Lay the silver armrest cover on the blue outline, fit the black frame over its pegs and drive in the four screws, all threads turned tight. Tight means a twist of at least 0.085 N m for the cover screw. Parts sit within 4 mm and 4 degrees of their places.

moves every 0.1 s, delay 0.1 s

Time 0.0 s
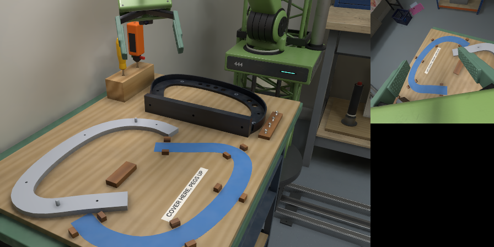C530 R486553425518563425402505481104e530441543

hold
R500497500
R500492500e500492500
R500488500e500487499
R500491500e499489499
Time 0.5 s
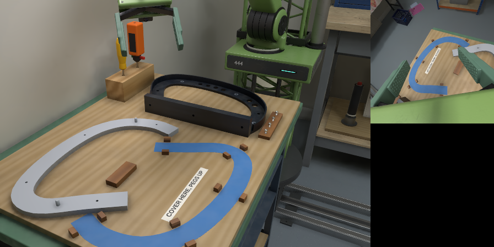C530 R486550425518563424402505481104e530437543

hold
hold
hold
hold
hold
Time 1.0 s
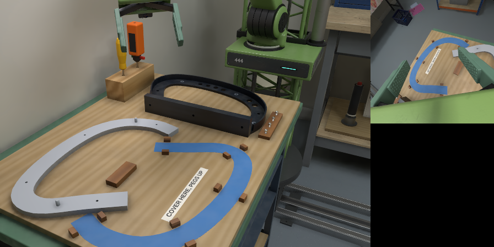C530 R486550425518563425402505481104e530437543

R496504501501501500500
R491509503502503500494
R482518505503505500500
R475525507505507500488
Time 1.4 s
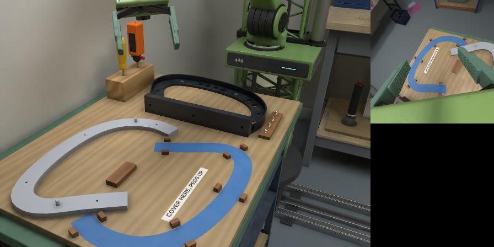C530 R482554426514565426401505485098e528438542

R468532508506509500500
R465534510507510500494
R464536511507510500500
R465537510507510500494
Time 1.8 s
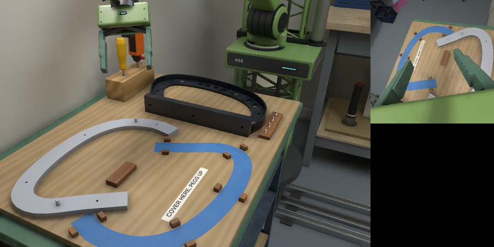C530 R469566430506571430400507498085e522442539

R464536510507510500500
R464535511507510500494
R465536511507510500500
R465535511507510501494
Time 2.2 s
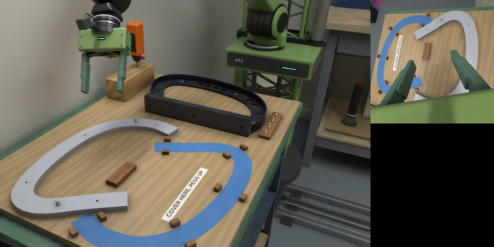C530 R451584435495579439401506516073e510452533

R464536511507510501500
R465535512507511500494
R465536511507511500500
R467536510507510500495
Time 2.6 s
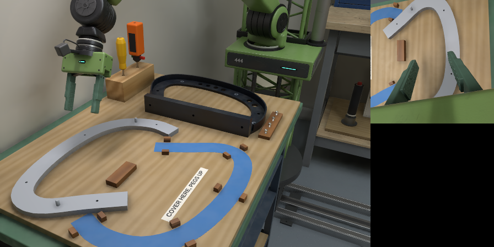C530 R436600440486585449405504532061e500462528

R472535505507509500500
R479532500506508501500
R488524497504506501500
R494515497503504500500
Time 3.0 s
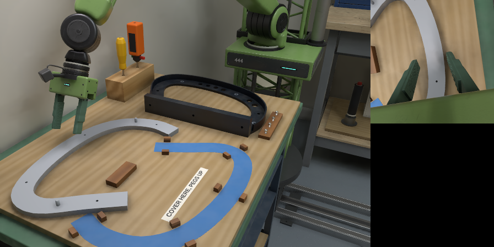C530 R426614440481589459410501543056e493472522

R498505498
R500502499500501500497
hold
R500500500500500500497
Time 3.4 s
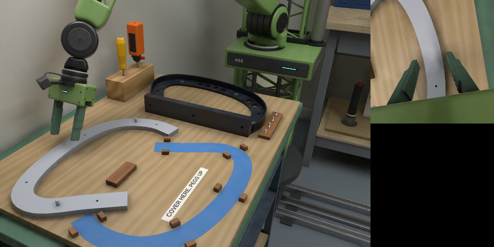C530 R426616440480589460411500545054e493474521

hold
hold
hold
R500505498
R499510496
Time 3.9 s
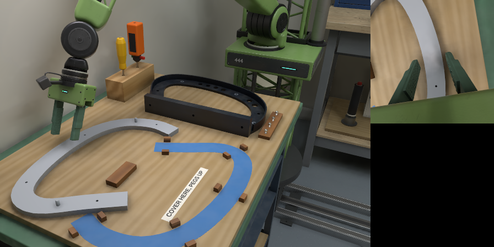C530 R426616440480589460410500545053e493474520

R498515494
R497515494
R497512494
R498509496
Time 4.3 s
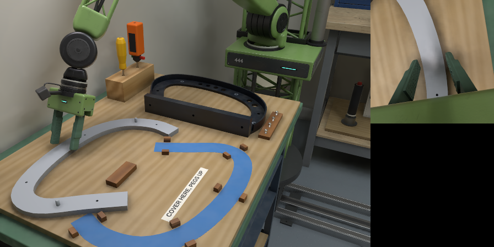C530 R424622437480590460410500544053e491479517

R499505498
hold
hold
R500500500500500500460
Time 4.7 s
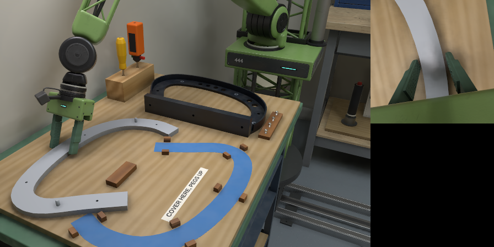C530 R424624437480590460410500545053e490480516

R500500500500500500460
R500500500500500500460
R500500500500500500490
R500499500500500500490
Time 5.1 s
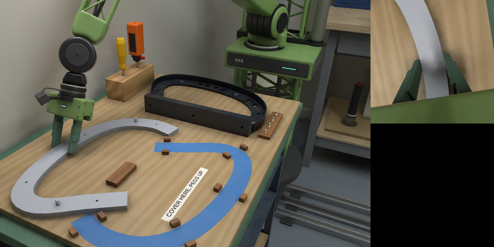C530 R424624437480590460410500545044e490480516

R500499500500500500490
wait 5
R500493500
R501486499
R506480493500496500500
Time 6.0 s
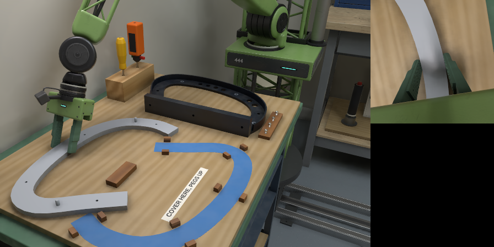C530 R424622436480590460410500544044e491479517

R511479486500491499500
R513485478499486499500
R512493473499482499500
R512500472499480499500
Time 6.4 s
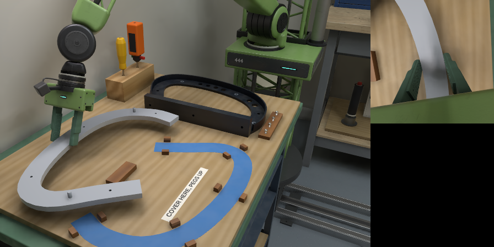C530 R429615429487590458404499528044e493478515

R511500474499480499500
R512499475499480499500
R513499474499480499500
R515499475499479499500
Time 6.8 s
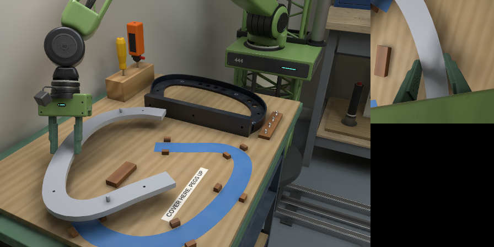C530 R434615418502590456400500496044e492485510

R517499475500479499500
R518499476500480500500
R520500477499480500500
R521499478499480499500
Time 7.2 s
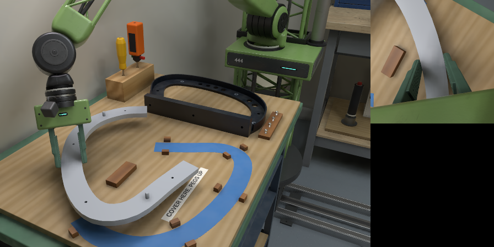C530 R442615407516590459407499463044e493492504

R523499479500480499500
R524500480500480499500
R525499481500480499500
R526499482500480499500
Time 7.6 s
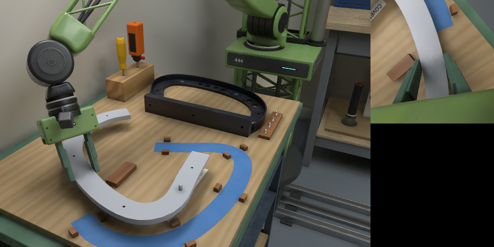C530 R451615399527590465421499438044e494497498

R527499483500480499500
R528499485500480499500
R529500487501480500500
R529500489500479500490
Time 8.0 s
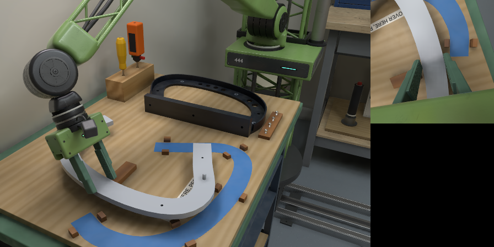C530 R464615390538589477448500414034e500506488

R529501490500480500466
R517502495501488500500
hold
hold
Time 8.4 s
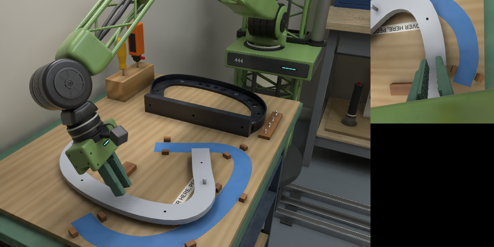C530 R474615387542590487470500405002e503510484

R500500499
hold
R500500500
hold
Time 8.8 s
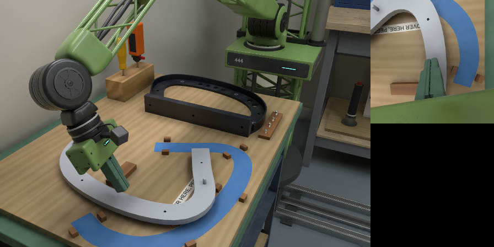C530 R473615387542590487469500405000e503510484

R499499500500501500513
R496496502500502500500
R490494505499505499540
R481492508499509499540
R476493511499512499528
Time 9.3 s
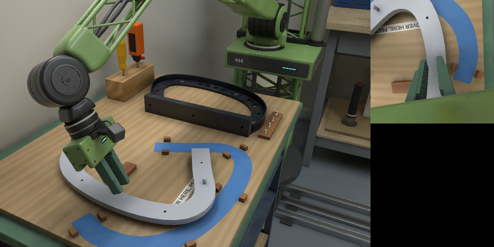C530 R470613389542589484464500407032e501507487

R474498512499513499500
R476503511499511499500
R483506507499508499500
R490503505500505500500
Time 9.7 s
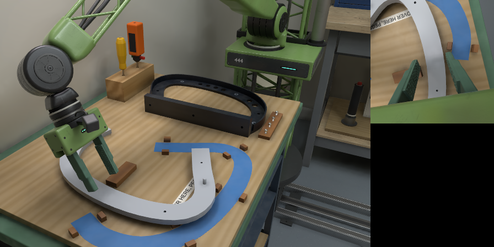C530 R460613393540588475448499415053e495505492

R496502502
hold
hold
hold
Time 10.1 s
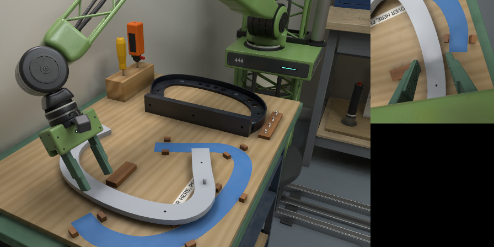C530 R458614394539588474446499416053e495505493

R503504499
R505510497
R506514496
R507514495
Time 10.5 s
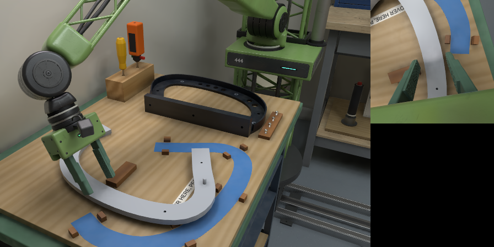C530 R460618393539589474446500416053e496506491

R506512496
R504510497
R502505499
hold
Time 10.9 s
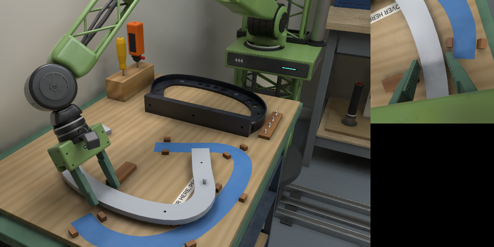C530 R462622392539589474446500416053e496509490

hold
R499500500500500500460
R500500500500500500460
R500500500500500500460
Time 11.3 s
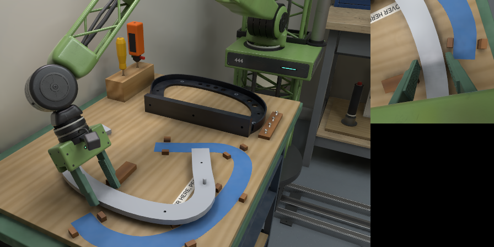C530 R462622392539589474446500416044e496509490

R500500500500500500460
R500500500500500500490
R500499500500500500490
R500499500500500500490
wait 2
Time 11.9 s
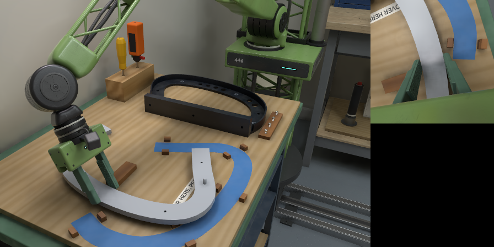C530 R462622392539589474446499416044e496508490

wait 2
R500493500
R501486500500499500500
R506480501500495500500
R511480501501490499500
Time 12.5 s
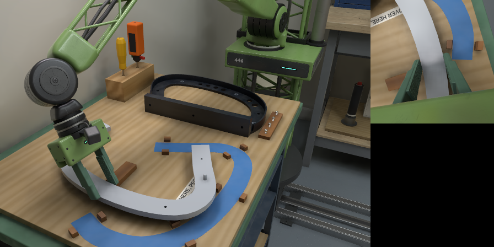C530 R463617392539589475449498414044e497506490

R519486501501486499500
R524494500501483500500
R526498500501483500500
R525500501501483500500
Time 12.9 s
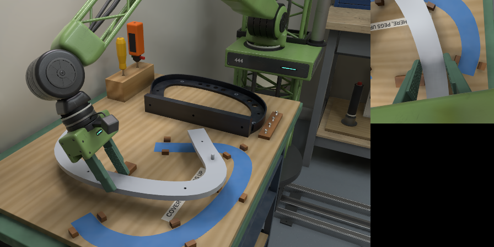C530 R472613392544589486472499404044e502505487

R524499501501483500500
R525499500501483500500
R524500501501483499500
R523500501501483499500
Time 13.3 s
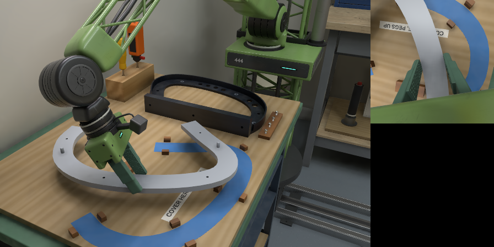C530 R483613392546589498499499400044e508507483

R524500501501483500500
R524498501501483501500
R523498501501483501500
R523500500501483500500
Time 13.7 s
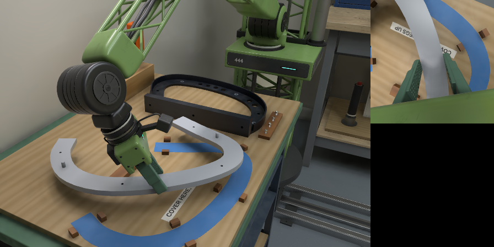C530 R494613393543589511526499404044e515507478

R522500500501483500500
R522499500501483500500
R522498501501483500500
R522499501501483501500
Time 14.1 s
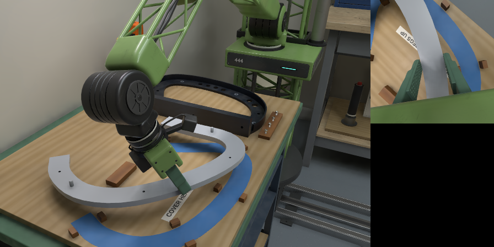C530 R502613393540589521549499413044e520509475

R522499500501483501500
R523499500501483501500
R523499500501483501500
R524499499501484501500
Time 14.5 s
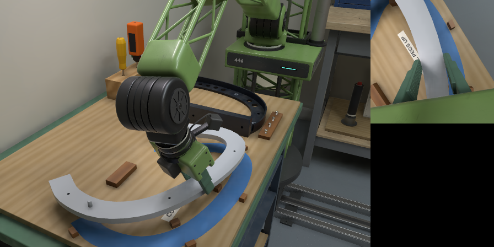C530 R513613393531590532573499432044e532508471

R525505498501488500500
R524510499500492500500
R515513500
R506512499
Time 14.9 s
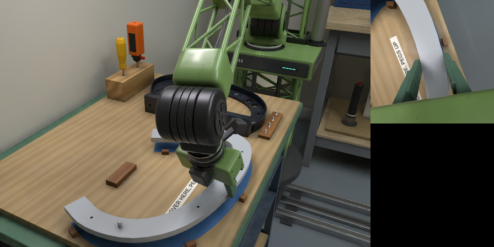C530 R523617392526590535582499443044e539508468

R501508500
R500502500501500501500
hold
hold
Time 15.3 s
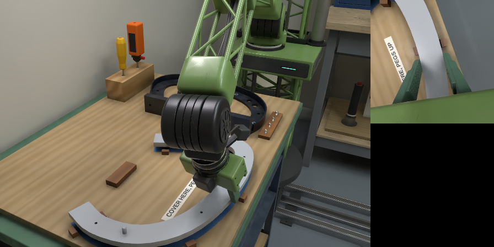C530 R523620392526590536582500442044e539510467

R500499501501500501500
R500500500
R499503500501500502500
R499504500
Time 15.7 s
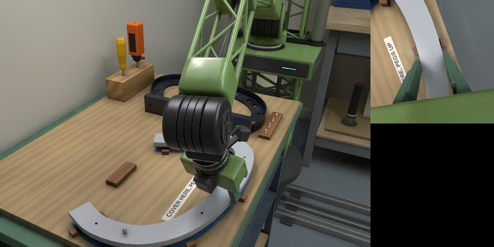C530 R523620392525590536582501442044e539510467

R500504500
R500504500
R500505500
R499505500
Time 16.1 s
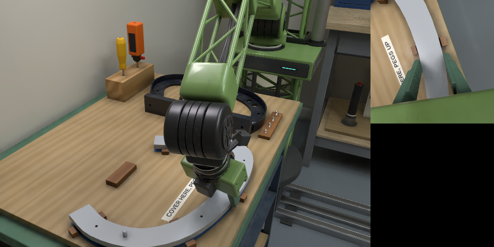C530 R523622392525590536582501442044e539512466

R499504500
hold
R500501500
hold
hold
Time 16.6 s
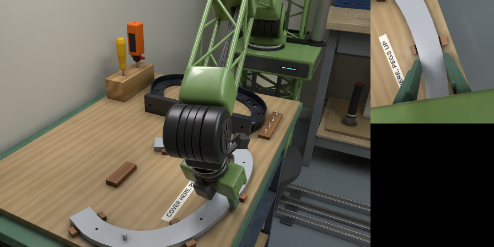C530 R523624392525590536582501442044e539512466

R500499500
hold
hold
hold
R499500500500500500511
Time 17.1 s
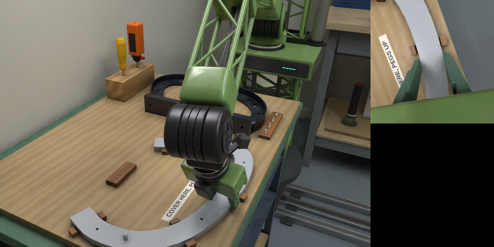C530 R523624392525590536582501442044e539512466

hold
hold
R501500500
hold
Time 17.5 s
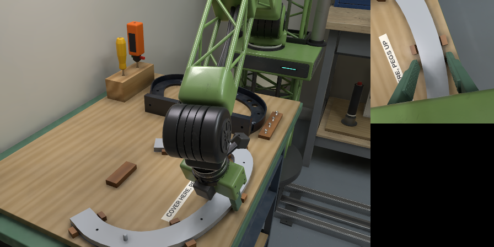C530 R523623392525590536582501442055e539512466

R499497499
R497492497
R494481492498497500500
R491471487496493499500
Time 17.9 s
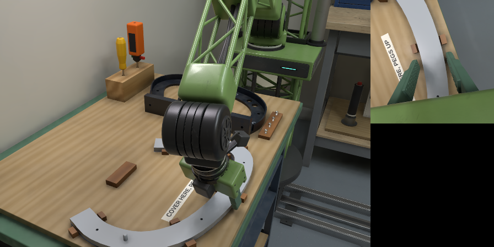C530 R522619390524590536583500444055e539512466

R489465489492487498500
R487465495488481497500
R489471513487479496500
R491485532487480497497
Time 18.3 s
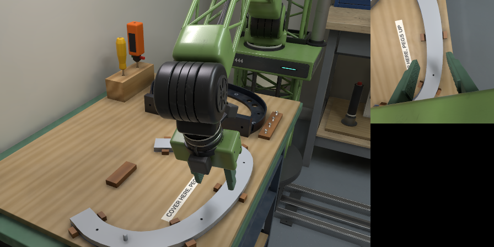C530 R517605389520594527594489467055e538500473

R492495544488481497500
R493496548488481497500
R493499547488482497500
R494497548489482497500
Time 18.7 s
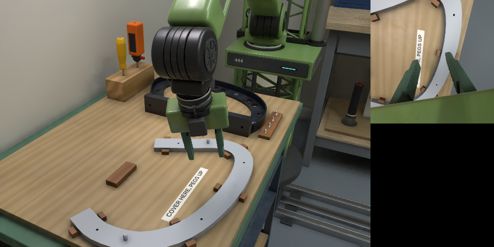C530 R514604410519597514598481498052e537477489

R494498548489481497500
R495499548488481497500
R494498548488482497500
R494497547489482497500
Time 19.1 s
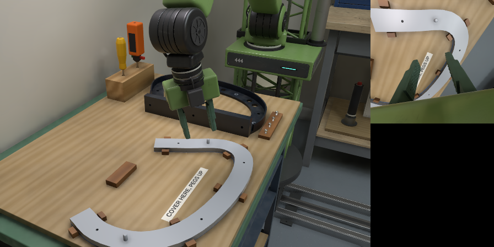C530 R512603428520598503594480526052e535464501

R495498548489481497500
R496498548489481497500
R495497547489481497500
R496498546489482497500
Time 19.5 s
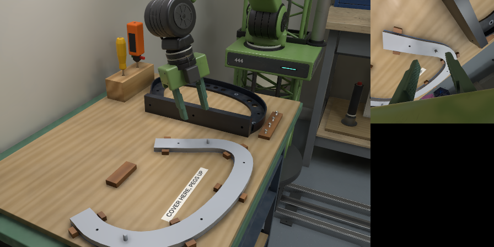C530 R509602452526596491580484558052e530451520

R496498547489482497500
R496498546489482497500
R496502542489482497500
R497510534489482497500
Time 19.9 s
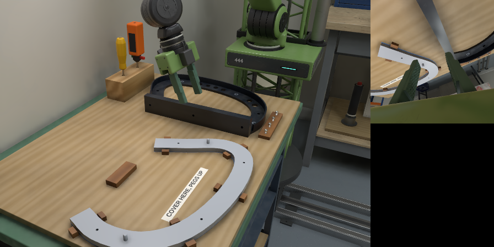C530 R508602470533593483563492577052e525446530

R499515523491484498497
R500515511494489498500
R500511503497494499500
R500506500
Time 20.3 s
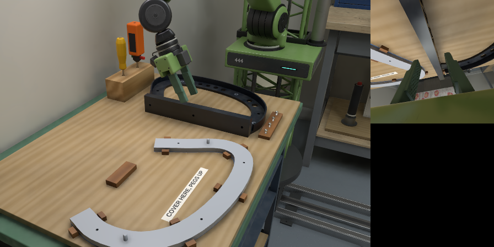C530 R507607478539590479547500588049e518448533

hold
hold
hold
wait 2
R500505500
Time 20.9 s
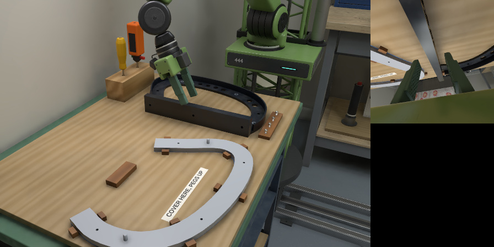C530 R507608478539590480546500589049e517449532

R500511500
R500518500
R500523500
R500522500
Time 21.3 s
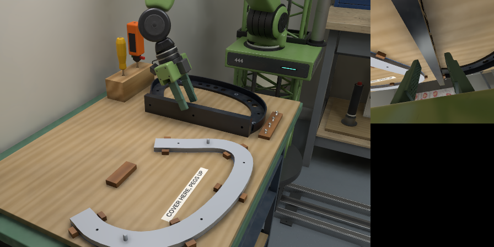C530 R507614478539590479546500589049e514452530

R500517500
R500512500
R499510499
R500505500
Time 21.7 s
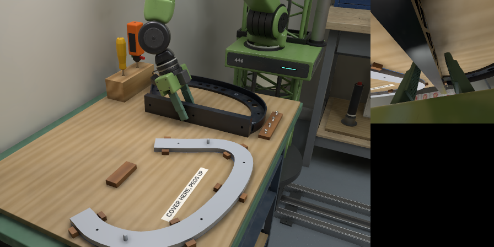C530 R507621478539590480546500589049e511457525

hold
hold
R500500500500500500460
R500500500500500500460
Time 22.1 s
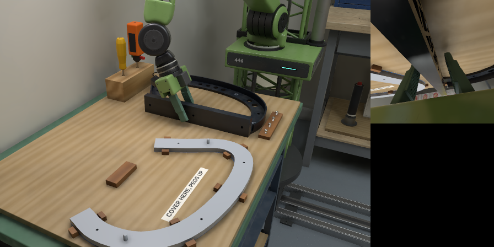C530 R507622478539590480546500589048e510458524

R500500500500500500460
R500500500500500500463
hold
hold
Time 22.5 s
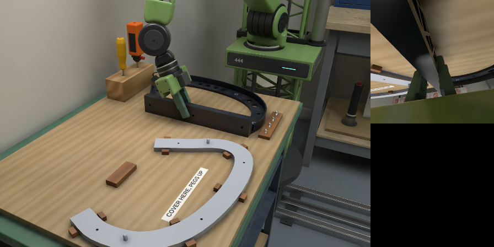C530 R507622478539590480546500589020e510458524

hold
hold
R500494500
R499486499
R497473499501503499500
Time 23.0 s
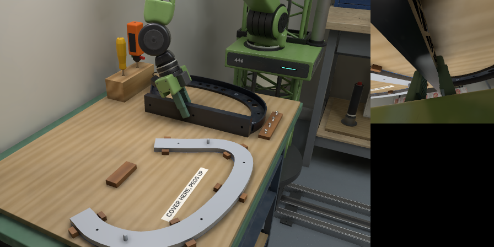C530 R507621478539590479546501589019e511456526

R492465495501506499500
R484474485501511499500
R477489474501515499500
R475498471501516499500
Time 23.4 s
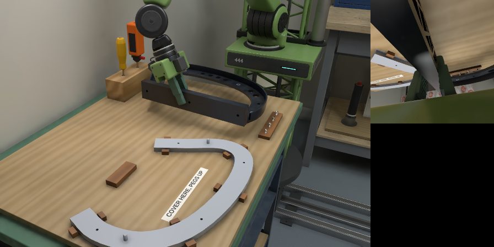C530 R503610475537590475555500584019e515451531

R476498474500516500500
R477499475500517500500
R478499476501517499500
R479498478501516499500
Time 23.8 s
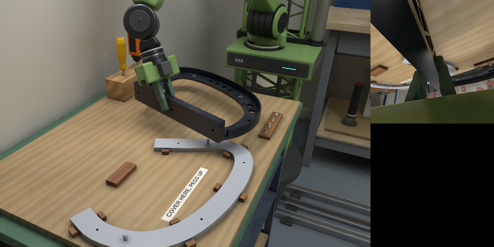C530 R491610461528590466578500563019e512454528

R480499478500516500500
R481500479500516500500
R483499480500516499500
R484499481500516499500
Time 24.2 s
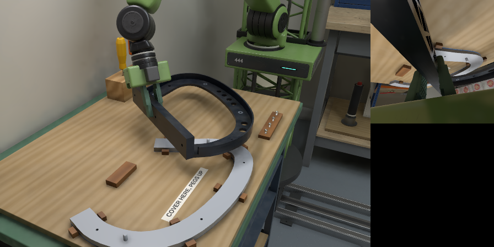C530 R483609452519590460590501544019e512456526

R485498481500516499500
R486498482500516499500
R487499482500516499500
R489499482500516499500
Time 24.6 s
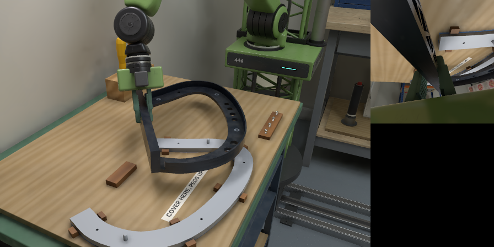C530 R475609443506590456599501515019e513458522

R491499483500516499500
R492499483500516499500
R492499483500516499500
R495499484500515499500
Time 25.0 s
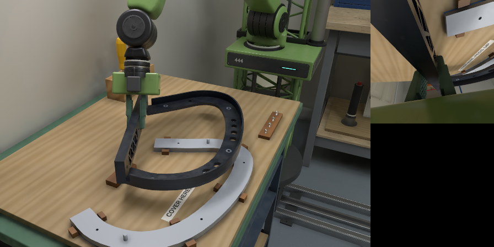C530 R471609436496590456600501491019e515459519

R497498486500513499500
R497498487500511499500
R498498487500509499500
R499498487499508499500
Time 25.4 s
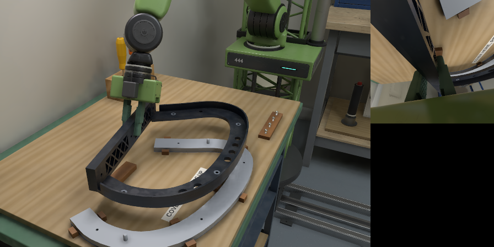C530 R469610429485590459595501468019e519462513

R499498487499508499500
R498499483499508499500
R497501474500506499500
R496505472500504499500
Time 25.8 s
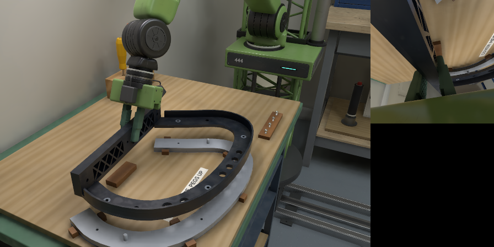C530 R468610422480590461590501457019e520465508

R498509483
R500508493
R501503498
R501500500499501499500
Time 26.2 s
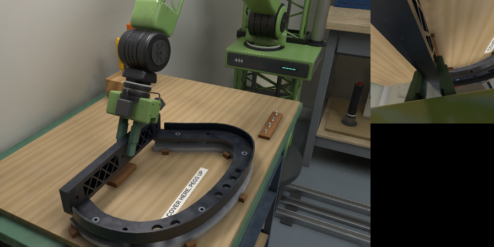C530 R467614415479590461589501455019e519470504

hold
R501498500499500499500
hold
hold
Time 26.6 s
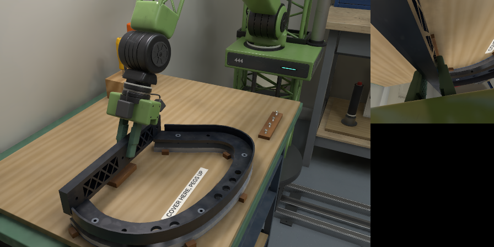C530 R467614416479590461589501454019e519470504

R501499499499500498500
R502500499498500498500
R501502499
R501503499
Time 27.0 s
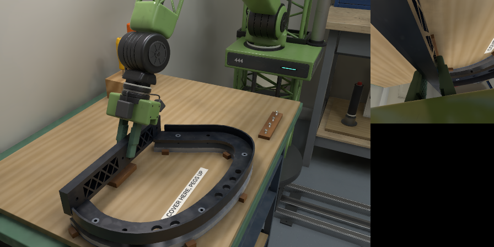C530 R467615416480589460589499454019e519470504

R501503499
R501503499
R501503499499500498500
R501503499
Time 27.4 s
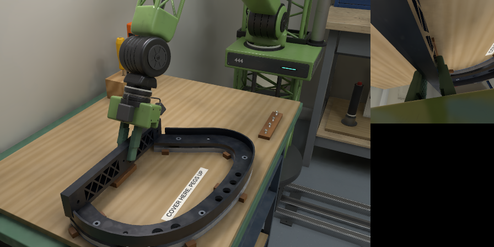C530 R467618416480589460589499454019e518472503

R500501500
R500500499
hold
hold
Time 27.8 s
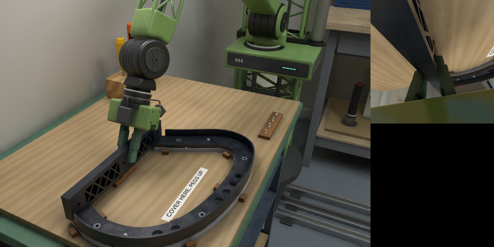C530 R467619416481590460589498454020e518472503

R500499500
hold
hold
hold
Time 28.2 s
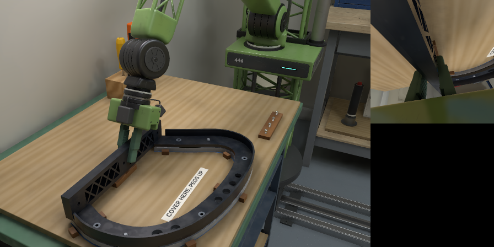C530 R467619416481589460589498454020e518472503

hold
R500499500
hold
hold
hold
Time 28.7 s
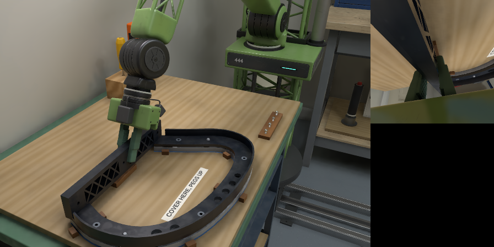C530 R467619417480589460589498454020e518472503

R501500499500500500516
hold
hold
hold
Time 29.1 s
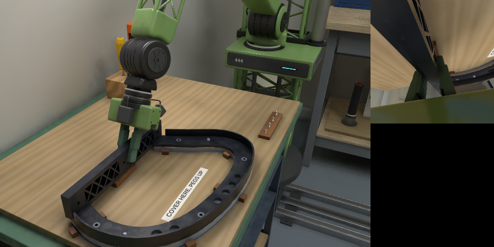C530 R467619417480589460589499453019e518472503

hold
hold
hold
hold
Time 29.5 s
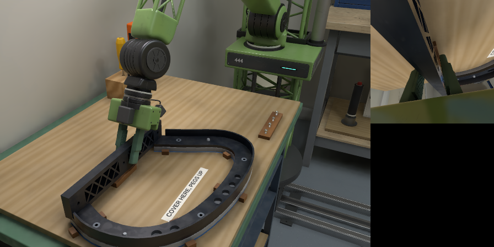C530 R467619417480589460589499454036e518472503

hold
R501496500500499500500
R502490502
R505480507
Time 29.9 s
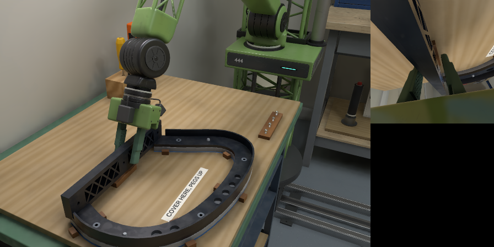C530 R468616417481589460589499454036e518470504

R507472512
R509469514501503499500
R509473514502508497500
R512478515503510496497
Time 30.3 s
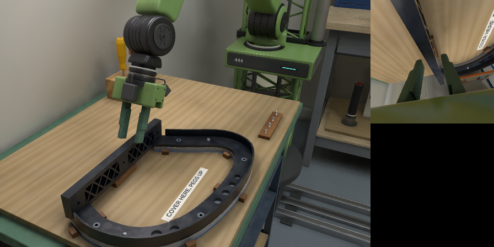C530 R471605422480590461587498451036e522463510

R524486517503512496500
R538495518504513495500
R547503519504514494500
R549506520504515494497
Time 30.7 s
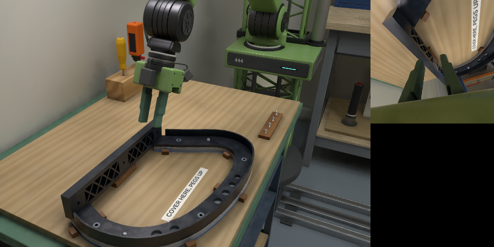C530 R486601430480593470575494434033e534453515

R551508519504516494500
R551508519504516494500
R551508520504516494500
R551508519504515493497
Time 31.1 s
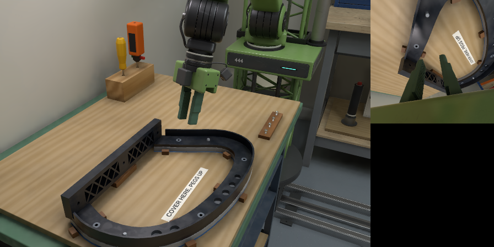C530 R509604439482596480556493417030e545449514

R552509519504515493500
R552508519504516494500
R552508519504516494500
R552508519504515493497
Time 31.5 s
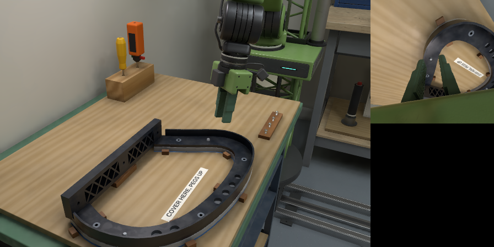C530 R532608447488599489534494406027e557447513

R552508519504515493500
R551508518504515494500
R543514516504515494500
R533521512504514494500
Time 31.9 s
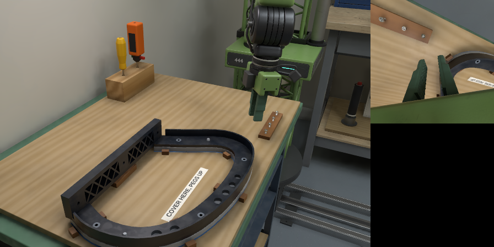C530 R553612455495600496511497401024e567447510

R519522506503511495500
R508517502502507496500
R501510501501503498500
R500504500
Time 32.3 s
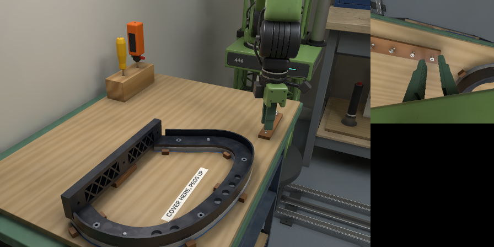C530 R558620457500600500500500400024e567451506

hold
hold
R499506500
R499511500
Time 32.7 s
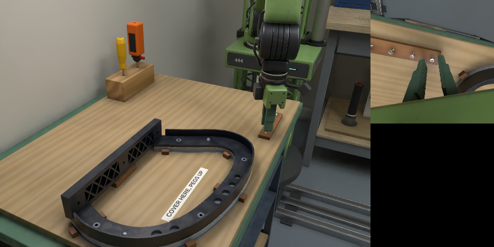C530 R558621457500600500500500400024e567452504

R499510500
R500505501
hold
hold
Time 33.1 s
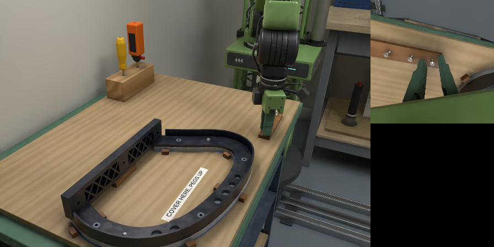C530 R558624457500600500500500400024e567454502

R500500500500500500476
hold
hold
hold
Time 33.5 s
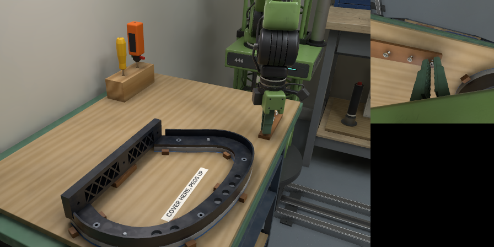C530 R558624457500600500500500400008e566454502

hold
hold
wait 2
R500493500
R500485499
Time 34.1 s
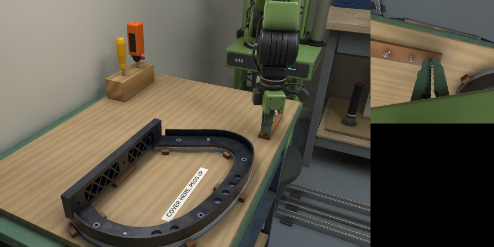C530 R558624457500600500500500400008e566454502

R498477496
R494474490
R486480478
R479489466
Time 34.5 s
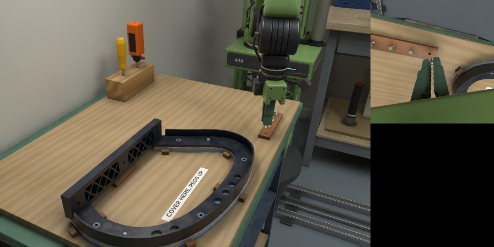C530 R556614454500600500500500400008e566449508

R476497459
R476499458
R476501458
R476502460
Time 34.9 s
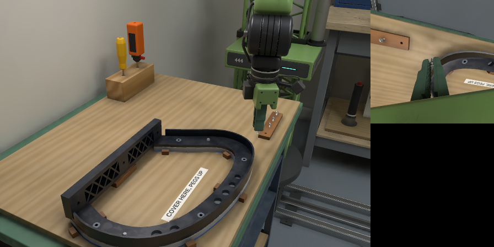C530 R546612436500600500500500400008e560456501

R480505467
R486510475
R492512486
R497511495
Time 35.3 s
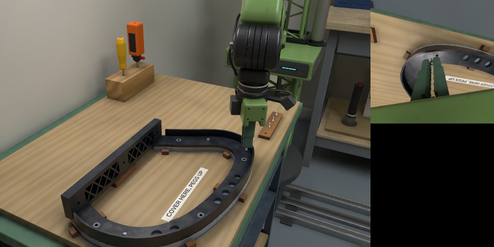C530 R538615423500600500500500400008e556464494

R500507500
hold
R500500500
hold
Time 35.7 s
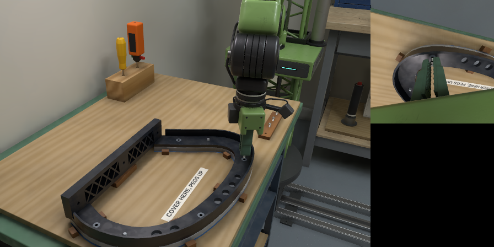C530 R538617423500600500500500400008e556465494

hold
R500501500
R500502499
R500504499
R500505500
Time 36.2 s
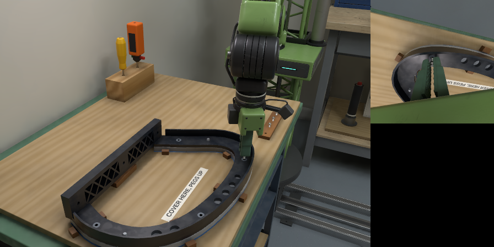C530 R538618422500600500500500400008e556465493

R500505500
R500505500
R500505500
R500505500
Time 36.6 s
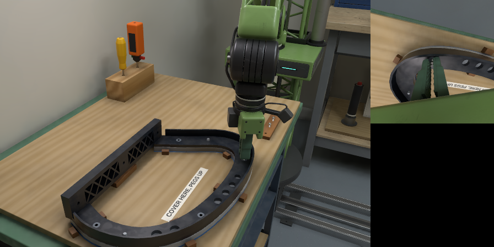C530 R538621422500600500500500400008e556466492

hold
hold
R500501500500500500510
R500501500500500500509
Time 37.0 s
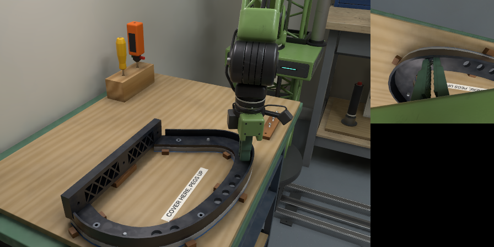C530 R538621422500600500500500400008e556467492

hold
hold
R500498500
R500494500
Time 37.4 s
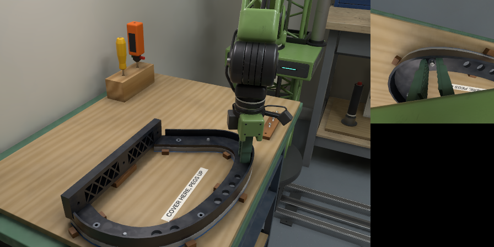C530 R538621422500600500500500400017e556467491

R500489500
R500486501499500500500
R502485503498497500500
R509485514498490501500
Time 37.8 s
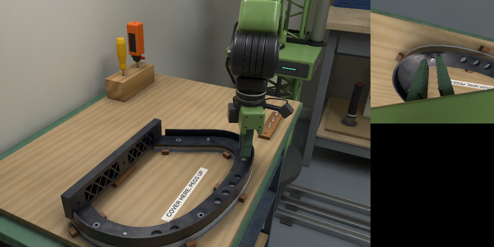C530 R538616423500600498502498400017e556463495

R516487526498482501503
R522492538499476501500
R524497544500473501500
R526499545501472501500
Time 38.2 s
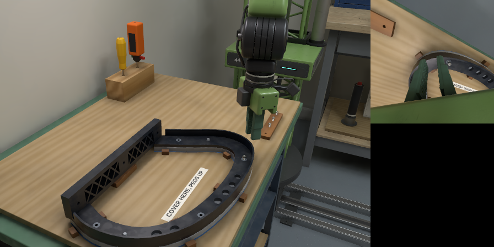C530 R545612436499600496530497405020e560455502

R527500546501472500500
R527500546501473500500
R525501544501473501500
R521509537502475501503
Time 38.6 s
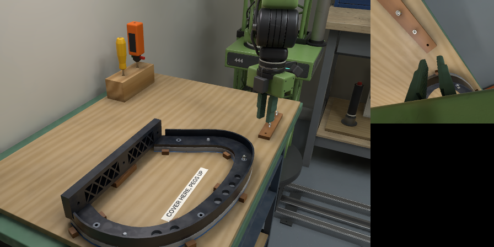C530 R557612456499600496566498425020e567447510

R516517527502479500503
R509519515503487499500
R503515507503494499500
R500509502
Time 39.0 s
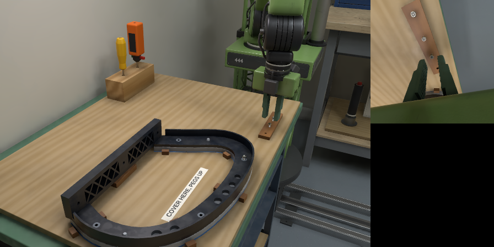C530 R563618466500600499584500446023e570447510

R500503500
hold
hold
R500506500
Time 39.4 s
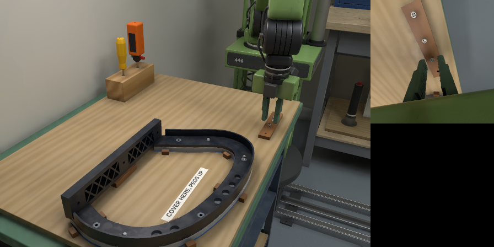C530 R563620466500600500584500446023e570449508

R500511500
R500510499
R500505500
R500503500
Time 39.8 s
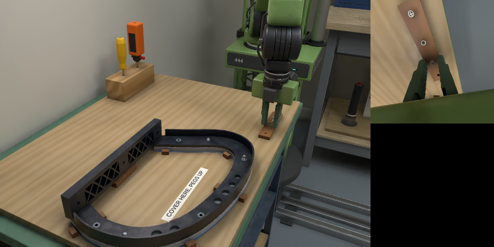C530 R563624466500600500584500446023e569451505

hold
hold
R500500500500500500477
R500500500
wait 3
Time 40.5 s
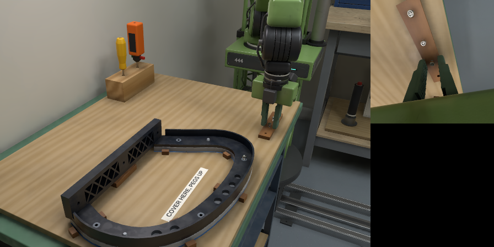C530 R563624466500600500584500446023e569452504

hold
hold
hold
hold
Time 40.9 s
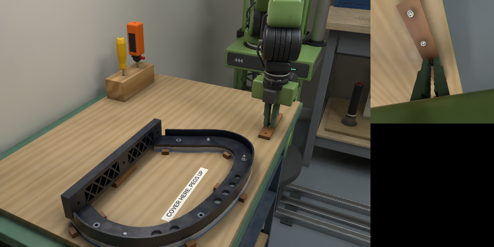C530 R563624466500600500584500446008e569452504

hold
hold
hold
R500493500
R500484499
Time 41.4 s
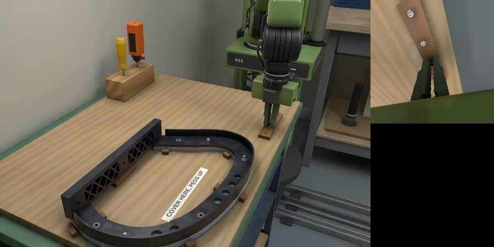C530 R563624466500600500584500446008e569452504

R496475496
R490473490
R478480480
R466491469
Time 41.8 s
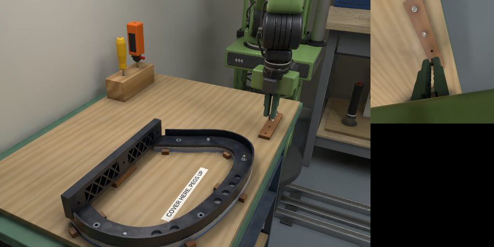C530 R560613463500600500584500446008e567446512

R461499464
R461500464
R461500464
R461500463
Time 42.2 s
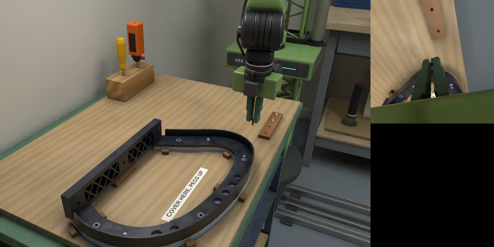C530 R543612447501600500584500446008e557452506

R462501463
R461501464
R461500464
R461500464
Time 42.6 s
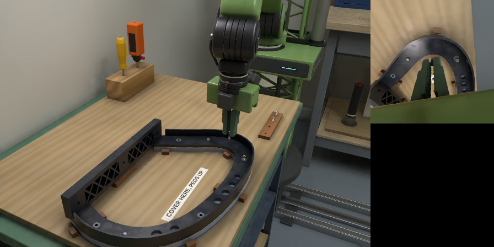C530 R525612431501600500584500446008e548461500

R462501463
R462501464
R462500464
R461500464
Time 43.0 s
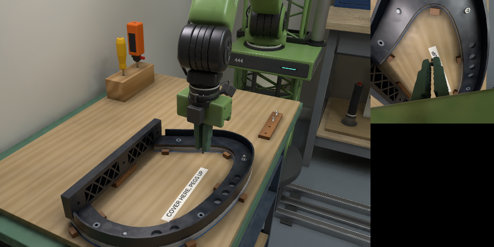C530 R511612417501600501584500446008e541469495

R461501464
R462501464
R462500464
R462500463
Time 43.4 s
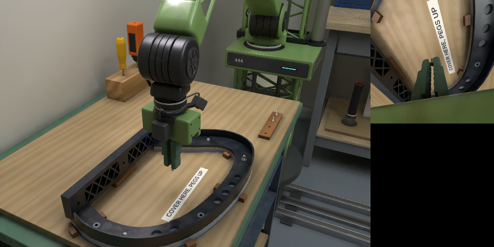C530 R491612399501600501584500446008e529486485

R461501463
R461501464
R462501465
R464501466
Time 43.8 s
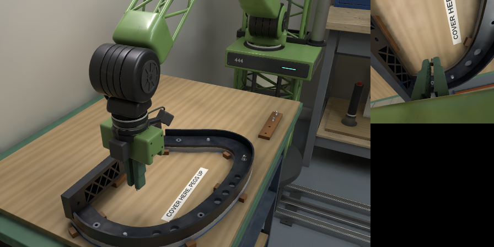C530 R474612383501600501584500446008e519506477

R469505470
R475509476
R485513485
R494514494
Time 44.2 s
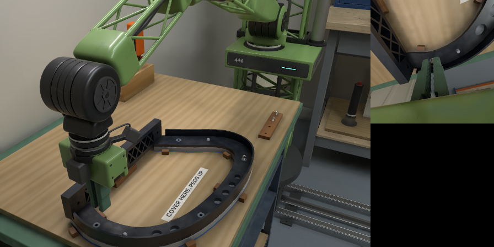C530 R461614372501600500584500446008e513526471

R499508498
R500503499
hold
hold
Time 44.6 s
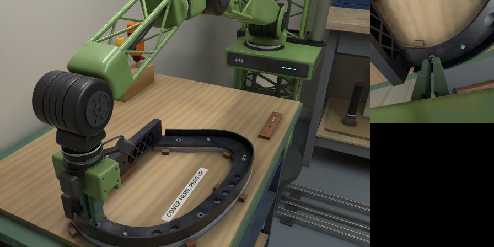C530 R461618371500600500584500446008e512528471

hold
R501501500
R501502499
R501503499
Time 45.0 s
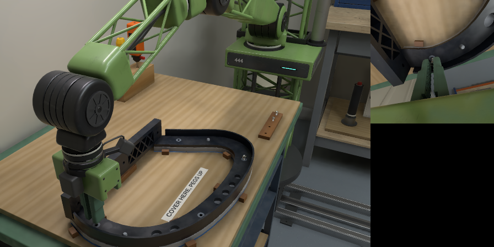C530 R461618371500600500584500446008e512528470

R500505499
R500504500
R500501500
hold
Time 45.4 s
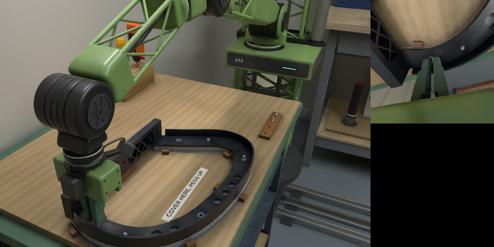C530 R461619370500600500584500446008e512529470

hold
hold
hold
hold
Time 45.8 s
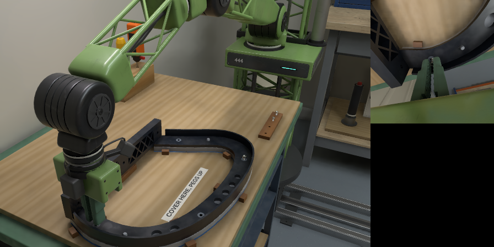C530 R461619370500600500584500446008e512529470

R500500500
R500498500
R500496500
R500496500
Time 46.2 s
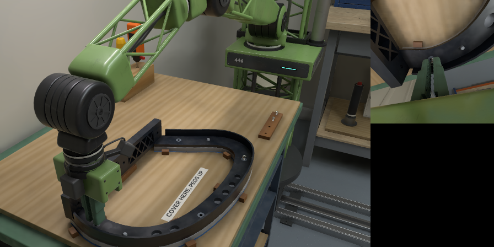C530 R461618370500600500584500446008e513528470

hold
hold
hold
R499501499
R499502499
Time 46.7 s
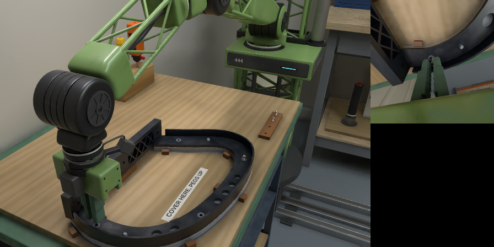C530 R461617370500600500584500446008e512528470

R500504500
R500505500
R500506500
R500500500
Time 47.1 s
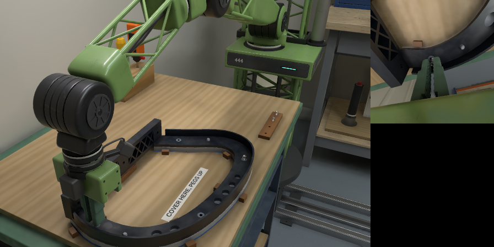C530 R461619370500600500584500446008e512529470

hold
hold
hold
hold
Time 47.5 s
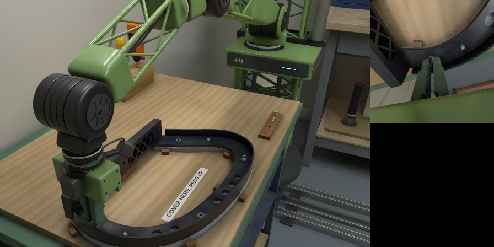C530 R461619370500600500584500446008e512529470

hold
hold
R500498500
R500496500
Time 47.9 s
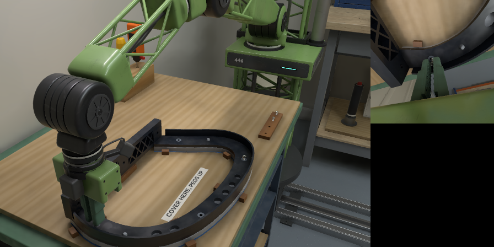C530 R461618370500600500584500446008e512529470

R500496500
hold
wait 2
R500501500
R500502500
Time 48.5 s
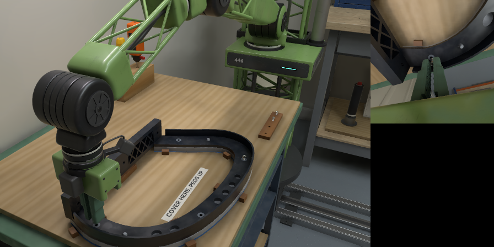C530 R461617370500600500584500446008e512529470

R500504500
R500505500
R500506500
R500500500
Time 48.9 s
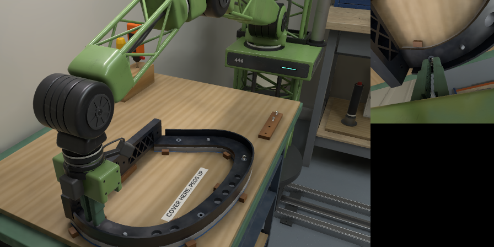C530 R461619370500600500584500446008e512529470

hold
hold
hold
hold
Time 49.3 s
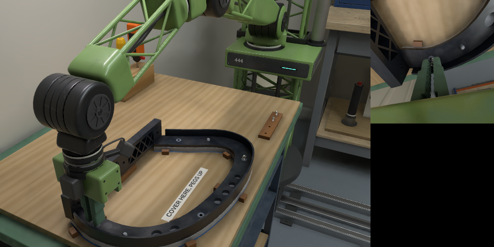C530 R461619370500600500584500446008e512529470

hold
hold
R500497500
R500495500
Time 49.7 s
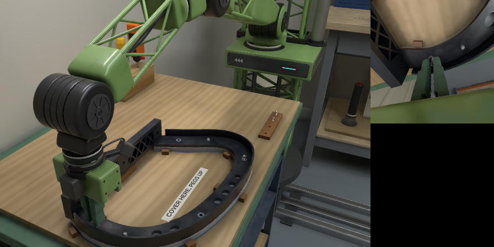C530 R461619370500600500584500446008e512529470

hold
hold
hold
hold
R500501500
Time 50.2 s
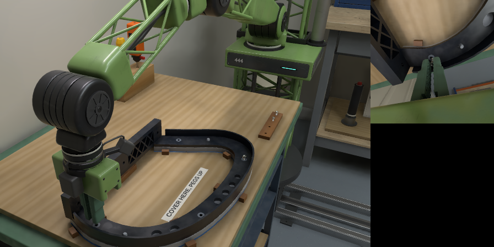C530 R461617370500600500584500446008e512528470

R500503500
R500504500
R500504500
R500504500
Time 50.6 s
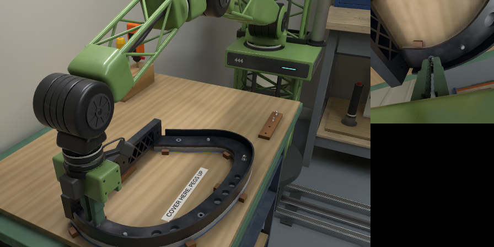C530 R461619370500600500584500446008e512529470

R500505500
R500500500
hold
hold
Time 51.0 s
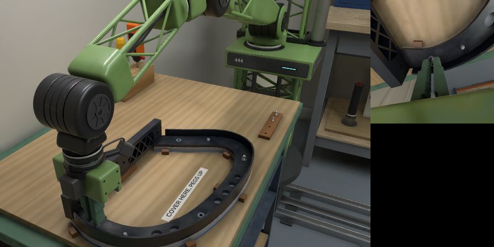C530 R461619370500600500584500446008e512529470

hold
hold
hold
hold
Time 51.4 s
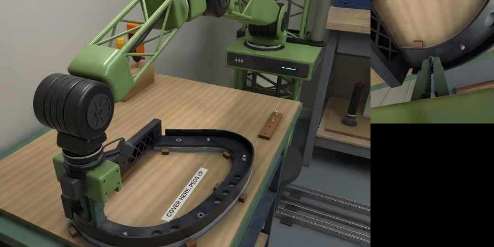C530 R461619370500600500584500446008e512529470

R500498500
R500496500
R500496500
hold
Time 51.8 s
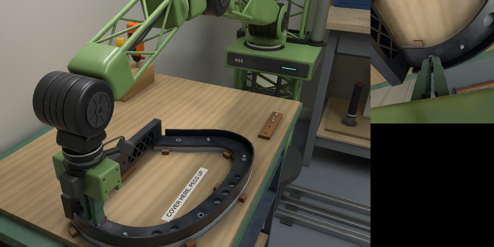C530 R461617370500600500584500446008e512528470

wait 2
R500501500
R500502500
R500504500
R500505500
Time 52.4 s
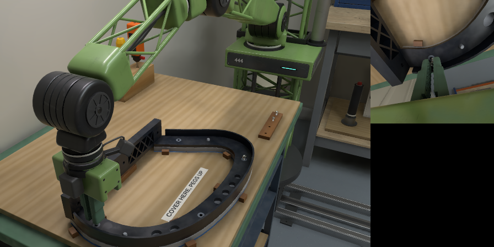C530 R461618370500600500584500446008e512529470

R500506499
R500500500
hold
R500500500
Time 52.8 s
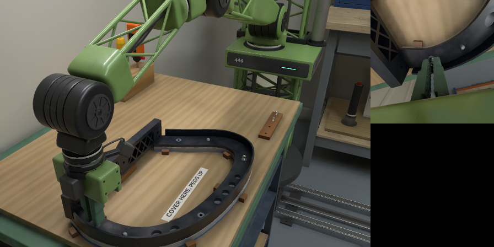C530 R461619370500600500584500446008e512529470

hold
hold
hold
hold
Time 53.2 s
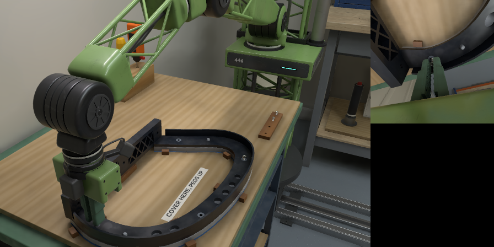C530 R461619370500600500584500446008e512529470

R500497500
R500495500
hold
hold
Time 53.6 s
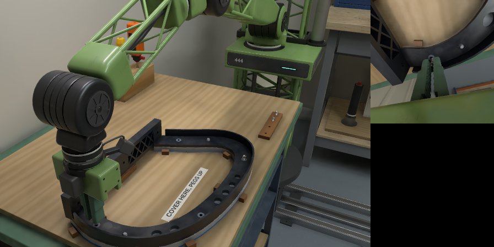C530 R461617370500600500584500446008e512528470

hold
hold
R500501500
R500503500
R500504500
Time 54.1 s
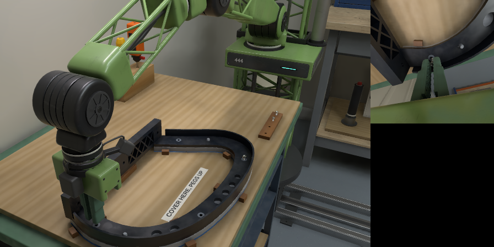C530 R461618370500600500584500446008e512528470

R500504500
R500504500
R500505500
R500500500
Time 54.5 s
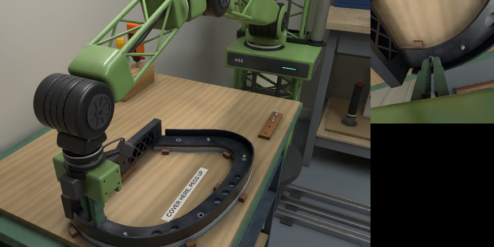C530 R461619370500600500584500446008e512529470

hold
hold
hold
hold
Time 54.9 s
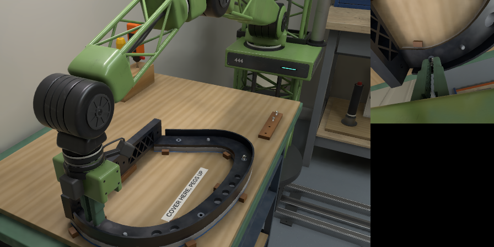C530 R461619370500600500584500446008e512529470

hold
R500498500
R500496500
R500496500
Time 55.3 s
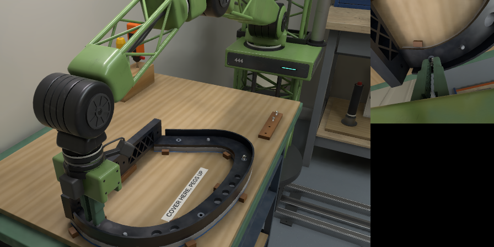C530 R461618370500600500584500446008e512528470

hold
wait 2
R500501500
R500502499
R500504499
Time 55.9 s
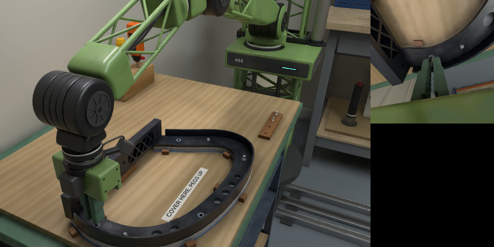C530 R461618370500600500584500446008e512529470

R500505500
R500505501
R500507500
R500500500
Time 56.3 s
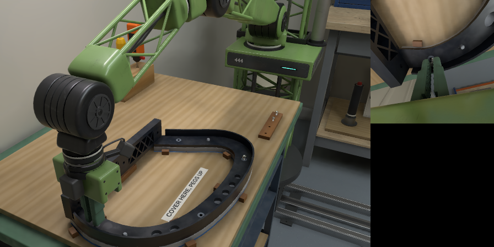C530 R461619370500600500584500446008e512529470

hold
hold
hold
hold
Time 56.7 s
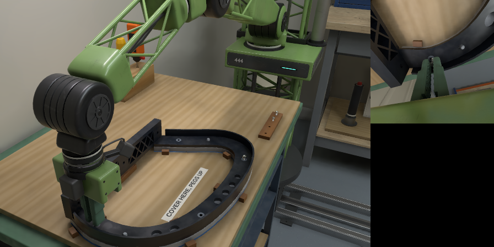C530 R461619370500600500584500446008e512529470

hold
hold
R500498500
R500495500
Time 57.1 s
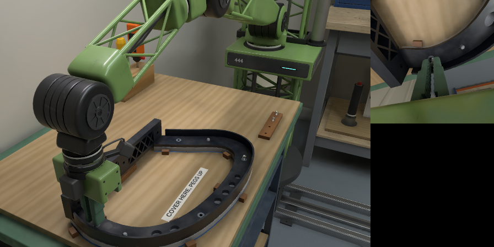C530 R461619370500600500584500446008e512529470

hold
hold
hold
hold
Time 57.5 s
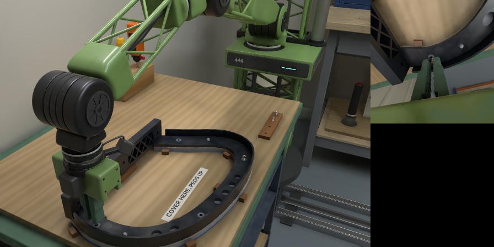C530 R461617370500600500584500446008e512529470

hold
R500501501
R500502502
R499503501
R499505500
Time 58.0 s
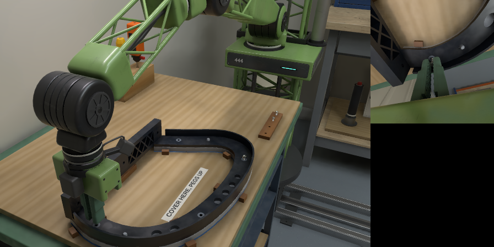C530 R461618371500600500584500446008e512528470

R500506500
R501505500
R500505500
R500506500
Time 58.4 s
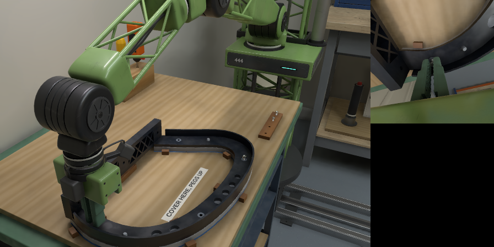C530 R461620371500600500584500446008e512529470

hold
R500500500
hold
hold
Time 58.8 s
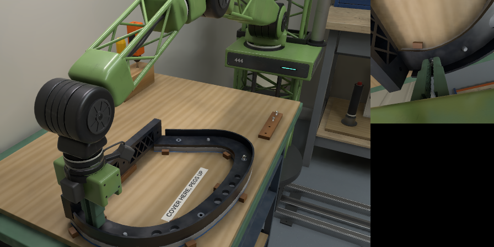C530 R461621370500600500584500446008e512529470

hold
hold
hold
hold
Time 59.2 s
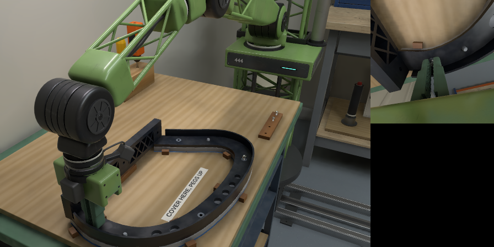C530 R461621371500600500584500446008e512529470

hold
hold
hold
hold
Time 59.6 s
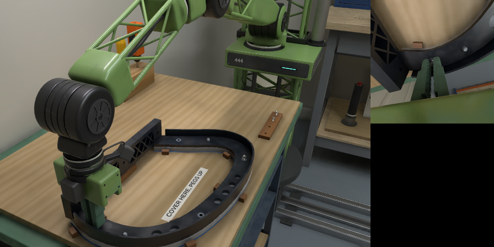C530 R461621371500600500584500446008e512529470

hold
hold
hold
hold
R500499500
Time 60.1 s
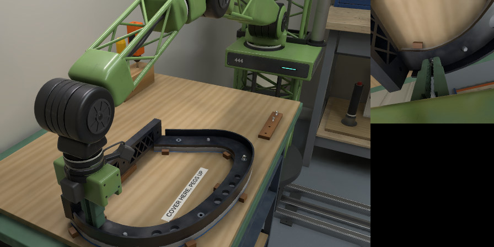C530 R461621371500600500584500446008e512529470

hold
R500500500
R500501500
R500502500
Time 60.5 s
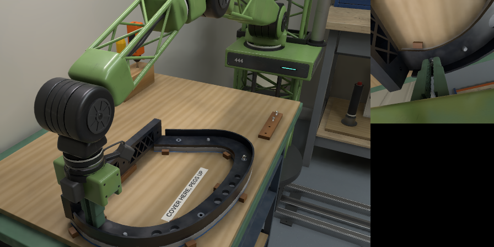C530 R461621371500600500584500446008e512529470

R500502500
R500503500
R500504500
hold
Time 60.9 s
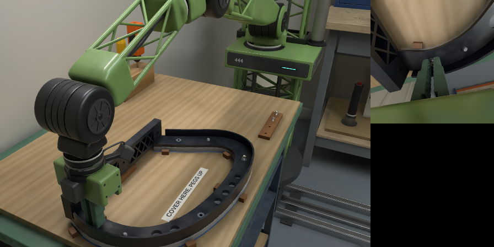C530 R461621371500600500584500446008e512529470

hold
hold
R500501500
R500498499
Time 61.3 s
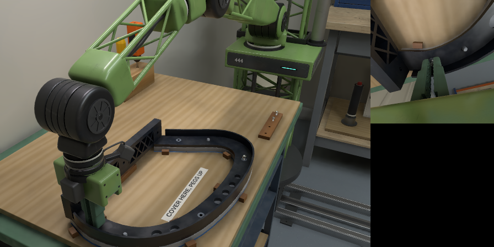C530 R461621371500600500584500446008e512529470

R500496499
R500495500
hold
hold
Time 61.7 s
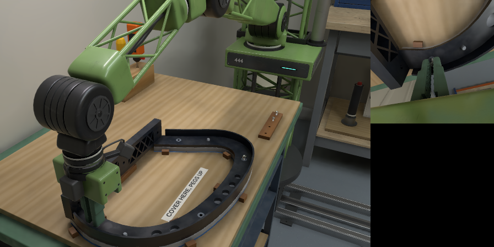C530 R461619370500600500584500446008e512529470

hold
R500501500
R500502499
R500503499
R500504500
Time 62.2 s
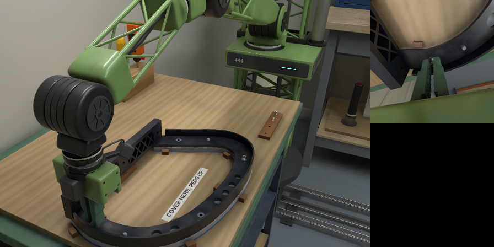C530 R461620370500600500584500446008e512529470

R500504500
R500504500
R500503500
hold
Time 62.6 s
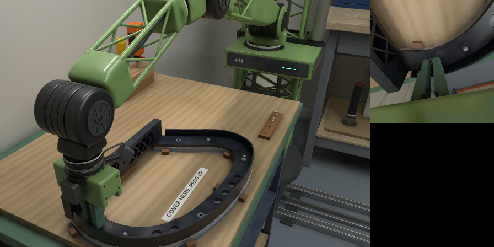C530 R461621370500600500584500446008e512530470

R500501500
hold
hold
hold
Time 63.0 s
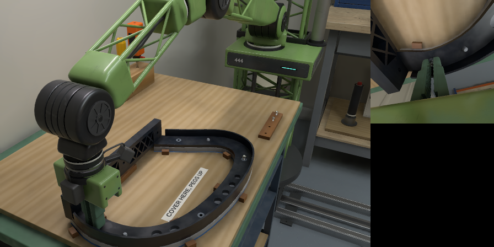C530 R461621370500600500584500446008e512530470

R500501500500500500510
R500501500500500500509
hold
hold
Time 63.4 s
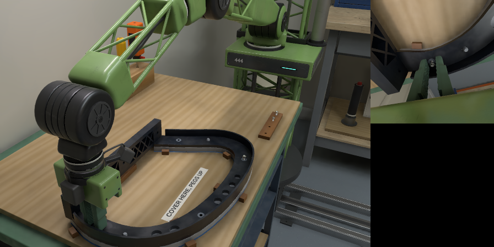C530 R461622370500600500584500446017e512530470

R500497500
R500491500
R500486500500499500500
R501485501500498500500
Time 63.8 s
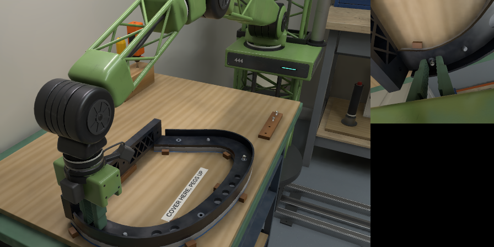C530 R461620370500600500584500446017e512529470

R508485507500495500500
R519485518500492500500
R527487527500490500500
R533494533500489500500
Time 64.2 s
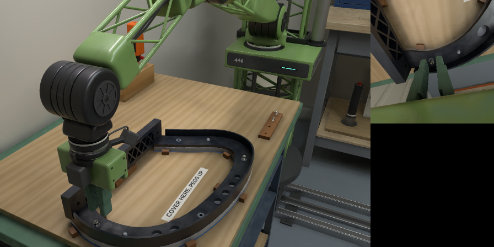C530 R466613376500600500589500454017e517512475

R536499536500489500500
R538499538500489500500
R538499538501489500500
R539500537501489500500
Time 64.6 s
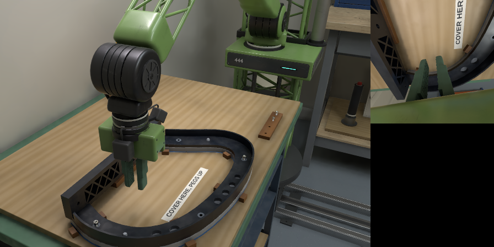C530 R482612392500600499595500470017e526489484

R539500537501489499503
R538499538501489499503
R538499538501489500500
R539500538500489500500
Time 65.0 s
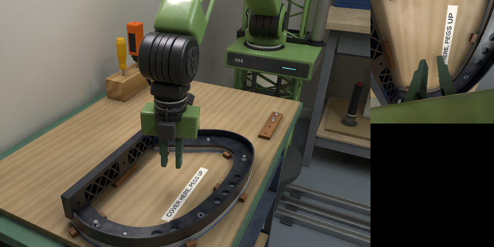C530 R499612408500600500599500487020e536474492

R538500537500489500500
R538499537501488499500
R539499538501488499500
R538500538501489500500
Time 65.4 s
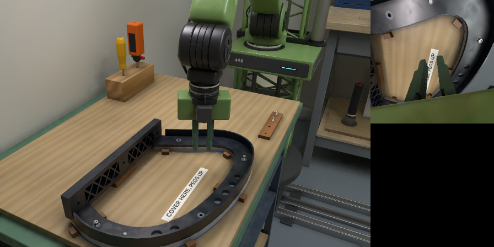C530 R514612423500600499600500502020e543465498

R539500538501489500500
R538500537501489499500
R538500538500489499500
R538500538500489500500
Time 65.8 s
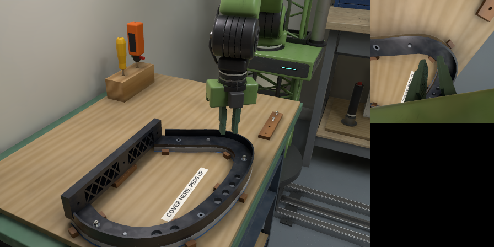C530 R534612442500600500598500522020e554453506

R539499537501489500500
R539499537501489500500
R538500538501489500500
R538500538500489499500
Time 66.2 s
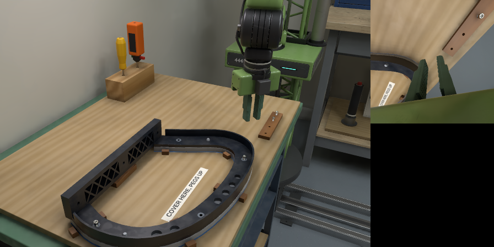C530 R551612459499600500593501538020e565446512

R536504535500488499503
R531511531501488500503
R524518523501490500500
R513518512501493499500
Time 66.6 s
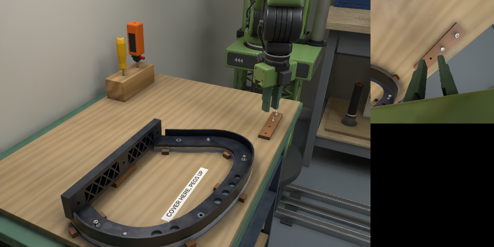C530 R564614472500600500585501552023e571443514

R504514504500496499500
R500507500500498500500
hold
R500500500
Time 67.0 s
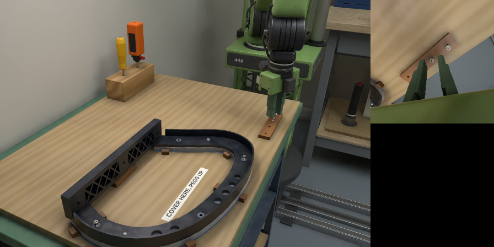C530 R568620475500600500581500558023e573446510

hold
R500502500
R499507500
R499511499
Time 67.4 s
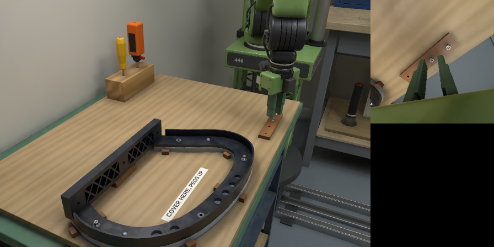C530 R567621475500600500581500558023e572448509

R500509499
R500505500
hold
hold
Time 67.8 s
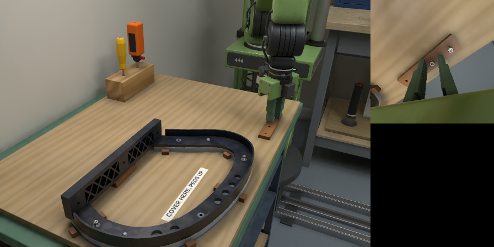C530 R567624475500600500581500558023e572450506

R500500500500500500477
hold
hold
hold
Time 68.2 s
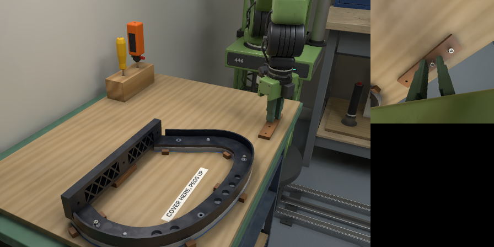C530 R567624475500600500581500558008e572450506

hold
hold
hold
hold
R500492500
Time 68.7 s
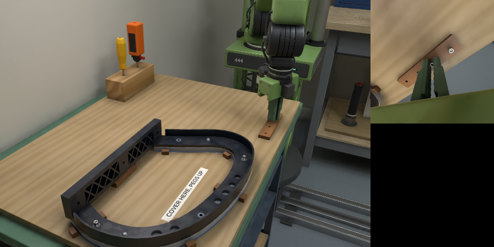C530 R567624475500600500581500558008e572450506

R500484499
R497476496
R493474488
R485480474
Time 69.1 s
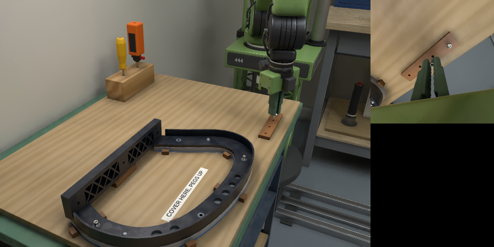C530 R566616473500600500581500558008e572444514

R478491462
R474498455
R474499455
R473500455
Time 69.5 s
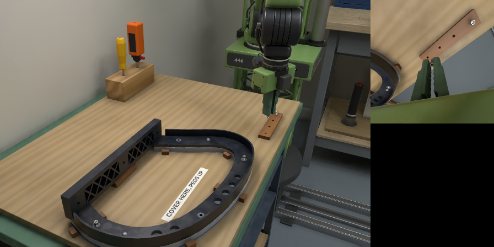C530 R558612459500600501581499558008e568446511

R473501455
R474500455
R474501455
R474501455
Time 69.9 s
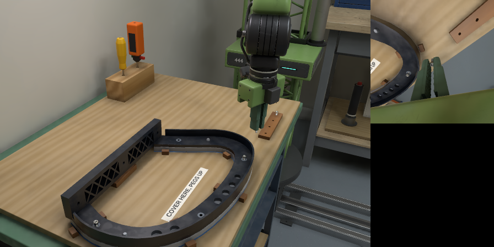C530 R545612437500600501581499558008e560456501

R473500455
R473500455
R474500454
R474501454
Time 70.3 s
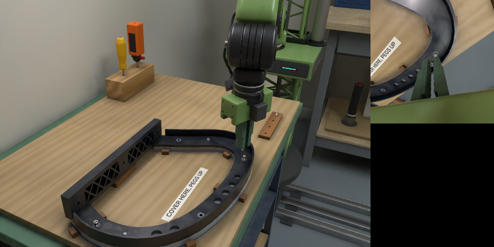C530 R533612417500600501581499558008e553467492

R474501455
R474501456
R474500455
R474500455
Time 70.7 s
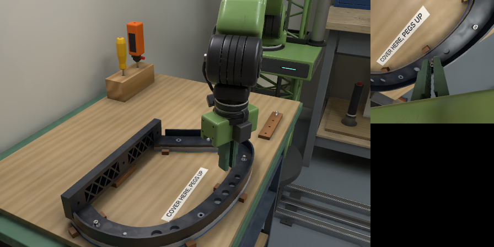C530 R522612397500600501581499558008e547480483

R475502457
R479506464
R483510472
R490512484
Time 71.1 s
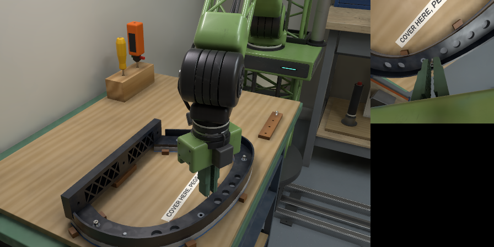C530 R511614380500600501581499558008e542495474

R497513494
R500508499
hold
hold
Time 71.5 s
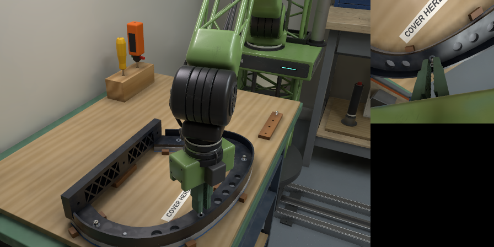C530 R510618377500600500581500558008e541498473

hold
hold
R500501499
R501502499
R501503499
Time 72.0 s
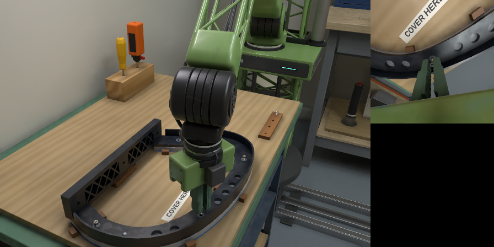C530 R510618377500600500581500558008e541498473

R500504500
R500505500
R500505500
R500504500
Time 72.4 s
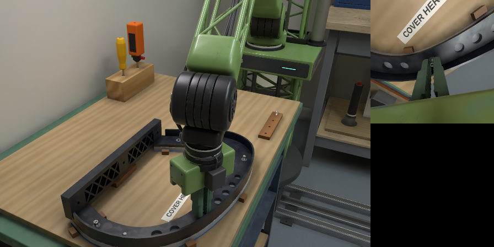C530 R510620377500600500581500558008e541499472

R500504500
R500503500
hold
hold
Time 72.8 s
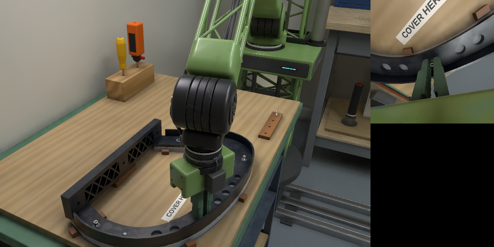C530 R510621377500600500581500558008e541500472

R500501500500500500510
R500500500500500500509
R500500500
hold
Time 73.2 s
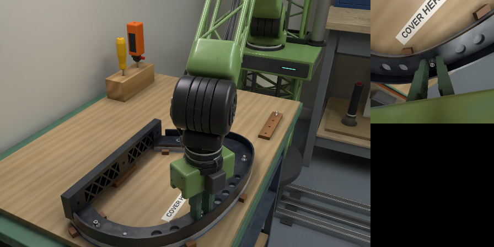C530 R510621377500600500581500558017e541500472

R500497500
R500491500
R500487501500501500500
R500486501500502500500
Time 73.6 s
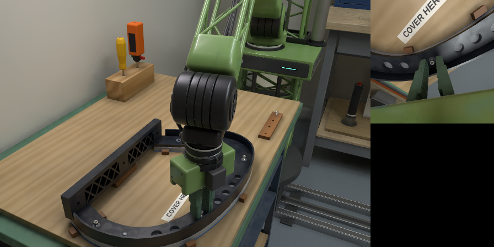C530 R510619377500600500581500558017e541499472

R505485509500503500500
R513485523500506500500
R521488535500507500500
R525494542500507500500
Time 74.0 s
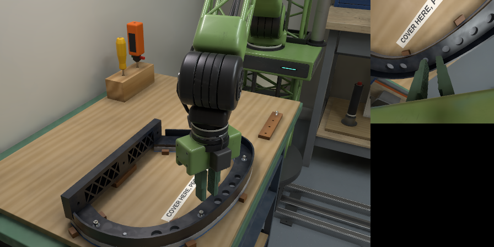C530 R515612386500600500586500551017e545487479

R526499545501507500500
R526499547501507500500
R527500546500507499500
R528499546500507499500
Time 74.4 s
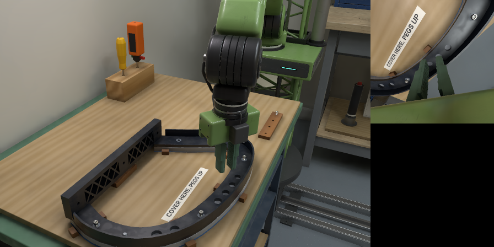C530 R527612406500600499591500542017e551471489

R527500546501508500503
R527500547501508500500
R527500547501507500500
R527499546501507500500
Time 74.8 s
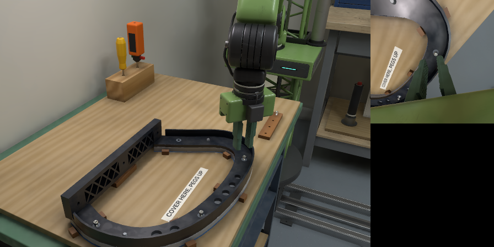C530 R537612424500600499595501532020e556462496

R527500546501507499500
R526500547500507499500
R526500546500507500500
R527500546501507500500
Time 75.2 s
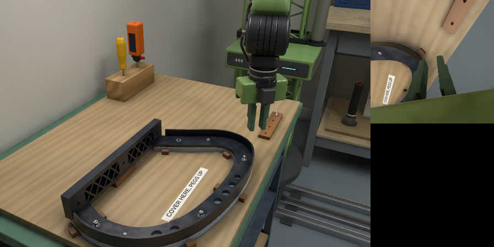C530 R549612445500600499598500521020e562452505

R527500546501507499500
R526499546501507499500
R527500546501508500500
R527500545500508500500
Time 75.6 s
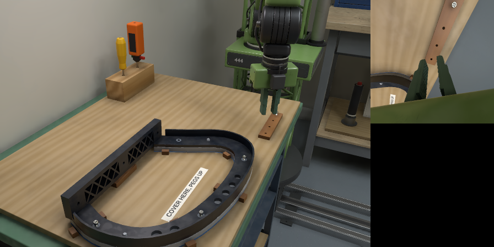C530 R561612465500600500599500510020e569445513

R525505542500507500503
R520513536501507500503
R514519525501506499500
R507518512501504499500
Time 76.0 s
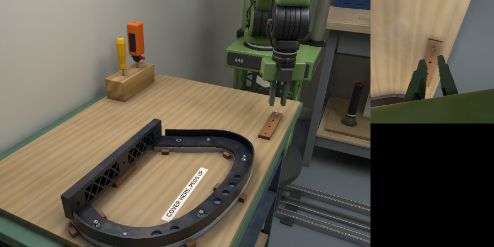C530 R572617483500600499600500498023e575442515

R502512504
R500505500500501500500
hold
R500500500
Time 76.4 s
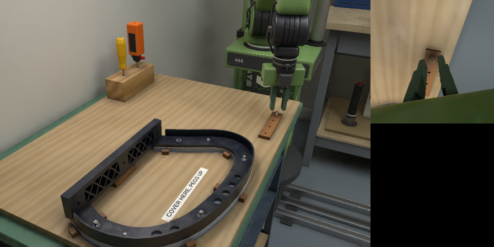C530 R572620484500600500600500496023e575444512

hold
R500503500
R500509499
R499511499
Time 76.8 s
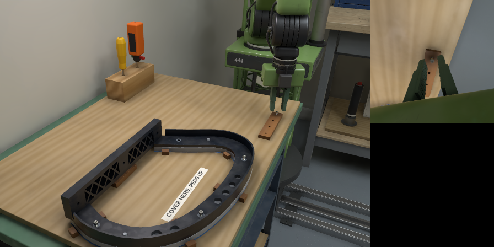C530 R572621484500600500600500496023e575445512

R500507499
R500503500
R500502500
hold
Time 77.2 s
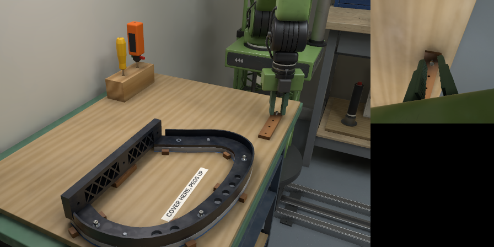C530 R572624484500600500600500496023e575448508

R500500500500500500477
hold
hold
hold
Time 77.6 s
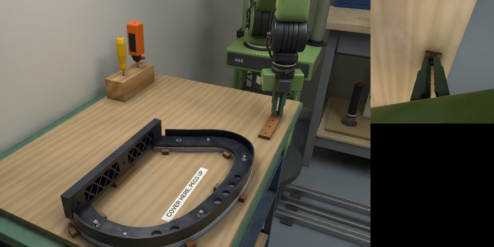C530 R572624484500600500600500496008e575448508

hold
hold
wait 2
R500493500
R499484500
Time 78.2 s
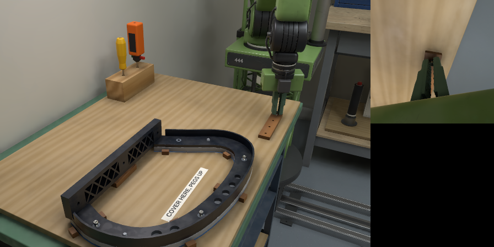C530 R572624484500600500600500496008e575448508

R496476498
R490474494
R477481488
R465490481
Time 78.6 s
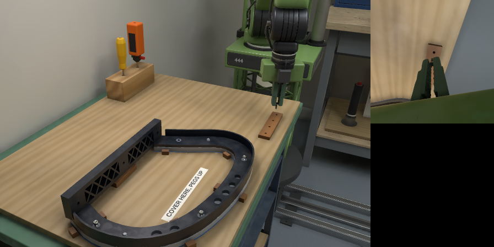C530 R569614482500600500600500496008e572440518

R458497476
R457499476
R457500476
R457500477
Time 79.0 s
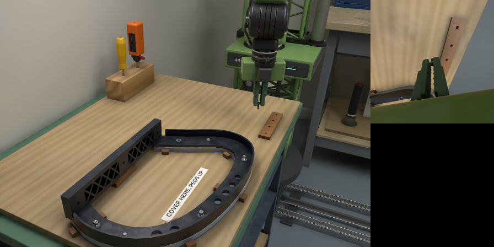C530 R553612473501600500600499496008e563442517

R457500477
R457501476
R457500476
R457500477
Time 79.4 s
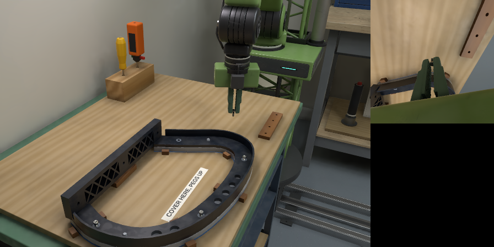C530 R531612462501600500600499496008e549448514

R457501477
R457500477
R458500477
R460501477
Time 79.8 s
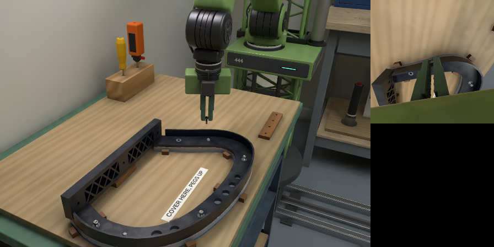C530 R512612451501600500600499496008e538455511

R466506482
R475510487
R487512493
R496512497
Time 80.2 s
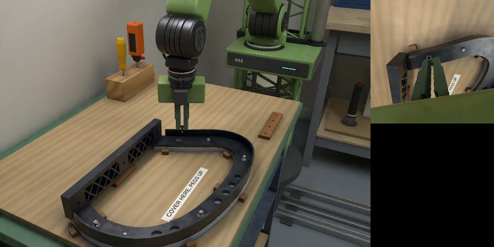C530 R499615444501600500600499496008e531461507

R500507499
hold
hold
hold
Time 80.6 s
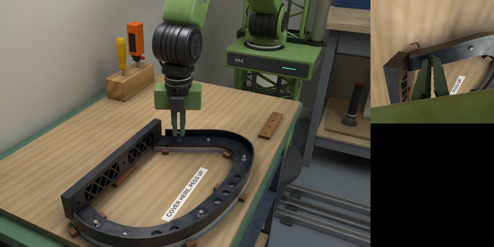C530 R499618444500600500600500496008e530462506

R500501500
R500502500
R499504500
R500505500
R500505500
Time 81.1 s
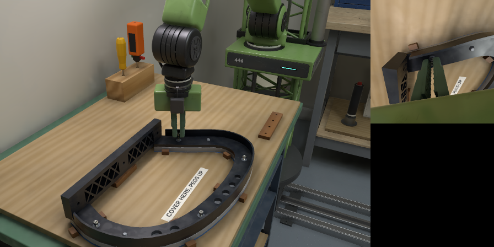C530 R498619444500600500600500496008e530463505

R500505500
R500505500
R500504500
R500502500
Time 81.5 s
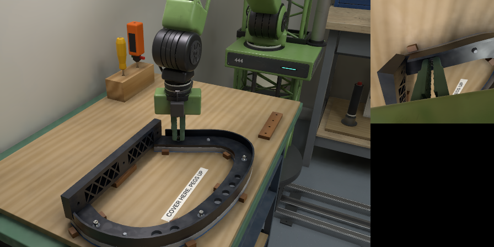C530 R498621444500600500600500496008e530464504

R500500500
hold
hold
hold
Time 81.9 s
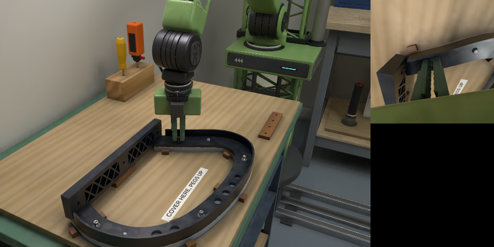C530 R498621444500600500600500496008e529464504

hold
hold
R500500500500500500510
R500500500500500500509
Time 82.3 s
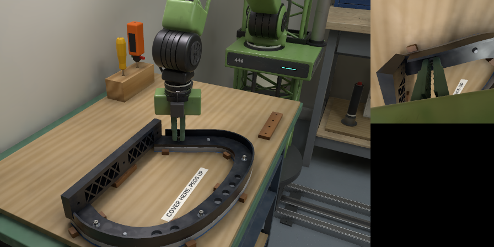C530 R498621444500600500600500496009e530464504

hold
hold
R500499500
R500494500
R500489500
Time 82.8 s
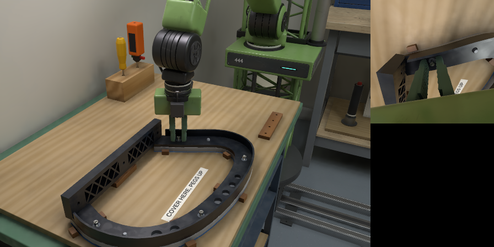C530 R498621444500600500600500496017e530464504

R500486500500500500503
R500484501500501500507
R499474505500502500500
R498464511500503500506
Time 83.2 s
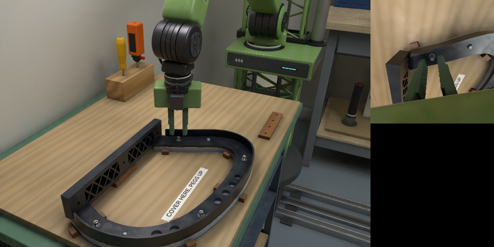C530 R498615444500600500600500495024e531461507

R495461523500503500500
R493465533500503500506
R491470540500504500500
R491475544501504500506
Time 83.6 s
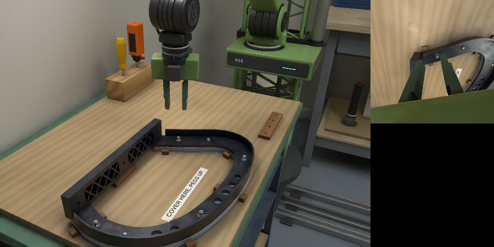C530 R496598456500600499600500490036e534446524

R490477546501503500500
R491476546500503500505
R491476546500503500500
R490477545501503500506
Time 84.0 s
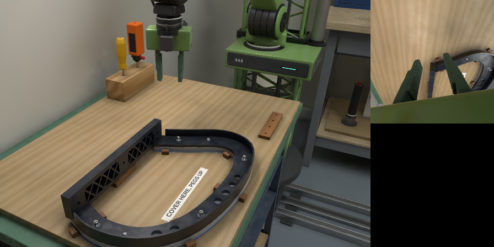C530 R492587476500600499599500485047e535436541

R490477545501503500500
R491476545500504500506
R491476546500504500500
R490477545501503500504
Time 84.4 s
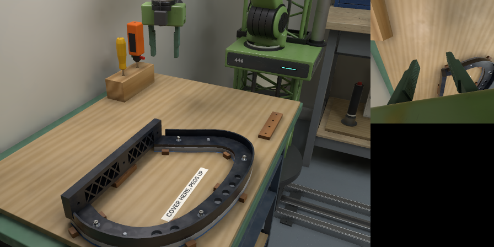C530 R488577496500600499598500480059e538427558

R491479542501503500500
R492481537501503500500
R494486527
R496492516500501500500
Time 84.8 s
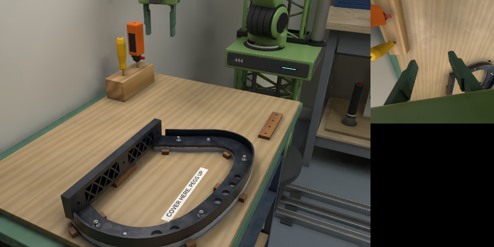C530 R484568513500600500597500476063e542422571

R499496507
R500498502501500500503
R500500500501500500503
hold
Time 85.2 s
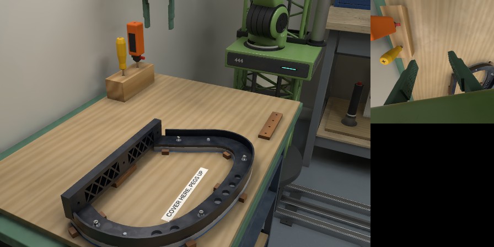C530 R483566516500600500597500475066e542421573

R500500500
hold
hold
hold
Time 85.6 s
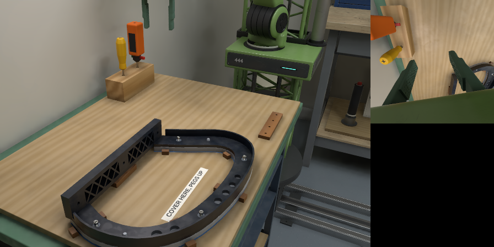C530 R483566516500600500597500475066e542421573

B500500495
B500500481
B500500463
B500500450
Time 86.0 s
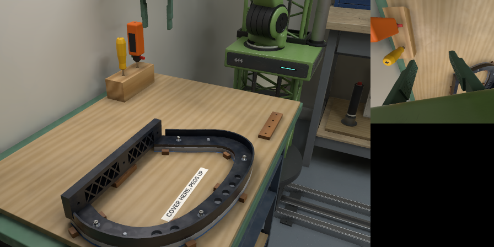C530 R479566521500600500596500471066e539421576

B500500445
B500500450
B500500462
B500500480
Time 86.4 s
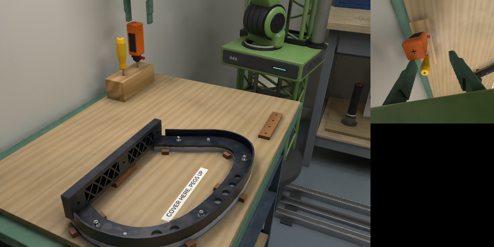C530 R463566540500600500590500457066e532421585

hold
hold
hold
hold
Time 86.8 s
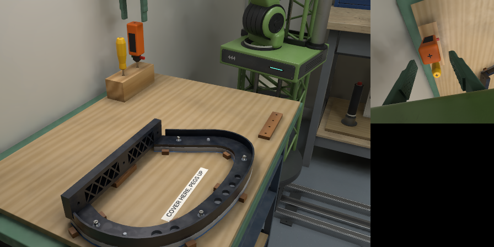C530 R462566543500600500589500455066e531421585

R500506502
R499513504500501500496
R498522504
R499529504500500500494
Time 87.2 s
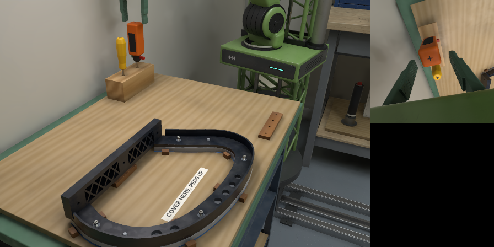C530 R462569543500600500589500454064e530422584

R500533502
R500532500
R500525500
R500517500
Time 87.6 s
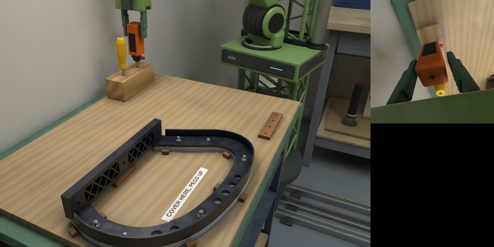C530 R462583544500600500589500454058e520426579

R501508500
R500502500500500500497
hold
R500500500500500500460
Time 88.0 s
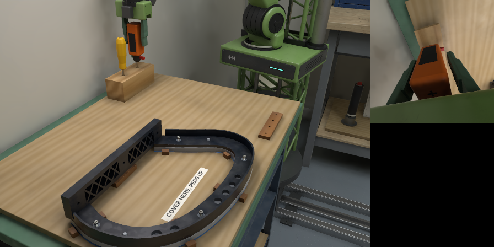C530 R461587544500600500589500454055e517428578

R500500500500500500460
R500500500500500500460
R501500500500500500490
R501500500500500500490
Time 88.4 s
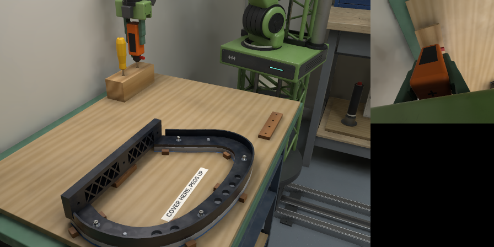C530 R461587544500600500589500454042e517428578

R500500500500500500490
hold
hold
hold
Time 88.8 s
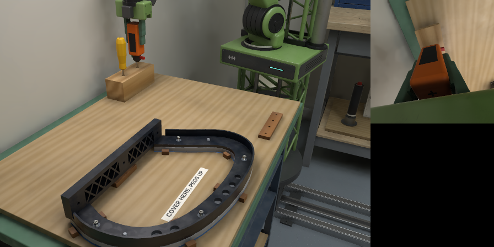C530 R461587544500600500589501454041e517428577

hold
R500493500
R500484500
R501471500
R500460500
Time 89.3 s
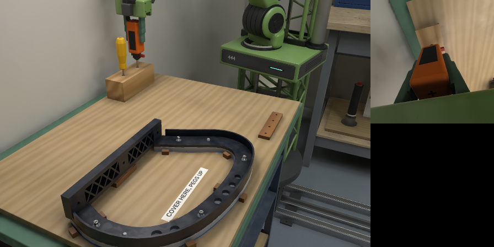C530 R461584544500600500589500454041e520427579

R500453499
R502455495
R508469477
R514484460
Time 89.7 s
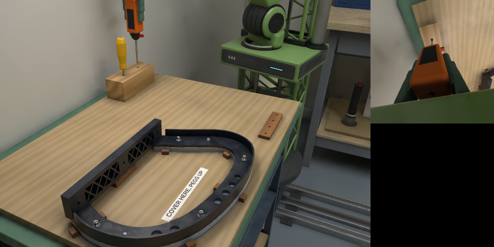C530 R462564542500600500589500454041e534420585

R518495450
R519500450
R519502449
R518503448
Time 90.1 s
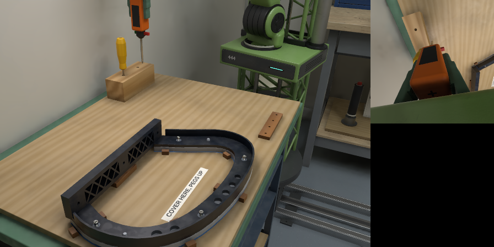C530 R469562524499600501589501454041e536421578

R519502449
R518502449
R519502449
R519502449
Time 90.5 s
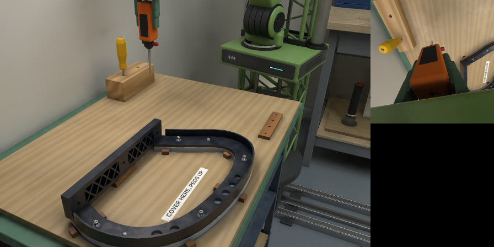C530 R478563498500600501589501454041e537425562

R518503449
R518502450
R519502449
R519502449
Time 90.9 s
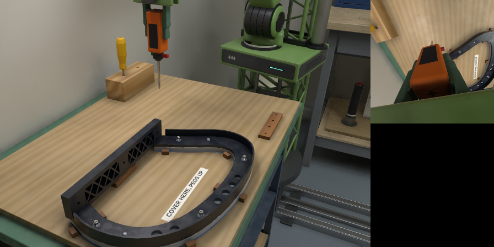C530 R487564476500600501589501454041e539431549

R518503449
R518503450
R517507455
R514513462
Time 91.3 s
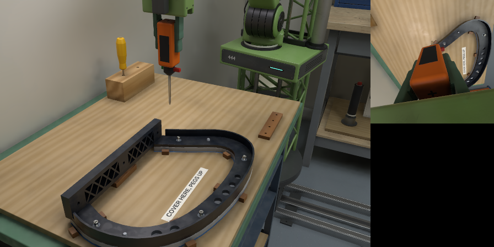C530 R495566454500600501589501454041e541437535

R509520474
R505525486
R501522495
R500516500
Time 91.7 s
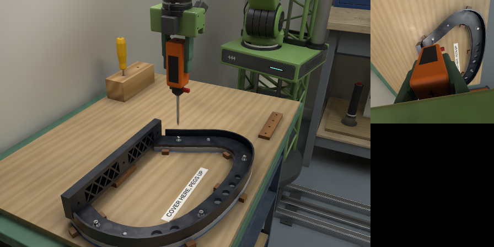C530 R498575444500600501589501454041e539443526

R500507501
hold
hold
hold
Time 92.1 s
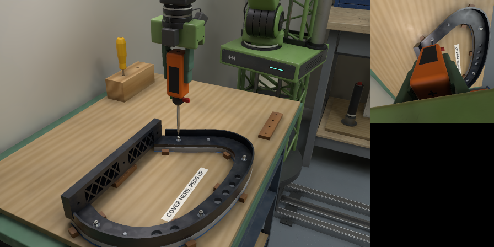C530 R498579444500600500589500454041e539444525

R500502500
R500505500
R500506500
R500506500
R500507500
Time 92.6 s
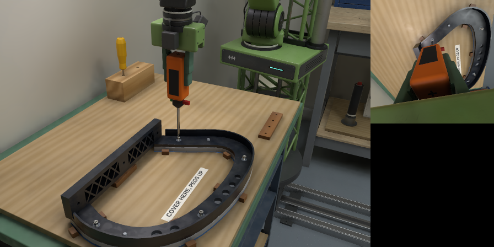C530 R498581444500600500589500454041e538445524

R500508500
R500508500
R500507500
R500506500
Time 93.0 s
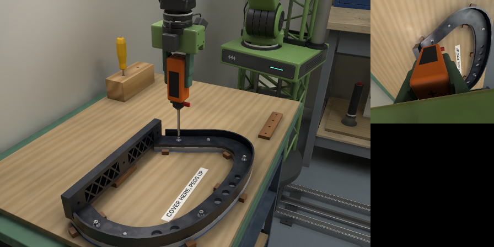C530 R498581444500600500589500454041e538445523

hold
hold
hold
hold
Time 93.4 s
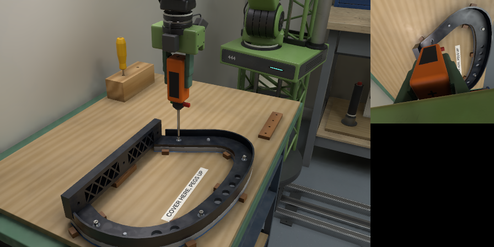C530 R498582444500600500589500454041e538445523

hold
R500505500
hold
R500505500
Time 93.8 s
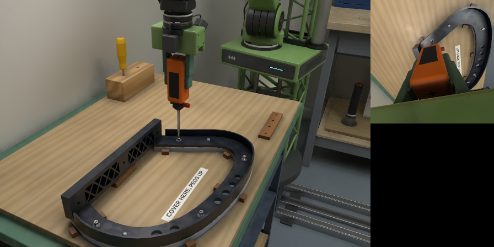C530 R498582444500600500589500454041e538445523

hold
R500505500
hold
R499505500
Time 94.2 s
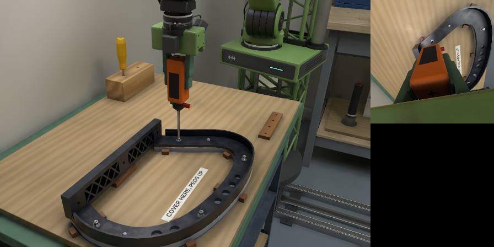C530 R498582444500600500589500454041e538445523

hold
R500505500
hold
R500505500
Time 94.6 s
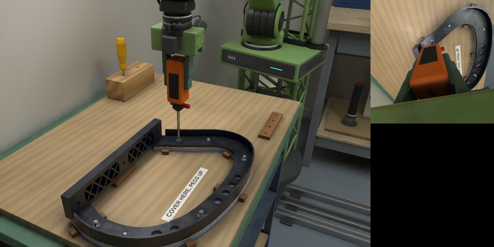C530 R498583444500600500589500454041e538446523

hold
R500506500
hold
hold
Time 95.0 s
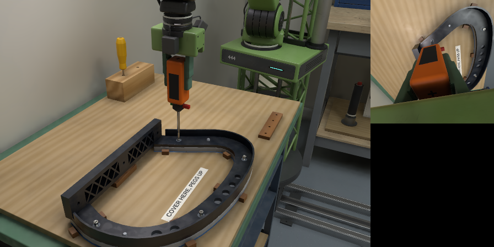C530 R498583444500600500589500454041e538446523

hold
hold
hold
R500506500
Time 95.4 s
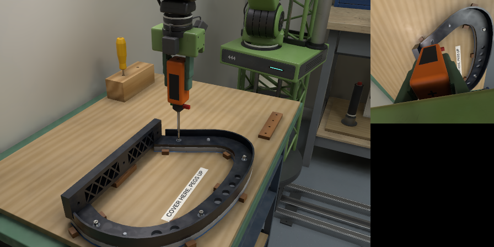C530 R498583444500600500589500455041e538446523

hold
hold
hold
hold
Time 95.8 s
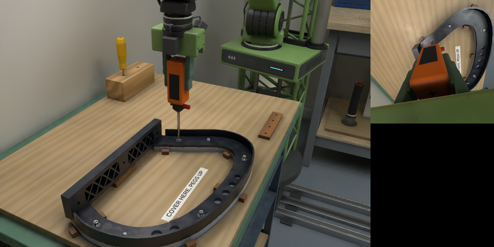C530 R498583444500600500590500456041e538446523

hold
hold
hold
hold
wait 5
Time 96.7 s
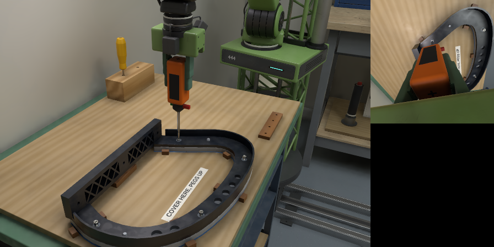C530 R498583444500600500589500455041e538446523

R500503500
R500500500500500500500
R500499500500495500500
R500497500500490500500
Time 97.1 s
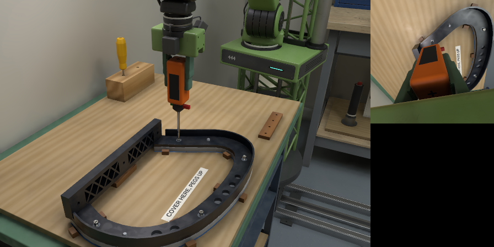C530 R498583444500600500590500456041e538446523

R500494500500492500500
R500490501
R500485501
R500482500
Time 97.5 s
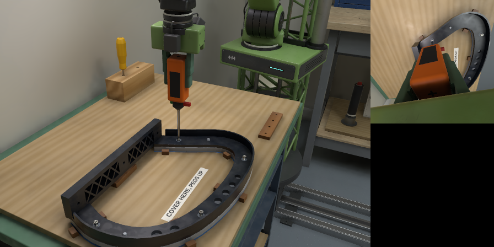C530 R498581444500600500593500464041e539445524

R500488500
hold
R499499499
hold
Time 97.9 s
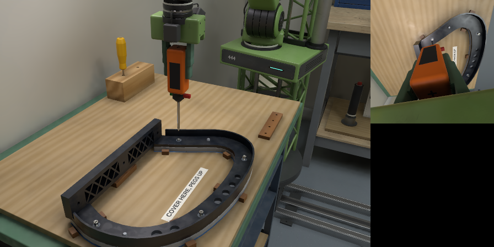C530 R498576444500600501593500464041e540443526

R500499500
hold
R499499497
R496499492
R491499482500501500500
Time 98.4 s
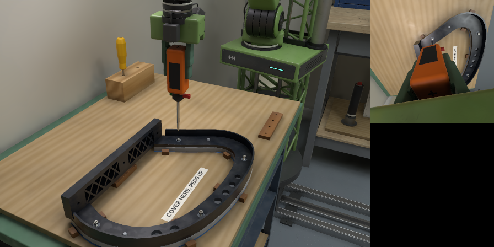C530 R498576443500600500593500464041e539444525

R485500471
R480500461500502500500
R477500456
R476500454499502500500
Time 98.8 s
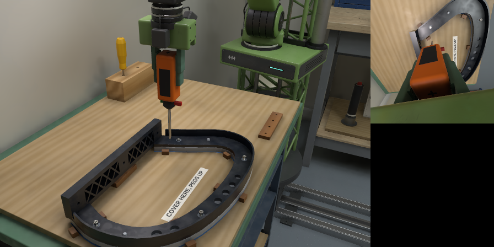C530 R492576431500600501593500462041e535450518

R476500453499502500500
R476499454499502500500
R476500454499502500500
R476500453500502500500
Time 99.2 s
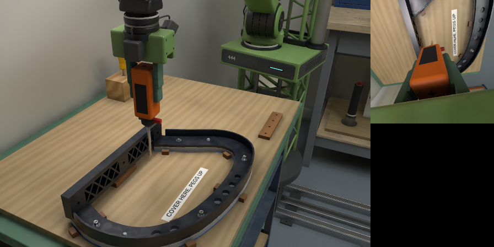C530 R481576411500600500591500460041e528465505

R477500453500502501500
R478500455499502501500
R479500459
R480501462499501500500
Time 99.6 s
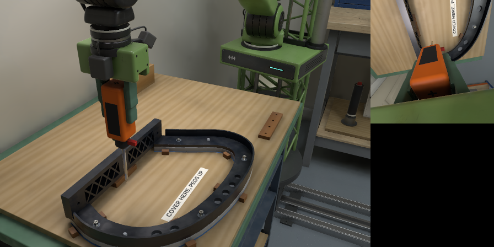C530 R470576388500600500590500457041e520490487

R483501467500502500500
R486500473
R488501476
R491505483499501500500
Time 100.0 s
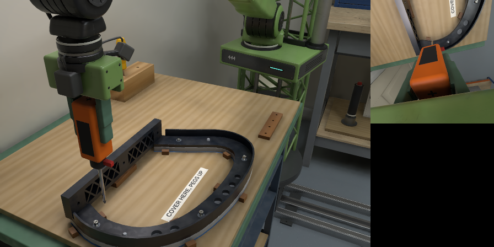C530 R463576375500600501589500455041e514514476

R495509490
R498503496
hold
R500499500
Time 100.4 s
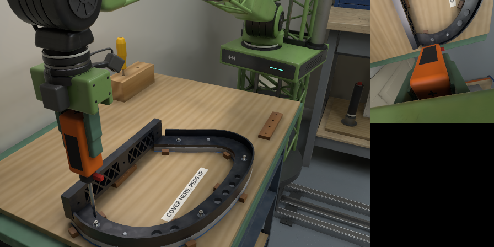C530 R461579370500600500589500454041e512521474

hold
hold
hold
R500501501
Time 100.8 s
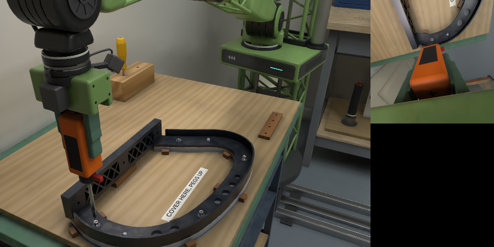C530 R461579370500600500589500454041e512521474

R500505501
R500507501
R500507500
R500506500
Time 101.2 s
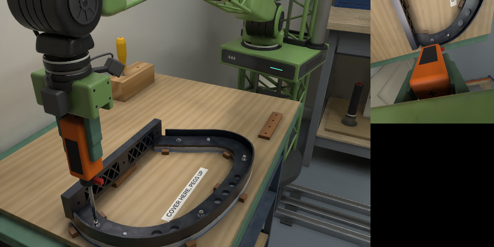C530 R461581371500600499589500454041e513520474

R500508500
hold
hold
hold
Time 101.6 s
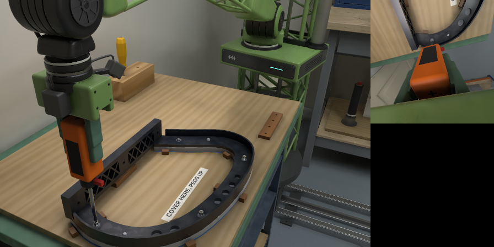C530 R461581371500600499589500454041e513520474

hold
R500507500
hold
hold
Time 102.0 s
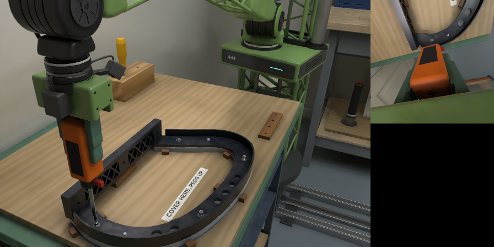C530 R461582371500600499589500454041e513520474

hold
hold
R500506501
R500507501
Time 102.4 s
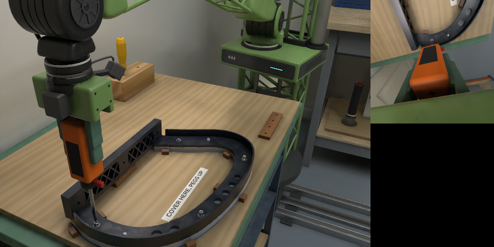C530 R461582371500600499589500454041e513519474

hold
hold
hold
R500507500
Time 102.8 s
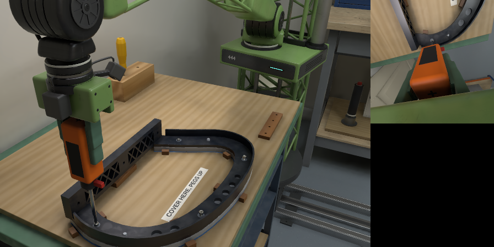C530 R461582371500600499589499454041e513519474

hold
hold
hold
hold
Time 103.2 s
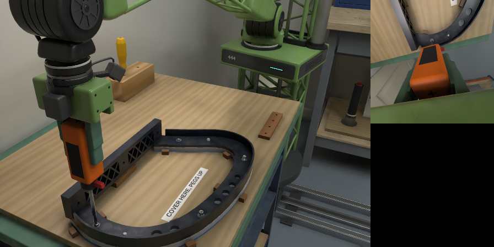C530 R461582371500600499589500454041e513519474

R500507500
hold
hold
R500507500
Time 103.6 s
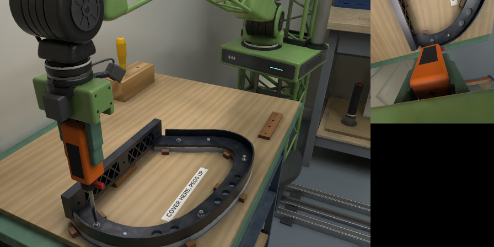C530 R461583371500600499589500454041e513520474

hold
R500506501
R500507501
hold
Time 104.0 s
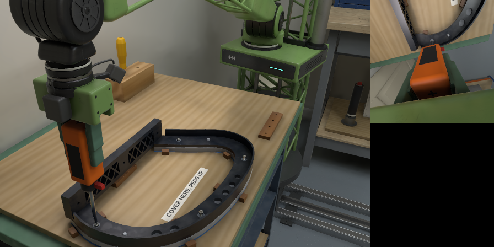C530 R461583371500600499589500455041e513519474

hold
R500508500
hold
hold
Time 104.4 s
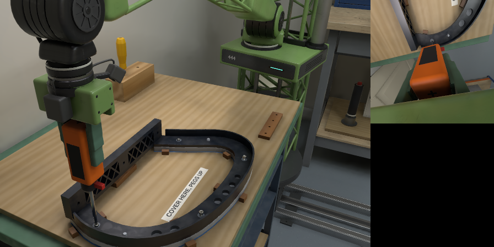C530 R461583371500600499590500456041e513519474

R499507500
hold
hold
hold
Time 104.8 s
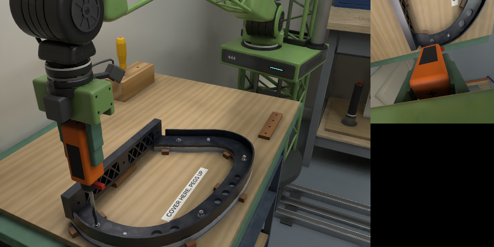C530 R461583371500600499590499456041e513520474

hold
R500508500
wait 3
R500505500
R500502500501500500500
R500501500501495500500
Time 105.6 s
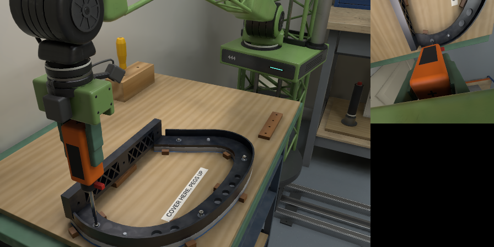C530 R461583371500600499589500455041e513520474

R500500501501491500500
R500496501501493500500
R500491501
R500485501
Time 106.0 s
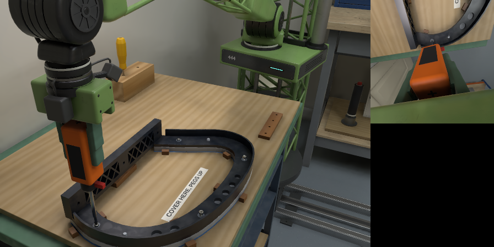C530 R461583371500600500593500463041e513520474

R500482500
R500488500
R500496500
hold
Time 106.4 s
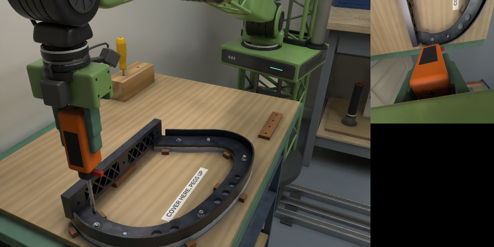C530 R461577371500600500593500464041e512522473

hold
B500500501
B500500511
B500500527
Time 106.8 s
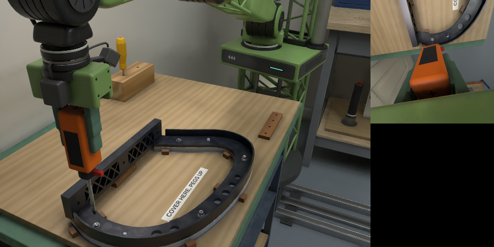C530 R461577370500600500593500464041e514522472

B500500540
B500500540
B500500526
hold
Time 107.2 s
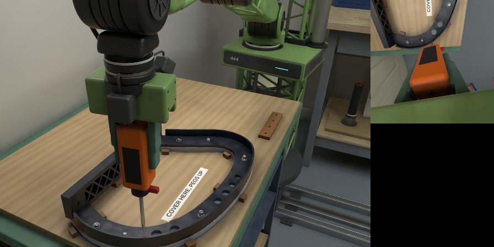C530 R491577357500600501597500474041e532522464

R498499501
hold
hold
hold
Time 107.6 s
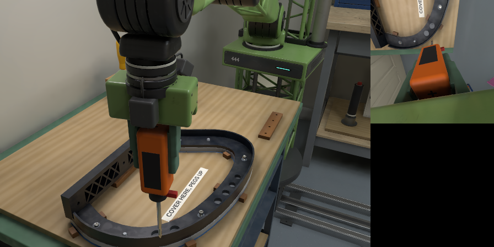C530 R492577357500600500597500475041e531522465

hold
hold
R503499503500501500500
R507499508500502500500
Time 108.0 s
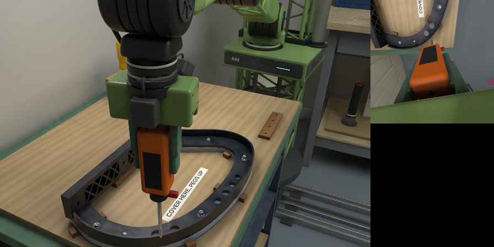C530 R492577357500600501597500474041e532520465

R513497515500504500500
R518497520500506500500
R523497525500507500500
R527497529500508500500
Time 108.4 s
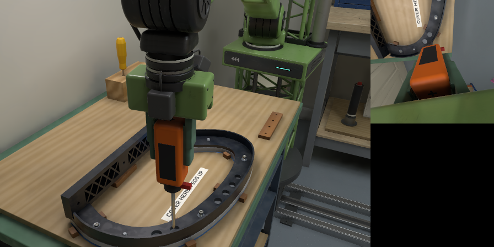C530 R500577365500600500594500466041e537499474

R526498529500508500500
R523499525500508500500
R515502516500506500500
R507504508500504500500
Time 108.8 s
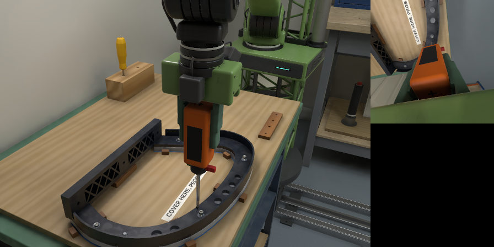C530 R509577376500600500590500456041e544483482

R502504503
hold
hold
hold
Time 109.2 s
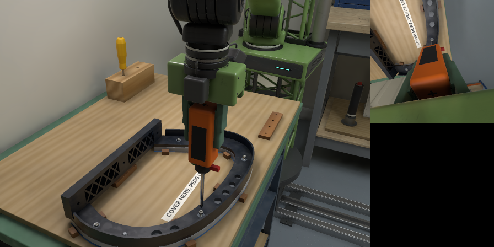C530 R510578377500600500589500454041e544482482

R500500500
R500503500
R499507500
R499509500
R500509500
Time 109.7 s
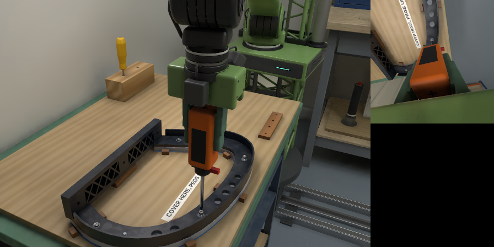C530 R510581377500600500589500454041e543483482

R500509500
R500510500
hold
R500509500
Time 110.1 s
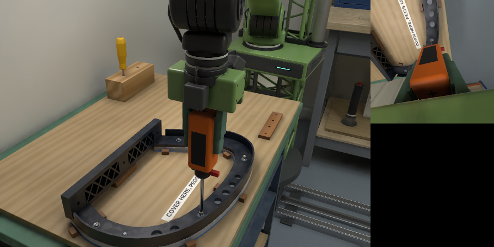C530 R510581377500600499589500454041e543483482

R500507500
hold
hold
hold
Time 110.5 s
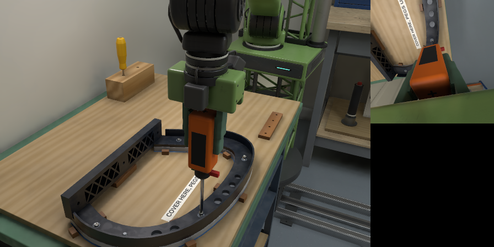C530 R510582377500600499589500454041e544483482

hold
R499506500
R499506500
R500507500
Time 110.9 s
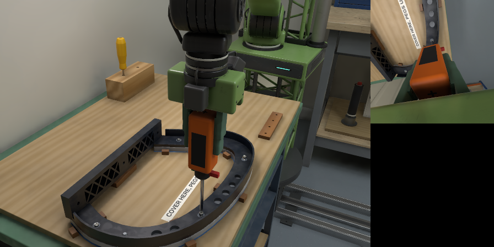C530 R510582377500600500589500454041e543484482

hold
hold
hold
hold
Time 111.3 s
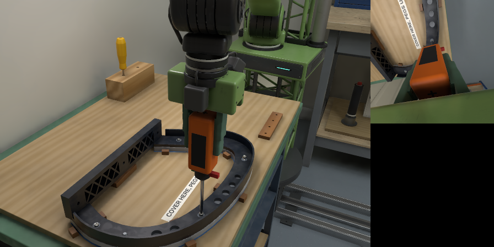C530 R510582377500600500589500454041e544484482

R499506500
R499507500
hold
hold
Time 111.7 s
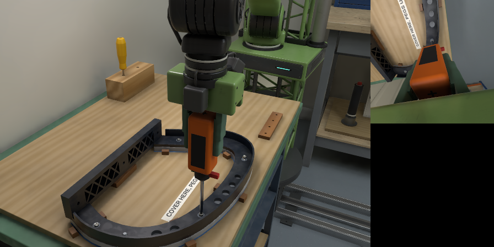C530 R510582377500600500589500454041e543484482

hold
R500506500
R500507500
hold
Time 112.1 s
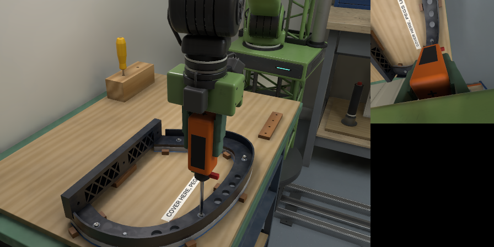C530 R510583377500600499589500454041e543484482

hold
hold
R500507500
hold
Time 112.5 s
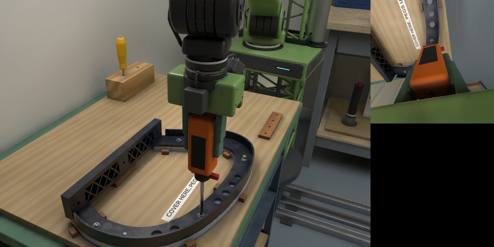C530 R510583377500600499589500455041e543484482

hold
hold
hold
hold
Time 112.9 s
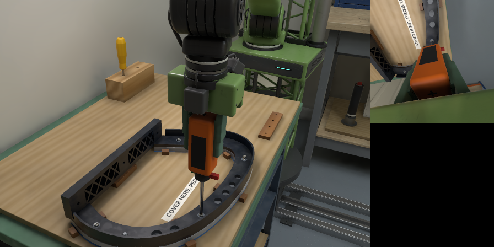C530 R510583377500600499590500456041e543484482

hold
hold
hold
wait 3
R499506500
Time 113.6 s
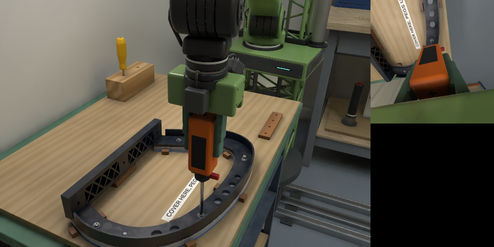C530 R510583377500600499590500456041e543484482

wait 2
R500504500
R500501500
R500500500501496500500
R500498500501491500500
R500495500500492500500
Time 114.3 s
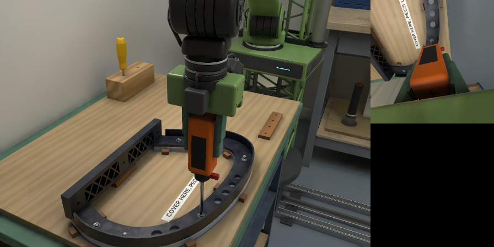C530 R510583377500600500592500462041e543484481

R500490501
R500484501
R500482500
R500488500
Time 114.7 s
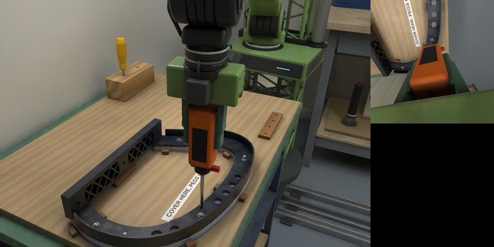C530 R510577377500600500593500464041e544482483

R500495500
hold
hold
R503499504
R506499511500501500500
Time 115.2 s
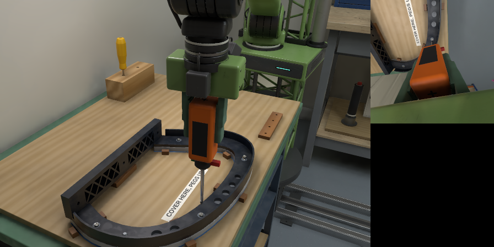C530 R510576377500600500593500464041e544481483

R512498521500502500500
R518499529500502500500
R523499536500502500500
R525498540501502500500
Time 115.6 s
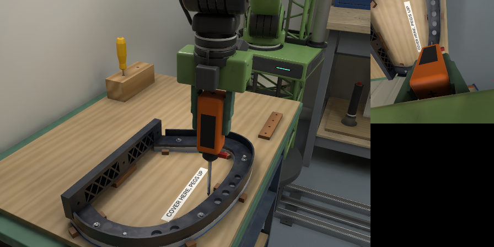C530 R516577387500600499592500462041e549469492

R526498541501503500500
R525499541500503500500
R525498542500503500500
R525498541501503499500
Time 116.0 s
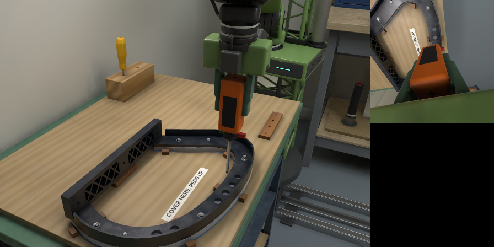C530 R527577405499600499591500458041e556455504

R523500537501502499500
R519501532501502500500
R513503521
R507505510500501500500
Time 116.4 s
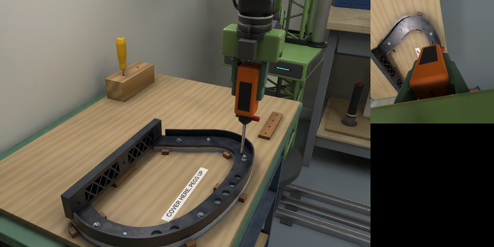C530 R537577421500600500589500455041e560447512

R502505504
hold
hold
hold
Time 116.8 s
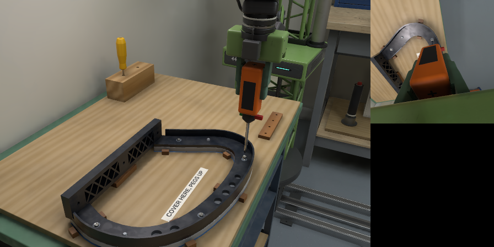C530 R538579422500600500589500454041e561447513

R500500500
R500503499
R500506499
R500507500
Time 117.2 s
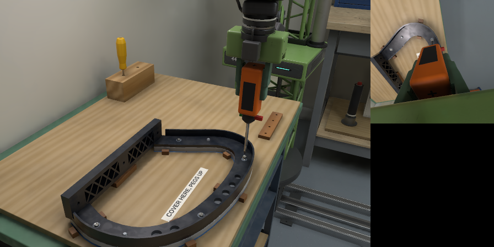C530 R538580422500600500589500454041e560447512

R500506500
R500507499
R500508499
R500507500
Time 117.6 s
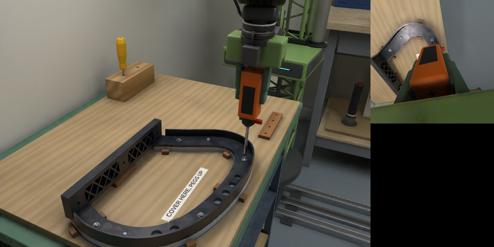C530 R538581422500600500589500454041e560448511

hold
R500506500
hold
hold
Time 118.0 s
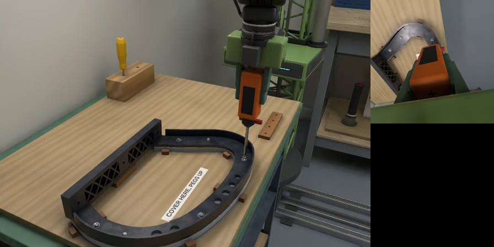C530 R538581422500600500589500454041e560448511

hold
hold
hold
R500505499
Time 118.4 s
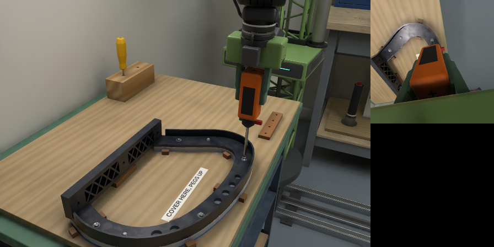C530 R538582422500600500589500454041e560448511

hold
R500505500
R500505500
hold
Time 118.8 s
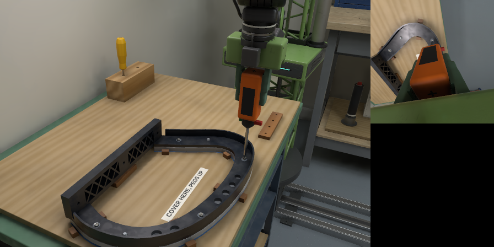C530 R538582422500600500589500454041e560448511

R499505499
hold
R500505500
R500505500
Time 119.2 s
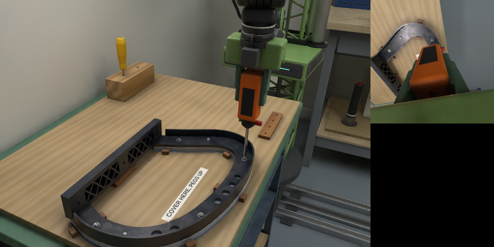C530 R538582422500600500589500454041e560448511

hold
R500505499
R500505500
hold
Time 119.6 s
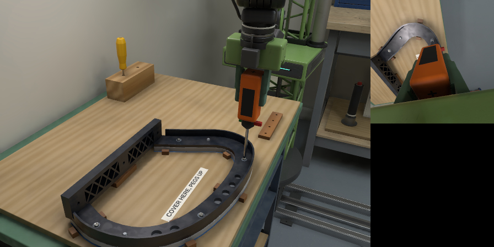C530 R538583422500600500589500454041e560449511

R500505500
R500505499
hold
hold
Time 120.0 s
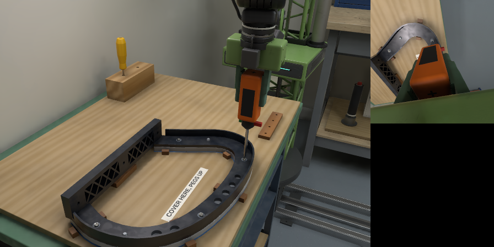C530 R538583422500600500589500454041e560449510

R500505500
hold
hold
hold
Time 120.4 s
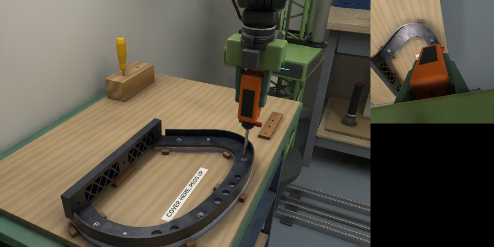C530 R538583422500600500589500455041e560449510

hold
hold
hold
hold
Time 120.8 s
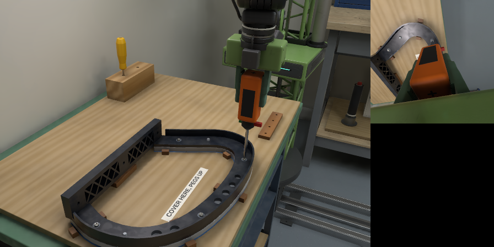C530 R538583422500600500590500456041e560449510

hold
hold
hold
hold
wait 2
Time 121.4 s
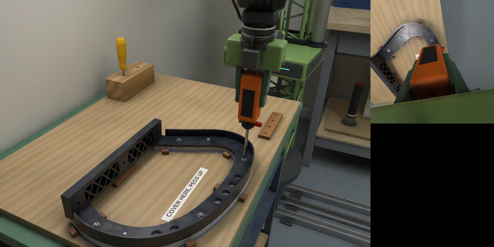C530 R538583422500600500589500455041e560449510

R500503499
R500500499500500500500
R500499500500495500500
R500498500499490500500
R500494500500492500500
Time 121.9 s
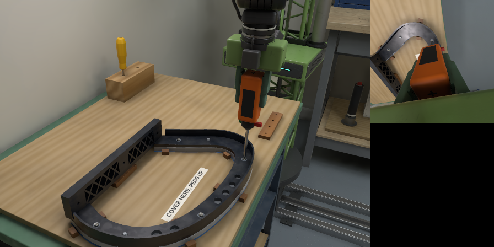C530 R538583422500600500592500460041e560448511

R500489499
R500484500
R500482500
R500488500
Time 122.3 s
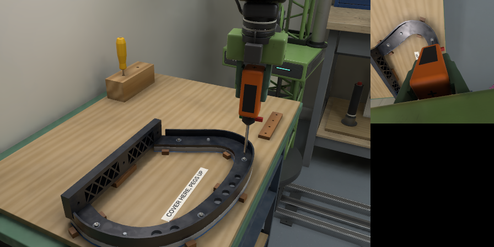C530 R538578422500600500593500464041e561446513

hold
hold
hold
B500500499
B500500489
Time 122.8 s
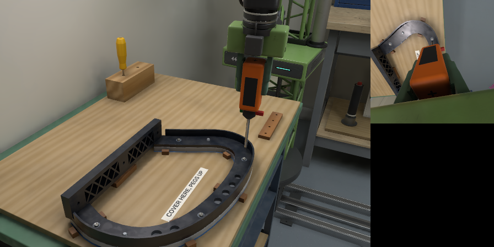C530 R538576422500600500593501464041e561446513

B500500472
B500500459
R499499501 B500500458
B500500469
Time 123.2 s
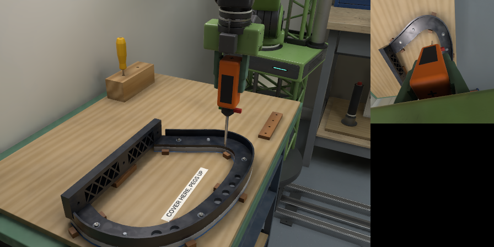C530 R523576427500600500591501458041e552446516

hold
hold
R501498500500500500500 B500500500
R499493501
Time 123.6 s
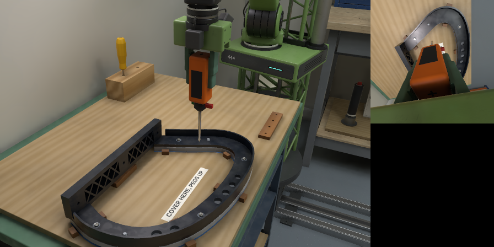C530 R512576431500600500588500453041e546446519

R498486502
R497476508
R493470517
R487475531
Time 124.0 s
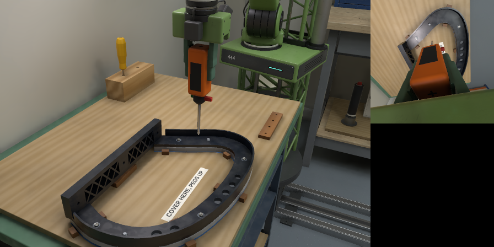C530 R510570433500600500588500452041e546443522

R482485541
R480493545
R480496546
R480498547
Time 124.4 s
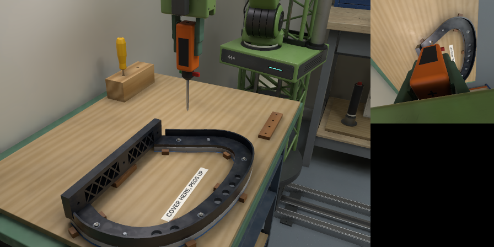C530 R502563452500600500588500452041e544434539

R480498547500499500500
R480498546
R479498547
R479498547
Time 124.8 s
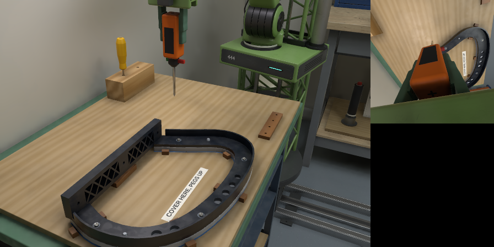C530 R493563472500600499588500453041e542428552

R480498547
R480498546
R479498546
R479498547
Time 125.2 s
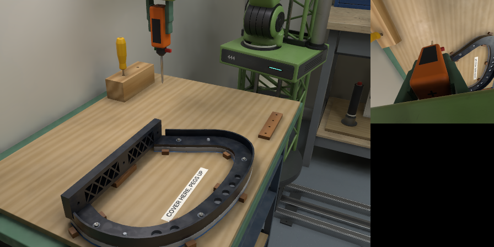C530 R484562493500600499588499453041e539424564

R480498547
R480497546
R480497546
R479498546
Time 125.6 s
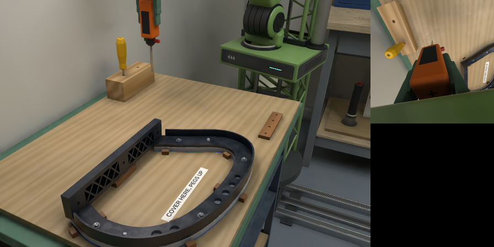C530 R475562514500600499588499453041e537422575

R479498547501499500500
R479498547
R481500545
R484507536
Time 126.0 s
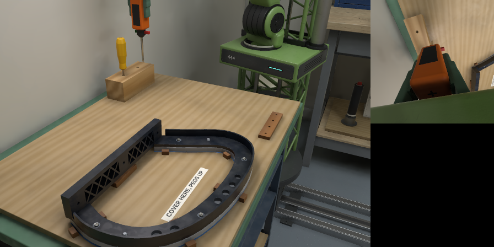C530 R466561535501600500589499454041e535420585

R488513526500500501500
R493515514
R498512506
R499507500
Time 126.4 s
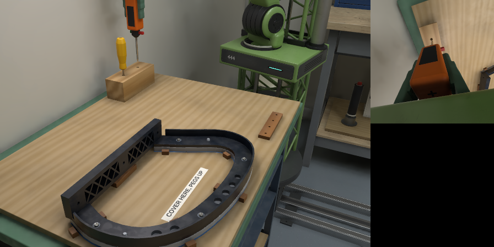C530 R462567545500600500589500454041e531421586

hold
hold
R501499500
R501500500
R500504500
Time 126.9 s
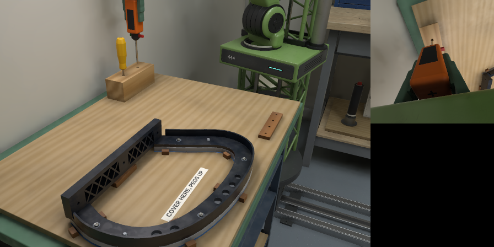C530 R462568544500600500589500454041e530421585

R499511499
R499521499
R500529500
R500530500
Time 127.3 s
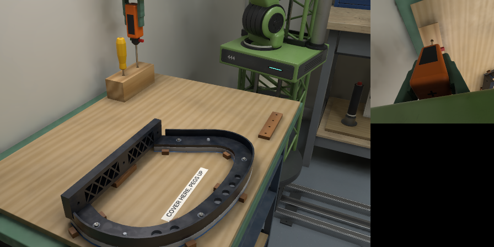C530 R461574544500600500589500454041e526423583

R500527500
R501519500
R500511500
R500505500
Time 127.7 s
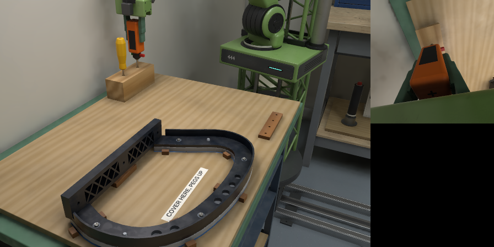C530 R461586544500600500589500454041e518428578

hold
hold
hold
R500500500500500500518
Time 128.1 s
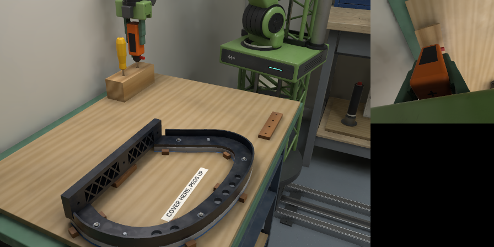C530 R461587544500600500589500454041e517428578

hold
hold
hold
R500499500
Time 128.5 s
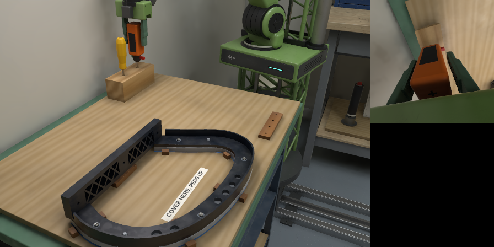C530 R461587544500600500589500454060e517428578

R500494500
R500488500
R501477500
R500468500500500500503
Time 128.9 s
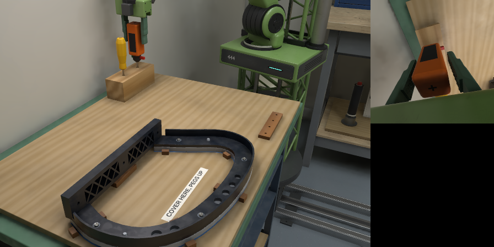C530 R461583544500600500589500454059e521426580

R500459500498500501503
R499456498496500502508
R500459495492500504500
R503466489488500506506
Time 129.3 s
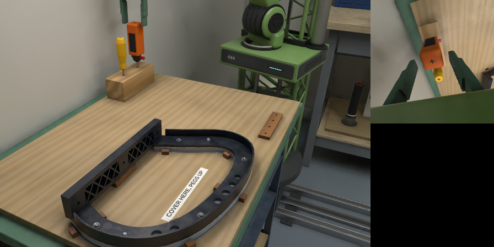C530 R461565544497600495589500454068e535419589

R509473478486500507500
R515479468486500507505
R517485465487500506500
R517489469489500506500
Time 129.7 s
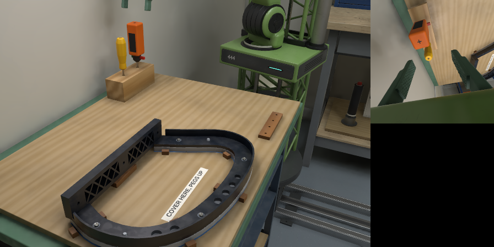C530 R466554533487596476589500454079e547415594

R512493477492500504500
R507496486495500502500
R502498494497500501500
R501500498
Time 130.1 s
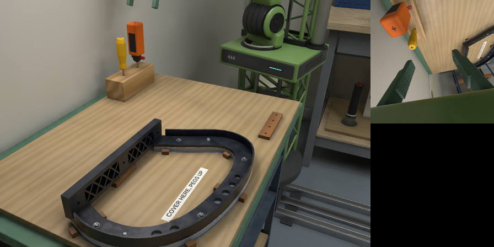C530 R470552525482592466589500454079e551414594

hold
R500500500
hold
hold
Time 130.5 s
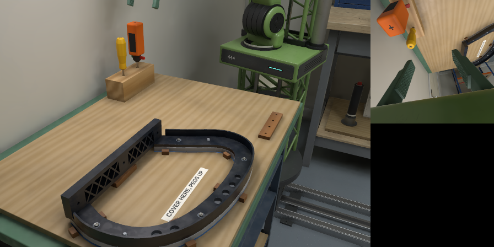C530 R471551524482592465589500454079e551414595

hold
hold
hold
hold
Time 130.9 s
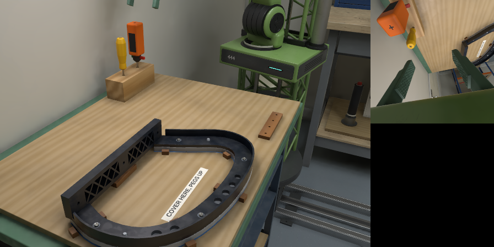C530 R471551524482592465589500454079e551414595

hold
hold
hold
hold
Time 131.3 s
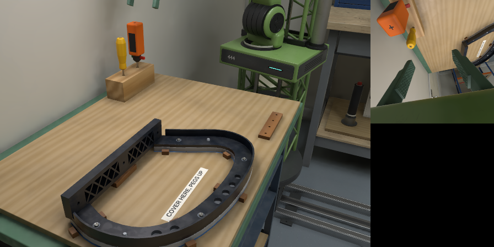C530 R471551524482592465589500454079e551414595

done
